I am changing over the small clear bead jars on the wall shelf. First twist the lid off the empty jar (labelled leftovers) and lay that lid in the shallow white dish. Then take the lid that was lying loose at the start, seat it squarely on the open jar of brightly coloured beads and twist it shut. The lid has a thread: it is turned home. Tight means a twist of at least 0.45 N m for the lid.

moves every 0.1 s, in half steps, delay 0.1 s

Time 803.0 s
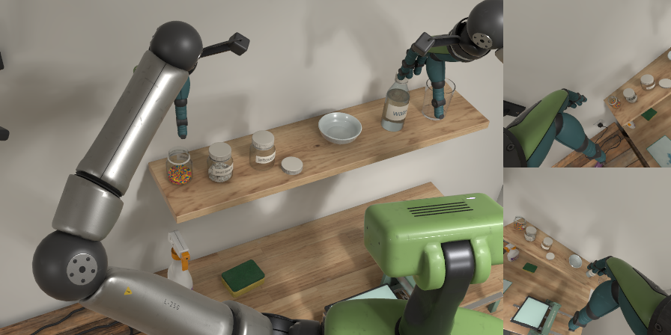C543 R579686498500600500465500594096t515488623i521606624m504606625r487607622l472604602e655678442 L471690486500600500534500406096t515512623i521394624m504394625r487393622l472396602e445683397

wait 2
Ri501500500r500489501l500498501
Ri502500500m501500500r500458494l502476507
Rm502500500r502436467l506446496
Rm502500500r503447447l507438468
Ri501500500r502475452l504461454
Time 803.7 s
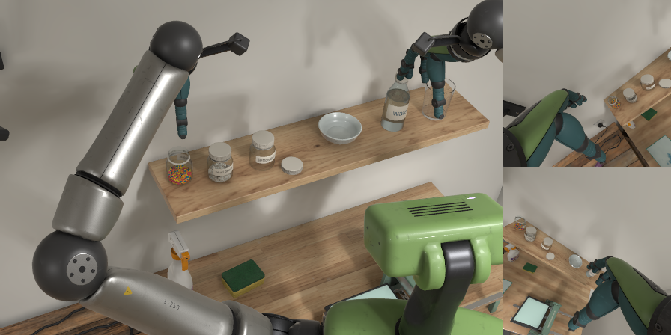C543 R579686498500600500465500594096t515488623i523605624m505606625r488565615l474579609e655678442 L471690486500600500534500406096t515512623i521394624m504394625r487393622l472396602e445683397

Rl501487464
Rl501500483
Rl501500495
Rr500500499l501500496
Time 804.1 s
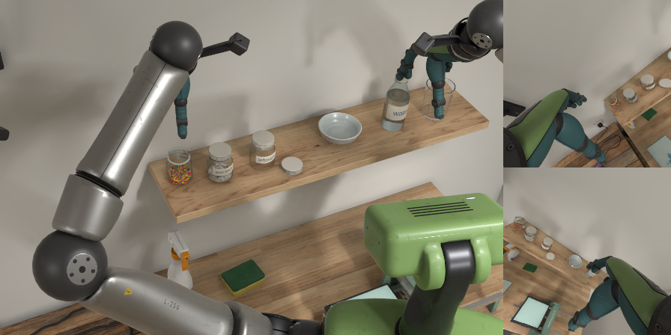C543 R579686498500600500465500594096t515488623i524605624m506606625r490540567l478539563e655678442 L471690486500600500534500406096t515512623i521394624m504394625r487393622l472396602e445683397

Rl500500498 Li501500500r500511501l500502501
Li502500500m501500500r500542494l502524507
Lm502500500r502564467l506554496
Li502500500r503553448l507562468
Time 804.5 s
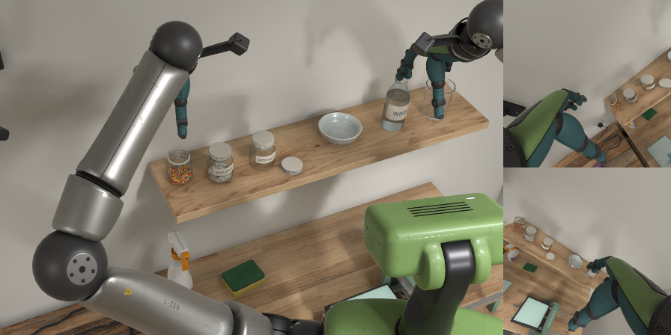C543 R579686498500600500465500594096t515488623i524605624m506606625r490540566l478539560e655678442 L471690486500600500534500406096t515512623i522395624m504394625r487408622l472401605e445683397

Lr502525453l504539454
Ll501513464
Lr500500492l500500483
Lr500500497
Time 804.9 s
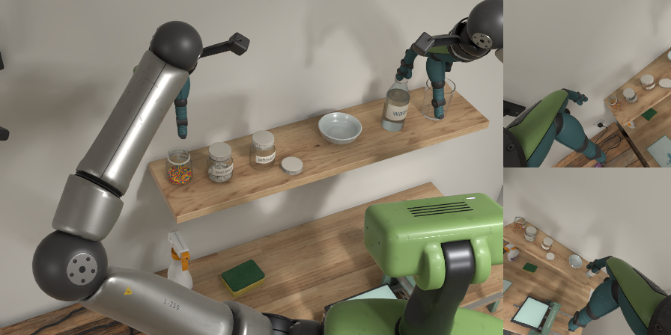C543 R579686498500600500465500594096t515488623i524605624m506606625r490540566l478539560e655678442 L471690486500600500534500406096t515512623i524395624m506394625r490460569l478461566e445683397

L505504504500504500500l501500496
L520518515498518499500
L548542535495540496500e492508529
L578566551492562491500e490512543
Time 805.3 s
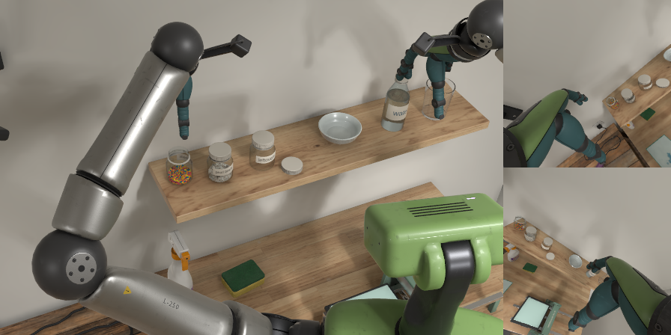C543 R579686497500600500465500594096t515488623i524605624m506606625r490540566l478539560e655678442 L473691487500600499528499404096t515512623i524395624m506394625r490460566l478461560e444683398

L602582555497576484500e484522554
L614588550503582478500e479532558
L617588541508582471500e478540560
L608572529513568468500e479542552
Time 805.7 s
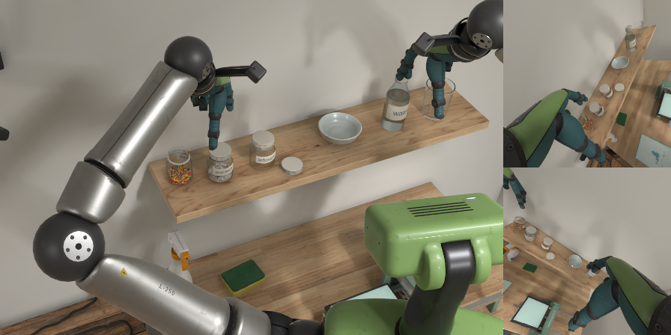C543 R579686497500600500465500594096t515488623i524605624m506606625r490540566l478539560e655678442 L494708498508599494475497403096t515512623i524395624m506394625r490460566l479461559e442687409

L592558522515554467500e481542544
L565538513514536471500e484534530
L537522508511520480500e489524515
L516508503e494512506
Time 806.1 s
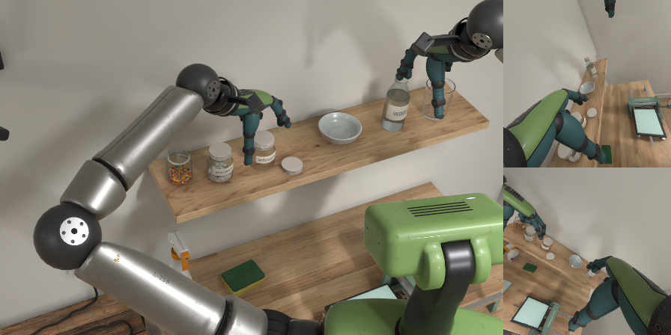C543 R579686498500600500465500594096t515488623i524605624m506606625r490540566l478539560e655678442 L514720503528596496440514421096t515512623i524395624m506394625r490460566l479461559e438695419

hold
hold
hold
L498500499
L490502499
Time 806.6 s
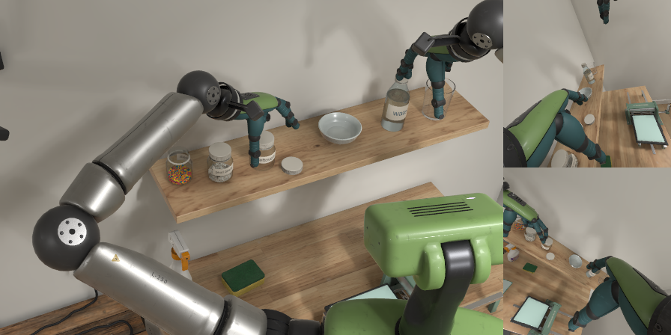C543 R579686498500600500465500594096t515488623i524605624m506606625r490540566l478539560e655678442 L517721504531595498438518424096t515512623i524395624m506394625r490460566l479461559e438696420

L478502497503496499500
L468504494504494499500e483520475
L461506491507494498500e481524468
L457510490509494499500e477534467
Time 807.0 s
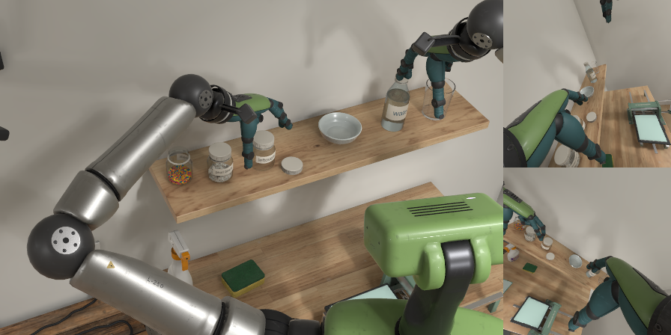C543 R579686498500600500465500594096t515488623i524605624m506606625r490540566l478539560e655678442 L512722503532595500440520423096t515512623i524395624m506394625r490460566l479461559e435699417

L457514490507494498500e475544468
L458518488508494496500e474552470
L466522489509496497500e475556475
L476524490509498497500e478558482
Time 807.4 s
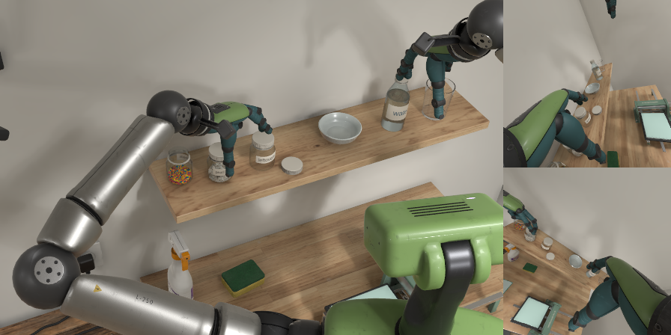C543 R579686498500600500465500594096t515488623i524605624m506606625r490540566l478539560e655678442 L503725501534594507444526421096t515512623i524395624m506394625r490460566l479461559e430709410

L486524491508500496500e482558490
L496524492508502496500
L504522493507504498500
L512518496507506498500e492546510
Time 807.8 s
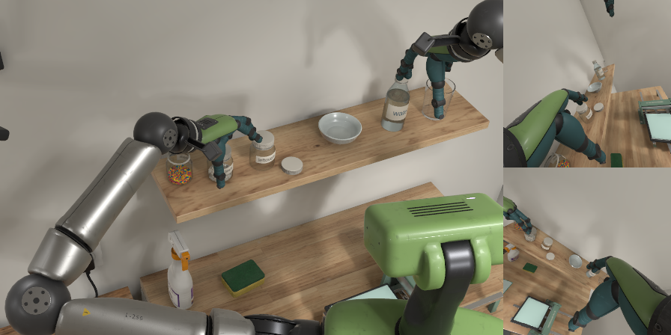C543 R579686497500600500465500594096t515488623i524605624m506606625r490540566l478539560e655678442 L500730499537592514445534423096t515512623i524395624m506394625r490460566l479461559e426722408

L516514497507506498500e495544515
L516512497506506500500e498532514
L511508497504504499500e499522510
L507504498e499512508
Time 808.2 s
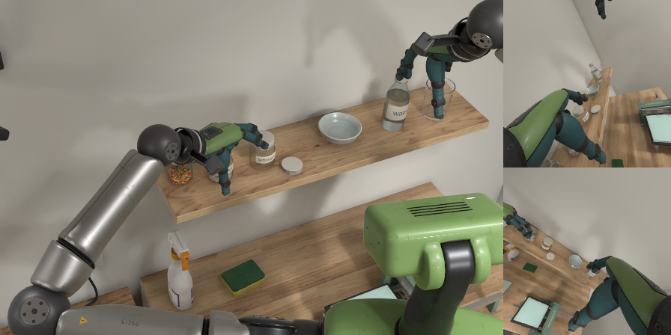C543 R579686498500600500465500594096t515488623i524605624m506606625r490540566l478539560e655678442 L503733498539591517442538428096t515512623i524395624m506394625r490460566l479461559e424730410

L504502499500502500500e501504504
Le499500502
hold
hold
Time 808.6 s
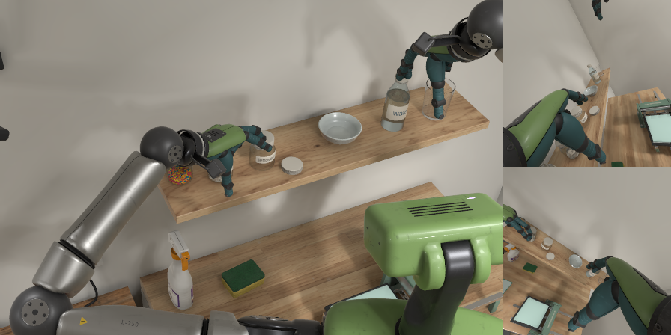C543 R579686498500600500465500594096t515488623i524605624m506606625r490540566l478539560e655678442 L505734498539590517441539429096t515512623i524395624m506394625r490460566l479461559e424732411

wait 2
L497500501
L497502503498498499500e500512506
L498506506496498499500e499522515
L500508506496498499500e500524519
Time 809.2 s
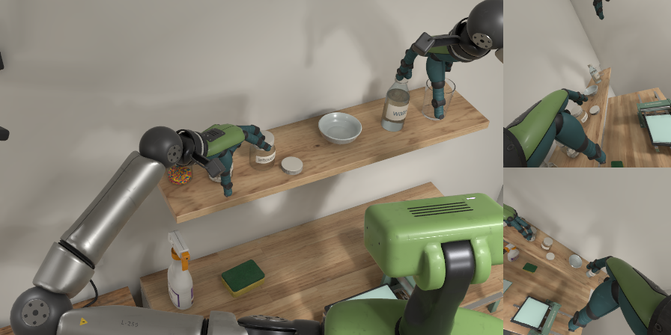C543 R579686497500600500465500594096t515488623i524605624m506606625r490540566l478539560e655678442 L504734499539590516442538428096t515512623i524395624m506394625r490460566l479461559e424733411

L504510508494498498500
L508508509494500498500
L511510512492500499500e506526538
L514510515493500502500e509524543
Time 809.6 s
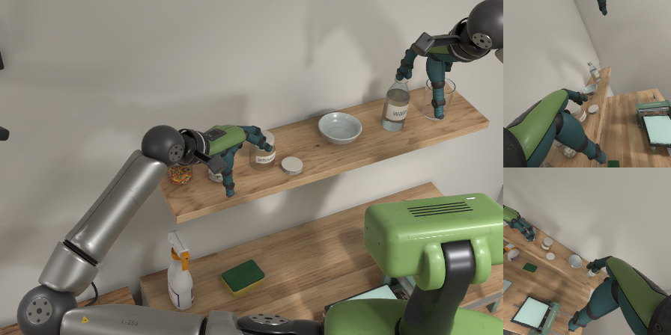C543 R579686497500600500465500594096t515488623i524605624m506606625r490540566l478539560e655678442 L505736500540591513443536426096t515512623i524395624m506394625r490460566l479461559e425738416

L520506515492500504500e512518548
L527506515492500506500e514512553
L530502516493500508500e516504554
L533500515494500511500e518496552
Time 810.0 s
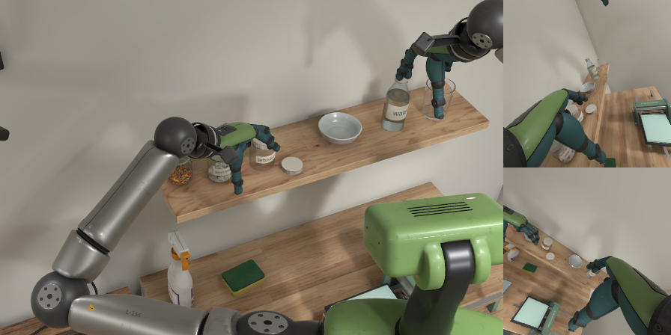C543 R579686498500600500465500594096t515488623i524605624m506606625r490540566l478539560e655678442 L510737503537592507442530424096t515512623i524395624m506394625r490460566l479461559e427742426

L531496514496500511500e519490551
L531494514498498512500e520484549
L527492513499498515500e520480542
L524492510499498515500e520476536
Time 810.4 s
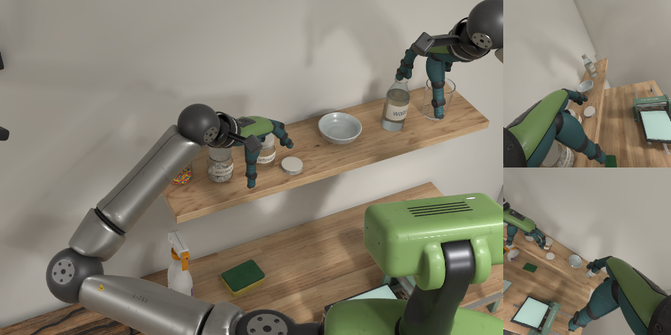C543 R579686498500600500465500594096t515488623i524605624m506606625r490540566l478539560e655678442 L516737507528596505440522423096t515512623i524395624m506394625r490460566l479461559e431741438

L520492509500498513500e516478528
L517492506501498509500e513480523
L511494504500498506500e510484516
L508496503501498504500
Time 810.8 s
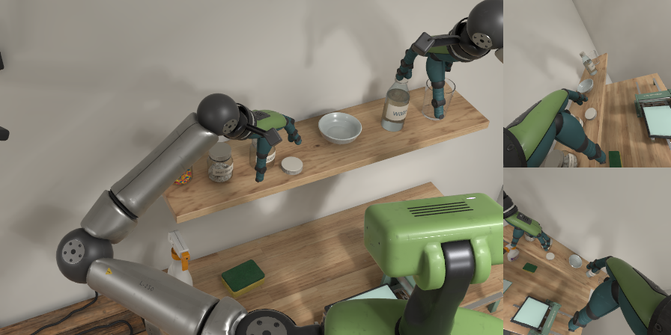C543 R579686498500600500465500594096t515488623i524605624m506606625r490540566l478539560e655678442 L520735508520598505439517423096t515512623i524395624m506394625r490460566l479461559e435736444

hold
hold
R497502503499500502500i500498501 L499500502499500502500i500502501
R486516516495498509500t500506501i500491501m500494500 L496502511t500494501i500509501m500506500
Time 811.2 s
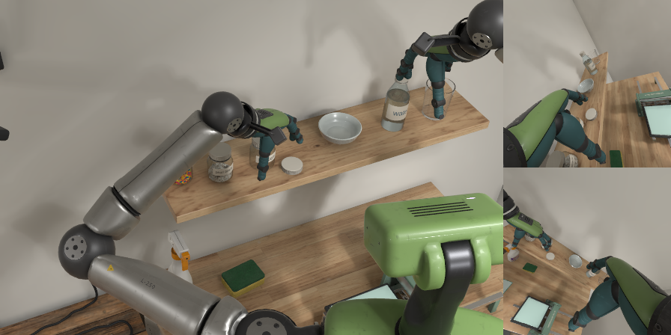C543 R579686498500600500465500594096t515488623i524605624m506606625r490540566l478539560e655678442 L521735509518598506439516422096t515512623i524395624m506394625r490460566l479461559e436735446

R475532532491498520500t500511501i500486501m500488500 L494504523499502504500t500489501i500514501m500512500
R464546545487496527500t500511501m500488500 L493506534498502506500t500489501i500512500m500512500
R460550550486496531500t500506500i500497499m500495500 L494506538497502508500t500488500i500510499m500512500
R456554551485496533500t500505500i500499500m500495500 L491506541497502508500t500494500i500504500m500505500
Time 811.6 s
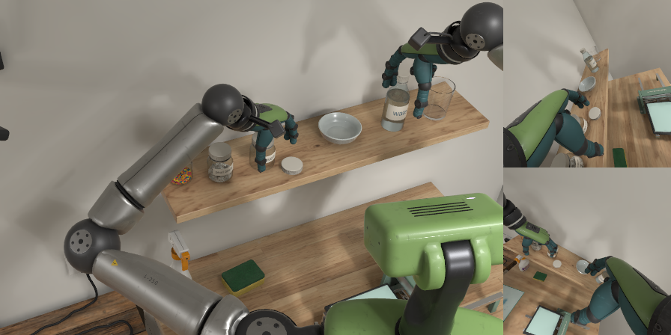C543 R572693505484598492463502593080t515499624i524592626m506595625r490540566l478539560e655684448 L519736514515599504438513423079t515501624i524409625m506405625r490460566l479461559e438734449

R455556553485496533500t500510501i500495500m500495500r500501499l501500499 L490508543497502508500t500494500i500504500m500505500
R455558555484496535500t500502500i500499500m500498500r500501500l501500500e494558542 L491508541497502509500t500495500i500503500m500502500
R455558555484496535500m500499500 L493508540499502510500t500485500i499508500m500507499r500499498l500500499
R455558555486496535500 L494506538499502508500t500499500i500501500m500501500r500499500l501500500
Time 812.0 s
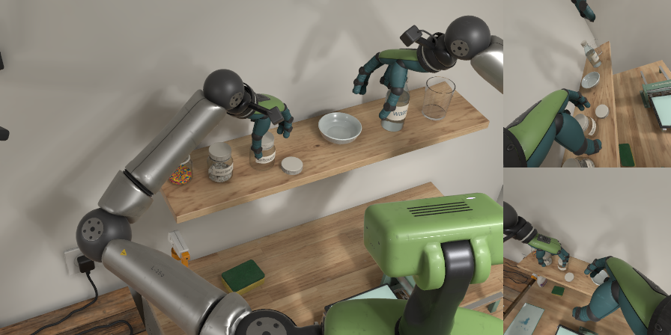C543 R561705516461590479459503591071t515505625i524589625m506591625r490540566l479539559e654696458 L517737523509600502436507423066t515494624i524414625m506411625r490460566l479461559e442734455

R453558552487496534500 L493506535498502506500t500501500i500498500m500501500
R453558554485496533500 L492504531498502506500r500500501l500500501
R453558554484496535500 L492504529500502506500
R453560554484496535500 L494504525500500506500t500501500
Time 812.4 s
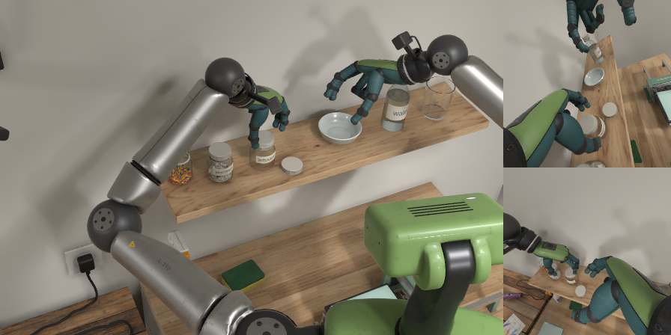C543 R550717527441575468455503589074t515502624i524591625m506591625r490541566l479539560e650712467 L515738530504600501435503424063t515492624i524414625m506413625r490459566l479461560e446733459

R453562554484496535500 L496504524498500506500e511490510
R451560553484496535500 L498504520
R451562551484498535500 L496502518499502502500
R451562545486498531500e438568515
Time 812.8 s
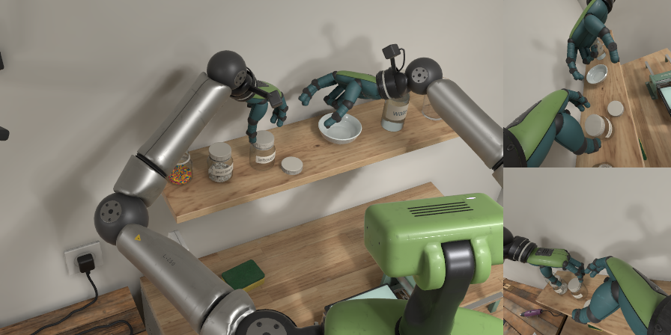C543 R539729538426553458452502588074t515502624i524591625m506591625r490541566l479539560e640730474 L514739535501600500434500425064t515492624i524414625m506413625r490459566l478461560e449732462

R452564537487498527500
R454562518491498520500 L500500500
R459556503496500511500e470538501
R467546491499500504500e492518499
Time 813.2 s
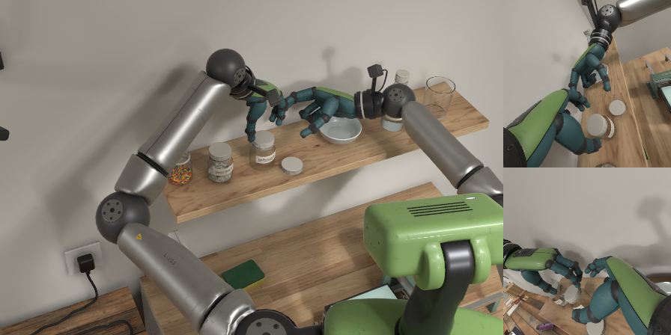C543 R528742544419535453450500587074t515502624i524591625m506591625r490541566l479539560e626744476 L514739536500600500434500425064t515493624i524414625m506413625r490459566l478461560e449732463

R473538487e500508500
R484522491
hold
hold
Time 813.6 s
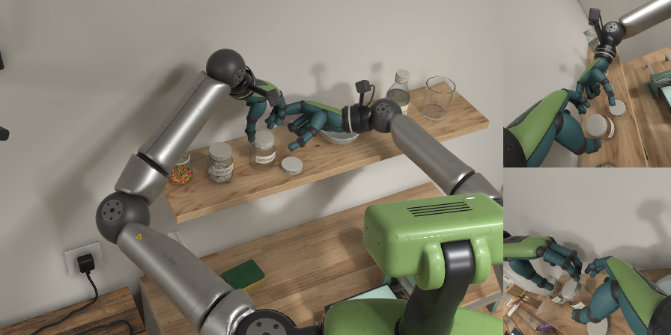C543 R523749541419534453450500587074t515502624i524591625m506591625r490541566l479539560e625746476 L514739536500600500434500425064t515493624i524414625m506413625r490459566l478461560e449732463

hold
R487508496t500501500i500499500e498498499 L498508499t500498500i500502500m500502500
R474516489t500506501i500497501m500498500r500500499l500500499e496496501 L498516499t500494500i500503500m500503500r500500499l501500499
R467522485t500502500i500499500m500499500r500499500l500501500e492502499 L498520499t500498500i500502500m500502500r500501500l501500500
R471522486 L498520499
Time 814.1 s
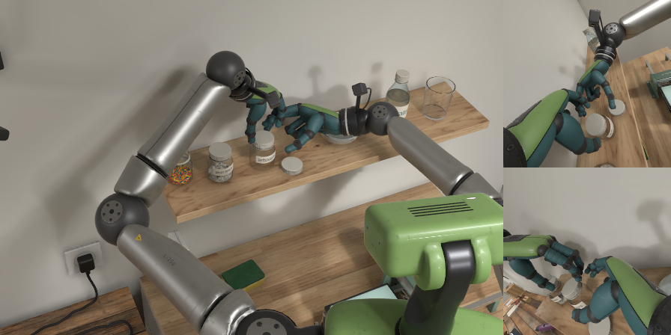C543 R521750540419534453450500587073t515503624i524590625m506591625r490541566l479539560e624746476 L514741536500600500434500425061t515491624i524415625m506415625r490459566l478461560e449732462

R475522487 L498518499t500502500
R480520489t500499500 L500516500
R484516492r500501500l500499500 L500512500r500499500
R487512494 L500510500
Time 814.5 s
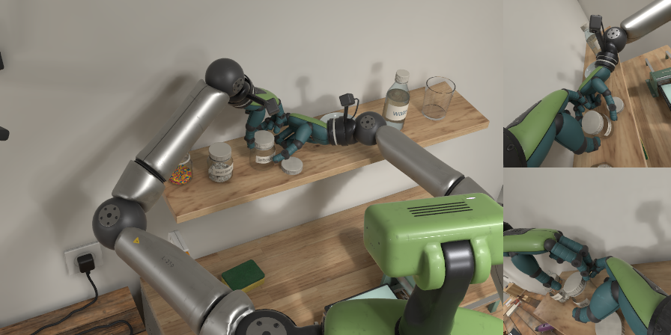C543 R515755538419534453450500587071t515504624i524590625m506590625r490540566l479540560e622748476 L514745536500600500434500425060t515490624i524416625m506415625r490460566l479461560e448734461

R493506496 L500506500
hold
hold
hold
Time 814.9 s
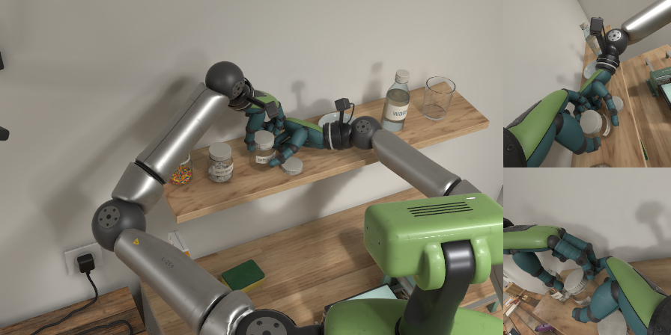C543 R513757537419534453450500587071t515504624i524590625m506590625r490540566l478539560e622749476 L514746536500600500434500425060t515491624i524416625m506415625r490460566l479461560e447735461

Rt500502500i500497500m500497500 L500500500501500503500t500497500i500503500m501503500
R500500500500502500500t500504500i500494500m500495500 L503502499t500495500i500505500m501505500
Rt500504500 Li500505500m500505500
Rt500504500i500494500m500495500 L500500500t500496500i500505500m500505500
Rt500504500i500495500m500495500 Lt500496500i500505500m500505500
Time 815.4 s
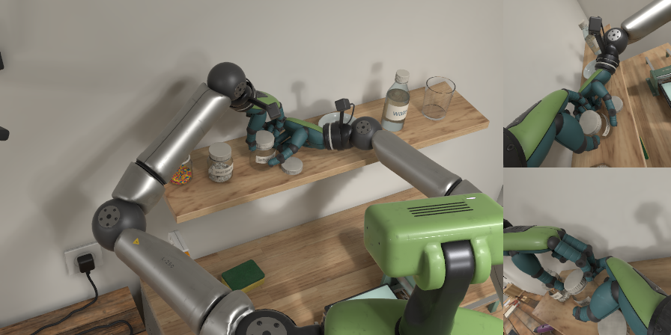C543 R514757537418534454451500587064t515507624i524585625m506586625r490540566l478539560e622749476 L514747536499600500434500425052t515487624i524420625m507420625r490460566l479461560e447735461

Rt500504500i500495500m500495500 Lt500496500i500505500m500505500
Rt500504500i500495500m500495500 Lt500496500i500505500m500505500
Rt500504500i500495500m500495500 Lt500496500i500505500m500505500
Rt500504500i500495500m500495500 Lt500499500i500501500m500501500
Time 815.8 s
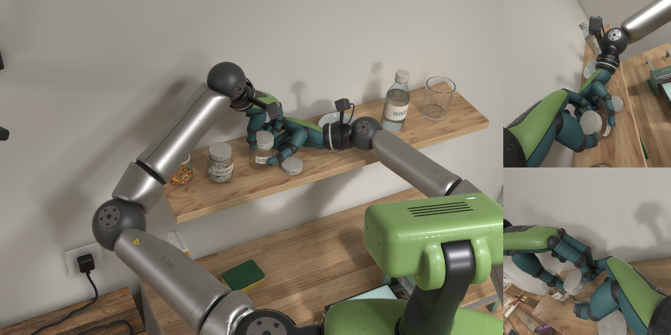C543 R513757537418534454451500587054t515511624i524579625m506581625r490540566l478539560e622749476 L514746536499600500434500425044t515484625i524425625m506425625r490460566l479461560e447735461

Rt500511499m500495499r500500499 Lt502477495i499510498m499509497r500500498l500500498
R500502500t502534492i499485497m500485495r500500497l501501498 L500502500t504456484i498520494m499519492r500500497l500500497
R500504500t505553480i497474493m500476491 Lt507444472i497529490m499527488
Rt506556475i497471491m499472489r500500497l501501497 Lr500500497l501500497
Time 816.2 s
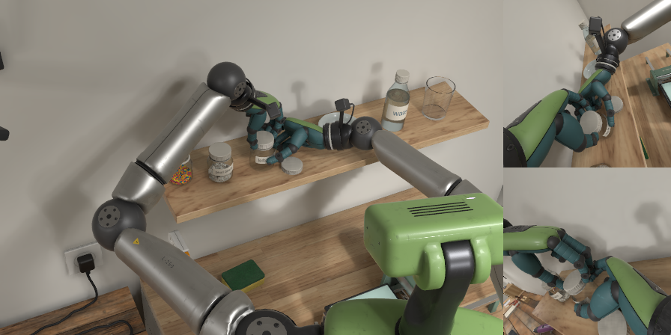C543 R513757537418534454451500587050t515513624i524577625m506578625r490540565l479539559e622749476 L514747536499600500434500425040t515481624i524427625m506426625r490460565l479461558e447735461

Rt506557473i497468490m499470488r500500497 Lt507445471i496531489m499529487r500500497
Rl500500498 Ll501499498
Rt506557473r500500497l500500498 Lt506448474i496529490m499528488r500500497l500499498
Rm498469488l500500498 L499502502500498500500t505454480i497525492m500525490l500500498
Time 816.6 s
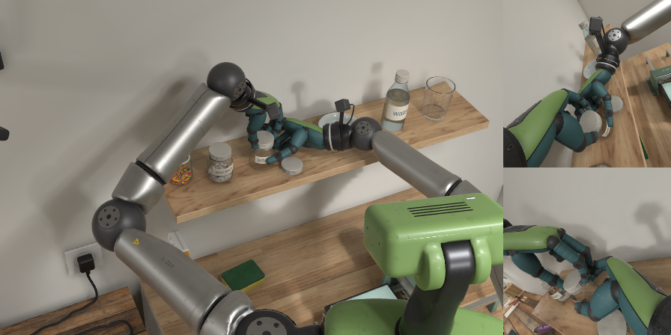C543 R514757537418534454451500587048t516515624i524577625m507578625r490540562l479540556e622750476 L514747536499600500434500425038t515480624i524427625m506427625r490460561l479461555e447735461

L499502502500492500500t504459484i497522494m499522492r500500497l500500498
Rr500501497l500501498 L500500500500486500500t504456482i496523493m498523491r500499497l500499498
L500500500501484498500t506452478i496526492m498526490l500499498
R500504500500498500500 L500502500501484498500t509447473i496529490m499529487
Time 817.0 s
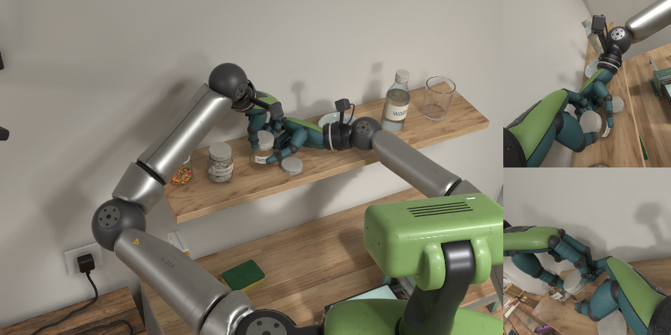C543 R513757537418534454451500587047t515515624i525577625m504578625r490541559l479540554e622749476 L514747536499600500438500422038t513480624i525428625m507426625r490460558l479460553e447734461

Rr500501498l500501498 L500502500500484500500t510445471i495530489m498530486r500499499l500499499
L499500502500484500500
L499500502500484500500t512446471r499499499
Rm501469488r499501499 L497500501500484500500
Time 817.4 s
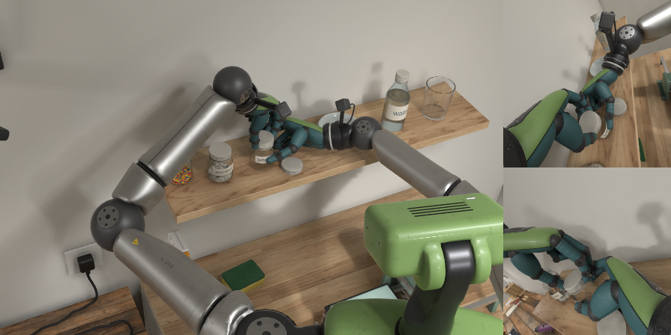C543 R514757537418534453450499587047t515515624i525577625m504578625r490542557l478541552e621750476 L514747536500600500447500415038t510480624i524428625m508426625r490458557l478459551e447734461

L497500501500488500500
Lt517445470m498531486r500499499
L495500503
hold
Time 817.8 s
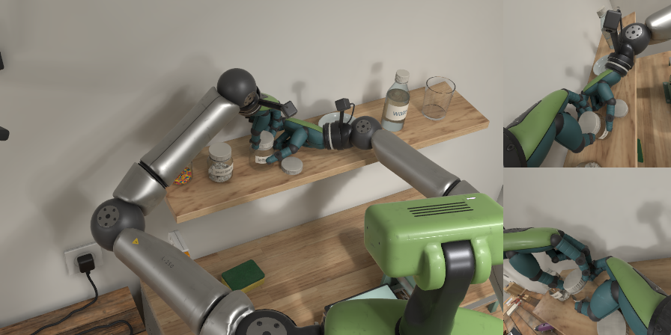C543 R513757537419534452449500586048t515515624i525577625m507578626r489543556l478542551e621750476 L514747536500600500453500411037t509480624i524429625m510426625r490458556l478458551e447734461

hold
Lt517444470m492531486
Lt520445470
Lt524445469
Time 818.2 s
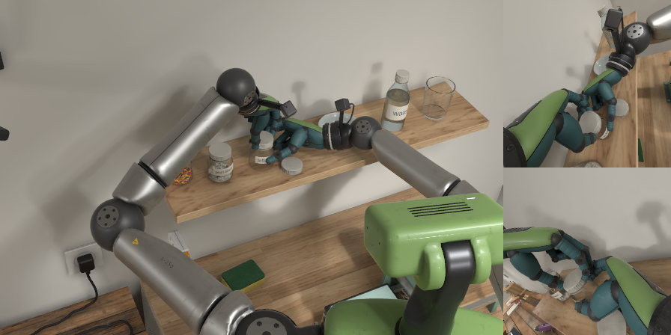C543 R513757537419534453449500586048t515516624i526577625m507579626r489543556l478542551e621750476 L514747536500600500454500411037t510480624i524429625m509426625r490457556l478458551e447734461

Lt522446470i497528490m507527487
Rt509555474i495466489m498467486 Lm508524488
Lt511446471m508523489
Lt509447472m506521491
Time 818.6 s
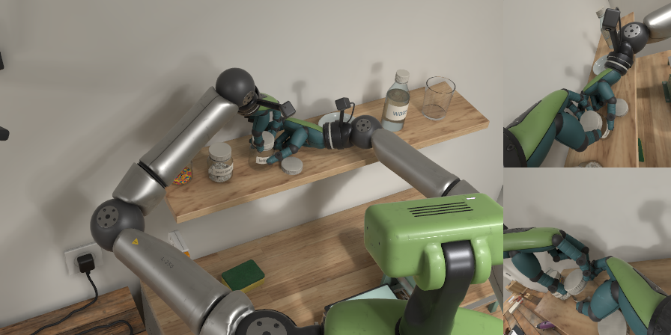C543 R514756536420534451448500585048t513516624i527577626m508580626r489543556l478542551e621750476 L514747536500600500452500412035t523480624i527429625m500432624r490457556l478458551e447734461

hold
Rt511557473
hold
hold
L503502499500490500500
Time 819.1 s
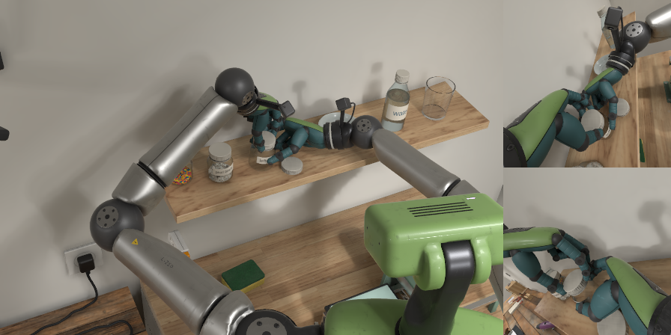C543 R514756536419534451448500586047t513515624i528576625m509579626r489543556l478542551e621750476 L513747536500600501453501412036t526480624i529429625m507431624r490457556l478458551e447734460

Rt512557473 L503502499500482500500
L503502499500480500500
L503502499498480499500
L503502499498480499500
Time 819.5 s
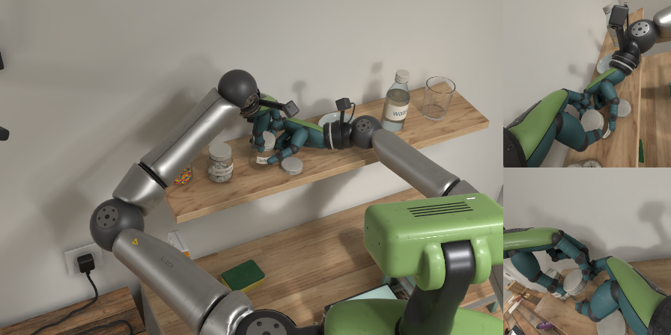C543 R514757536419534451448500586048t514515624i528576625m509579626r489543556l478542551e621750476 L513747536500600501460501409036t524480624i530429625m507429625r490457556l478458551e447734460

L504502501500478500500
L502502501500478500500
Rt512557472i492466488m496467485 L502500501500478500500e503488503
L502502501500478500500
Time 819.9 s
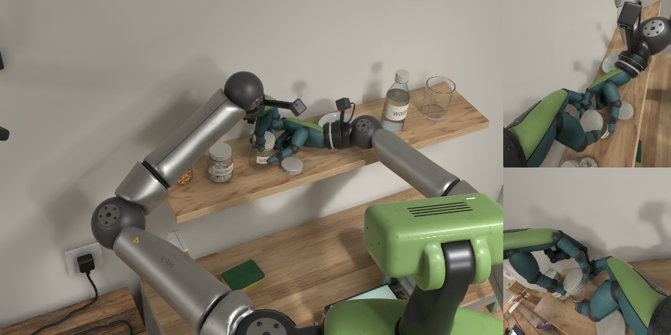C543 R514757536420534451448500585048t515515624i528577626m509579626r489543556l478542551e621750476 L514747536500600501471501404037t520480624i530429625m508428625r490457556l478458551e447733461

L502500501500478500500
L502500501500478500500
Rt507557473i498466489m499470487 L502502501500480500500
Rt499559473i499469490m500477492 L501504498500488500500t497480484i497511495
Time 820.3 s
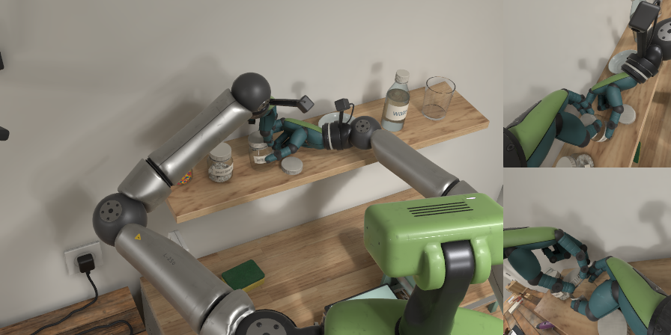C543 R513757535420534451448500585046t526513624i522575625m505573623r489543556l478542551e621750476 L514746536500600501484501401000t533447612i524445621m507436623r490457556l478458551e448731462

Rt496559473m500480493 Li499508497
Lt497489490
R507504511498504499500t495560473m500480493 Lt497489490
L501500496497500501500i498510495
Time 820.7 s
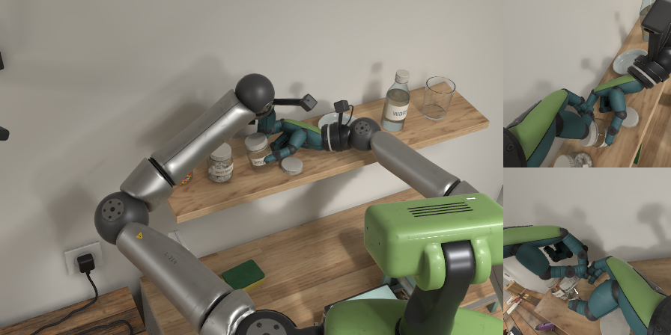C543 R513757535419534452449499586045t528512624i524574625m505571623r489543556l478542551e622750476 L514747537500600501489501401000t534438606i523447620m508440622r490457556l478458551e449731462

Rt494560473i497471490
L499502496
Rt497549484i497478494m500484495 L500500494t492506506i501486506m499493504r500502507l501502506
Rt498518498i499492499m500494499 L499494496t486538517i501479506m499485505
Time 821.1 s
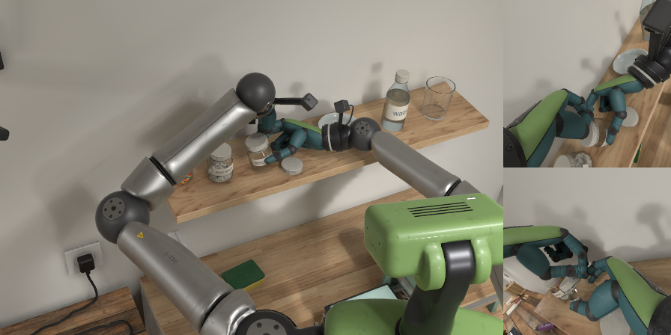C543 R513756535419534453449499586046t524512625i525574625m506572624r489543556l478542551e622750476 L514747537499600501489501401000t534438606i523447619m508441621r490457556l478458551e449731462

Rt502500500i500501500m500499500 L501488496t487544517i501474505m498477504
Rt501499500i500501500m500501500 L501482498t488544512i500478501m497475500
Rt500499500i500502500 L499482497t487543504i500484500m499484499r500500502l500500502
Rt499499500i500502500m500502500 L500480500t488531499m500495499r500500502
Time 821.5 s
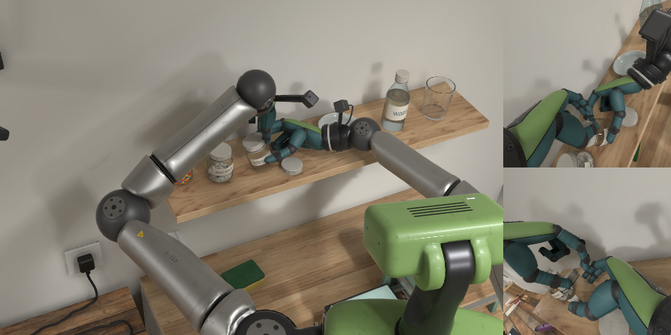C543 R513757536419534453450500587051t527509625i525576626m506573624r489543556l478542551e622750476 L514744536499600500489500401040t523475623i524422625m506418626r490459563l479461557e450730463

R500498500t497496499i500505500m500506500r500499501l500499501 L500484500500506500500t494513500i500496500m501502500r500500502l500500502
Rt493494499i499510500m500512501r501497503l500500503 L500492500500534500500t500497500i500500501r500500502
Rt492494500i499513500m500515501r500498506l501498505 L500500500500564500500t503491501i500501500
Rt493498501i499508500m500510501r500499504l501499503 L500502500500580500500
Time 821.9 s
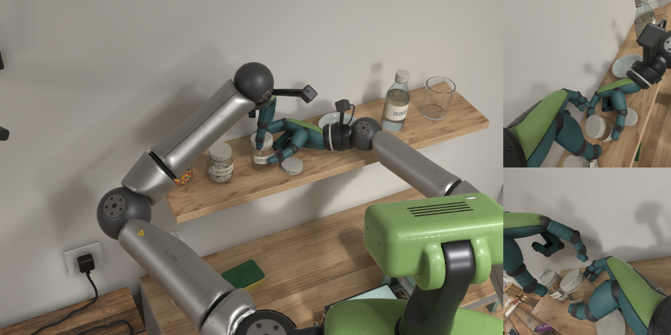C543 R514757537418534453450500587060t524506624i524582626m506579624r490541557l478541552e622750476 L514741536499600500479500402072t513500624i524413625m506413625r490459565l478461559e449730463

Rt495501500i500502499m500503500r500500503l501498504 L500500500500576500500e498510499
Ri500499500r500500502l501499504 L500500500500546500500
Rt498502500i500499500m500499500l501499503 L500498500500516500500
Rr500500502l500500502
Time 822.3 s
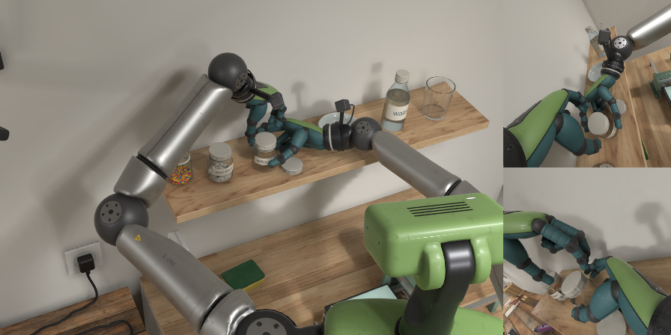C543 R514757537418534453450500587069t516504624i524588625m506588625r490540562l479539557e622750476 L514741536499600501435500424065t515494624i524414625m506414625r490459566l478461559e449732462

Rr500500502
Rr500500502
Rr500500502
L500500500500504500500t500497500i500502500m500503500
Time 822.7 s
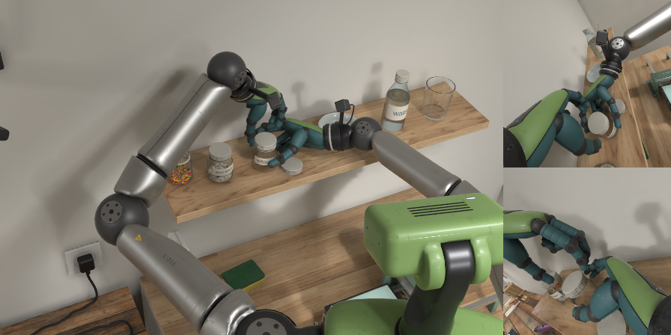C543 R514757537418534453450500587068t515505625i524588626m506588625r490540565l478539559e622750476 L514741536499600500434500425065t515494624i524414625m506414625r490459566l478461559e449732462

R501500498 L500502500500524500500t500492500i500504500
R503498497 L500502500500544500500t500497500i500502500m500502500
R505498497 L500502500500554500500
R505498497 L500502500500554500500
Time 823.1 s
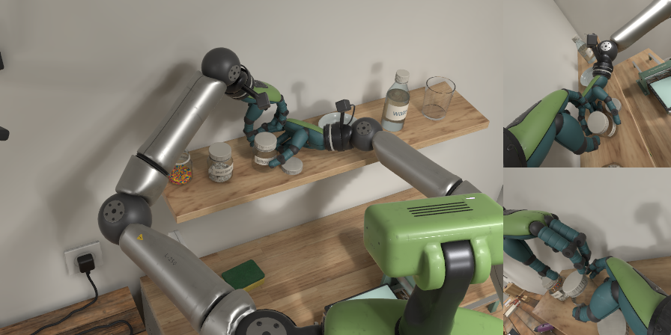C543 R514757536418534453450500587068t515505625i524588626m506588625r490540566l478539559e623750476 L514741536499600501419500441057t515489624i524417625m506416625r490459566l478461559e450733464

R503498497 L503508497498542499500
R503500497 L506514494498528499500
R503500497 L504518493498518499500
L503520497500512500500
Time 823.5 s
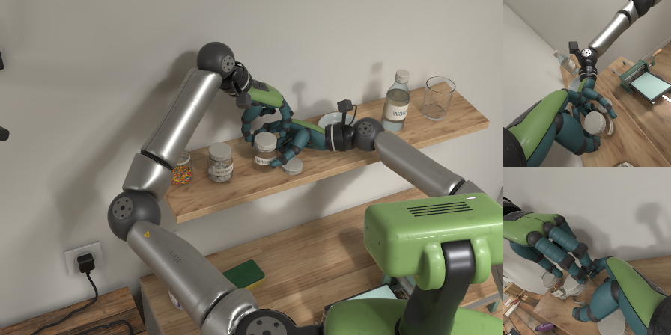C543 R515757535418534453450500587068t515505625i524588626m506588625r490540566l478539559e624750476 L515743535500600500406500466058t515490624i524417625m506416625r490459566l478461559e453735467

L503518499
L500514500
L498508499
L500504500
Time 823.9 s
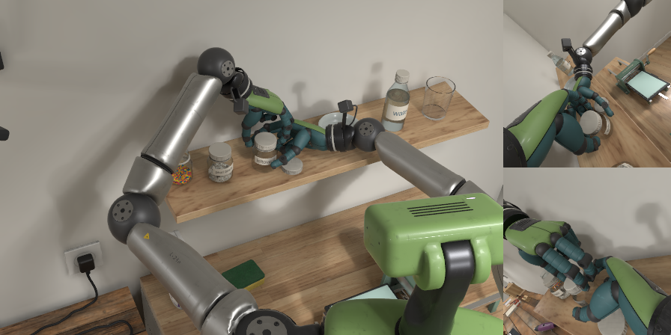C543 R515757535418534453450500587068t515505625i524588626m506588625r490540566l478539559e625750476 L515746535500600500405500470058t515490624i524417625m506416625r490459566l478461559e453737467

hold
hold
L498502499t500495500i500505500m500505500
L497502501498502499500
Lt500495500i500505500m500505500
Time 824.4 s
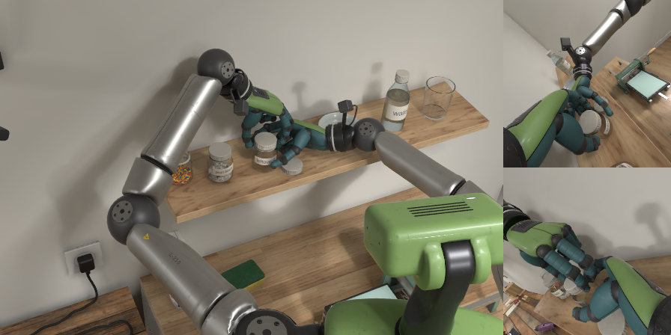C543 R515757535418534453450500587068t515505625i524588626m506588625r490540566l478539559e624750476 L515747535500600500405500470054t515488624i524419625m506418625r490459566l478461559e453737467

L500500500500500500500t500496500i500505500m500505499
Lt500496500i500505500m500505499
Lm500505500
Lt500496500i500505500m500504500
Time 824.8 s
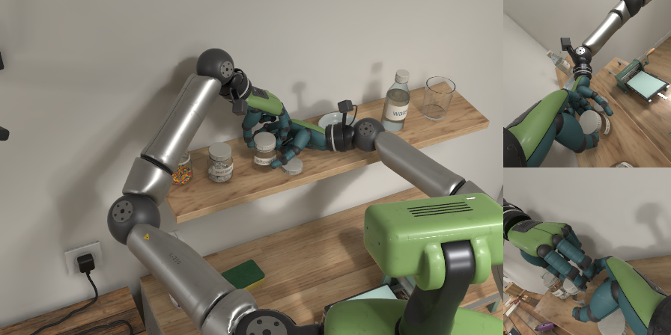C543 R515757535418534453450500587068t515505625i524588626m506588625r490540566l478539559e624750476 L515747535500600500405500470044t515483624i524425625m506424625r490459566l478461559e453737467

L500500500500496500500t500491499
L500500500500482500500t503468492i499515497m500513496r500500498l500500498e487494487
L500502500500466500500t506450479i497524493m499523491r500500497
L498500499500458500500t507447473i497529490m499527488l501500497
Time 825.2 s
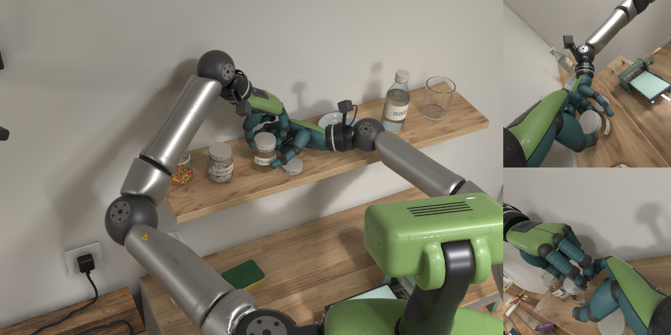C543 R515757535418534453450500587068t515505625i524588626m506588625r490540566l478539559e624750476 L515747535500600500408500462039t515480624i524426625m506426625r490459565l478461558e452737466

L500500500500462500500t507446472i496532489m499530487r500500497
L500500500500478500500i496533488r500500497l501499498
Lm502530487l501499498
L500500500500498500500t506447471r500500497l500500498
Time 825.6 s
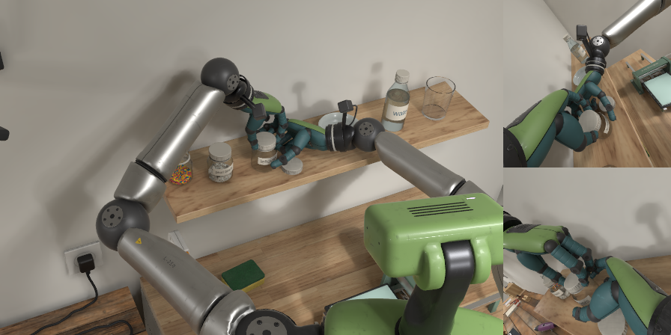C543 R515757535418534453450500587068t515505625i524588626m506588625r490540566l478539559e624750476 L515747535500600499418500442036t516479624i523427625m499429625r490459561l479460555e449736463

Lm505527488l500500498
hold
Rt500502500i500498500m500497500 Lt504446471r500499497l500499498
R498500499t500504500i500496500m500495500
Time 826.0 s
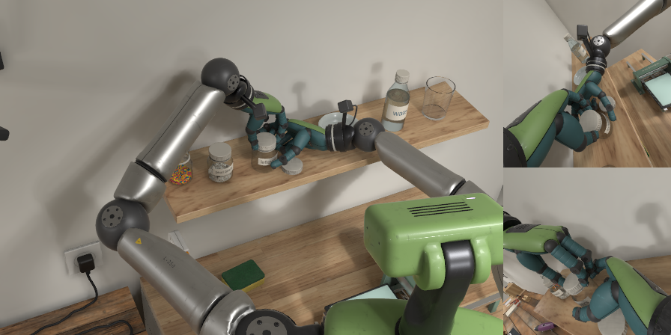C543 R515757535418534453450500587068t515505625i524588626m506588625r490540566l478539559e624750476 L515747535500600500419500442037t517479624i524427625m504428625r490459559l479460553e449736463

R496502499498500499500i500496500m500495500
Rt500504500i500496500m500495500 Lm501528487r500499499l500499499
R498500499500500500500t500504500i500495500m500495500
R500500500t500504500m500495500
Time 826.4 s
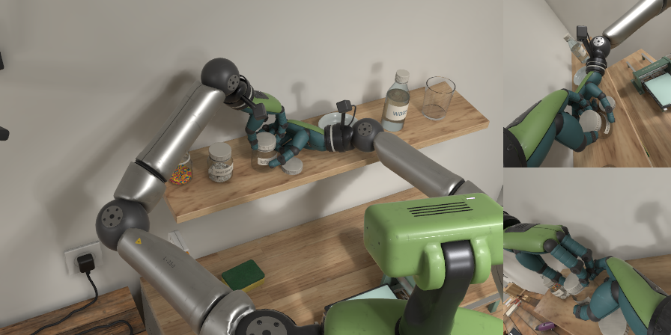C543 R514757535418534453450501587059t515509625i524584626m506582625r490540566l478539559e624750476 L515747535500600499419500442037t515479624i524427625m502428625r490458557l478459552e449736463

Rt500504500i500495500m500495500
Rt500504500i500495500m501500500
Rt500499500i500495500m500501500
R500502500t500509499m500494498
R500504500t502532493i499485497m499482495r500501498l501500498 L499502502t505447471m504529486r499499499
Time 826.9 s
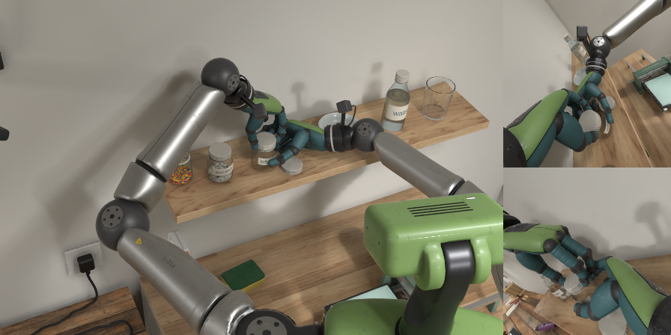C543 R514757535418534453450500587053t515512625i524579626m506581626r490540566l478539559e624750476 L515747535500600499419500442036t516479624i524427625m501428625r490458556l478458551e449736463

Rt505552480i498474493m499473491r500500497 L499502502500492500500
Rt506556475i497470491m499471489l501500497 L500502500500484500500
Rt506557473i497469490m499469488r500500497 L498502499500482500500
Rr500500497l501500497 L498502499500480500500
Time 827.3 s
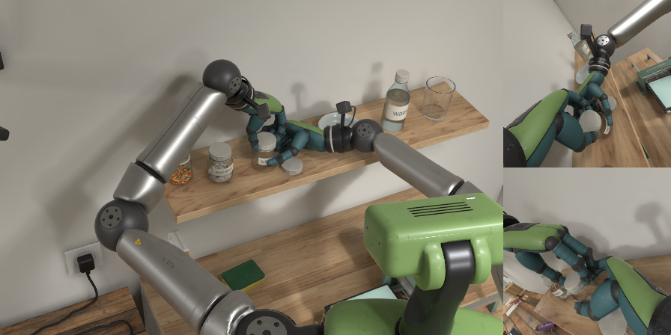C543 R514757535418534453450500587047t516516624i524577625m507578625r490540563l479539557e624750476 L515747535500600499423500436037t514479624i525427625m504427625r490457556l478458551e448736462

Ri496468490 L500502500500480500500
Rr500500497l500500498 L497502501500480500500
Rl500500498 L497502501500480500500
L497502501499480502500
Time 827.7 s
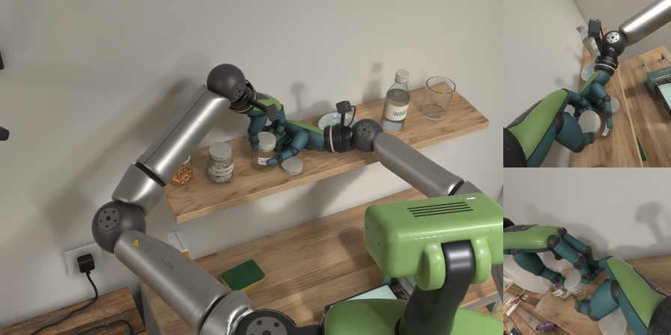C543 R514757535419534453450500587047t516517624i524578625m507579625r490540560l479539554e624750476 L515747535501600500433500426037t509479624i525428625m505426625r490457556l478458551e447736461

Rt505554474r500501498l500501498 L497502501499480502500
L497502501500480500500t514447472
L496502501500486500500
Rr500501499l500501499 Lt518447472
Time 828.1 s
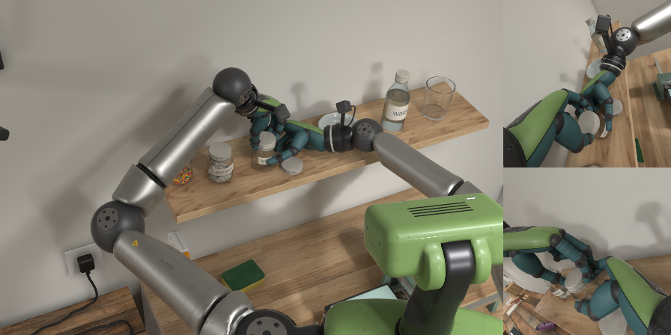C543 R514757535419534453450500587047t516517624i523578625m507579625r490541558l479540552e624750476 L515747535501600500443501418036t505478623i526429625m506425625r490457556l478458551e447735461

hold
Lt520447471
Rm498468487r499501499l500501499 Lt523447471
Lt526447471
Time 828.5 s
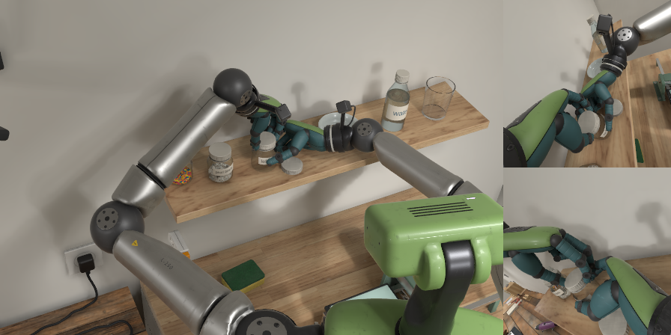C543 R514757535419534453450500586046t516517624i523578625m507579625r490541557l478541551e623750476 L515747535501600500444501417036t507478623i526429625m506426625r490457556l478458551e447735460

Li494531488
R504504506500502500500 Lm499530486
Li494533487
L496502501t515447471i496535486m501528487
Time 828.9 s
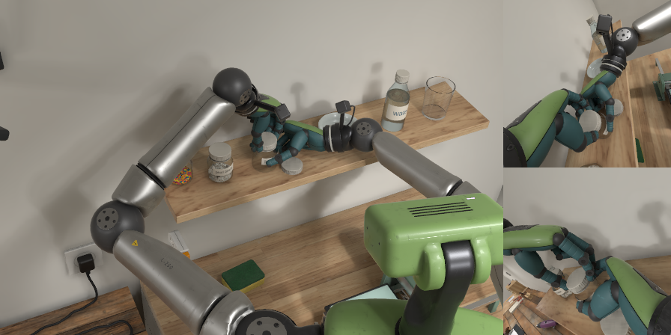C543 R513757534420534451448500585045t513518624i523576625m505579625r490542556l478542551e623750476 L515747535501600500443501418037t517479624i523426626m501428625r490457556l478458551e447735461

hold
Rt509552475m500466486r500501500
hold
hold
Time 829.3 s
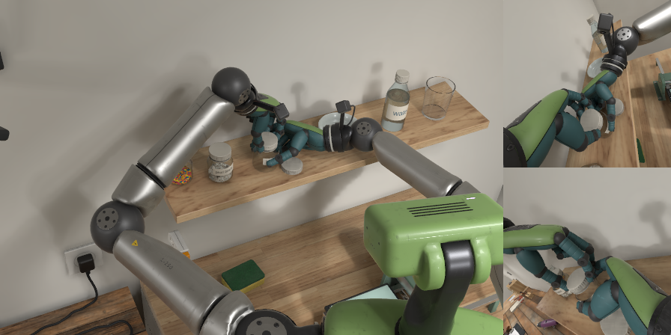C543 R514757534420534451448500585044t513517624i524575625m508578626r490542556l478542551e623750476 L515747535501600500443501418035t522479624i530428625m503430624r490457556l478458551e447735461

hold
Rt509554474i496471490m496469487 L499502497499488502500
L499502497499480502500e497490495
L499502497498478499500
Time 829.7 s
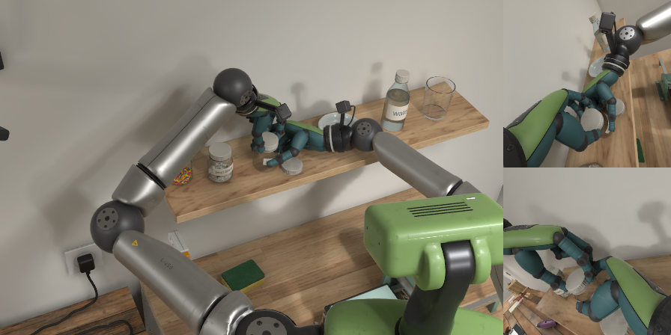C543 R514757534420534451448500586044t513517624i524574625m510577625r490543556l478542551e623750476 L515747535500600501447501415035t522479624i531427625m502431623r490457556l478458551e447735461

L499502497498480499500
L501500498499486502500
Rt510555474 L501500498499492502500
hold
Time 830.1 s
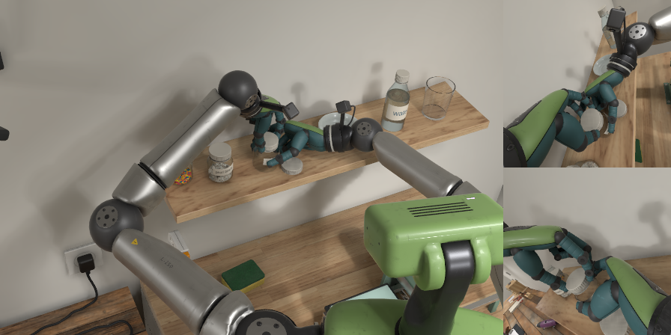C543 R514757534420534451448500585044t514517624i524574625m510577626r490543556l478542551e623750476 L515747535500600500455500411034t520479624i532428625m502431623r490457556l478458551e447734460

L498502499
hold
L498500499498490499500
Rt511555473 L499500497498482499500
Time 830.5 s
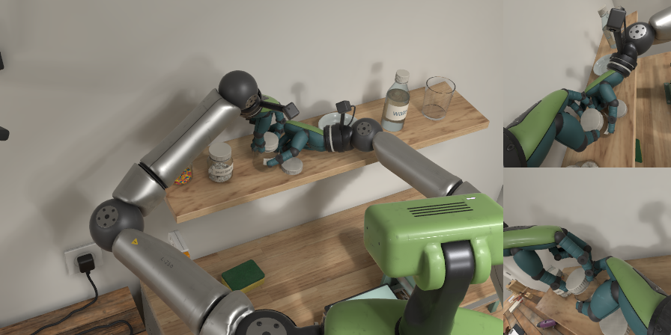C543 R514757534420534451448500585044t514517624i524575625m510577626r490543556l478542551e623750476 L515747535500600500456500410034t519479624i532428625m502431623r490457556l478458551e447734460

L499500497500478500500
L500500500499480502500
L498500499499486502500
Rm496468486 L498500499
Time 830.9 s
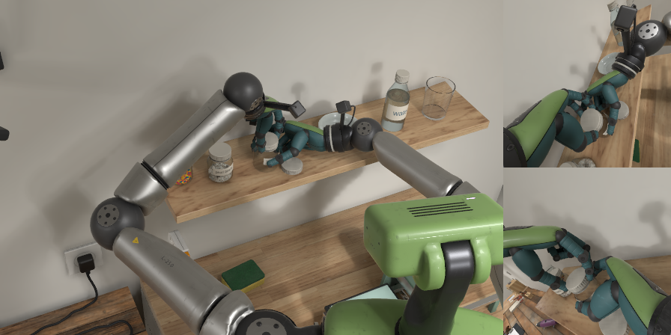C543 R514757534420534451448500585044t515517624i524575625m509577626r490543556l478542551e623750476 L515747535500600500465500406034t516478624i533428625m502430624r490457556l478458551e447733461

hold
hold
L498500499500488500500
L498500499500480500500
L498500499500478500500
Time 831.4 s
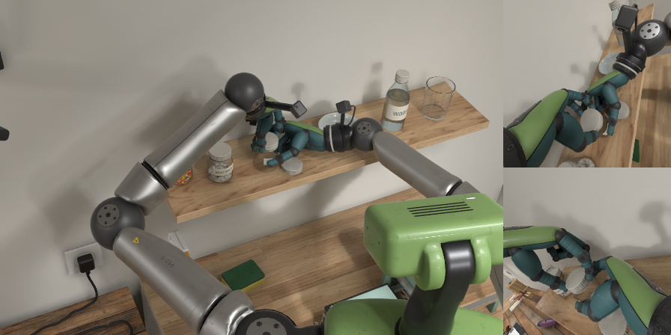C543 R514757534420534451447500585044t515517624i524575625m510577625r490543556l478542551e623750476 L515747535500600500467500405034t516478624i533428625m502430624r490457556l478458551e447733461

L498500499498478499500
Rt511555473
hold
L498502499499494502500
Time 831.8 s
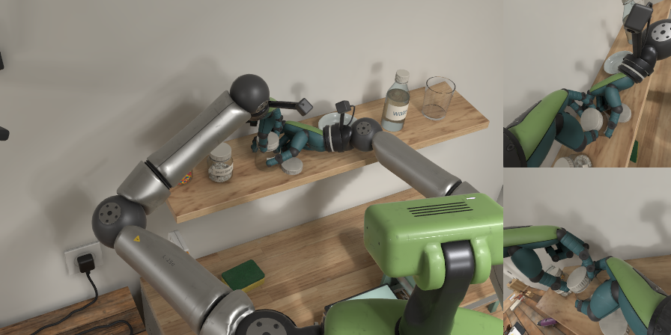C543 R513758534420534450447500585038t519519623i523571625m510574625r490543556l478542551e622750476 L515747535501600500477500403034t520477624i534426625m502430624r490457556l478458551e448733461

Rt506552475i497475492
hold
L497500497
L497500497500490500500
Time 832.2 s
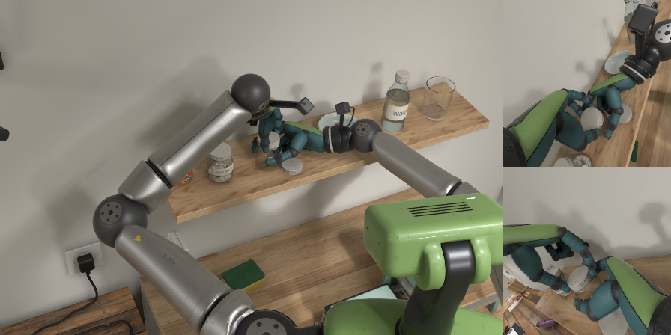C543 R514758534420535451448499585038t520519623i524571625m510573625r490543556l478542551e623751476 L515747535501600500478500402034t520476624i534425625m502430624r490457556l478458551e448733462

L497502497500484500500
L497502497499482502500
L497500497499482502500
L496500499499486502500
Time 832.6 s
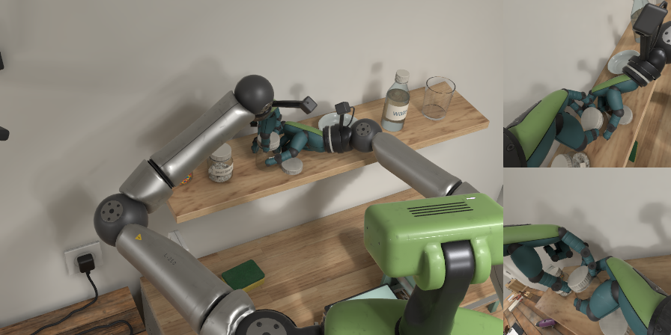C543 R514758534420535451447499585038t520519623i524571625m511573625r490543556l478542551e623751476 L515747535501600500486500401034t519476624i534426625m502429624r490457556l478458551e448732462

L496502499
Rt504552475i498476492
hold
hold
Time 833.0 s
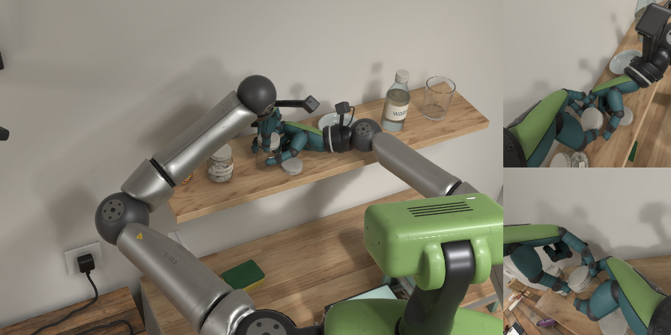C543 R514758534420535451447499585038t520519623i525570625m511573625r490544556l478542551e622750476 L515747535501600500488500401033t518476624i535426625m502429624r490457556l478458551e449732462

Ri496478493m494471486 L496500499500488500500
L494500498500482500500
L497500497499480502500
R506500508i496478492m499473486 L499502497499482502500
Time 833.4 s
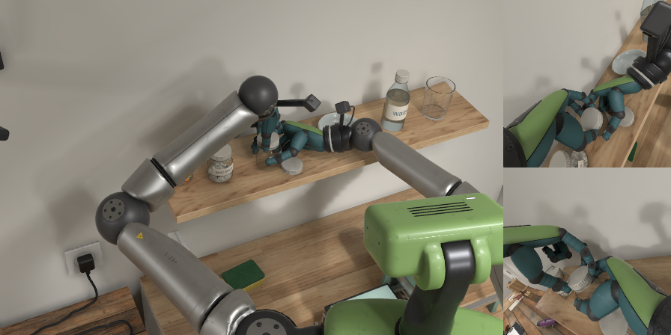C543 R514757534420535451447499585038t519519623i526570625m505573626r490544556l478542551e622750476 L515747535501600500494500400033t517476624i535426625m502429625r490457556l478458551e449732463

L498502499499486502500
hold
L496502499
hold
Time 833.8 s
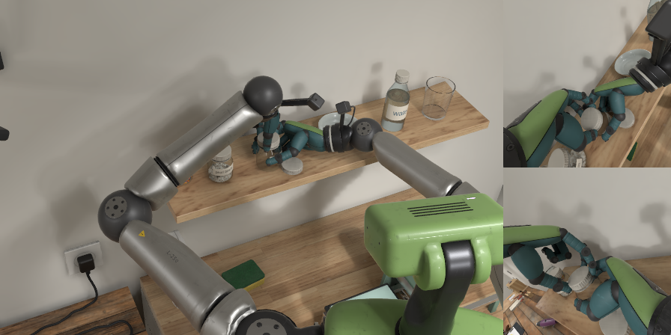C543 R514757534420535451447499585038t519519623i526570625m507573626r490544557l478542551e622751476 L515747535501600500498500400033t516476623i535426625m502428625r490457556l478458551e450731463

hold
L494502498500488500500e501490498
Rt504552475m498473486r500499499 L494502498500482500500
L496502499499478502500
L496502499499480502500
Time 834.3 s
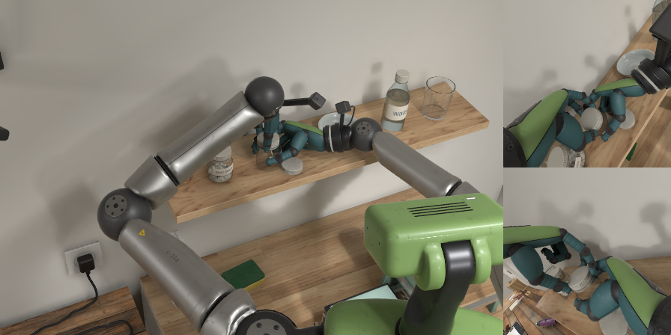C543 R514757534420535450447499585038t519519623i526570625m506573626r490544556l478542551e622750476 L515747535501600500503500400033t515476623i535427625m502428625r490457556l478458551e450730463

L496502499499484502500
hold
hold
hold
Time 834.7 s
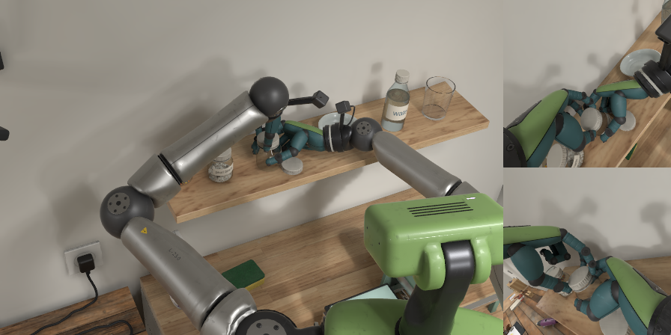C543 R514757534420535450447499585038t519519623i526570625m505573626r490544556l478542551e622750476 L516747535501600500508500400033t513475623i536427625m502427625r490457556l478458551e451730464

Rt503552475 L494502498500486500500
L496502499500480500500
L496502499499478502500
L496502499499478502500
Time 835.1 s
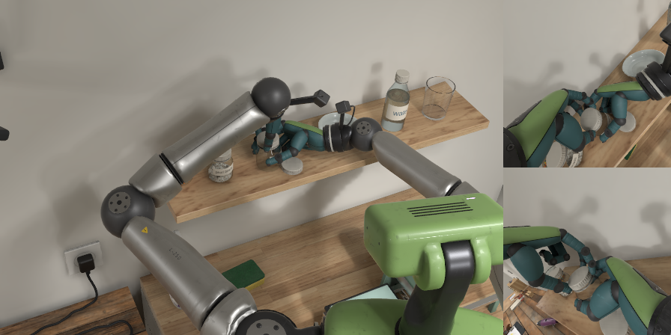C543 R514757534421535450447499585038t518519623i526570625m505573626r490544556l478542551e622750476 L516747534501600500513500401033t512475623i536428625m502427625r490457556l478458551e451730465

hold
hold
Rt502552475i495478492
hold
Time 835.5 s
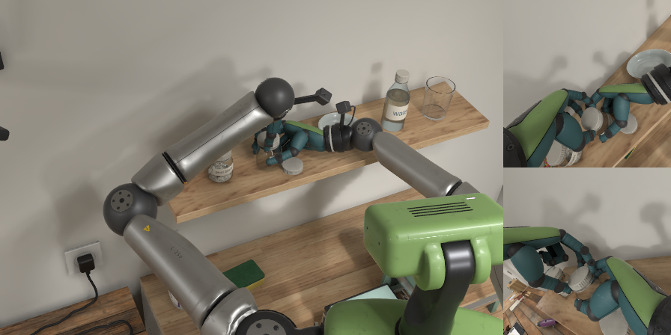C543 R514757534420534451447499585038t518519623i526570625m505573626r490544556l478542550e623751476 L515747534501600500519500402031t512475623i536427625m502430624r490457556l478458551e452729465

hold
L501502503497490501500
L505504504497488501500
L507504504499486502500
L505504504500482500500
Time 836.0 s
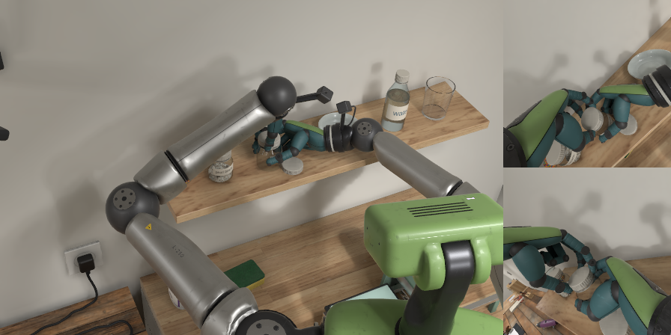C543 R514757534420534451448499585038t517519623i524570625m504573626r490544556l478542550e623751476 L516747535501600499522499402031t512475623i536427625m502430624r490457556l478458551e453729466

L503504503500480500500
L501504503500480500500
Rt502552476m501472485
hold
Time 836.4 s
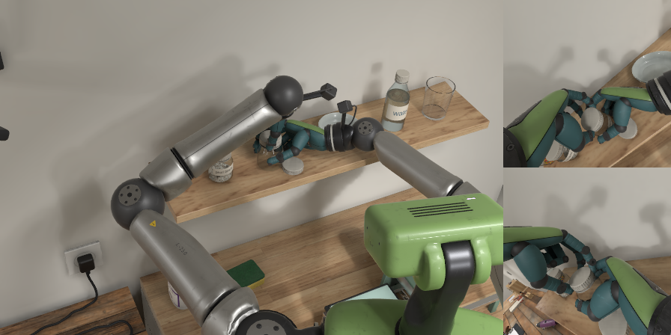C543 R514757535420534451447499585038t517519623i524570625m504574626r490544556l478542550e623751476 L517747535501600500531499405031t510474623i536427625m502430624r490457556l478458551e456728468

hold
L499502502500488500500
L499502502500482500500
L499502502499480502500
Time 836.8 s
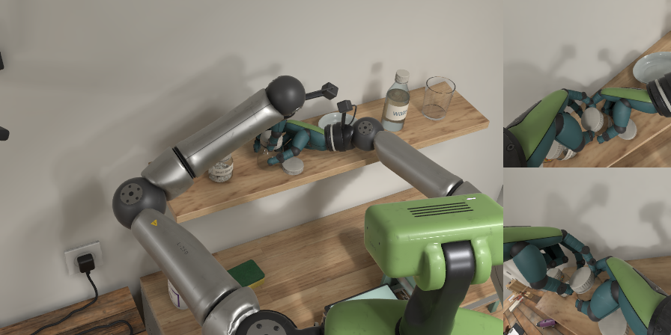C543 R514757535420535451448500585037t516519623i525569625m509573626r490544557l478542550e623750476 L517747535501600499533499406030t510474623i536427625m502431623r490457556l478458551e456728469

L499502502499480502500
L499502502502484501500
hold
hold
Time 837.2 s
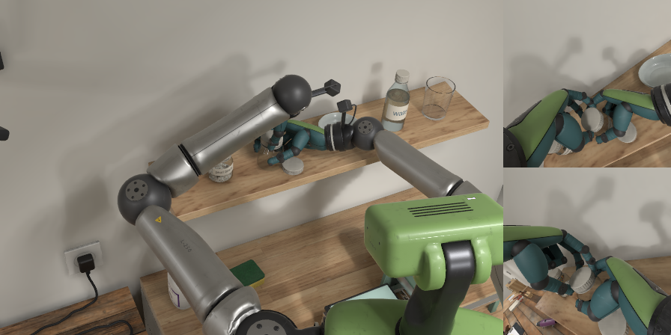C543 R515757535420535451447500585037t516519623i525569625m509573626r490544557l478542550e623750476 L517747535500600500541500409030t508474623i536427625m502431623r490457556l478458551e458728470

hold
L499502502500488500500
L501502503500482500500
L501502503500478500500e513486506
Rt504552476 L499502502500480500500e511482504
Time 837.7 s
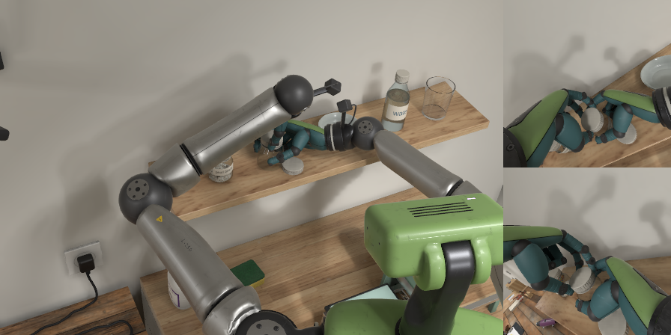C543 R515757535420535451447500585037t516519623i525569625m509573626r490544557l478542550e623750476 L517747535500600500545500411030t507474622i536428625m502431623r490457556l478458551e459727471

L499502502500484500500e509488503
hold
hold
hold
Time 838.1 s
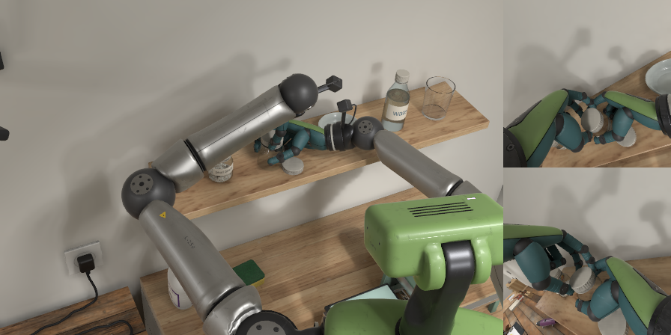C543 R515757535420535450447500585037t516519623i525569624m509573626r490545557l478542550e623750476 L518747535500600500551500414029t506474622i536428625m502431623r490457556l478458551e460725471

Lt528453473
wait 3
Rt505552476i496480493m496472484
hold
hold
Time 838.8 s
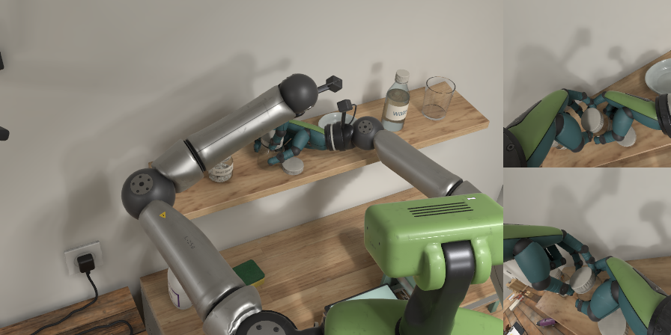C543 R515757535420535450447500585037t516519623i525569624m512572626r490545557l478542551e622750476 L518747535500600500550500414029t506474622i536428625m502431623r490457556l478458551e460725471

hold
L498504499500488500500
L500504500500482500500e511486506
L499502502500478500500e513480504
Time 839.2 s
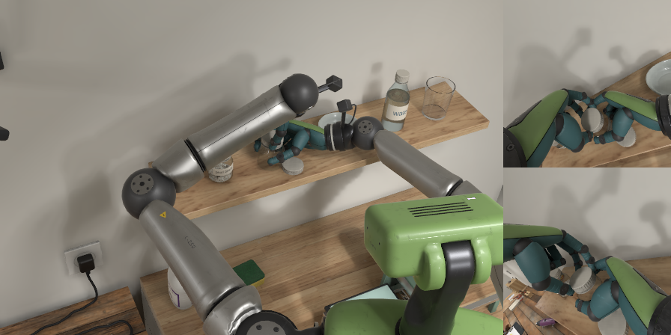C543 R515757535420535451447500585036t516519623i525568624m513572625r490545557l478542550e623750476 L518747535501600500552500415029t507474622i536428625m502431623r490457556l478458551e460725471

L499502502500478500500e513482504
Rt506552475m492472483r500499499
hold
hold
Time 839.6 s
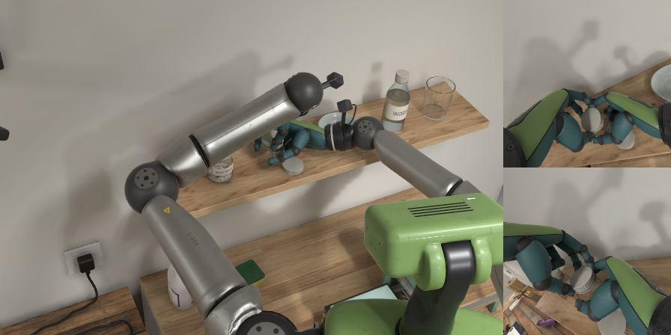C543 R515757535420535450447500585036t517519623i525568624m514571625r490545557l478542551e622750476 L518747535501600500559499419029t507474622i536428625m502431623r490457556l478458551e462722471

L498504499499486502500
L498504499500480500500e513486504
L499504502500478500500e514480502
L497504501500480500500e513482504
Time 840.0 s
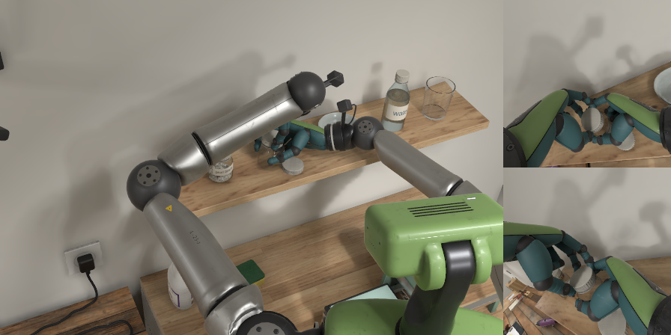C543 R515757535420535451447500585036t517519623i525568624m513572625r490545557l478542551e623750476 L518747535501600500563499423029t508474623i536428625m502432623r490457556l478458551e462721471

L500504500500484500500
hold
Rt502550477m492471484r500499499 Lt497450473m501508495
Lt489451474m500502498
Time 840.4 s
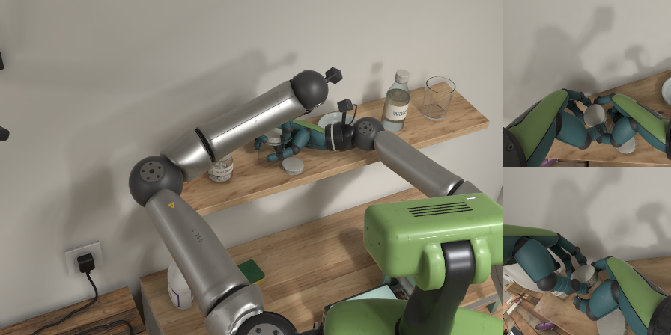C543 R515757536419534452449500586034t522521623i524569624m512572624r490544556l478542550e623750476 L517747535501600500569500428024t537475622i530422626m504450615r490457556l478458551e464718472

Rt499539486i498485496m493476488 Lt493459481i493531491m500498501
Rt499514497i500494499m497492497 Lt498487497i498512499m500500501
R497504497498502499500t500499500i501500500m501500500r500500501 L501506503498502499500t505501499i499501500e501490498
Rt500499500i500501500m503500500 L503506503t505502500i499500500m500501500e501484496
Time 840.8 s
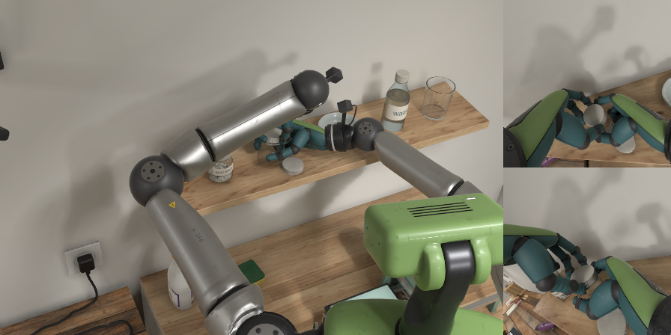C543 R515757536419534453450500587036t523521623i525570625m510573625r490544556l478542550e623750476 L517747535501600500570500428026t532475623i531420626m504448616r490457556l478458551e464718472

R497504497500500500500t499498500i499501500m502501500 Lt504502499i499499500m500499500e501486496
Rt499498500i499502500m501501500 L504504501499502502500t502501499i500499500m500497500
Rt498495500i499505500m500505500r500499501l500499501 L504498501500504500500t497506500i499496500m499489504r500501501l500501501e501486496
Rt495489500i499511500m498510500r500496504l501497503 L504496501500506500500t488511502i497492499m499475508r500501502l500500503e500482494
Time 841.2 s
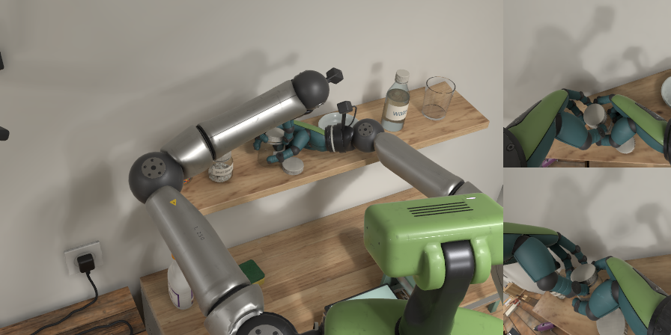C543 R515758536418534453450500587041t523517623i525572625m513575625r490545557l478542550e624750476 L517747535500600500569500428030t537478622i530418626m504449615r490457556l478458551e464715471

Rt494487501i500515501m499513500r500498505l500499504 L502494501500506500500t486514502i496487499m502462509r500502506l501502505e500484494
Rt495491500i499512500m496509500r500498506l500499503 L504494501t485511502i495491500m503474506r500501504l500501503
Rt497496500r500499505l500500506 L502496501500510500500t490506501i497496500m503488502r501503504l501502505
R504498501501496498500i499502500m496501500 L500498500500542500500t493502500i498502500r500502503
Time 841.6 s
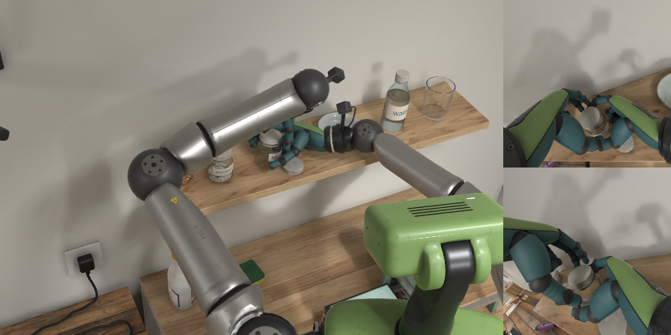C543 R514757535418534453450500587067t517505624i524587625m510588625r490541563l478540554e624750476 L518746536500600500566500425068t521492624i525406625m505414625r490459561l478460555e464712470

R505496504501492498500l501500505 L499498502500574500500t496500500i499504500r500501503l501501503
R507496504501488498500r500500501 L497500501500588500500i499505500r500500502
R509496505501488498500 L500502500501592498500i500505500l500500501
R509496505503488499500 L498500499501594498500i500504500r500499501
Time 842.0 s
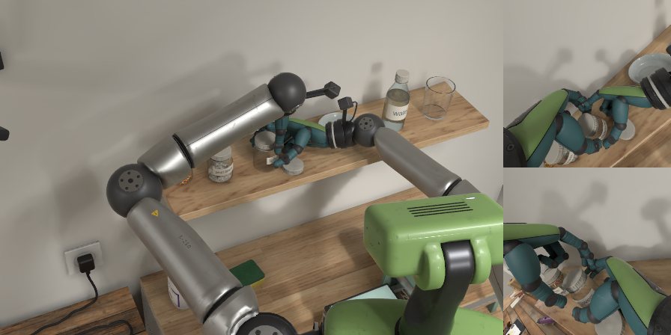C543 R516757536422536448445500583068t516505624i523588625m507588625r490541565l479539560e621750476 L518746536500600499517499402066t516493624i524411625m506414625r490461564l479461559e455717465

R506496502503488499500 L498500499500592500500r500499501
R506498502501490498500 L500500500501594498500m500499500r500499501
R506498502501494498500 L500500500501592498500r500499501
R504498501500496500500t499500500 L498500499501594498500e502518507
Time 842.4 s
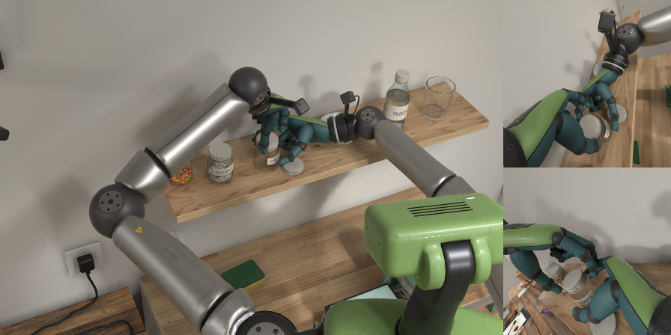C543 R517756536427537443439500579068t516505624i523588625m507588625r490541566l479539560e616748476 L518746536500600499451499413065t516493624i524414625m506414625r490460565l478461559e448724460

R502498501500498500500 L500500500501588498500r500500501
L500500500501556498500
L500502500
hold
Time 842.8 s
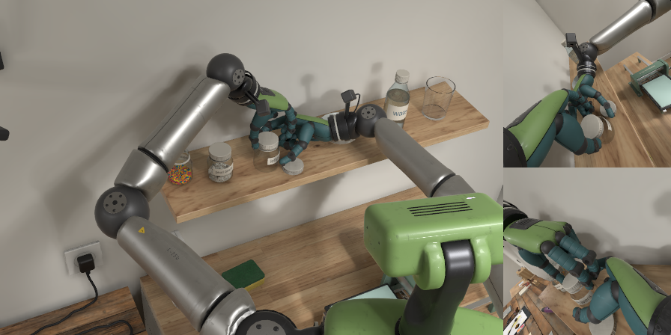C543 R518756537428537442438500578069t515505624i523588625m507588625r490541566l479539560e614747476 L518746536501600499415500448065t516493624i524414625m506413625r490460566l478461559e449728462

hold
R491502497t500505501i500498500m500497500 L492502497501500503500t499497500i500503500m500503500
R481504494t500507501i500495500m500495500 L485504495501502503500t499492500i500508500m500508500
L487502496t500488500i500512500m500512500
R496502499t500504500i500495500m500495500 L494500498500498500500t500494500i500506500m500507500
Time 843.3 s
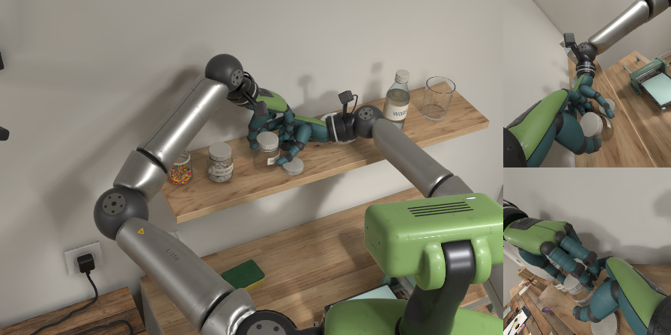C543 R516756536428537442437500578063t515508624i523586625m507586625r490541566l479539560e613747475 L517746535500600500414500448059t515491624i524417625m506416625r490460566l478461559e449728461

R502500501t500503500i500495500m500495500 Lt501486498i499506499m500506499r500500499l501500499
Rt500503500i500495500m500495500 L500500500t500501500i500502500m500501500r499500500l501500500
Rt500503500i500495500m500495500 Lt499500500i500501500
Rt500499500i500495500m499500500 L500500500500494500500t501480496i499512498m500511497r500500499l500500499
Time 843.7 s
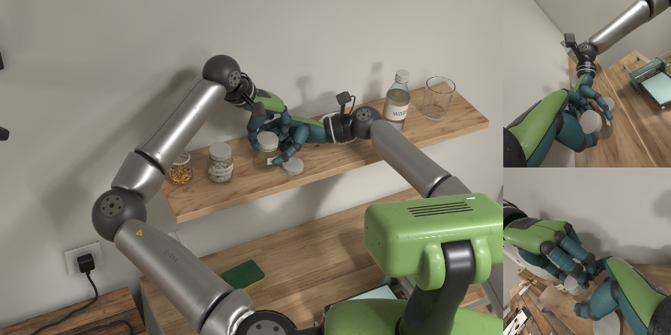C543 R515756536427537442438500578053t515512625i523580625m507580625r490541566l479539560e613748475 L516746535500600500415500448042t515481624i523424625m506424625r490460566l479461559e448728461

Rt501510499m500496499l500500499 L500500500499460502500t504459486i498520495m500519494r500500497l500500497
Rt502533492i499485497m499485496r500500498l500500497 L500500500501422503500t505455482i498523493m499522492
Rt505552480i498474493m499475491r500500497 L500498500502404501500t504463487i498520495m499518494r500500497e489474482
Rt506556475i497470491m499471489 L500498500503398499500t504469490i498518496m500517495r500500497l501499498e502468494
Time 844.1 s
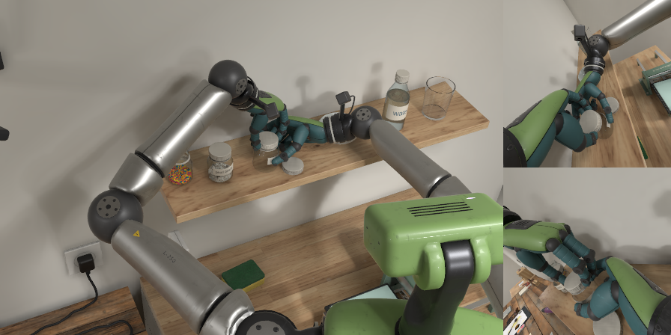C543 R515756536428537442437500578050t515514624i524578626m506579625r490541565l479540559e613748475 L516747535499600500433499425038t514479624i524426625m506425625r490460563l479461557e446727459

Rt507556474i497467490m499469488r500500497l501500498 L500498500501398498500t503477494i498514497m500513497l501499498e518468510
Rr500500497l501501498 L502498501501402498500t503486497i498509498m500509498r500500497l501499498e534468526
Rt507556473m499469488l501501498 L502498501500402500500t502494499i498505499m500505499r500499497l500500498e547466537
Rr500500497l500500498 L502498501500400500500t502498500i498503500m500503500l500500498e558466542
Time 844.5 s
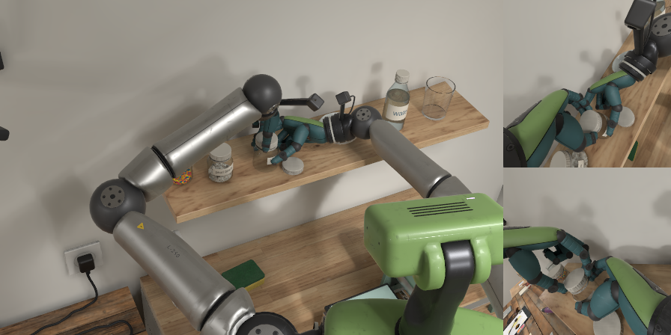C543 R515756535428537442437500578047t515516625i523578625m506578625r490541562l479540556e613748475 L516746535500600500502500400039t514480624i525426625m506425625r490460561l479460555e450720460

L502500501500400500500t501500500i499501500m501501500l500499499e567468545
Rr500501497l500500498 L502500501500402500500t502496500i499504500m500503500r500499501l500500501e574452537
L503500499500402500500t502490499i499506499m500505499e582426525
Rr499501498l500501498 L503498499500406500500t502483497i499509499m500508498r500499500e586418514
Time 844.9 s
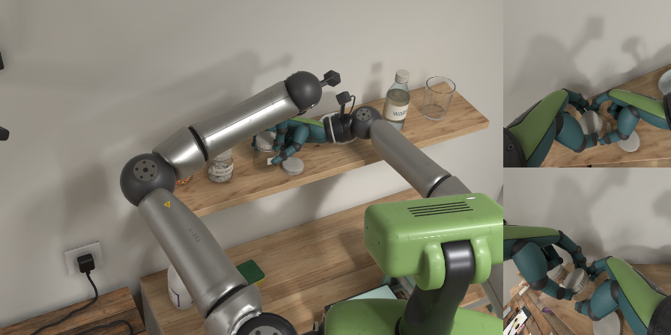C543 R515756536428537442437500578047t515515625i523577625m506578625r490541559l479540554e613748475 L516746535500600500569500427042t515482624i524426625m506425625r490459559l478459553e463712469

L503498499500440500500t502480496i499511498m500510497r500499498l500499499e559446507
Lt502482496i499510498l501499498
Rr500501499l500501499 Lt502485497i499509498m500509498r500499498
L500500500500500500500t502487498i499508499m500507499r500499498l500499498
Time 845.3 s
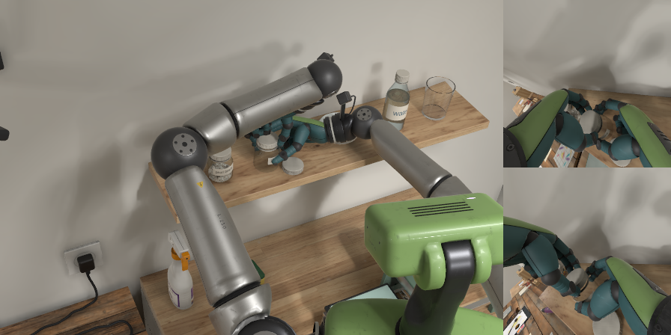C543 R515756536428537442437500578047t515515625i523577625m506578625r490541557l479541552e613748475 L516746535499600501594501465040t515481624i524426626m506426625r490458558l478459553e475701470

Lt502489498i499507499
Lt501492499i499505499m500505499
Lt500497500i500502500m500502500r500500501l501501501
L500500500500502500500t500501500i500499500m500500499e502488494
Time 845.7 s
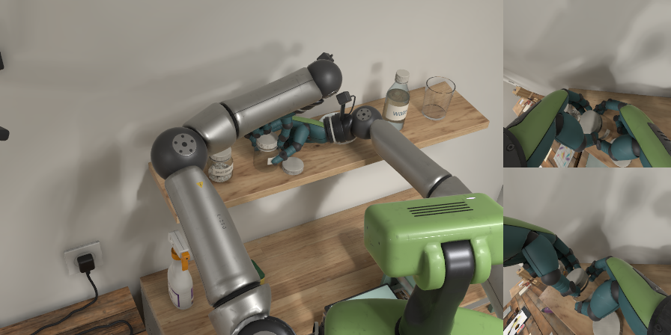C543 R515756536428537442437500578047t515515625i523577625m506578625r490542556l478542551e613748475 L516746535499600501594501465040t515481624i524426626m506425626r490457556l478458551e475701470

L500500500500504500500m500499500e503484492
L501498498498510499500t500501500i500498500m500498500e497486491
L500500500498544499500t500502500i500498500m500497500e467496479
L500502500499578497500t500505500i500494500m500494500r500501501l500500501e435508466
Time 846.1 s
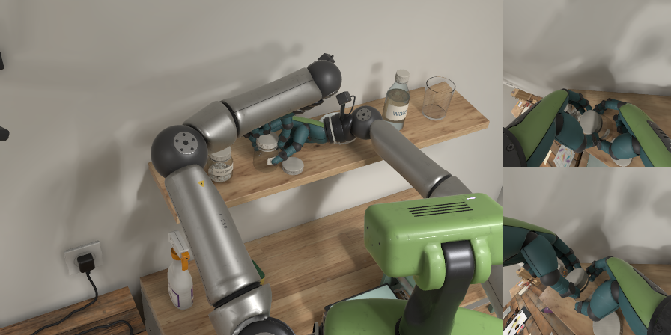C543 R515756536428537442438500578047t515515625i523577625m506578625r490542556l478542551e613748475 L516746535499600500592501461044t515483624i525424626m506424626r490457557l479459552e475698469

R498500499 L499502497501594498500t500506500i499494500m500494500r500502503l500502502e420526461
L498500499500596500500t500504500m500496500r500501503l501503503e420542463
L497500501500598500500l500501505e424546462
L498500499500598500500r500500502l500500504e432546463
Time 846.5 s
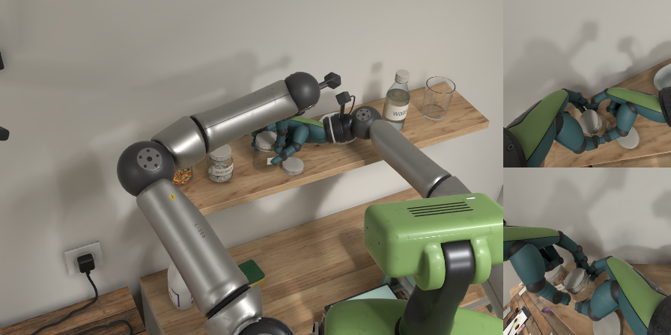C543 R515756536427537442438500578047t515515625i523577625m506578625r490542556l478542551e613748475 L516746535500600499550499414055t515488625i524418626m506418626r490459560l479461554e459703461

L500500500501598498500e444544467
L500502500501600498500r500500502l500500502e456544475
L497502501501596498500r499500502e471540486
L498500499500596500500
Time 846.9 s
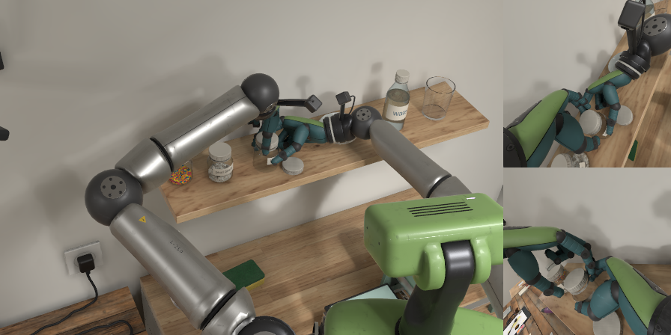C543 R515756536427537442438500578047t515515625i523577625m506578625r490542556l478542551e613748475 L516746535499600499478499402056t515489625i524418626m506417626r490459562l478461558e447712455

L500500500500598500500r500500502
L500500500499592497500r500500502
L500500500501558498500
hold
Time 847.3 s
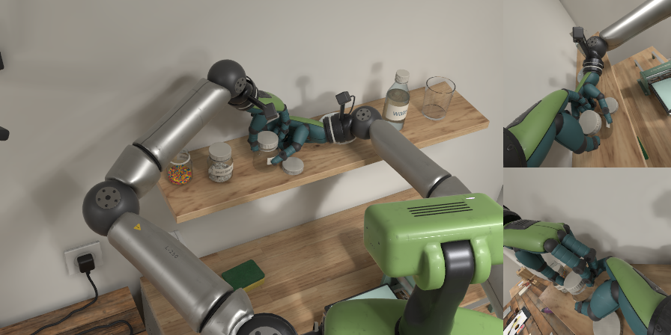C543 R515756536428537442438500578047t515515625i523577625m506578625r490542556l478542551e613748475 L516746535500600499420499440056t515489625i524418626m506417626r490459564l478461559e447720457

L500500500500502500500r500501501
hold
Lt500497500i500502500m500503500
L499498502t500495500i500504500m500505500
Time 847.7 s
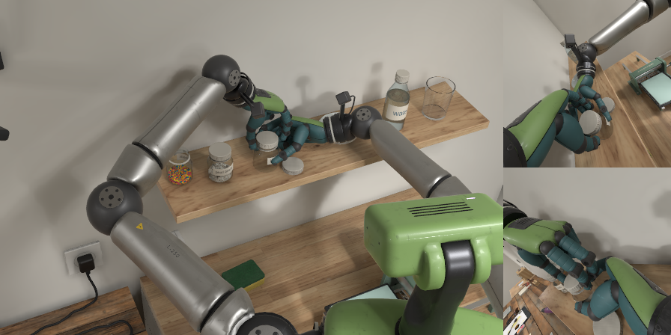C543 R515756536428537442438500578047t515515625i523577625m506578625r490542556l478542551e613748475 L516746535500600500415500448056t515489625i524418626m506417626r490460566l478461559e447720458

L499496502499502502500i500504500m500505500
L499496502t500496500i500505500m500506500
L499498502500498500500t500496500i500505500m500505500
L498500499t500496500i500505500
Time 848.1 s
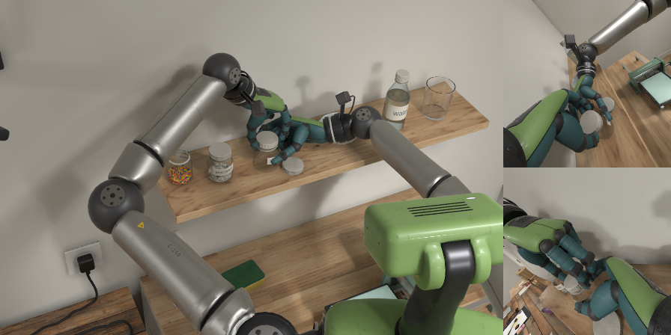C543 R515756536428537442438500578047t515515625i523577625m506578625r490542556l478542551e613748475 L516746535499600500414499448047t515484625i524422626m506423626r490460566l478461559e448720459

Rt506557473m500470489r500501499 L498500499500492500500t500494499i500504499m500504499
L500500500500458500500t502478495i499510497m500511496r500500498l501499498e489484482
L500500500500422500500t503466490i498517496m499517494r500500497e486472472
L500496500500406500500t503470491i498515497m499515495l501499497
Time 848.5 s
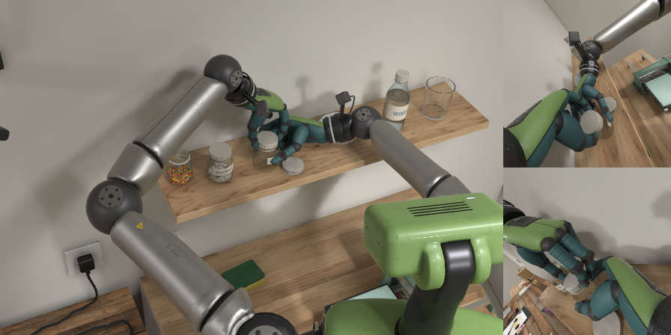C543 R515756536428537442438500578047t515515625i524577626m507578625r490543556l478542551e613748475 L516746535500600499423499436041t515481624i524425625m506426625r490460566l478461559e447719457

L499496502500402500500t503473493i498515497r500500497
L499498502502402501500t502477494i498513497m500513496r500500497l500500498
L500498500502400501500t501482496i499510498m501510497l500500498e537452516
L502496501500398500500t500490498i499505499m501505499r500500497l500500498e553448526
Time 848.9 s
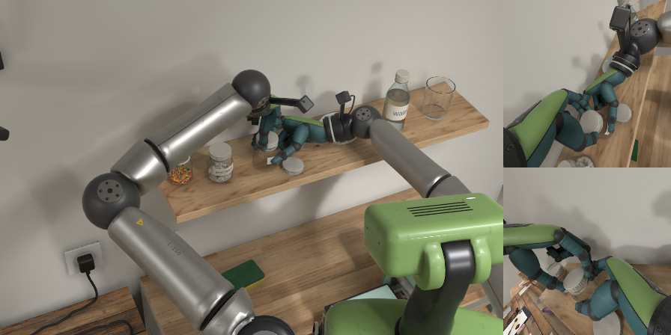C543 R515756536428537442437500578047t515515625i524577626m508578625r490543556l478542551e613747475 L516746535500600499483499401039t515480624i524426625m505427625r490460562l479460556e448712455

L501496503500398500500t500499500i500501500m501501500l500499498e564452536
L501498503500402500500r500499498l500499498e571460540
L500498500500400500500t501493499i499502500m500502500r500498500l500499500e579464541
L503500499499400502500t501487498i499505500m500504499r500498499e584468540
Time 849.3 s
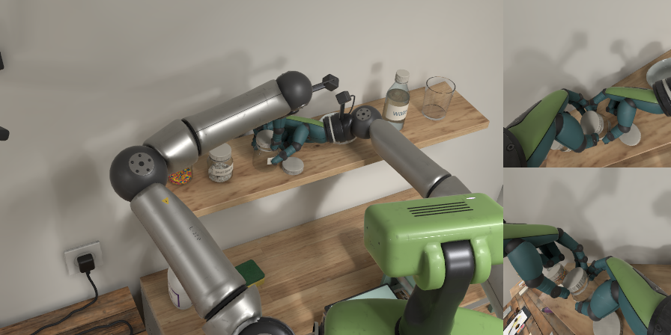C543 R515756536428537442437500578047t514515625i524577626m508578625r490543556l478542551e613747475 L515745535500600500555499416042t515483625i524426625m507427625r490460559l478459553e461702462

L503500499499408502500t501481497i499508499m499508498l500500499e586466533
L502496501500442500500t502480496i499509498r500499498e558474517
L502490501498480499500t502482497m500509498l500500498
L500486500t501485497i499508499m500508498r499499498
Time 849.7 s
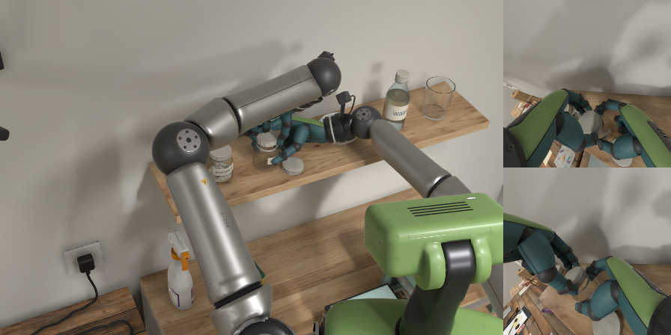C543 R515756536428537442438500578047t514515625i524577626m508578625r490543556l478542551e613748475 L516745535499600500593501464040t515481624i524426625m506427625r490458558l478459553e476695468

L502482501t501487498i499507499m500507498l500499499
Rt508557472 L501482498t501488498i499506499m500506498
L501484498t501489498m500505499e505484491
Lt500490498i499505499
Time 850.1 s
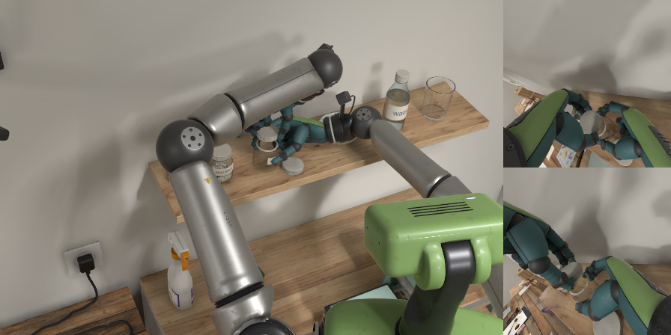C543 R515756536428537442438500578047t514515625i524577625m508578625r490543556l478542551e613748475 L516741535500600499594500465040t515481624i524426625m506427625r489457556l478458551e477694468

hold
hold
Lt501488498i499506499m501506498
Rt509557472 Lt501486498i499507499m500507498
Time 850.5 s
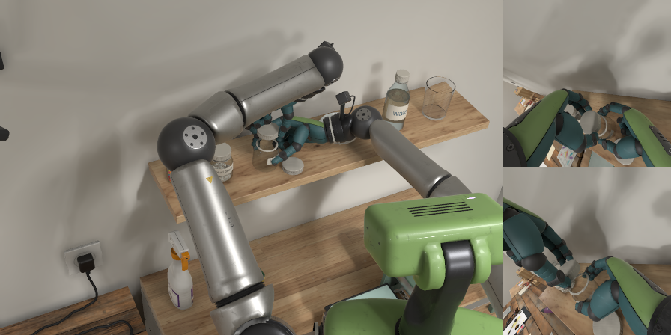C543 R515756536428537442438500578047t514515625i524577626m508578625r490543556l478542551e613748475 L516740535500600499594500465040t515482624i524426625m506426626r489457556l478458551e478692467

R499498502500504500500 L500498500
R497494501500510500500 L499494502
R494492500501518498500e545494504 L500492500500514500500
R487494500501528498500e556488504 L500496500500536500500t501487498
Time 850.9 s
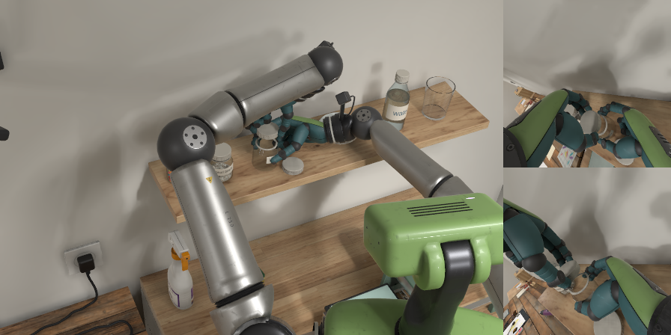C543 R515756536426537445440500580047t516515625i524577626m508578625r490543556l478542551e615748476 L516739535500600499594500465040t515481624i524426625m506427625r489457556l478458551e478692467

R485496499500536500500e556482502 L498498499500554500500t501488498i499506499m501506498
R485500499500538500500e550468502 L500500500502558501500
R490502499502532501500e534456501 L500500500502544501500t500489498
R494504498501522503500e519458500 L500500500500522500500m500506499
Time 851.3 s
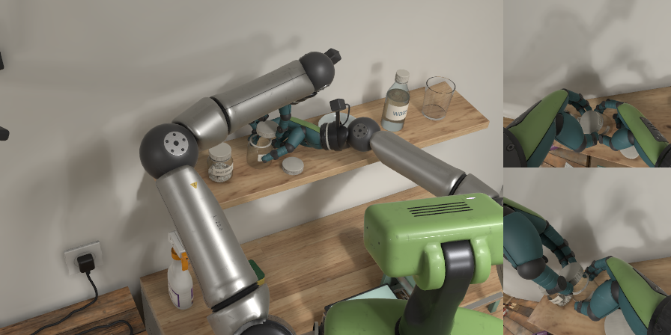C543 R512755537415538464461501592047t516515625i524577626m508578625r490543556l478542551e626743476 L516739535499600499576500436040t515482624i524426625m506427625r489457556l478458551e470693463

R498504499499512502500e509472499 Lt500488498
Lt501486498
Li499507499
Lt501487498
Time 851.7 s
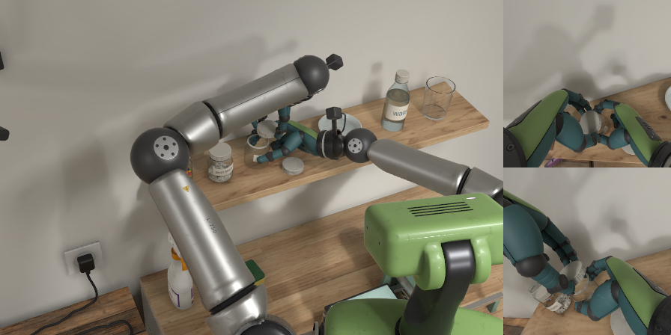C543 R511756537411537474472500596047t516515625i524577626m508578625r490543556l478542551e629737476 L516739535499600500570500428040t515482624i524426625m506427626r489457556l478458551e468694462

Lt501488498i499506499
Rt503532492i498483497m498484496 L500494500t501489498
Rt501500500i500499500m500499500 L500482500t501490498i499505499m500506498
Rt500499500i500501500m500501500 L500480500
Rt500499500i500502500m501502500
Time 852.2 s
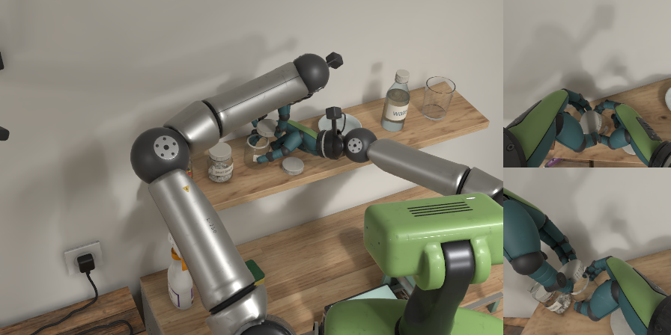C543 R511756537411537474472500596049t516514625i524577626m507578625r490543556l478542551e629737476 L516737535499600499570500428040t515482624i524426625m506427626r489457556l478458551e468693461

Rt500500499i500502500m501502500 L500498500t501485498i499507499m500506498
Rt500499500i500503500m500503500 L500500500500502500500t501482497i499508499m500508498
Rt500492499i500508500m499508500r500499504l500498502
Rt499490500i499512500m499512500l500499503
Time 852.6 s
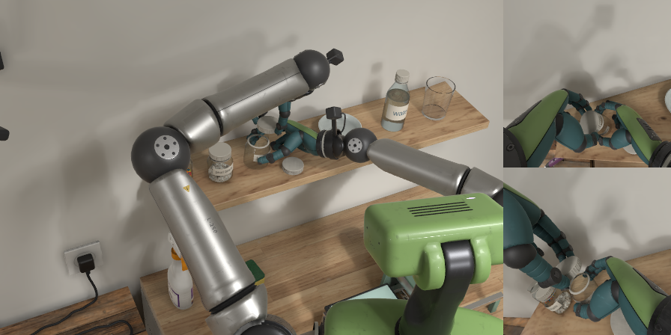C543 R511756537411537474472500596054t516512624i524580626m508581625r490543556l478542551e629737476 L516736535499600499569500428040t515481624i524426625m506427625r489457556l478458551e468693461

R509496503t499490500i499513500m499513500r500498507l501498506 Lt500485498m500507498
R527486509t499495500i499507500m499507500l500500504 Lt500487498i499507499
R544476513t500499500i500501500m499501500r500500504l500500502 Lt500489498i499506499m500506498
R557470513501500498500t500501500i500498500m499497500r500500502l500500502 Lt501490498i499505499m500505499
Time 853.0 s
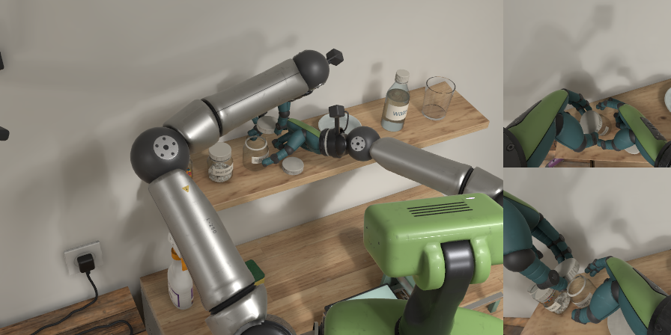C543 R513755538411537474472500596078t515501624i524594626m507594626r490541562l478540556e631737476 L516736535499600500569500428040t515481624i524426626m506427625r489457556l478458551e468693461

R560472490504498495500r500500502 Lt500491499
R552480450506496487500 Li499504499m500504499
R543490421509494480500r500500502l500500501e566408471 L511502504500504500500t501488498i499505499m500506498
R542494411509494478500r500499501 L529504516503512499500t501487498
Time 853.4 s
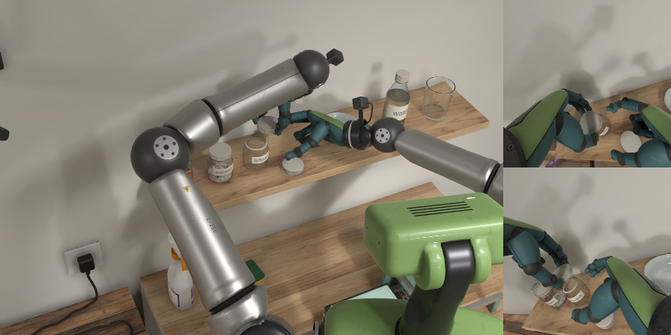C543 R525750534413542474471499596075t515502624i524592626m506591626r490541565l478540558e643731473 L516736535499600499569500428041t515482624i524426625m506427625r489457556l478458551e468693461

R551496422510494476500 L546508526504518499500i499506499
R565496444513494473500 L560514535504522499500t501487498
R578496467514492469500l501499501 L571514540506524500500e542502526
R589494487513490466500 L577516542506526500500e546504528
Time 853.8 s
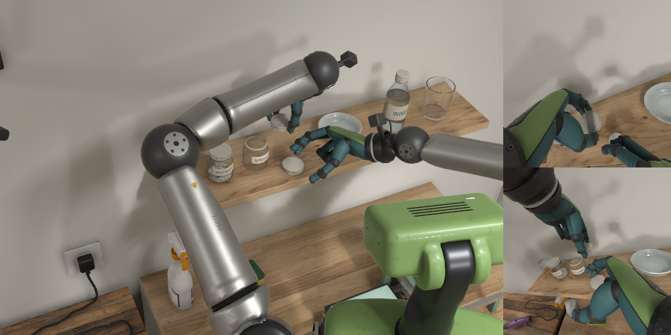C543 R538749518423559475467497594075t515502624i524592626m506591626r490540566l478540559e655710464 L525738540500600502560501420040t515482624i523426625m506427625r489457556l478458551e473694465

R590494496513492468500 L579516543507528498500e546508528
R584494500514492471500 L574516543507528498500
R576496500513492473500e535486471 L567516539506526500500
R571496502511494474500e528484471 L560520535506522500500
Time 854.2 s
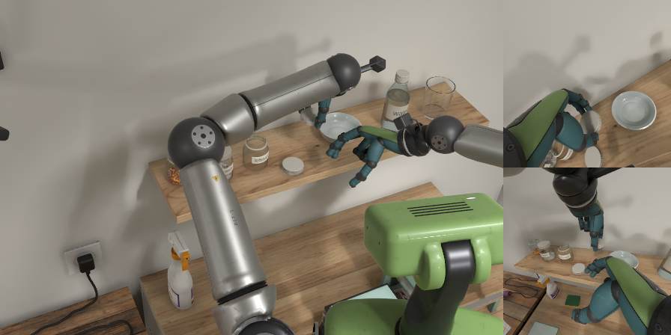C543 R557749516440577478460495592075t515502624i524592626m506591626r490540566l479539560e666706457 L541741550501600506542505410040t515482624i523426625m506427625r489457556l478458551e483696471

R563496500509494478500e525486475 L552526528505518497500
R552498500508496482500 L541528522504516499500
R536498499506498487500 L534526520503514499500
R517500499502498494500 L528524518503510499500
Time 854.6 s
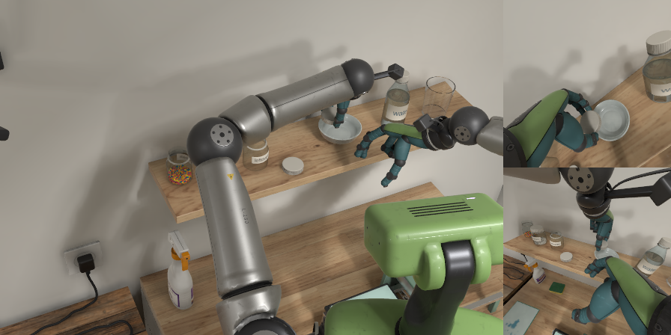C543 R571749517455587482456495590075t515502624i524592626m506591626r490540566l479539560e672703451 L553746556502600509529508405040t515482624i523426625m506427625r489457556l478458551e490700476

L519516513503506499500
L509510505
hold
hold
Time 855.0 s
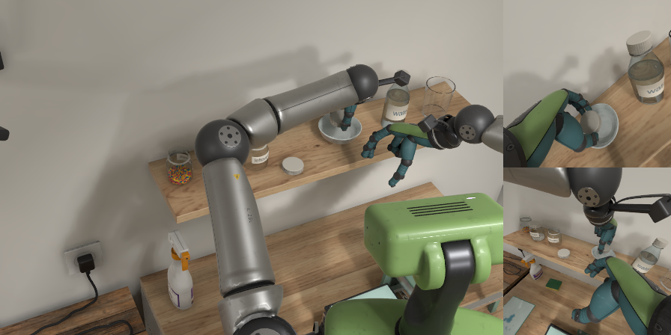C543 R574749517457589483455496589075t515502624i524592626m506591626r490540566l479539560e673703451 L558750559503599510523509403040t515482624i523426625m506427625r489457556l478458551e492702478

hold
L505510504
L508522507
L506528506
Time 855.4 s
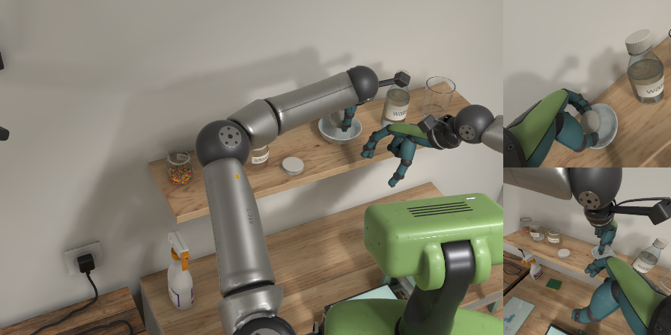C543 R574749517457589483455496589075t515502624i524592626m506591626r490540566l479539560e673703451 L558752559504599510523509403040t515482624i523426625m506427625r489457556l478458551e493703478

L501528503
L500524500
L499516502
L499508502
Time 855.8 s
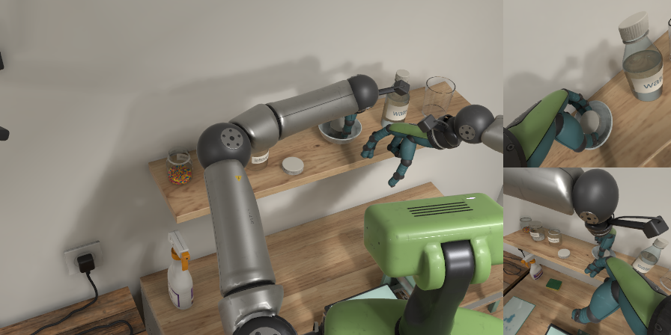C543 R574749517457589483455496589075t515502624i524592626m506591626r490540566l479539560e673703451 L559757560504599510524509403040t515482624i523426625m506427625r489457556l478458551e493705480

hold
hold
Rt500503500i500499500m500497500 Lt500490498i500505499m500505499e501492496
R500500500501502498500t500509500i500493500m500492500 L500500500500502500500t500497500i500502500m500502500
Rt500511500i500490500m500490500 Lt500501500i500499500m500499500
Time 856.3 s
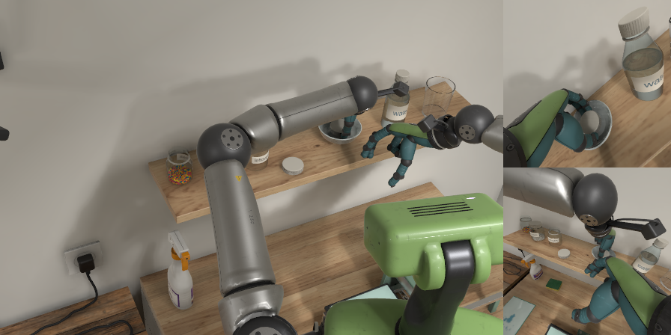C543 R574749517457589483455496589074t515502624i524592626m506591626r490540566l479539560e673703451 L558758560504599510524509403040t515482624i524426625m506427625r489457556l478458551e493705480

R500500500500498500500t500505500i500490500m500495500 L499498497500500500500t500501500i500498500m500499500
Rt500504500i500497500m500496500 L500498500500498500500t500501500i500498500m500498500
Rt500503500m500498499 L500494500t500502500i500497500m500497500
Rt501516498i500494499m500491498r500501498l500501498 L501482498t500504500i500496500m500495500r500501501l500501501
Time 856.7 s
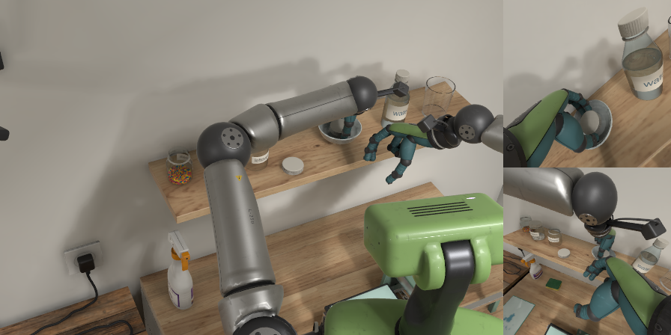C543 R574749517458589483455496589056t515511624i524581626m506582626r490540566l479539560e673703451 L559757560504599510523509403044t515484624i524424625m506425625r489457556l478458551e493705479

Rt500501500i500499500m500499500r500501500l500501500 L499466497t500503500r500500503l500500503
Rt500512498i500492499m500494499r500500499l500500499 L494450492501500498500r500502506l500501504
Rt499493501i500502500m500504501r500500501l500499501 L485442482504498495500r500501503l501502506
L463450460506494487500r501503504e439472467
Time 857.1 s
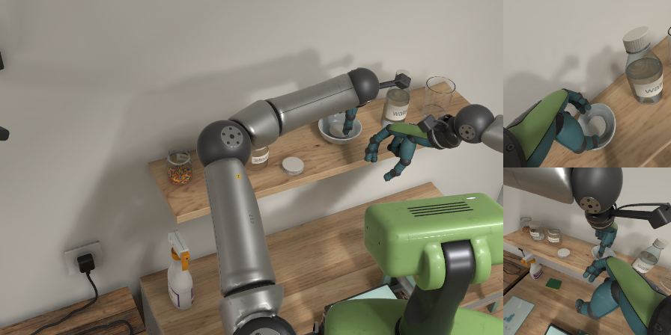C543 R574749517458589483455496589045t515519624i524579625m506578625r490541565l479540559e673703451 L558751559504599510524509403051t515487624i524420625m506420626r490458559l477459554e493702478

R496498501 L442464439510492482500r500501505l501500502
R475496504504500495500 L428470426511490478500l501500502
R453496510506498487500 L425472422512488477500r500500502
R434494514508496484500 L423474422513488475500r500500501e390510432
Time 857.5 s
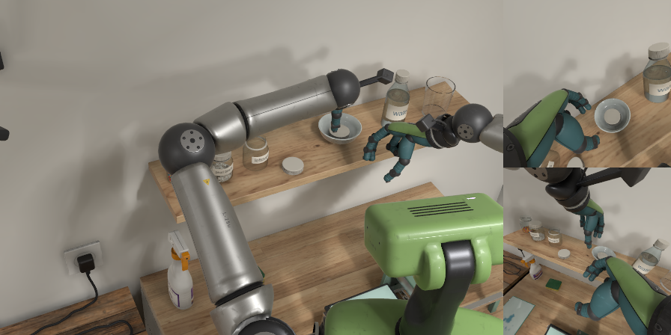C543 R572748517459590483455496589052t515514625i524580625m506580625r490540566l479539559e671702452 L547742548515597518531513406052t515487624i524420625m506420625r490460565l478460558e474698469

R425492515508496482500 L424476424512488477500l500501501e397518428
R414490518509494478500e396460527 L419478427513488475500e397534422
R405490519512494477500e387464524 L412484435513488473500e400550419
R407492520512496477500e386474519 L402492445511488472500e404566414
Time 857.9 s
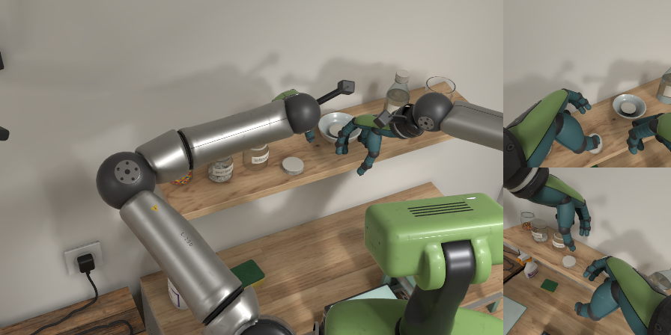C543 R557747521473595488451497587052t515514625i524580625m506581625r490540566l479539559e652695458 L531736532531590530542515410052t515487624i524420625m506420625r490460566l478461559e451703453

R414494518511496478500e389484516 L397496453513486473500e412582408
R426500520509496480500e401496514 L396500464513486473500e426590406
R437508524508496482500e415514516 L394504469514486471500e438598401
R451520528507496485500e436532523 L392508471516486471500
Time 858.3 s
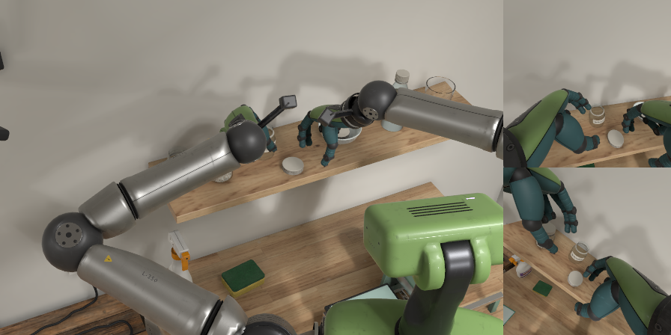C543 R539746525489599495447499585052t515514625i524580625m506581625r490540566l479539559e629692461 L510734522545579543554514417052t515487624i524420625m506420625r490460566l478461560e432720433

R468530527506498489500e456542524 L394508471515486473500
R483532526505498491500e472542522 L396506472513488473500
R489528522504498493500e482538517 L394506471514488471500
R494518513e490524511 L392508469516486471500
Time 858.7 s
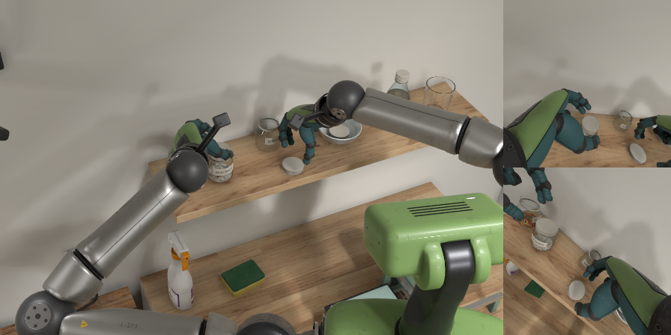C543 R531751531499600499445500584052t515514625i524580625m506581625r490540566l479539559e618700466 L488734516555562556564510424052t515487624i524420625m506420625r490460566l478461560e424742411

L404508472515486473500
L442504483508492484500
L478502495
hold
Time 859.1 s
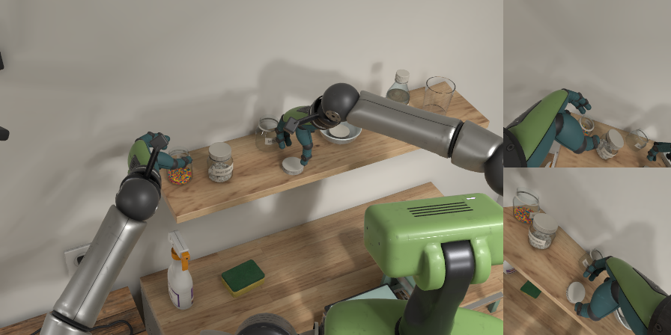C543 R530754533501600500445500583052t515514625i524580625m506581625r490540566l479539559e616703468 L469735511560545566572505431052t515487624i524420625m506420625r490460566l478461560e426759395

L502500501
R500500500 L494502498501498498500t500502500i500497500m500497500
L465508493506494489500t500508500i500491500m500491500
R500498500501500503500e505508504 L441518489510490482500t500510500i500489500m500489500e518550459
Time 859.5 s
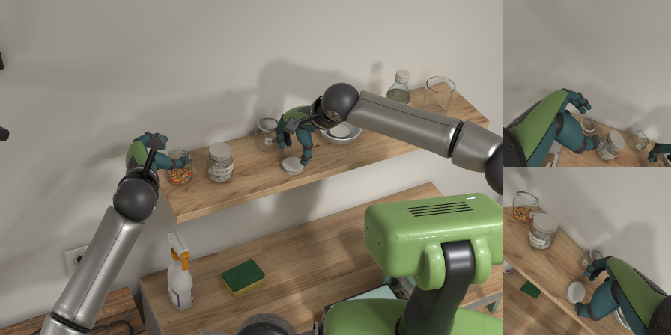C543 R530754533501600500445500583052t515514625i524580625m506581625r490540566l479539559e616703468 L468735511560545566573504431053t515487624i524420625m506420625r490460566l478461560e426759395

R500498500e505508504 L455538502509492484500
R501500503500500500500e501504503 L493550521505496491500
L514552528
L518542523
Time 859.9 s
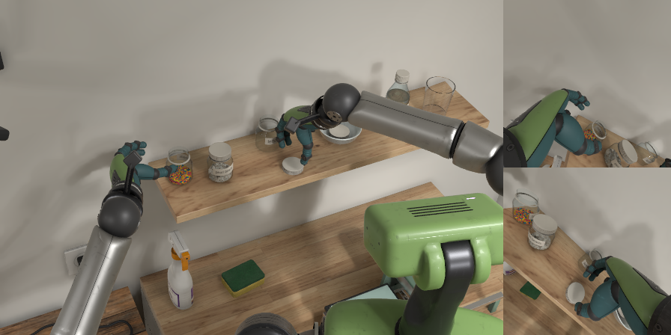C543 R530753533500600500445499583052t515514625i524580625m506581625r490540566l479539559e617704468 L460742512560535572576500435073t515497625i524409625m506409626r490460566l478461560e429767389

L513524513
hold
hold
hold
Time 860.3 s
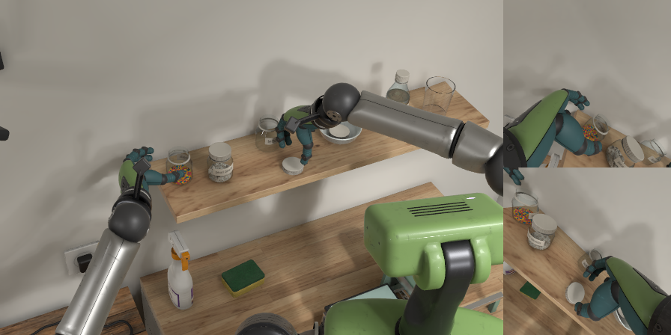C543 R530753533500600500445500583052t515514625i524580625m506581625r490540566l479539559e617704468 L463747515560534572576500436073t515497624i524409625m506409625r490460566l478461560e428766389

hold
R500506500500516500500t500497500i500502500m500502500e496502501 L509508511
R500514500500532500500i500503500m500503500e489504501 L516518520t501495500i500503500m500502499l501500499
R498518499500536500500e483506501 L520524523t500499500i500501500m500501500l501500500
R498516499500536500500e480510502 L520524523t500494500i500503500m500503500r500500499
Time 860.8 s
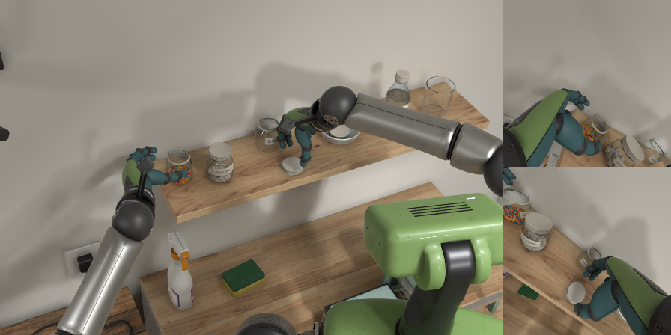C543 R530755533500600500455500589055t515512625i524582625m506582625r490540566l479539559e616704468 L465749517560534572576500436072t515497624i524409625m506409625r490460566l478461560e428765391

R498520499500536500500e482516504 L516520520t500502500i500499500m500500501r500499500
R500524500500532500500e483522507 L513518517
R498526499500518500500e491524508 L512516515t500503500i500499500m500499500e494482511
R500522500500506500500e497522508 L509514511e494480506
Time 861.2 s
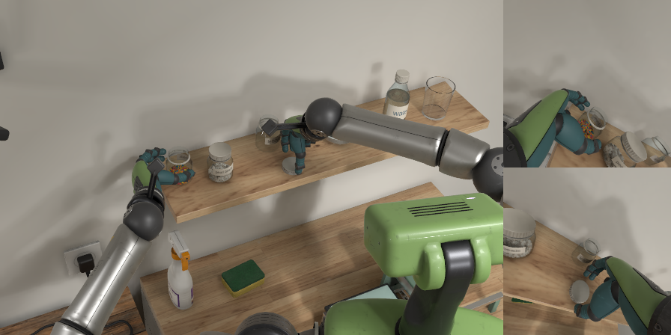C543 R530759533500600500479500598057t515511625i524583625m506583625r490540566l479539559e612708469 L468754521561534572576500435070t515495625i524410625m506410626r490460566l479461559e427763395

R500512500 Le497488503
hold
R500500500
hold
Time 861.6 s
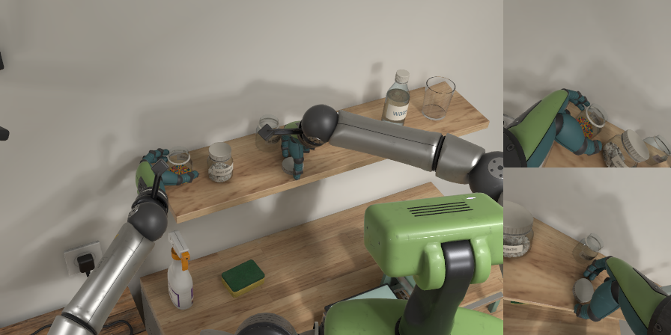C543 R530762533500600500482500598057t515511625i524583625m506583625r490540566l479539559e612711470 L469756523561534572576500435071t515496625i524410625m506410625r490459566l479461560e426760396

Rt500503500i500497500m500497500 L500502500t500498500i500503500m500503500
Rt500509500i500492500m500492500 L500502500502500501500t500496500i500505500m500505500
R500500500500502500500t500502500i500499500m500498500e501510504 L500502500i500505500m500505500e499494497
Rt501516498i499493500m500493499r500500499l500501499e502516507 Lt500496500i500505500m500505500e497488497
R502502501498500499500t500501500i500498500m500498500r500500501l500501500 Lt500496500i500505500m500505500
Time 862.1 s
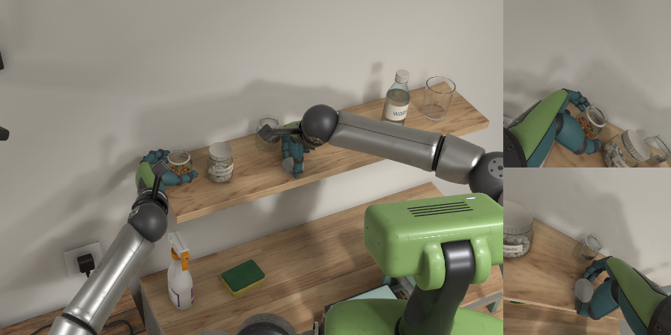C543 R530762533500600500482500598047t515516625i524578625m506578625r490540566l479539559e612711471 L469756523560534572576501436064t515493625i524414625m506414625r490459566l479461560e426760396

Rt500504500i500495500m500495500 Lt500496500i500505500m500505500
R500500500t501514498i500492499m500493499r499500500 Lt500496500i500505500m500505500
Rt504537487i499483496m500484494r500500497l501500498 Lt500496500i500505500m500505500
R500498500t507553474i497474492m499475490 Lt500501500i500505500m500502500
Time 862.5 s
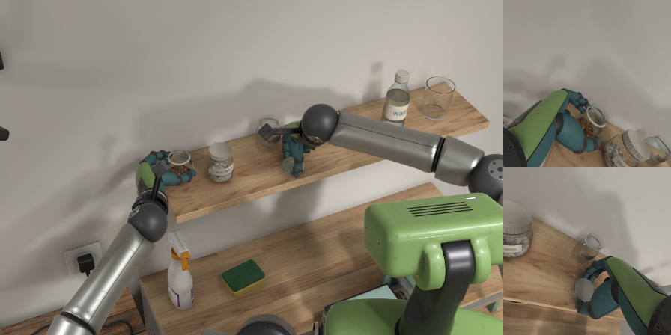C543 R530762533500600500482500598042t515519625i524576625m506576625r490540566l478540559e612713471 L469756523560534572576501436054t515489625i524420625m506420626r490459566l479461560e426759396

R500484500500498500500t505547478i497477493m499477491r500500497l501500497e505510504 Lt500499500i499500500
R500464500500494500500t504543482i497476494m500477492r500500497l501500498e507512504 Lt501477496i499510498m500510497r500500499l500500499
R502448501500492500500t503537486i498479495m501480494r500500497l500500498 Lt504454487i498520496m500521493r500500497l500500497
R503436499500488500500t502531489i499482496m501483495r500500497l500500498 L501498496t506442475i498529492m499529489
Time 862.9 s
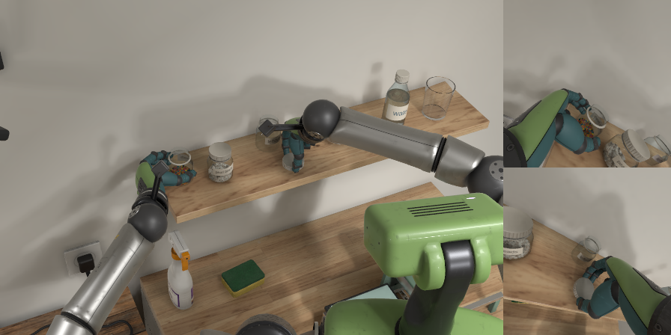C543 R530759533500600500480500598039t516522624i523576625m505576625r490540563l479540556e613714472 L469756523560534572576501436051t515488624i523423625m506422625r490459566l479461559e426759396

R504430493500478500500t501523494i499487498m501488497r500500497l500500498e513470492 L504486487499502497500t506444476r500500497
R509430492500470500500t500516496i499491499m501491498l500501498e520470492 L510476476499508497500t507444474i496532490m499532487r500500497l501499497
R509436490500466500500t500512497i498493499m501493498r500501497l500501498e523480495 L516478457500518500500
R509448490500464500500t500509498i498495499m500495499l500501498e524490497 L521486437499526502500i496532490r500500497
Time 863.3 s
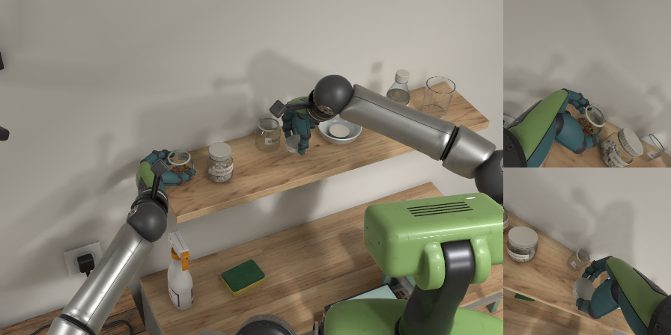C543 R531744532500600500465500594040t515521624i525575625m506576625r490540559l479540554e615709470 L471753520563534570575500434047t515485624i525423625m506422625r490460562l479461556e426759394

R512458489499464502500t501511498i499494499m500494499l500501498e525494500 L525490424500534500500t507444474r500500497l500500498
R515464488499466502500t502519496i499491499m500491498r499501499e526492498 L529494419500538500500
R515470486500464500500t503529492i498486497m500486496r499502499e527488496 L533496418500540500500r500499497l500500498
R516478484500464500500t504535488i498483496m499483494e527488496 L541496427500538500500
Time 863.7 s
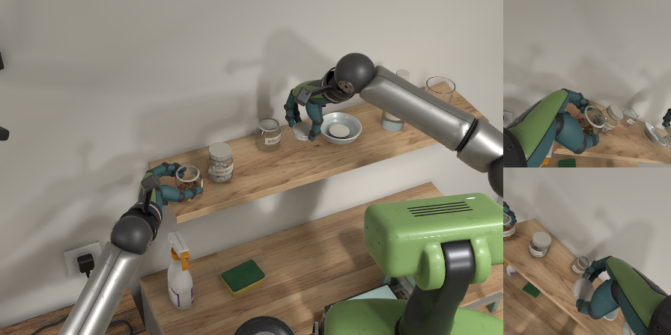C543 R534734530500600500442500581041t515520624i524575625m506576625r490541557l478541551e620707470 L476751504577534554557500418046t515485624i525424625m509422625r490460559l479460553e429762380

R518486485500466500500t503534489m499483495e528498499 L560496459502538501500
R520492484500466500500t503533489e526510504 L583496492502538501500r500499499l500499499
R521498482500464500500t503531491i498484497m500484496e525518506 L597498519500534500500
R521500482500464500500t503528492i498486497m500486496e523520506 L596500534498528499500
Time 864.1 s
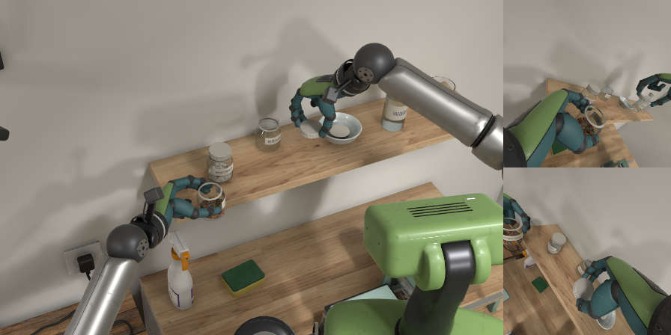C543 R538730526500600500422500563039t515521624i524575625m505575625r490543556l478542551e626706469 L490750493589534531533501405047t515485624i525424625m509422625r490459557l479460552e430763378

R521500482500464500500t502525494i498488498m501488497 L598500541500528500500t508444473r499499499l500499499
R520502484498464499500t502521495i498490498m501489497 L597500545500526500500
R519504481497464501500t502519496i499491499m501491498 L594500546500524500500
R518504483500464500500t501517496i499492499m500492498 L592498547500522500500
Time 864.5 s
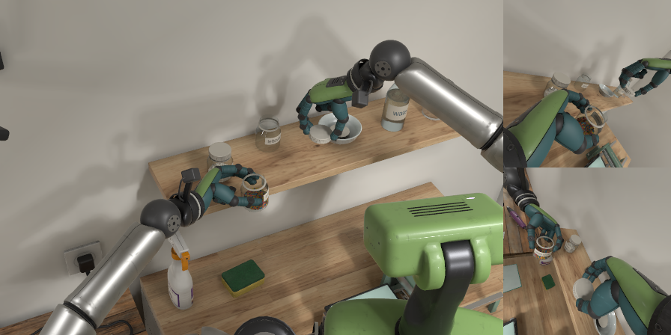C543 R542730522500600500408500540040t515520624i524575625m506575625r490543556l478542551e630711471 L511750501593534511512500401046t515485624i525424625m509422625r490458556l478459551e424750400

R518508485500466500500 L588498546500522500500
R515510486500468500500t501520495i498490498m500491497 L584500545500520500500
R509508490500480500500t502523495i498489498m500489497 L573500541500516500500
R503502497500492500500t502525494i498488498m500488497 L563498533500514500500t509444473
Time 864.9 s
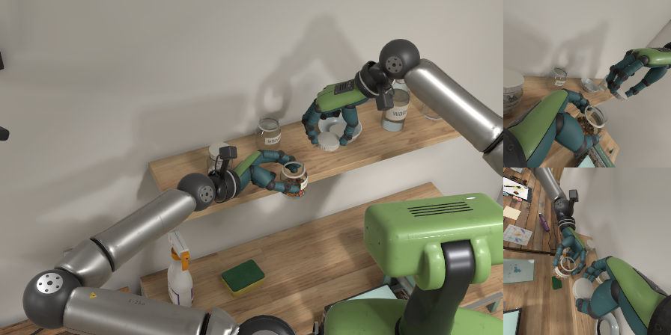C543 R546732519500600500401500515040t515520624i524575626m506576625r490543556l478542551e632716472 L531750510594534496495500400046t515484624i525424625m509422625r490457556l478458551e427735425

Rt502527492i499487497m500487496 L554498528501512498500
L544500525501510498500
Rt502525493 L534500520500508500500e522490541
L525500514500506500500
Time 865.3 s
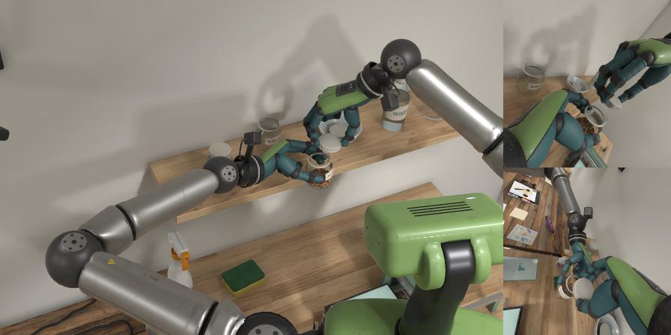C543 R546732518500600500401500511040t515521624i524575625m506576625r490543556l478542551e632716472 L543750516593534486485500401046t517485624i525424625m509422625r490457556l478458551e433731440

L515498507
hold
hold
Rt502524494i498488498m500488497
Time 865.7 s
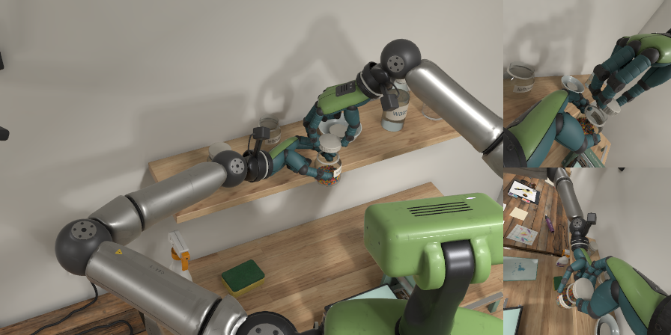C543 R546732518500600500401500511040t515521624i524575625m506575625r490543556l478542551e632716472 L546750518593534484483500402046t517485624i525424625m509422625r490457556l478458551e435730444

hold
hold
Rt502523494i498489498m500489497 L498498499499500510500
L497498501498500518500
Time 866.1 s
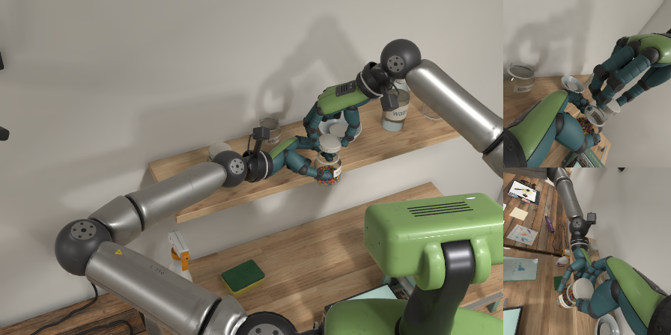C543 R546732518500600500401500511040t515521624i524575625m506576625r490543556l478542551e632716472 L546750518593534484483500401046t517485624i525424625m509422625r490457556l478458551e435730444

L499498502499500515500
hold
L498500499
hold
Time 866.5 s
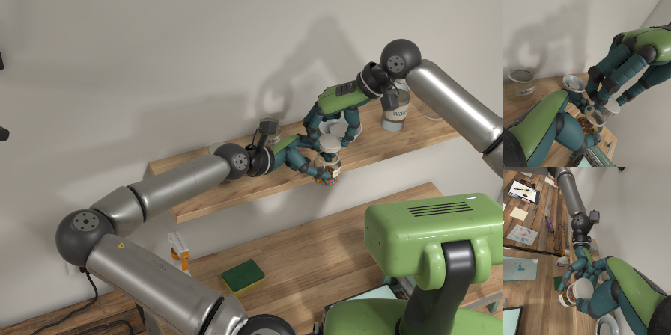C543 R546732518500600500401500511040t516521624i524575625m506576625r490543556l478542551e632716472 L546750518589542483483498402046t517485624i525424625m509422625r490457556l478458551e436724444

hold
hold
R500506500
R502512501
R501518503
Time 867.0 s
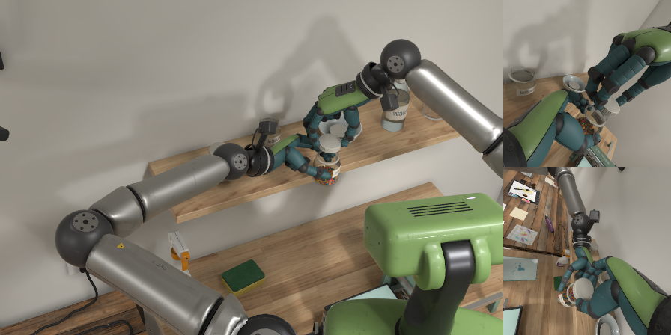C543 R546733518500600500401500511040t516521624i524575625m506576625r490543556l478542551e632716472 L546750518589542484483498402046t517485624i525424625m509422625r490457556l478458551e436724444

R499520502e506504500
R499518502
R500514500
R500512500
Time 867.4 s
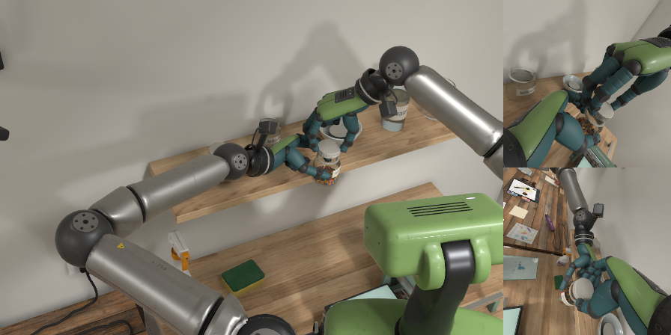C543 R546737519500600500401500511040t516521624i524575625m506576625r490543556l478542551e634718473 L546750518589542484483498402046t517485624i525424625m509422625r490457556l478458551e436724444

R500512500
R500510500
R500508500
Rt501524494i499488498m500488497
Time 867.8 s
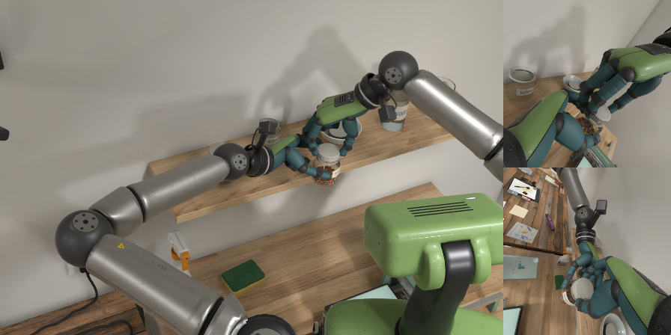C543 R546739518500600500401500511040t516521624i524575625m506576625r490543556l478542551e634719473 L546750518589542483483498402046t517485624i525424625m509422625r490457556l478458551e436724444

hold
hold
hold
Le497518501
Le495532503
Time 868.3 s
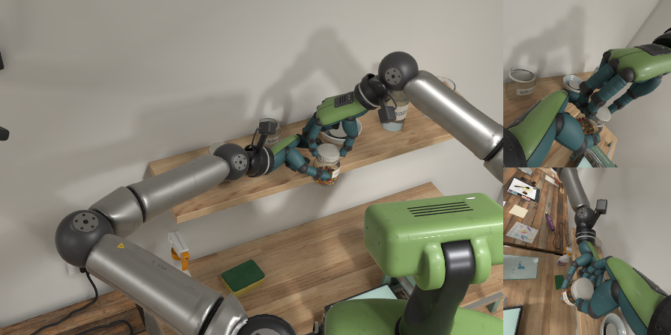C543 R546739518500600500401500511040t516521624i524575625m506576625r490543556l478542551e634719473 L546750518589542484483498402046t517485624i525424625m509422625r490457556l478458551e436724444

Le495534503
Le497532503
Le497532503
Le499532502
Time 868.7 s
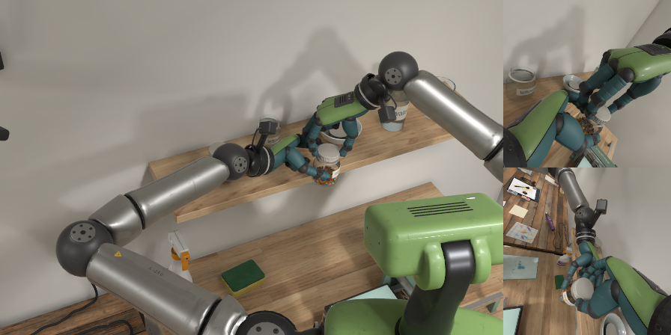C543 R546739518500600500401500511040t516521624i524575625m506576625r490543556l478542551e634719473 L546750518589542483483498402046t517485624i525424625m509422625r490457556l478458551e435731445

Le499532502
Le501534503
Le501534503
L500498500e503534503
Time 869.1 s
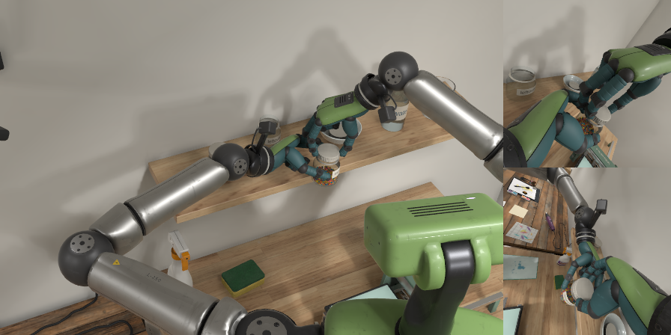C543 R546739518500600500401500511040t516521624i524575625m506576625r490543556l478542551e634719473 L546750518589542483483498402046t517485624i525424625m509422625r490457556l478458551e435738445

L499498502e503536503
Le505538504
L500498500i496530491m496532488e505536504
Rt500523494 Le507538504
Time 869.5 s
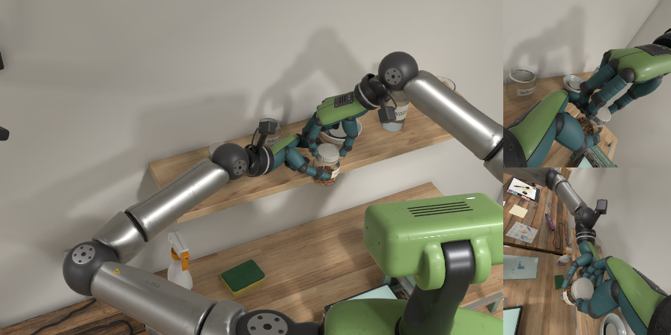C543 R546739519499600500401499511040t516521624i524575625m506576625r490543556l478542551e634719473 L546750518589542483483498402046t517485624i525424625m508423625r490457556l478458551e436746446

L500498500500500500500e509540505
Lt505444473m502528489e511544506
R501502498498526499500 L497502501500492500500e508534501
R501502498499566497500t504522494i498489498 L498502499498482499500e498514493
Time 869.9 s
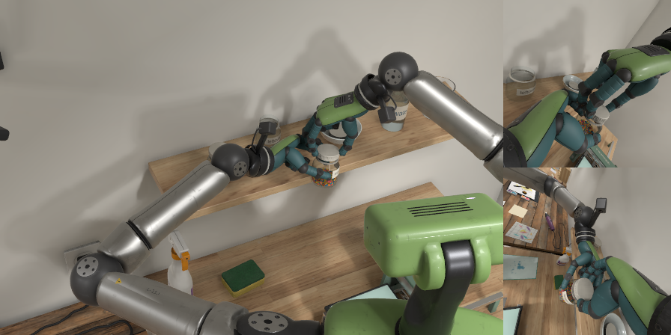C543 R546739519499600500401499514040t513521624i524575625m506576626r490543556l478542551e634720473 L546750518589542484483499401045t518485624i524425625m502424625r490457556l478458551e438755447

R499500496501592498500t505522495m500487496 L499498497498478499500
R499498496502600501500t506521495 L499498497500476500500
R497500497502600501500t505522495e492424472 L499500497500474500500t503443473m503528489
R497500497500602500500e465422472 L499500497498474499500
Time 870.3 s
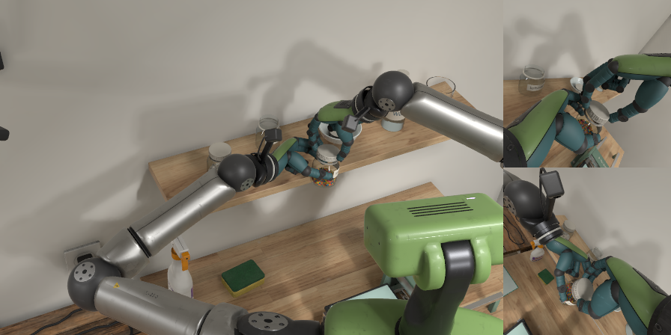C543 R546740518500600500431500573040t514521624i524575625m507576626r490543556l478542551e640710469 L546750518591542499500499400045t517485624i524425625m502424625r490457556l478458551e437756445

R497500497500604500500t504524494i498488498m500486496e441430474 L499500497498474499500
R498500499502606501500 L501500498498472499500
R498500499503606499500i498487498e410476491 L501500496500472500500m500531488
R498500499501606498500e400494496 L501500496500474500500
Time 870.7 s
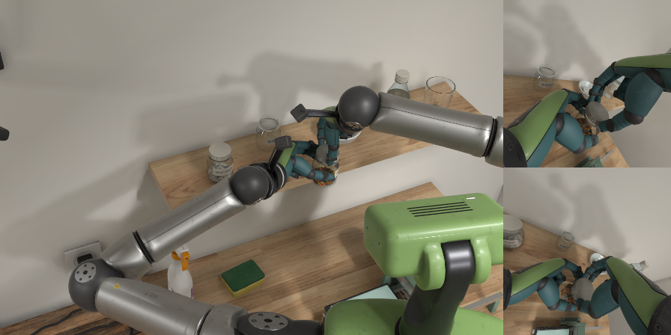C543 R546740518500600500502500600040t515521624i524576626m507576626r490543556l478542551e629696464 L546750518589542517520498402046t513484624i525425625m505422626r490457556l478458551e437757445

R498500499500604500500e393500492 L501500498498474499500
R500500500501602498500e391508487 L501500496498474499500
R501500498501584498500e407514488 L501498498498478499500
R499500497501542498500t502522494i498488497m499488496
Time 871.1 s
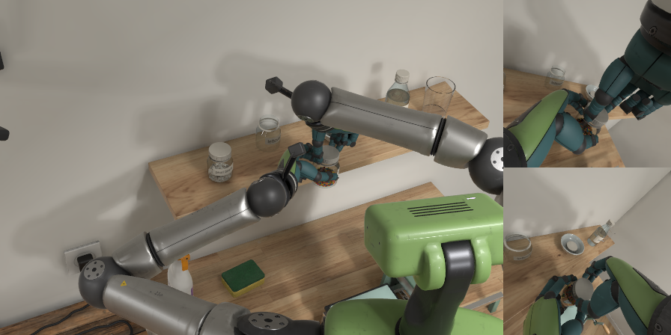C543 R545740518500600500571500571040t516521624i524575626m507576626r490543556l478542551e606696462 L546750518584542534538498408045t513485624i525426625m503423626r490457556l478458551e440760449

R501502498501512498500t501522495i498488498 L500500500500496500500
Rt500521495i498489498
Rt500523494i498488498
R502500501500500500500t500513497i499493499m500493498
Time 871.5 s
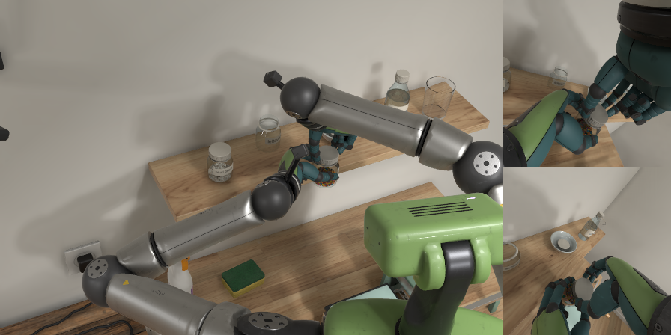C543 R545740518501600500579499562040t517520624i524575626m506575625r490543556l478542551e600697461 L546750518583542537541498409045t512485624i525426625m503423626r490457556l478458551e442761450

Rt500501500i500499500m500499500
Rt500499500i500501500m500501500
R500502500500494500500t500499500i500502500m500502500
R500502500500472500500t500499500i500502500m500502500 L499500502498504499500
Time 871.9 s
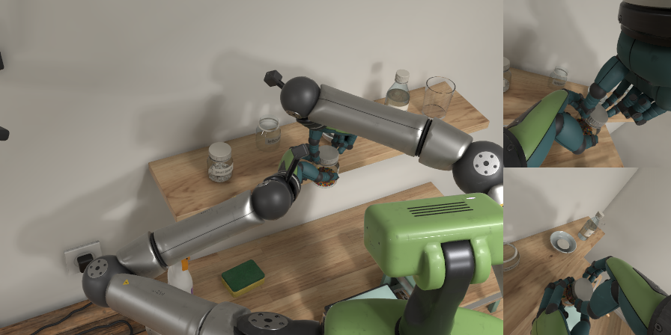C543 R545740518500600500579499561043t517518625i524577626m506576625r490543556l478542551e600697461 L546750518583542537541498409045t513485624i525426625m503423626r490457556l478458551e442761450

R501502503498434499500t500498500i500502500m500503500 L499500502500510500500
R503500503498406499500t499492500i500507500m500506500r500498502l500499502e599488512 L501500503500514500500
R504500501499400502500t498493500m500504500r500499504l500499503e608498512 L502500501500516500500
R502500501499398502500t498495500i500503500l501497504e605514514 L499500502500514500500t509444474i496529490
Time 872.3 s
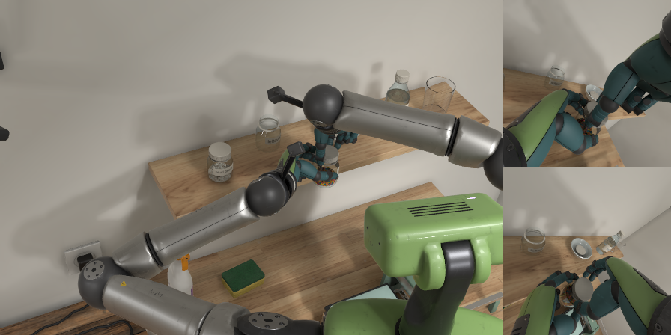C543 R546740519501600499538500592053t517514625i524582626m506581625r490542557l478541552e613695463 L546750518586542530534498406045t513485624i525425625m503423626r490457556l478458551e440760449

R500500500500394500500r500499507l501499505e598532516 L497500501500514500500
R500500500500396500500i500498500e585546517 L499500502500516500500
R501500503499398502500l500500503e570558519 L499500502500516500500
R501502503499398502500r500500502l500500502e552566521 L499500502500514500500
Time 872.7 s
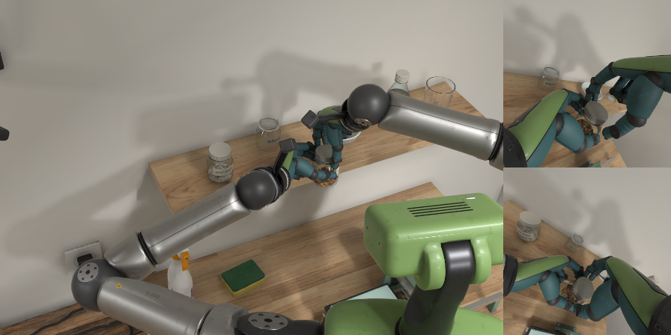C543 R546741518502600499462501592057t515511625i524583626m506582625r490540565l479539558e633701466 L546750518589542520523498403045t517485624i524425625m503424626r490457556l478458551e438758446

R501502503499396502500e529570522 L499500504499514502500
R500502500499396502500 L497502501499514502500t504443473i497530490
R502502501499396502500 L497502501500514500500
R502502501500414500500 L499500502501512498500
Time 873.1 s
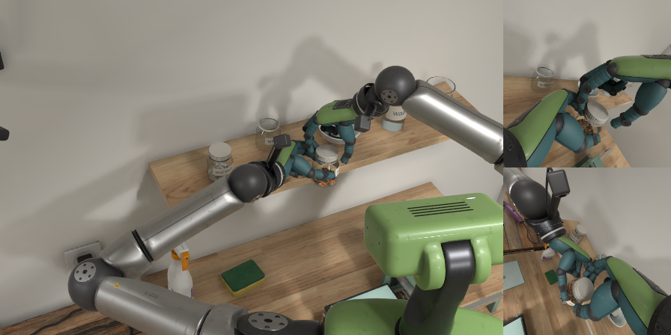C543 R546741518501600499408501540057t515511625i524582626m506582625r490540566l478539559e639715471 L546750518590542511513498401045t517485624i524425625m503424626r490457556l478458551e437756445

R500502500500454500500 L499498502
L500498500500502500500
hold
L500500500t504444474
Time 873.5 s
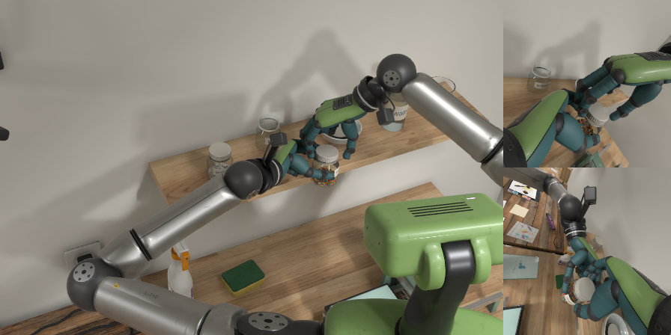C543 R546741518500600499401500511057t515511625i524582626m506582625r490540566l478539559e634722474 L546750518591542507509498400045t516485624i525425625m503424626r490457556l478458551e436756444

L500500500506500502500
L499500504516500503500
L499500504518500502500
hold
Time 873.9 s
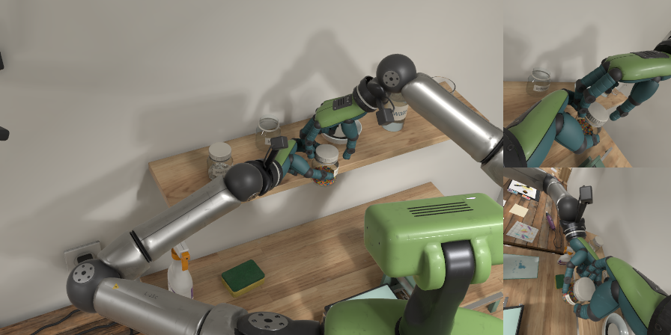C543 R546741518500600499401500512057t515511625i524582626m506582625r490540566l478539559e634722474 L546750519590542510509505401045t515485624i525426625m503423626r490457556l478458551e436756444

L500500500t504444473
hold
hold
R497500503502500501500t500505500i500496500m500495500
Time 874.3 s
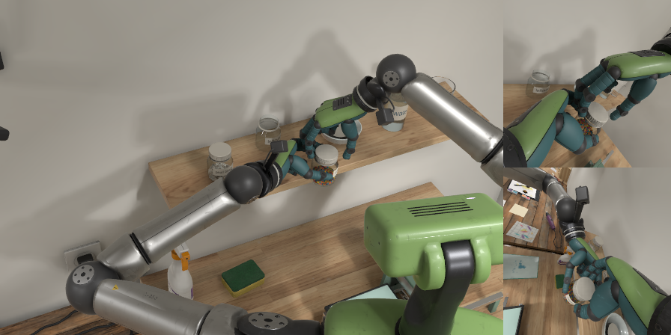C543 R546741518500600499401501512057t515511625i524582626m506582625r490540566l478539559e634722474 L546750519590542511509508401045t514485624i525426625m503423626r490457556l478458551e436757443

R494500504502502501500
R495502503i500495500m500495500
R497500501500498500500t500504500i500494500m500495500
R500500500t500504500i500494500m500495500
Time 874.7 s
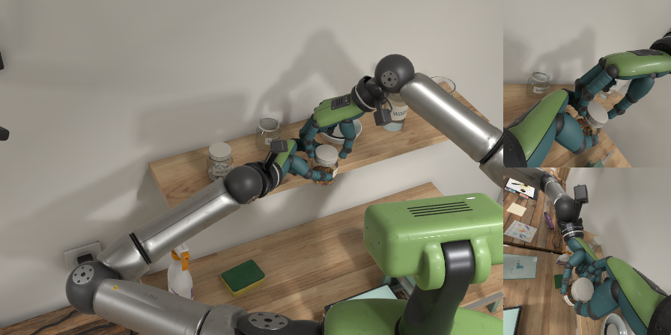C543 R545741519500600500401500512047t516515625i524578626m506577625r490540566l478539559e633721474 L546750519590542511509507401045t513485624i525426625m503423626r490457556l478458551e436757443

Rt499504500i500494500m500495500
Rt500501500i500498500m500499500
Rt501523495i499488497m500490497r500500499l501500499
Rt504544484i497478493m500480492r500500497l501500497
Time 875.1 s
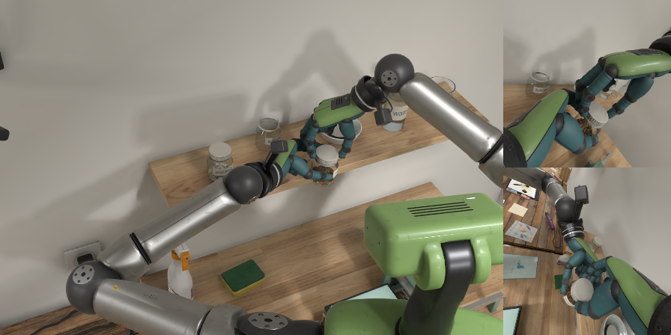C543 R545741519500600500401500511043t515516625i524574626m506574626r490540566l478539559e633722474 L546750519590542511509508401045t513485624i525426625m503423626r490457556l478458551e436757444

R500500500500506500500t507556472i496470489m499472487 L500500500500498500500i496530489m502531487
R500500500500532500500r500500497 L500502500500488500500
R500498500500562500500t508555471i497467488m499471487r500500497l501501498e536466487 L501502498500476500500
R502498501501576503500t508554471l501501498e533452482 L502500494500472500500
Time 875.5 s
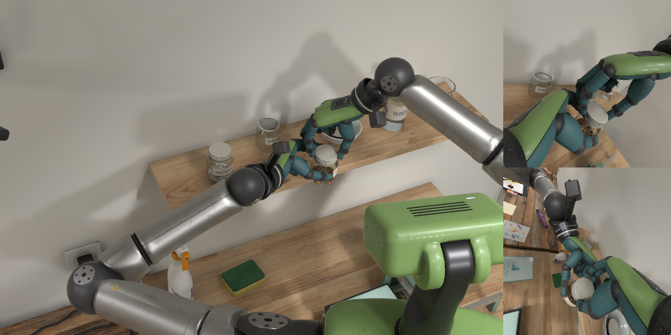C543 R545741519500600500404500527038t514520624i522574625m504572625r490540563l479539556e635721473 L546750519589542516515507401045t513485624i525426625m504423626r490457556l478458551e436757444

R500498500501580503500r500500497l500501498e519448481 L502500494500470500500
R498498499500578500500t509552473i492469489m505478490r500500497l500500498e500446481 L503502497500470500500
R498498499500574500500t509546480i491473491m506482493l500500498e485446482 L503500497500472500500
R498496499499558502500t510548478i491472490m504480492r500501497l500501498e481458487 L503500497502482501500
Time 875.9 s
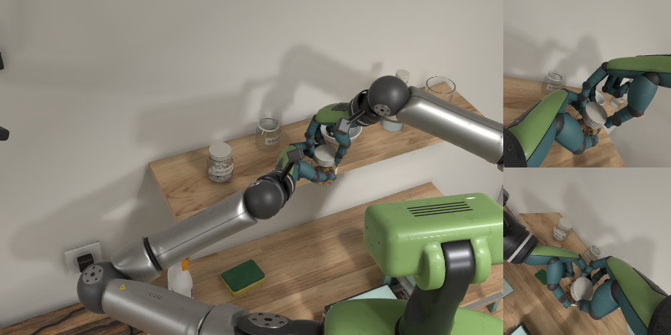C543 R545741519500600501434500576035t512521624i528572625m503569624r490540559l479540553e639710469 L546750519584542535536507407045t513485624i525426625m504423626r490457556l478458551e440762447

R498498499499542502500t511552473i492468488m501476490l500501498 L503500499
R496500499500536500500t511554470i493467487m500475488
R496498499498534499500m501476489r500501499l500501499
R496498499498532499500
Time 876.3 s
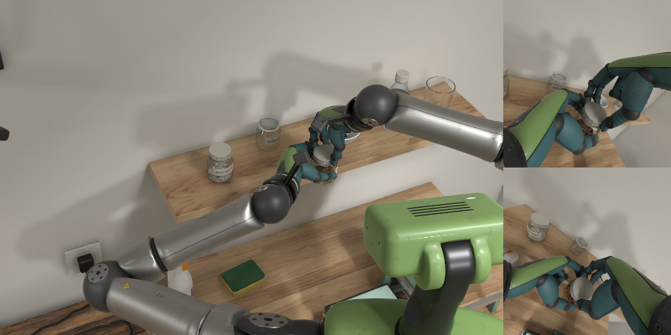C543 R545741519500600501462499592035t513521624i532571625m503568624r490541557l478541551e636703467 L546750519582542540541508409045t513485624i525426625m504423626r490457556l478458551e442763449

R496498499498532499500t512555470i486468487r500501499
R496498499498532499500 Lt508444474i495530489
R496498499498532499500t517555470r499501499
R498498499498528499500i497467487e475482494
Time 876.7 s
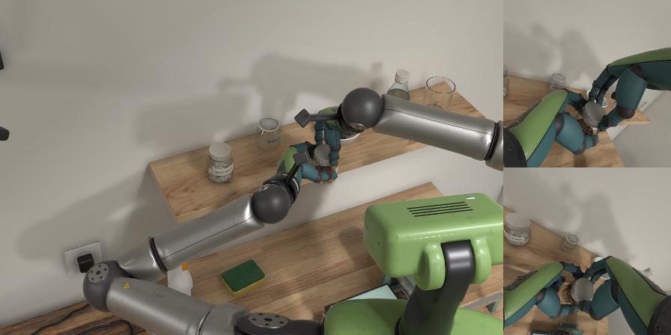C543 R545741519500600501485499599036t510520624i519573625m503569624r490542556l478542551e631700466 L546750519582542540540507409045t514485624i523425625m503423626r490457556l478458551e442763450

R498498499500522500500i503469489
R498498499499520502500
R498498499497522501500
R498498499498522499500 Li499531490m503532486
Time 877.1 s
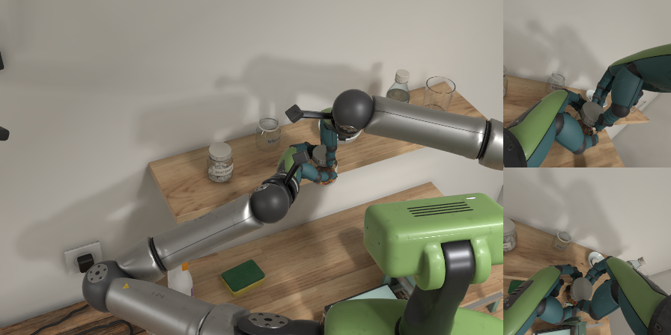C543 R545741519499600501500499600036t511520624i518573625m504568624r489543556l478542551e627698465 L546750519582542539539508408045t513484624i521425625m503423626r490457556l478458551e441763449

R498498499500520500500e478504501
R498498499500520500500e479510506
R498498499497522501500e477510505 Lt506445475i496532489m497530488
R498500499496524501500
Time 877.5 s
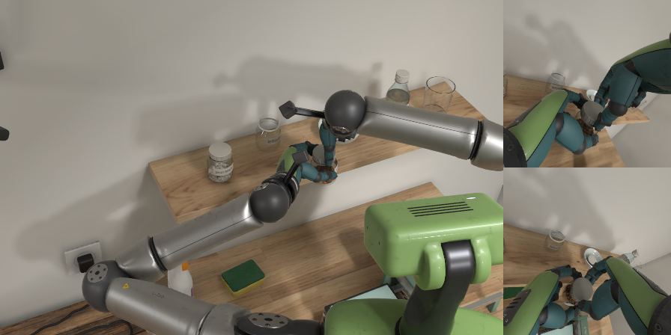C543 R545741519500600502514498599036t510520624i519572625m505569624r489543556l478542551e624698465 L546750519582542538539507408045t514484624i525425625m511423626r490457556l478458551e441763449

R498500499496522501500
R498498499498522499500 Lt509445474m496530487
R498498499498522499500t519556469i501468489m500477490 L500502500502496501500
L500502500
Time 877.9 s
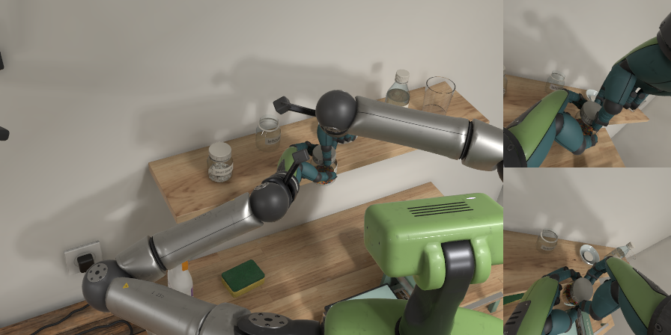C543 R545741519500600502527498596035t507520624i519572625m505569624r489543556l478542551e620698465 L546750519582542538539507408045t512484624i524425625m509422626r490457556l478458551e441763449

R500498500496508501500
Rt520555469i500467488m502480491 Lt510446475m496532486
hold
hold
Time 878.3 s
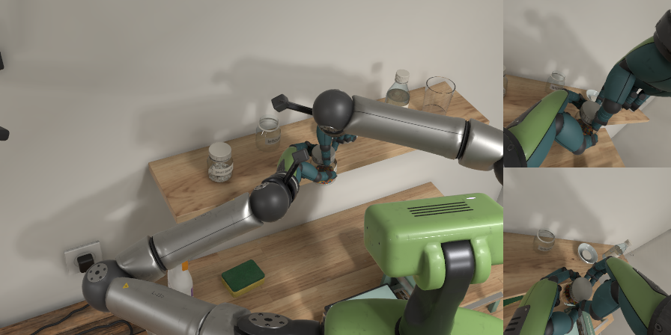C543 R545741519500600502531498595030t511523624i516572625m505564623r489543556l478542551e618698465 L545750519582542539540507408045t515483624i523424625m506422626r490457556l478458551e441763449

R496500501497508501500t515553468i504466487m500483493 Lm500533485
R495502503497514501500t510546472i505463485m500489496 Lt499449477i499536488m501534485
R491502503497514501500t504532479i502473489m500493499 Lt496451476i500536490m502532486
R490502499497512501500t501524485i497475490m500493499
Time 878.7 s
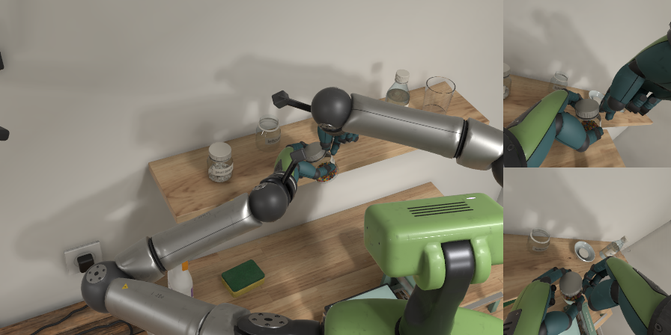C543 R546741519500600501538499593000t521553614i521558622m505544615r489543556l478542551e617698465 L544750520581542540542506409042t528478623i520420625m500423626r490457556l478458551e441763449

Rt502525483i497474489m500495499
Rt495483510i502505502m501515511r501498510l501497509
Rt495488509i501500501m501512511
Rt496490507i501498501m501509509
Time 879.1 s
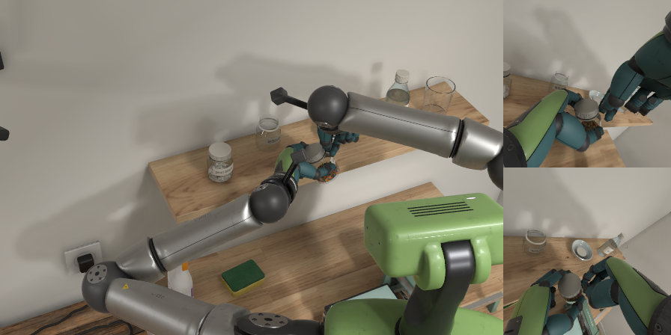C543 R546740519500600501542499591000t518550619i523558624m505546620r490541560l479540555e616698465 L544750520581542541542506409042t529478623i521420625m502422626r490457556l478458551e441763449

Rt498497503i501502501m501503503
Rt499500500i500499499m500502500l500500499
R500500500500500500500r500500499 L500500500500500500500
hold
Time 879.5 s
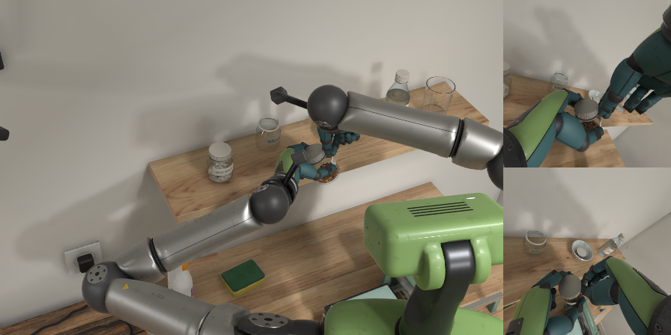C543 R546740519500600501543499591000t517547622i523559625m506549624r490541566l479539559e615698465 L545751519582541541542506409042t529478623i522421626m502422626r490457556l478458551e441763449

Rt499500500i500497500m500500501r500500498l500500499
Lt495449474i498533490m502530487
hold
Rt499501500i500497499
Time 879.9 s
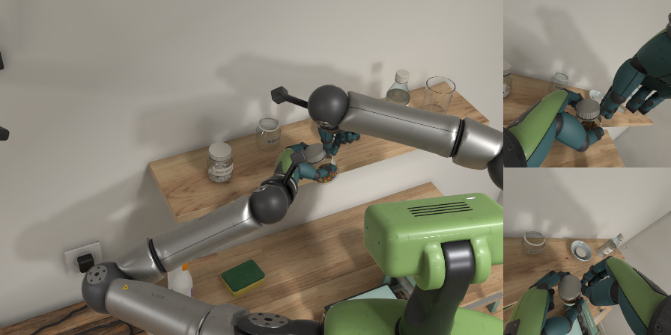C543 R547740520500600501543499590000t517547622i523558625m506549624r491541564l479539558e616698465 L544751520581541541542506410042t528479623i522421626m502423626r490457556l478458551e441764449

Rm501500500
Ri500497499
Rm500499500
hold
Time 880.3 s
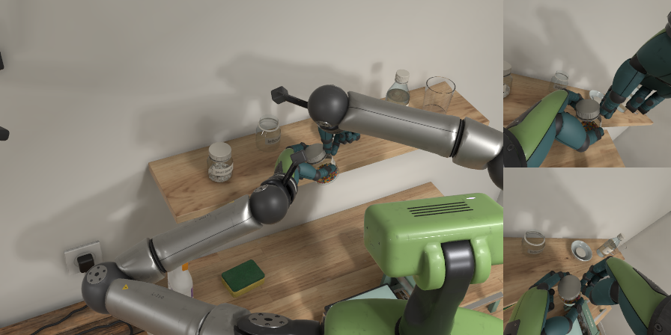C543 R547740520500600501543499590000t517548623i524558625m506549624r491541564l479539558e616698465 L544751520581541541542506410042t528479623i522421626m502423626r490457556l478458551e441764449

R499494497t498493501i500503500m500507501
R503486497t498476503i501515501m501523503r499500501l500500501
R503476497498490499500t498464502i502523500m501531501r499500502l500500502
R501472498498480499500t499467501i500522500m500528500
R498474499500476500500m500517499
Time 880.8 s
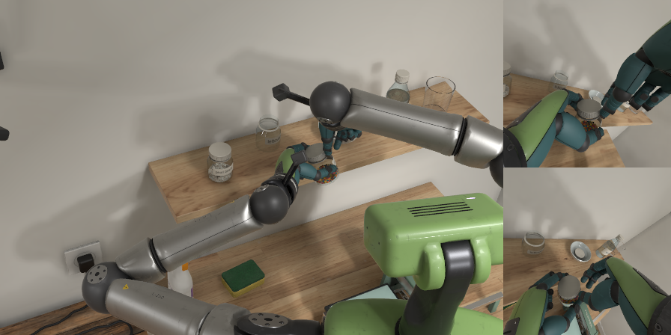C543 R547737519500600501540499591026t515529625i525571626m507567626r490540564l478539559e616697464 L545751519581541541542506409042t528479623i522422626m502423626r490457556l478458551e441764449

R496480501500474500500
R494488500500474500500m500503500
R495492503497474501500
R495494503497474501500
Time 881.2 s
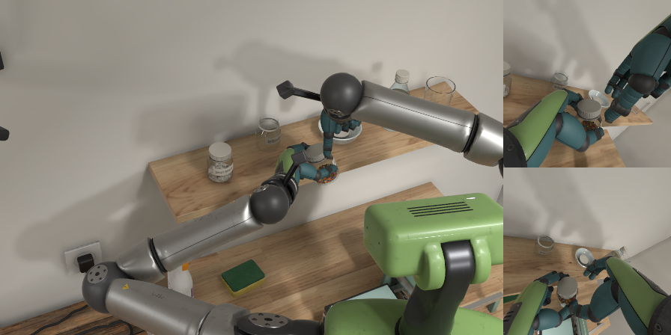C543 R546733519500600501522499598060t515509624i524584626m507584625r490541566l478539560e620696464 L545751519581542541542506409042t528479623i522422626m502423626r490457556l478458551e441764449

R493496502500474500500
R491496501500472500500e516502501
R493498502500472500500
R493498502500474500500
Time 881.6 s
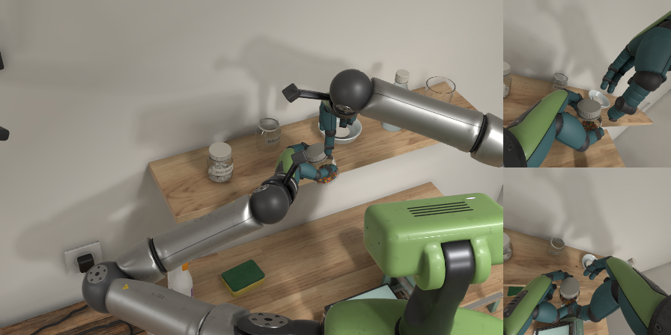C543 R544731520500600500502500600060t515509624i524584626m507584625r490541566l478539560e624697465 L545751519581542541542506409042t528479623i522422626m502423626r490457556l478458551e441764449

R493498502500476500500
R496498501500484500500
hold
hold
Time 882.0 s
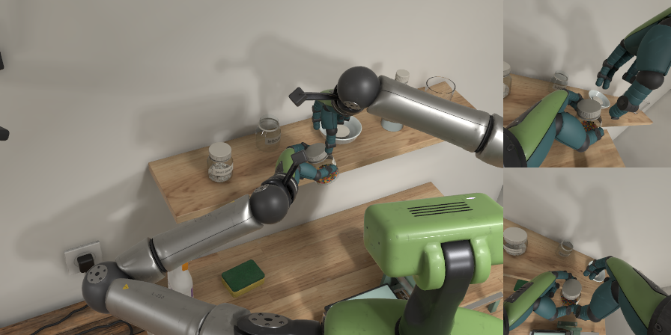C543 R543731520500600500485500599060t515509624i524584626m507584625r490541566l478539560e626699466 L545751519581542541542506409042t528479623i522422626m502423626r490457556l478458551e441764449

hold
R502504501499516502500 L503498499503500511500
R503506499499530502500 L503498499506500525500
R503508499500534500500 L503498499509500530500
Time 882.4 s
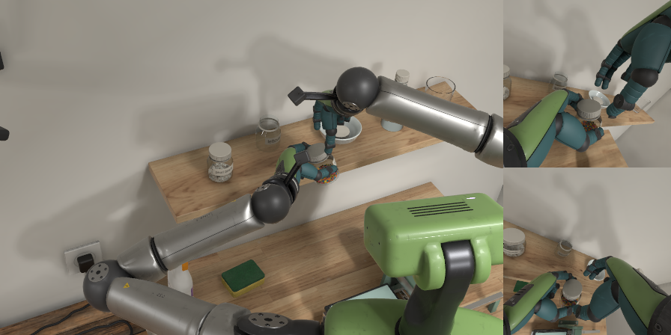C543 R543732520499600500492500600060t515509624i524584626m507584625r490541566l478539560e626699466 L545750519579546541541510410042t528479623i522422626m502423626r490457556l478458551e442763450

R503508499500536500500 L505498497509500530500
R503508499500536500500 L505498497507500530500
R503506499500536500500e469488492 L505498497507500530500
R503506499500534500500 L505498497508500528500
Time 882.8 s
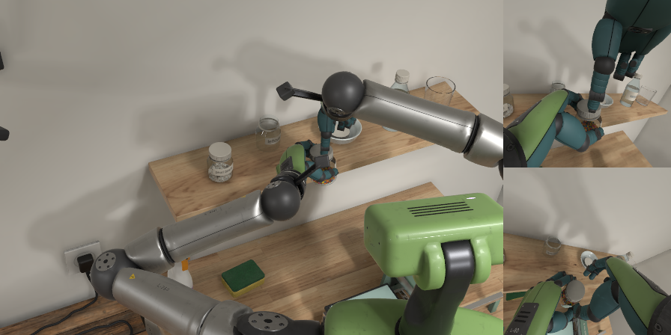C543 R544733520499600500519500598060t515509624i524584626m507584625r490541566l478539560e620697465 L545751519567560544537525411042t528480623i522422626m502423626r490457556l478458551e445761454

R503506499500532500500 L505498497508500526500
R503506499498520499500 L503498499505500516500
R500502500 L503500499502500507500
L500500500
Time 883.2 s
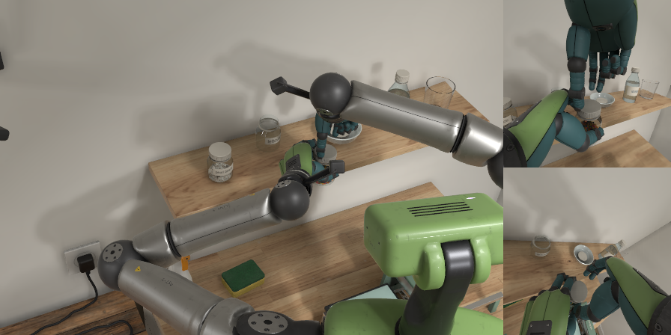C543 R544734519499600499537501593060t515509624i524584626m507584625r490541566l478539560e615696464 L545751519557567547533534412042t528480623i522422626m502423626r490457556l478458551e447759458

hold
hold
hold
hold
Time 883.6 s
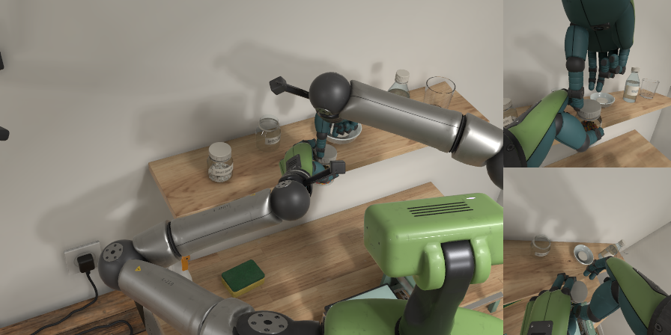C543 R544734520499600499537501593060t515509624i524584626m507584625r490541566l478539560e615696464 L545751519557567548533535412042t528480623i522422626m502423626r490457556l478458551e448759459

hold
R500508500501502498500
R500516500501504498500
R499520502502506501500
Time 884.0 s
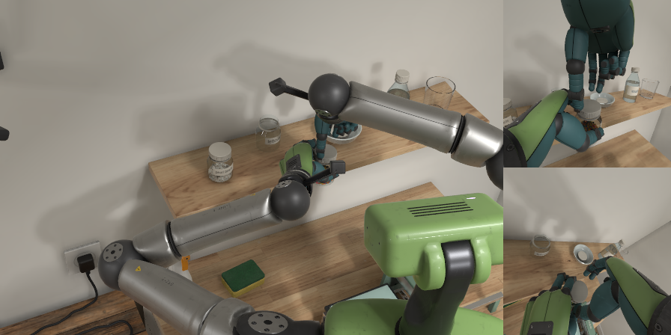C543 R544735520500600500537500593060t515509624i524584626m507584625r490541566l478539560e614696464 L545751519557567548533535412042t528480623i522422626m502423626r490457556l478458551e448759458

R501520503502504501500
R500518500
R500516500
R500512500
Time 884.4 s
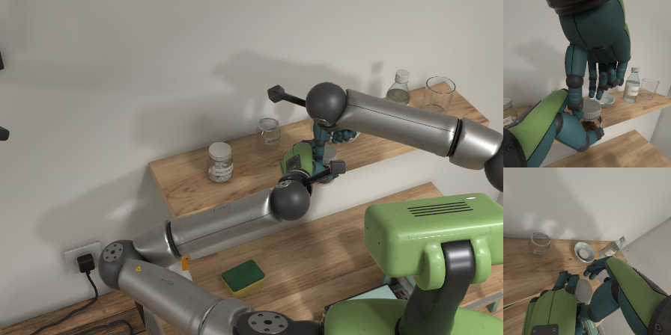C543 R544739520500600500539500592060t515509624i524584626m507584625r490541566l478539560e614698465 L545751519557567548533535412042t528480623i522422626m502423626r490457556l478458551e448759458

R500510500
hold
hold
hold
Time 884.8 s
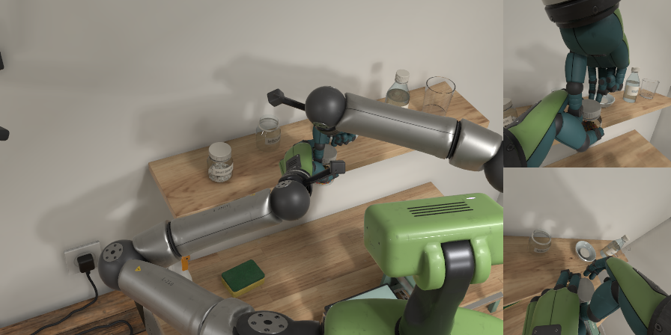C543 R544741520500600500539500592060t515509624i524584626m507584625r490541566l478539560e615699465 L545751519557567548533535412042t528480623i522422626m502423626r490457556l478458551e448759458

R499502502498502499500t500506500i500495500m500494500
R499502502498504499500t500512500i500489500m500489500
Rt500512500i500488500m500488500
R500500500500498500500t500511500i500493500m500493500
Rt501514498i499494499m500493498r500500499l501500499
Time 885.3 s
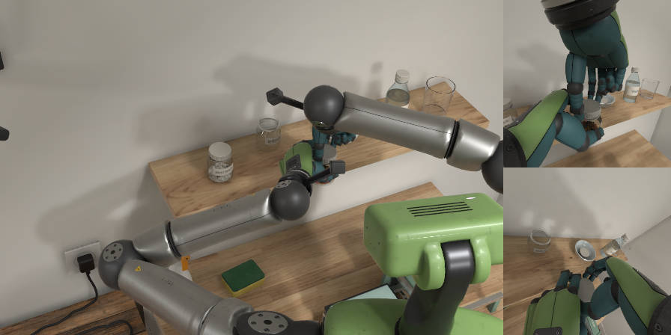C543 R544741520500600500541500591043t515518625i524575626m507576626r490541566l478539560e614699466 L545751519557567548533535412042t528480623i522422626m502423626r490457556l478458551e448759458

Rt503536488i498483495m499483493r500500497l501500497
Rt506553474i497473491m499474488
Rt506552473i497473490m499473488r500500497
R500500500t506551474i496471490m499472488r500500497l501501497
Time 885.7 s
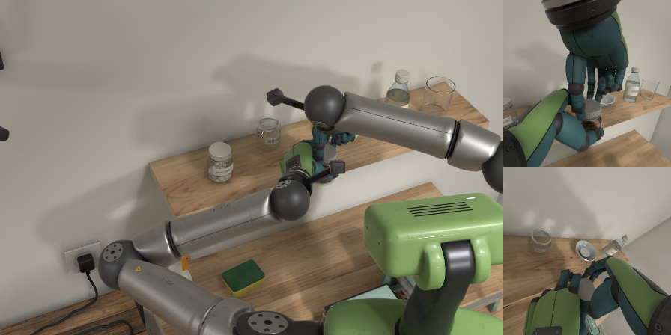C543 R544742520500600500540500592038t515521624i525573625m506574625r490540563l479539557e614699466 L545751519557567548533535412042t528479623i522422626m502423626r490457556l478458551e448759458

Rt506548477i496473491m499473489
Rt505543482i496476494m500476492r500500497
Rt504538486i497480495m501480493r500501497l500500498
Rt503531490i497483496m501483495l500500498 Lt497459483i498526493m503525491
R500500500500502500500t502522494i498487497m500487496r500501497l500500498 Lt497485497i499509499m502508498
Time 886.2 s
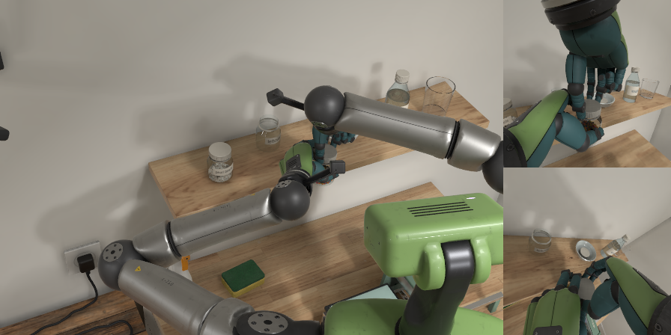C543 R544742520500600500540500592038t515521624i524573626m506575625r490541559l479540554e614699466 L545751519557567547533535412042t528480623i522422626m502423626r490457556l478458551e448759458

Rt502516496i498490498m500490497l500501498 Lt500501500i500499500m500499500
Rt502516497r500501498 Lt499501500
Rt503523494i498488497m500487496 Lt500501500i500498500m499498500
Rt504535489i498482495m500482494r500501499l500501500 Lt500501500i500498500m500498500
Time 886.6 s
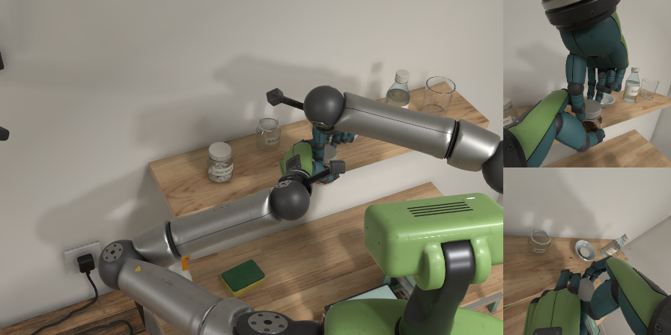C543 R544742520500600500541500591040t515519624i524573625m506574625r490542556l478541551e614699466 L545751519557567548533535412047t529483623i521420626m502422626r490457556l478458551e447759458

Rt505544483i498478494m500478492 Lt498505500i500494500m500495500r500501501l500501501
Rt505548480i497476493m500476491r500501500 Lt492513501i501489500m502490500r501503503
L500500500499500497500t490516501i502485500m503486500r500502506l500501504
Rt505545481m499477491 L500500500496504486500t490511501i502491500m503490500
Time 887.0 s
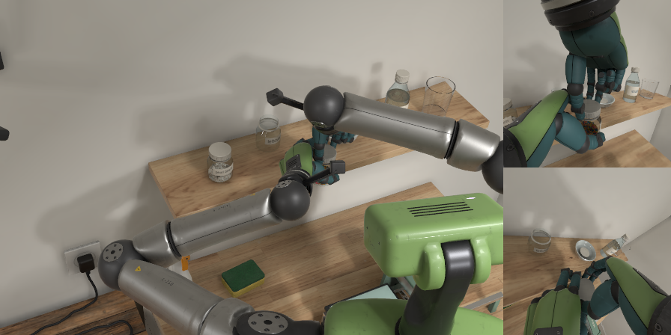C543 R544742520500600500541500591038t515520624i524572625m506573625r490543556l478542551e614699466 L546751519557567548533535412063t524491624i522411626m503414626r490460558l478459552e448759458

Rt504542484i497479494m499479492l500500499 L499502502494510475500i501497500m503497500r500500503l501501506e476502471
Rt503537487i498481495m500481494 L499504502491512470500t496500500i500503500r500500502
R500500500501494498500t502533489i498483495m501483494 L499502504491510470500i500504500r500500502l501501504
R500500500501472498500t502530491i498485496m501485495e527496501 L499502504491510470500r500500502
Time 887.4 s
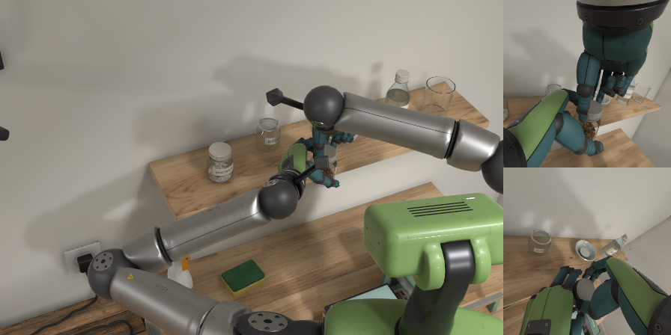C543 R544742520500600500540500592039t515520624i524573625m506574625r490543556l478542551e614699466 L546751519571558540532524408076t516498625i523407626m506408626r490460562l478461558e444760454

R500500500500448500500t502528493i498486497m500486496e551500504 L499502502491512470500r500500502
R503498499500438500500t502526493i498487497 L502504501489512469500m500500499r500500502l500500501
R503498499500436500500m500487496 L501504503490510467500r500500502
R503498499500436500500 L499504502491510470500
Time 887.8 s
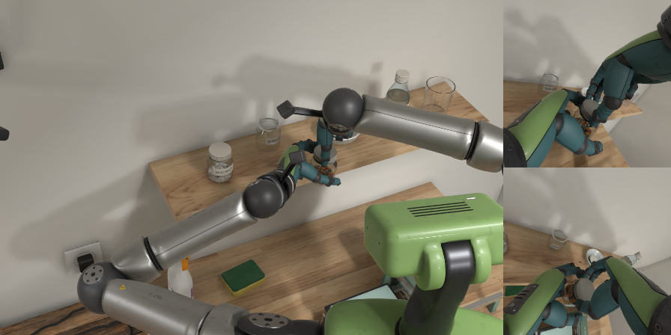C543 R544742520501600500503500600039t515519624i524573625m506574625r490543556l478542551e623700466 L547751519586542529528509404074t516498625i523409626m506409626r490460565l478461559e440762447

R502500501500440500500t502532490i498484496m500484494 L501504503492510472500
R502500501499464502500t503536488i497482496m499481494 L501502503496506482500
R500500500499486502500t503537487i497481495m499481493
hold
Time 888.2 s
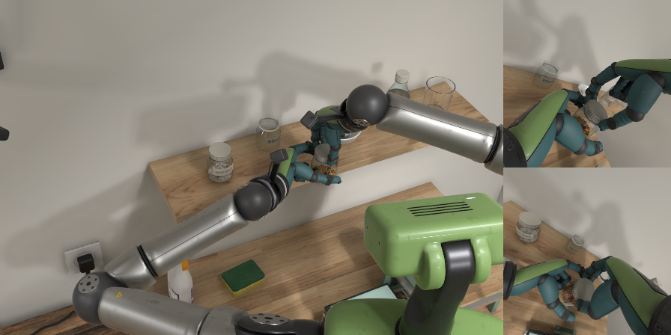C543 R545742520501600500469500595039t515520624i524573625m506574625r490543556l478542551e632705468 L547751519593527523524500403074t516498625i523409626m506409625r490460566l478461560e438764443

hold
R500500500500502500500t504542484i497478494m500478492 Lt499498500i500501500m500503500
Rt506553473i497471490m500472488 Lt499496500i500503500m500505500
Rt506555471i497470489m500471487 Li500503500m500505500
Rt507556469i496468488m500469486 Lt500496500i500504500m500505500
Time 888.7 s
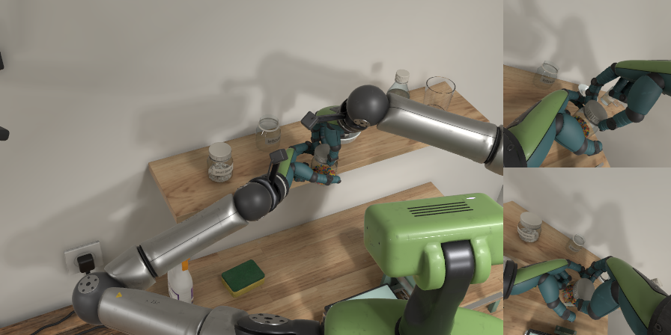C543 R544742520501600500469500595038t515520624i524573625m505573625r490543556l478542551e633706469 L547751519593528523524500403071t515496625i523410626m506411625r490460566l478461560e438764443

Rt507556470 Lt500496500i500503500m500505500
Lt500496500i500504500m500505500
Lt500496500i500503500m500505500
Lt500496500i500504500m500505500
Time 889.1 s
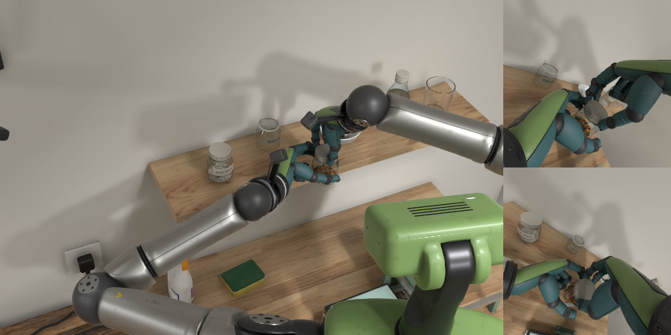C543 R544742520501600500469500595036t516520624i523572625m499571625r490543556l478542551e633706469 L547751519593528523524500403061t515492625i523414626m506417625r490460566l478461560e438764443

Lt500496500i500504500m500505500
Lt500496500i500504500m500499500
Lt500496500i500504500
Rt503557469 Lt500496500i500505500
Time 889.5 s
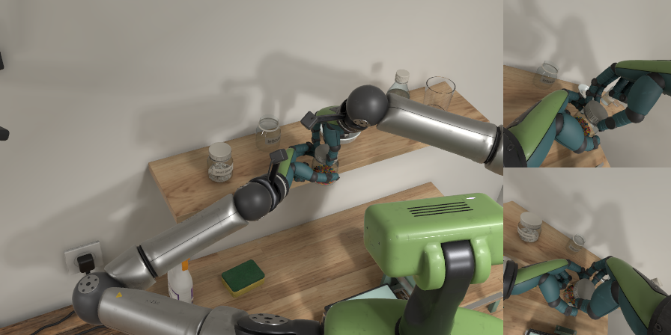C543 R544742519501600500469500595036t517520624i523572625m499570625r490543556l478542551e633706469 L547751519593528523524500403053t515487625i523419626m506420625r490460566l478461560e438764443

Lt500496500i500505500
Rm506471486 Lt500500499i500501500
Lt502478496i499510498m500511498r500500499l501500499
Rt503556470 Lt504457486i498521495m499522494r500500497l501500497
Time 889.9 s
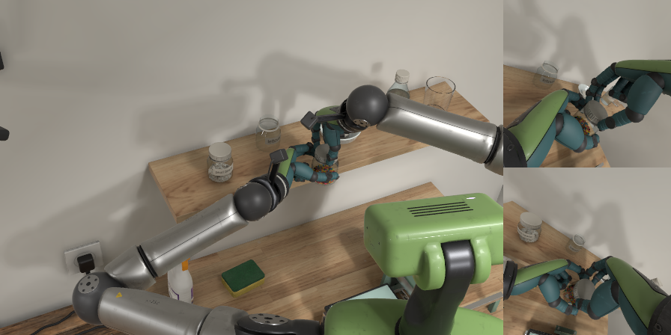C543 R544742520500600500469500595037t516520624i523572625m501571625r490543556l478542551e633706469 L547751519593528523524500403050t515485625i523422626m506418625r490460566l478461560e438764443

Rm497470487 Lt506445474i498529491m499528490
Lr500500497
Lt506444472i498531490m500528490r500500497l501500498
R502500501500506500500t511556470m502467484 Lt506445472l501499498
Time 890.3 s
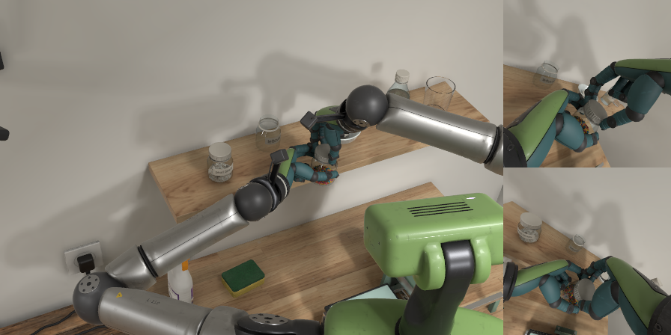C543 R544742519500600500469500595037t509521624i525571625m503574626r490543556l478542551e632706469 L548751519593528523524500403042t516481624i524424625m506423624r490460562l479461557e438764443

R504500501500512500500e493486496 Lr500500497l500500498
R502500501500516500500 Ll500500498
R502500501498516499500t513556470 Lr500499497l500500498
R502500501498518499500 L497500501
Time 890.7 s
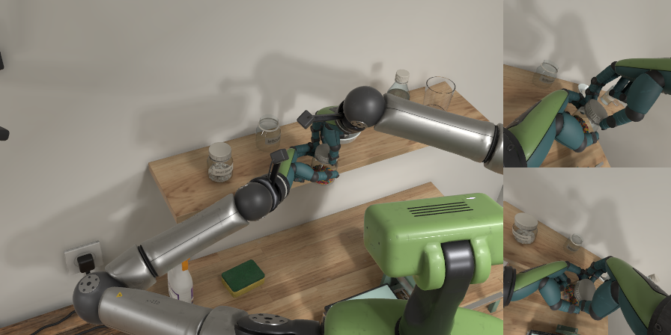C543 R544742519500600500476500597037t508521624i524570625m504574626r490543556l478542551e631704468 L548751519593528522523500403042t516481624i525425625m507422625r490460559l479461554e438764443

R502500501499518497500 Lr500499498l500499498
R502500501501518498500t516556470
R502500501500518500500
R504500501498518499500t519556470 Lm498529489r499499499l500499499
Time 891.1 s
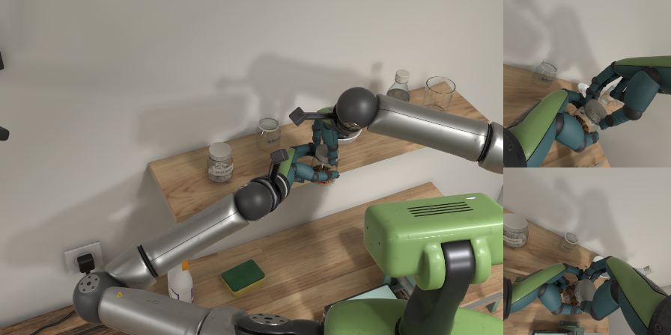C543 R544742519500600500488500599036t505521623i525569625m504574626r490543556l478542551e628702467 L548751519594528522523500403042t516480624i526424625m507422625r490459557l479460552e438764443

R504500501498518499500
R502500501498520499500t521556469
R503500499498518499500 Li495532490r500498499
R503500499499512497500t523556468i495471488
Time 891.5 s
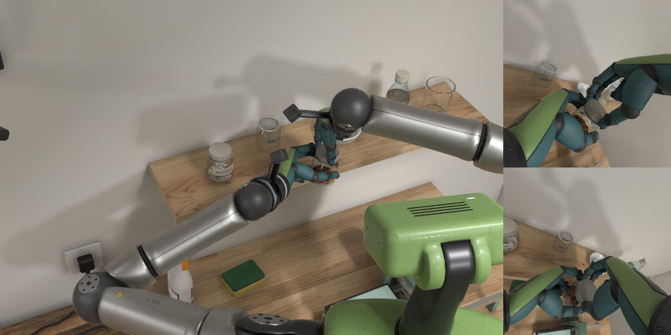C543 R544742520500600500499500600036t504521623i525569625m505574626r490543556l478542551e626701467 L548751519594528521522500402041t516480624i526425625m507422625r490458556l478459551e438764443

hold
R502500501500506500500
R502500501t522557468i491471488
hold
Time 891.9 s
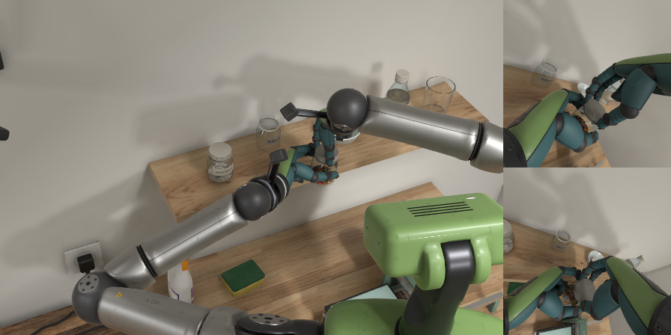C543 R544742520500600500503500600035t507521624i530567625m506574626r490543556l478542551e625701467 L548751519594528521522500402041t515480624i525425626m507423625r490456556l478459551e438764443

Rt523557467
R506500502498512499500i499472489
R506500500498518499500t514557467i501473490 Lt509445471i495530489r500501500
R504500499499520497500t499542475m502469483
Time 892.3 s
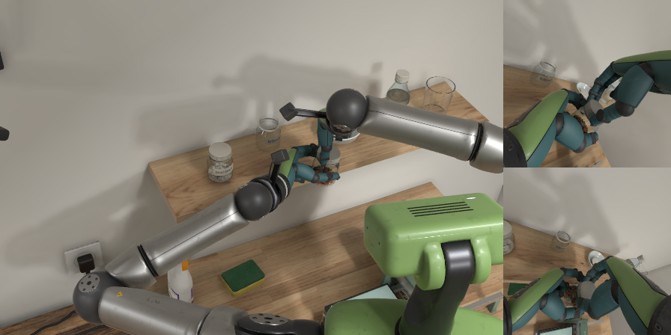C543 R544742520500600500505500600022t527532622i518565624m502571625r490543556l478542551e624701467 L549751518594528521521500402042t514482624i525427626m507424625r490456556l478459551e438764444

R500498494498518499500t492506501i501483493m501481491 Lt516440471i496521492m497523491
R500498494498512499500t491502504
Rt492505501i501483494m499481492 Lt518439470
R501500492t492508496i499481492m500479489
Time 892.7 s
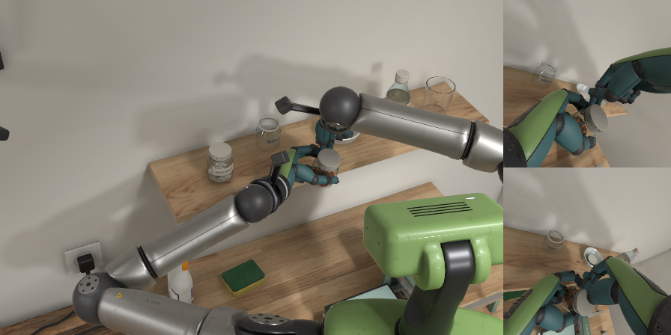C543 R544742521500600500517500599000t531567606i520552620m505556621r490543556l478542551e621701467 L548750518594527522523502403042t507486624i524432625m508427624r490457556l478459551e438764443

Rt492509494m500478488
R500500500500500500500t492510494i499479490m499478487 L500500500500500500500t519439470
Rt491510493m499478486
Rt492511493i497480489m499480488
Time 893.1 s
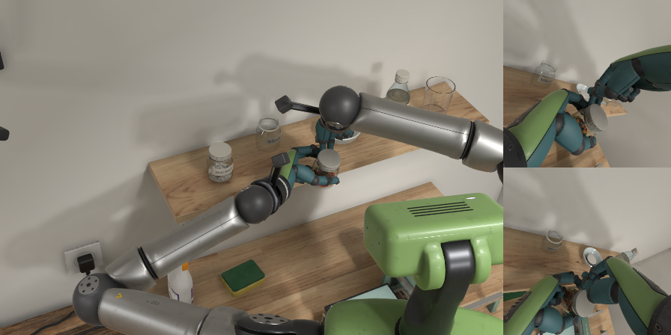C543 R545741521500600500517500599000t532566607i521551622m505552622r490543556l478542551e621701467 L548750517594527523522503403042t509486624i524431625m507427624r490457556l478459551e438765443

Rt492511492i496480488
hold
R498498493t493508494i495484490m499484489l500500501
R498490493t489490507i497501499m500500498r500499502l501499503 Lt516440469i497523492
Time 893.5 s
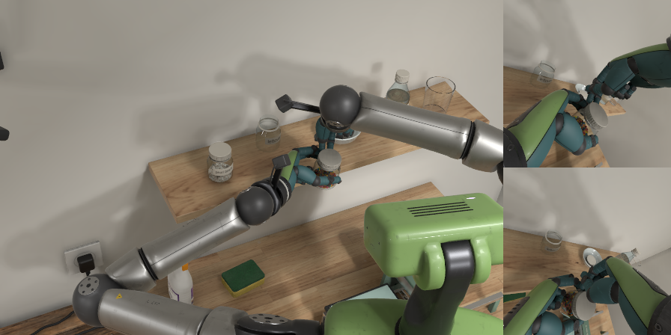C543 R545741522500600500517500599000t535566608i522550621m506549622r490543556l478542551e621701467 L549750517594527522522504403042t512486624i524431625m507427624r490457556l478459551e438765443

R499482496t485456518i499527505m501524504r500498507l501497504
R503472497500496500500t488436518i498544504m501535503r500498508l501499505
R508466501500492500500t491440515i499542503m500531501l500499504 Lt508441469i496526490
R517468499498486499500t488454502i500524499m500523499r500499504 Lt503444471i496529490
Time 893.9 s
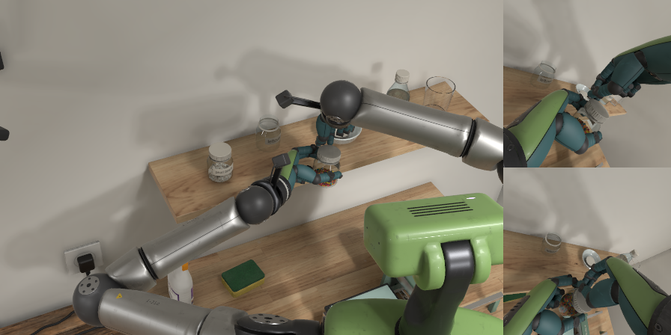C543 R545738522500600500516500599018t528539622i522571625m507570626r490541562l479539555e621699466 L548751517593527523523503403040t524482623i524427625m506427624r490457556l478459551e438765443

R523470499500482500500t491483497i500508499m500510499r500500502l500500502 Lt496453475m500524490
R528470499500480500500t494496499i501500500 Lt494454476
R526474498500480500500t498503499l501500502
R523476499500480500500t499504500i501498500m500499500 Lt492454475
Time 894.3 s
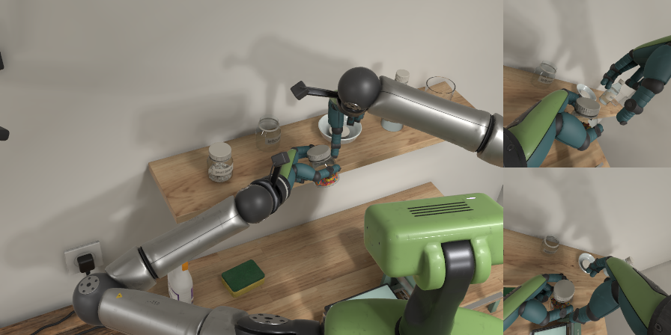C543 R549731522500600500504500600082t517497625i521595625m507592625r490540566l478540558e627698465 L548750518593527523523502403031t530474622i522428625m506428624r490457555l478459551e438765443

R520480498500484500500
Rt499502500i501499500 Lt491453475
hold
Ri501499501 Lt490453475
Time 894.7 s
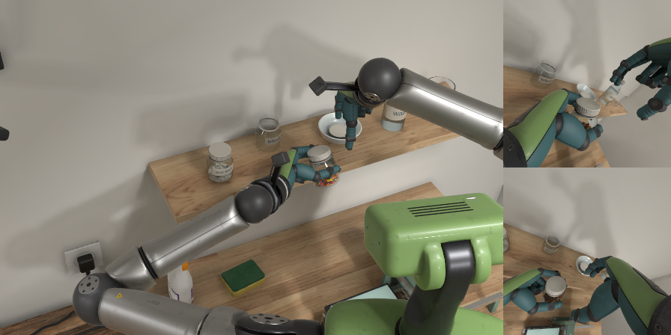C543 R553727521500600500493500600077t516500625i522593625m507591625r490541566l479539559e633698465 L548750518593527523523502403031t529474622i522429625m506428624r490456555l478459551e438765443

hold
R499500502501502504500t499501499 L495500496502500501500t489452475i499527491
R492502510506508515500t499501500e511502499 L479500487504502506500
R487506515508514526500e516508501 L461500477508504509500t489451474i498526491
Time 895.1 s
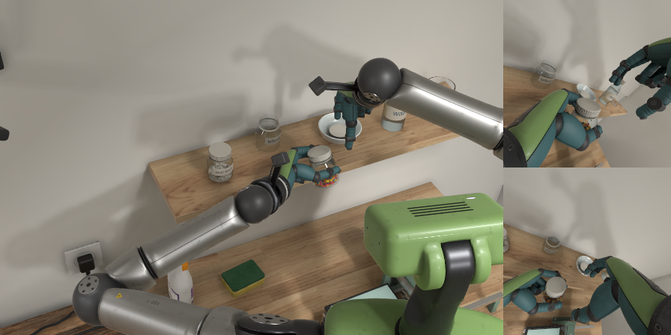C543 R553727521499600500493500600075t516502625i523592626m507591625r490541566l479539559e633698465 L548750518593527523523503403032t527476623i522429625m506428625r490456555l478459551e438764443

R484508516509516530500 L446498467513504513500t490450473i497524491
R484508518509516530500 L433498461516506516500
R484508516509516530500 L421498457517506518500
R484508516511516531500 L414500453517508518500
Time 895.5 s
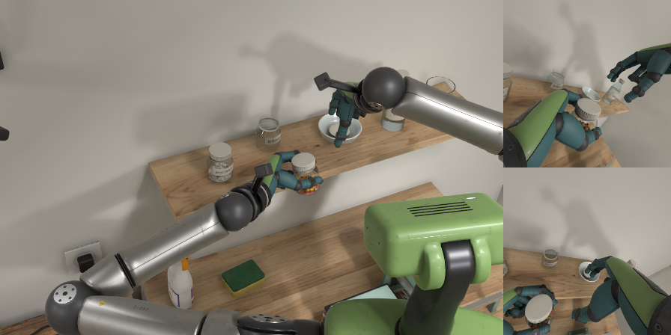C543 R549729525479597507505493600075t515502625i523592626m507591625r490541566l479539559e637701466 L537751511591534523519513403033t524477623i523430625m507427625r490456556l478459551e429753428

R482508515511516531500 L412500454515510518500
R482508517509516530500 L410502460512510515500
R484510518509518530500 L404502466511512512500
R484510516510518528500e504516506 L404502471510512509500
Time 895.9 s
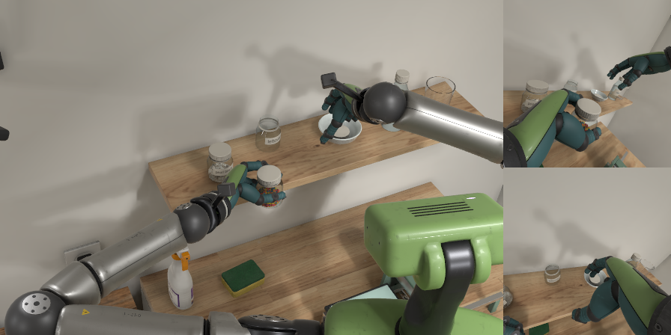C543 R544730529458589518519489598075t515502625i523592626m507591625r490541566l479539559e639706468 L517751502588543521511526404033t524477623i524430625m507427625r490456556l478459551e425727403

R482512517509516530500e502518507 L403502474506514506500
R482512517509516530500 L403500481505516504500t491450473i498523492
R481514519509516530500 L403504493504516506500e512470489
R479516518511516531500 L408504512505514504500
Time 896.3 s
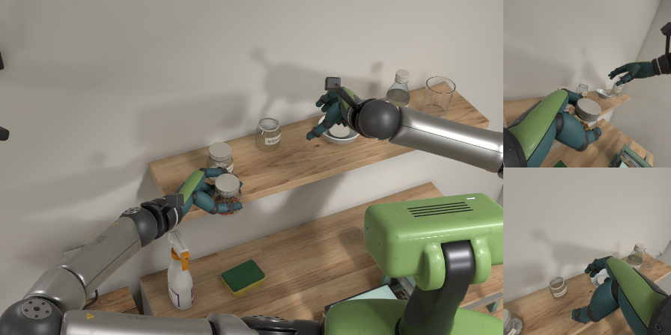C543 R540732533443576530534489593075t515502625i523592626m507591625r490541566l479539559e640711469 L496751496587546515500532405033t524477623i524430625m507427625r490456556l478459551e429712390

R479518518511518531500 L427504537501514503500
R477524520509518530500 L447504558502512501500i496521493m499523489
R473530523509516530500 L465506566500508500500
R472536522510516528500e472546514 L477504564500504500500
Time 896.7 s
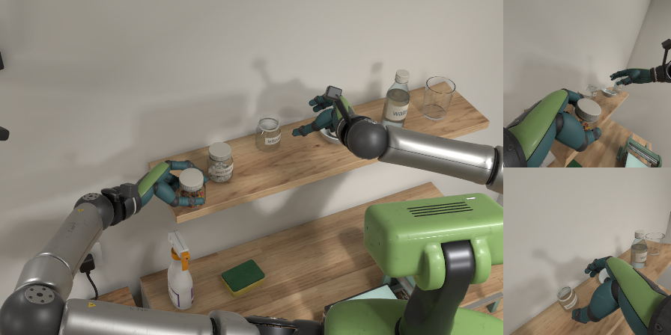C543 R535735538432559543548492587075t515502625i523592626m507591625r490541566l479539559e637719472 L480752502588548508489534407033t523477623i525431625m507427625r490456556l478459551e428714397

R472544522510516528500 L484502556500504500500
R472548522508514526500e464572513 L487504546
R474546521506512521500e465582510 L489506539
R480536515505510516500e471572505 L495506528
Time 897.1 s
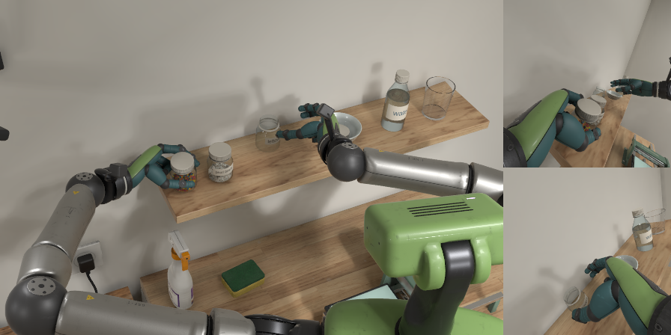C543 R528744543427541554559497581075t515502625i523592626m507591625r490541566l479539559e630731475 L475754514588548504486534407033t523477623i525430625m508427625r490456557l478459551e425724409

R489520507e485540501 L498502514
L499500504
hold
hold
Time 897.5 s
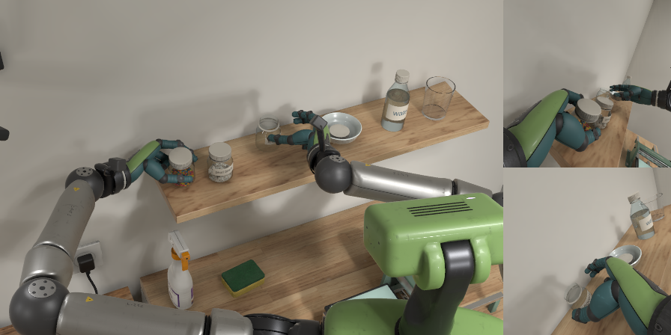C543 R525748545427535558562500578075t515502625i523592626m507591625r490541566l479539559e626741476 L474754518588548504486534407033t523477623i525430625m508427625r490456557l478459551e425729412

hold
hold
R491510508 L502500501491500501500
R480520515499500502500 L503502503485500501500
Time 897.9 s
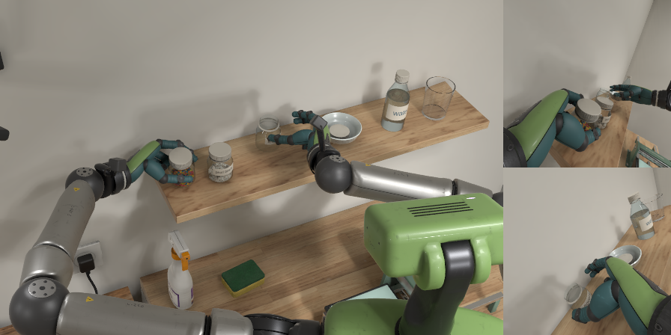C543 R525748545427535558562500578075t515502625i523592626m507591625r490541566l479539559e626741476 L474754518588548505486534407033t523477623i525430625m508427625r490456557l478459551e425729411

R475524517 L503506505483500501500e499512508
R475524517 L501508503485500501500
R479522514 L499508502
R483518513502500501500 L500508500
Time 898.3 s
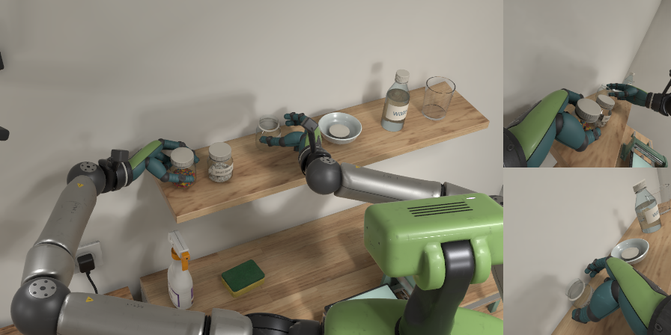C543 R520753549426534558562501578075t515502625i523592626m507591625r490541566l479539559e620744476 L475755518587549499486523404033t523477623i525430625m508427625r490456557l478459551e425730413

R486516510 L502506501
R491514508 L500504500
R494508504
hold
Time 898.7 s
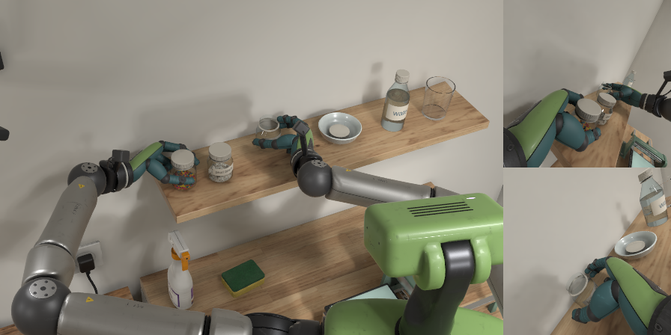C543 R517756551426534558562500578075t515502625i523592626m507591625r490541566l479539559e616746476 L475757519587549498486522403033t523477623i525430625m508427625r490456557l478459551e425731413

hold
hold
Rt500504500i500495500m500494500 Lt496472491i499511497m499512496r500501500
R499498502498500499500t500509500i500490500m500489500 Lt499500500i500501500m500501500r500500501
R497498501t500510500i500489500m500488500 L500502500t500501500i500499500m500499500
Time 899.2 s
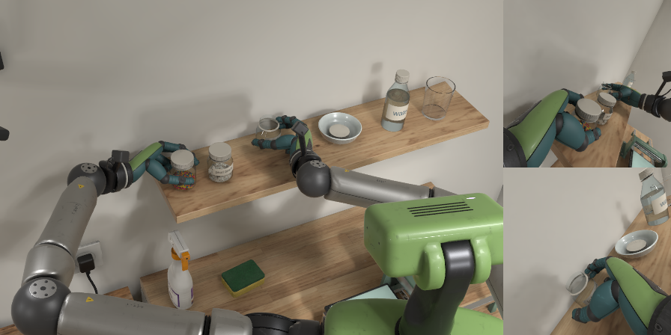C543 R517757551426534558562500578070t515504625i523589626m507588625r490541566l479539559e616746476 L475757519587549498486522403034t523478624i526430625m508427625r490456557l478459551e425730413

R497500501t500509500i500490500m500495500 Lt499501500i499498500m500499500
Rt500502500i500495500m500496500 Lt499501500i499498500m500498500
Rt500502500i500497500 Lt499502500i500498500m500498500
Rt501519497i499491499m499490498r500500499 Lt496509500i500491500m499492499r500502503l500500502
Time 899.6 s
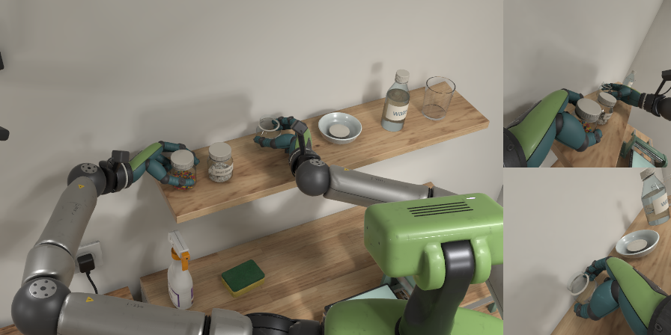C543 R517757551426534558562501578053t515512625i523579626m507580625r490541566l479539559e615746476 L475757519587549498486522403040t524481624i525427625m508424626r490456557l478459551e425731413

Rt503541489i498480496m499481494r500500497l500500498 L498500499t493515500i499484500m499487499r500502504l500501503
Rt505551481i498474493m499475491 L488496498t493517500i499482500m499483500r500504505l501502506
Rt503542486i498478495m500479493r500500497l501500497 L476490496t495514500i499486500m499486500r500501503
Rt502537489i499479495m500479494r500500497 L467478491t498507500m499493500r500500502l500500503
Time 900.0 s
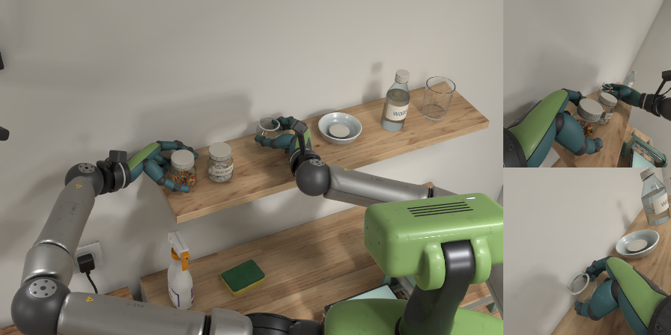C543 R517757551426534558562501578048t516515624i523577625m506578625r490541563l479540557e615746476 L473757518587549498486522403071t517496624i524410625m507409625r490459562l478460555e425730413

R500500500t501529493i499483497m500483496l501501498 L462464487m499499500r500500502l500500502
R501496498t501520496i499487498m499487497r500500497l500500498e500490500 L459448478m500501500r500500502l500500502
R498492493t501514498i499492499m499491498r500500497l500500498 L462438468500496500500t499500500
R497492482t501511499i499494499m500493499l500500498 L485436455500492500500r500501501
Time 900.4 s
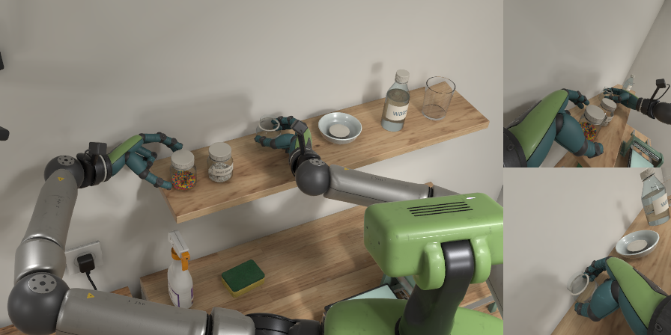C543 R517756551426534558562500578049t515514624i524577625m506577625r490540560l479540555e616745476 L465748515587549499486522403080t516501624i524406625m506405625r490459564l478461558e426724410

R496496473t500509499i499495499m500495499r500501497l500500498 L510444444500488500500r500501501
R497500470t500507500i499497500m500496500l500501498 L519452441500484500500
R495502471t500507500r499502499l500501499 L522460446500484500500r500500501
R496504480t501511499i500496500m500495499l500501500 L521466454498488499500
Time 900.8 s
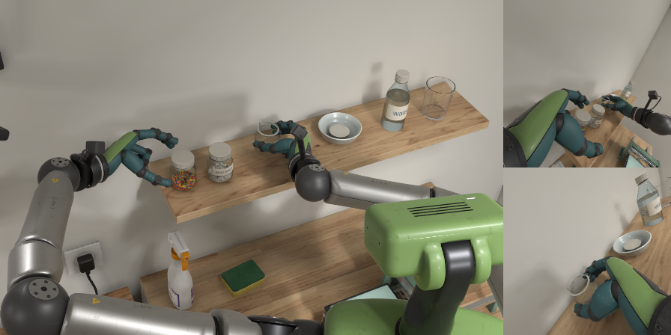C543 R516756546426534558562501578050t515512625i523577625m506577626r491541557l479540552e616745476 L466736503587549508497522403080t515501624i524406625m506405625r490460565l478461559e430708396

R497506491t501514498i500494499m500493498 L516472463498490499500
Rt501516498i500493499r500501499l500501499 L509484478500494500500
R500504500t501514498
R500502500t501513498i499494499
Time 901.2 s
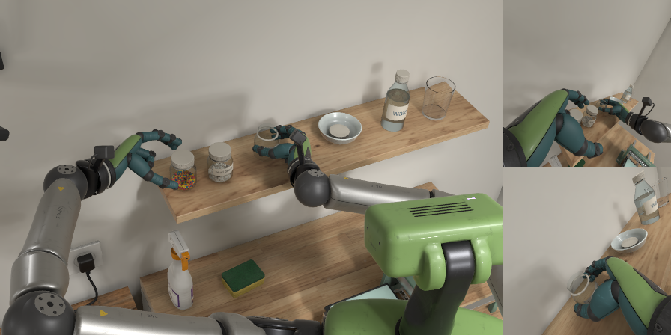C543 R516756544426534558562501578049t515513624i524577625m506577626r490543557l478542552e617746476 L469731497586549514503522402080t515501624i524406625m506405625r490459566l478461559e434701385

Rt501512499e500492500
Rt501511499i499495499m500494499
Rr500500499
Rt500509499i500496499m500496499
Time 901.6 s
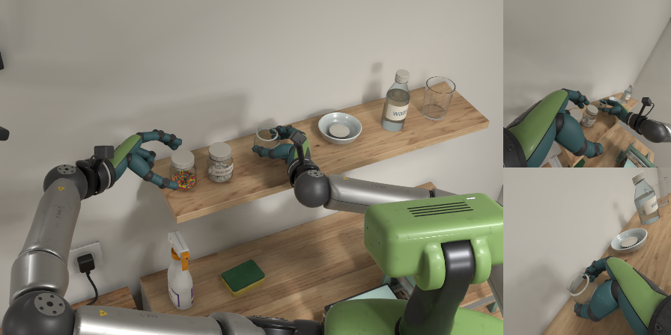C543 R516757543426534558562500578050t515512624i524576625m506577625r490543556l478542551e617745476 L469731497586549513503522402080t515501624i524406625m506405625r490459566l478461559e434701385

Rt500503500i500499500m500499500r500501500
Rt500499500i500501500m500501500r500500501
Rt500499500i500501500m500501500
R498500499t500498500i500502500m500502500
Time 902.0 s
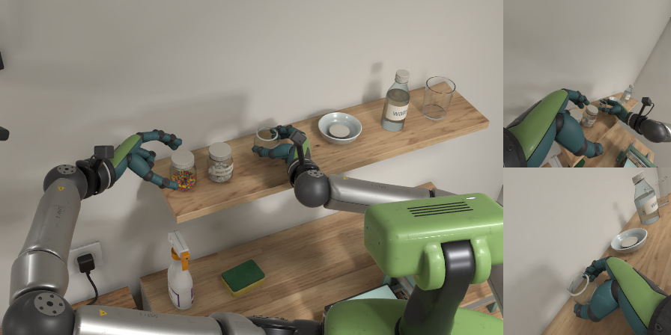C543 R516757544426534558562501578052t515511624i524578625m507578626r490543557l478542551e617745476 L469731497586549513503522402080t515501624i524406625m506405625r490459566l478461559e434701385

R499500497t500498500i500503500m500503500
R501500496t500495500i500507500m500507500r500499501l500499501
R513492487t500491500i500512500m500512500r500500503
R527482477i500511500m500511500r500500504l500498505
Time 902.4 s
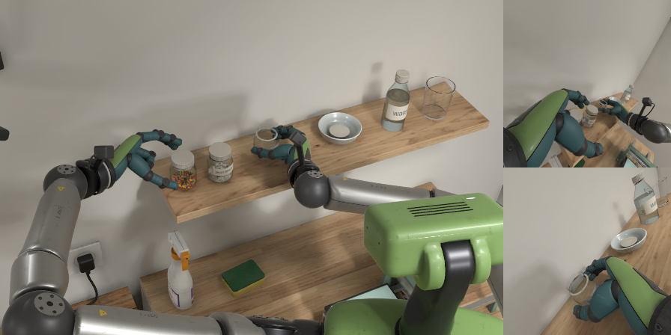C543 R516757543426534558562501578061t515507624i524583625m507583626r490542557l478541552e617746476 L469731497586549513503522402080t515501624i524406625m506405625r490459566l478461559e434701385

R540472467t500495500r500499503l500499503
R551468460r500499502l501498504
R553464454r500497504l501498503e554508497
R552462450
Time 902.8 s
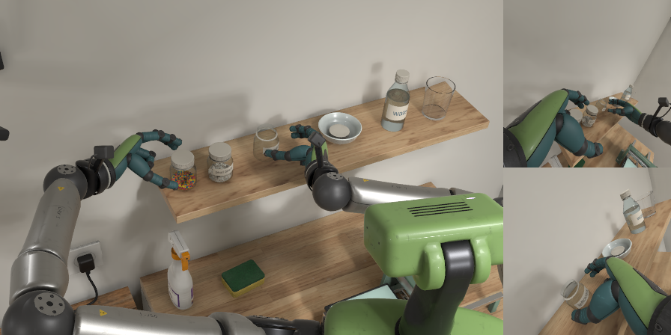C543 R525750535426534558562501578076t515501624i524592625m507592626r490541561l478539556e626744476 L469731497586549513503522402080t515501624i524406625m506405625r490459566l478461559e434701385

R547466454l500500502
R544466458r500500502
R535472463l500501501
R529476470r500501501l500501501e527484496
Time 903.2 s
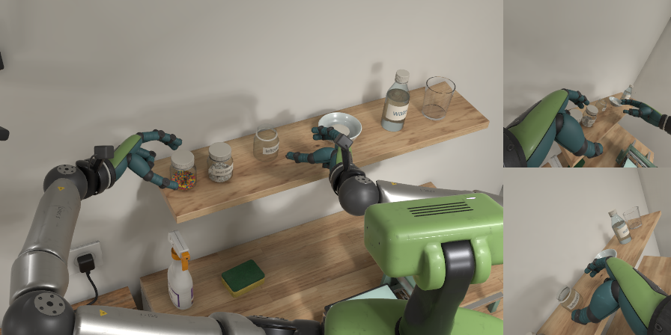C543 R535743525426534558562501578076t515501624i524592625m507592626r490539565l478539558e636745475 L469731497586549513503522402080t515501624i524406625m506405625r490459566l478461559e434701385

R516486482
hold
R500500500
hold
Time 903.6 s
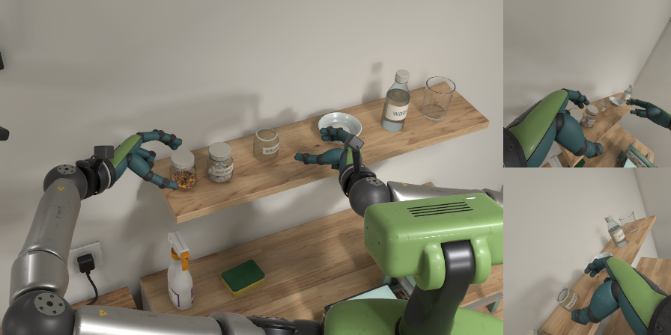C543 R538740522426534558562501578076t515501624i524592625m507592626r490540566l478539559e640742475 L469731497586549513503522402080t515501624i524406625m506405625r490459566l478461559e434701385

hold
hold
hold
hold
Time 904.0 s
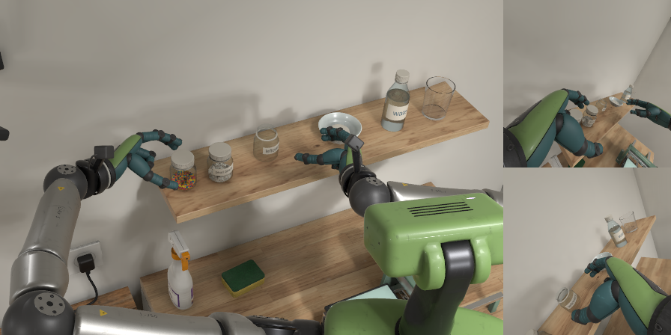C543 R538740522426534558562501578076t515501624i524592625m507592626r490540566l478539559e640743475 L469731497586549513503522402080t515501624i524406625m506405625r490459566l478461559e434701385

hold
hold
hold
hold
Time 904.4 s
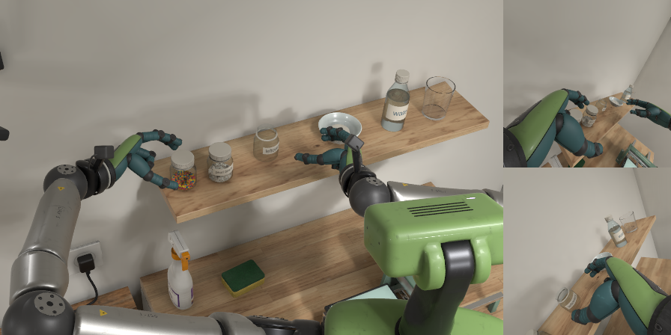C543 R538740522426534558562501578076t515501624i524592625m507592626r490540566l478539559e640743475 L469731497586549513503522402080t515501624i524406625m506405625r490459566l478461559e434701385

done
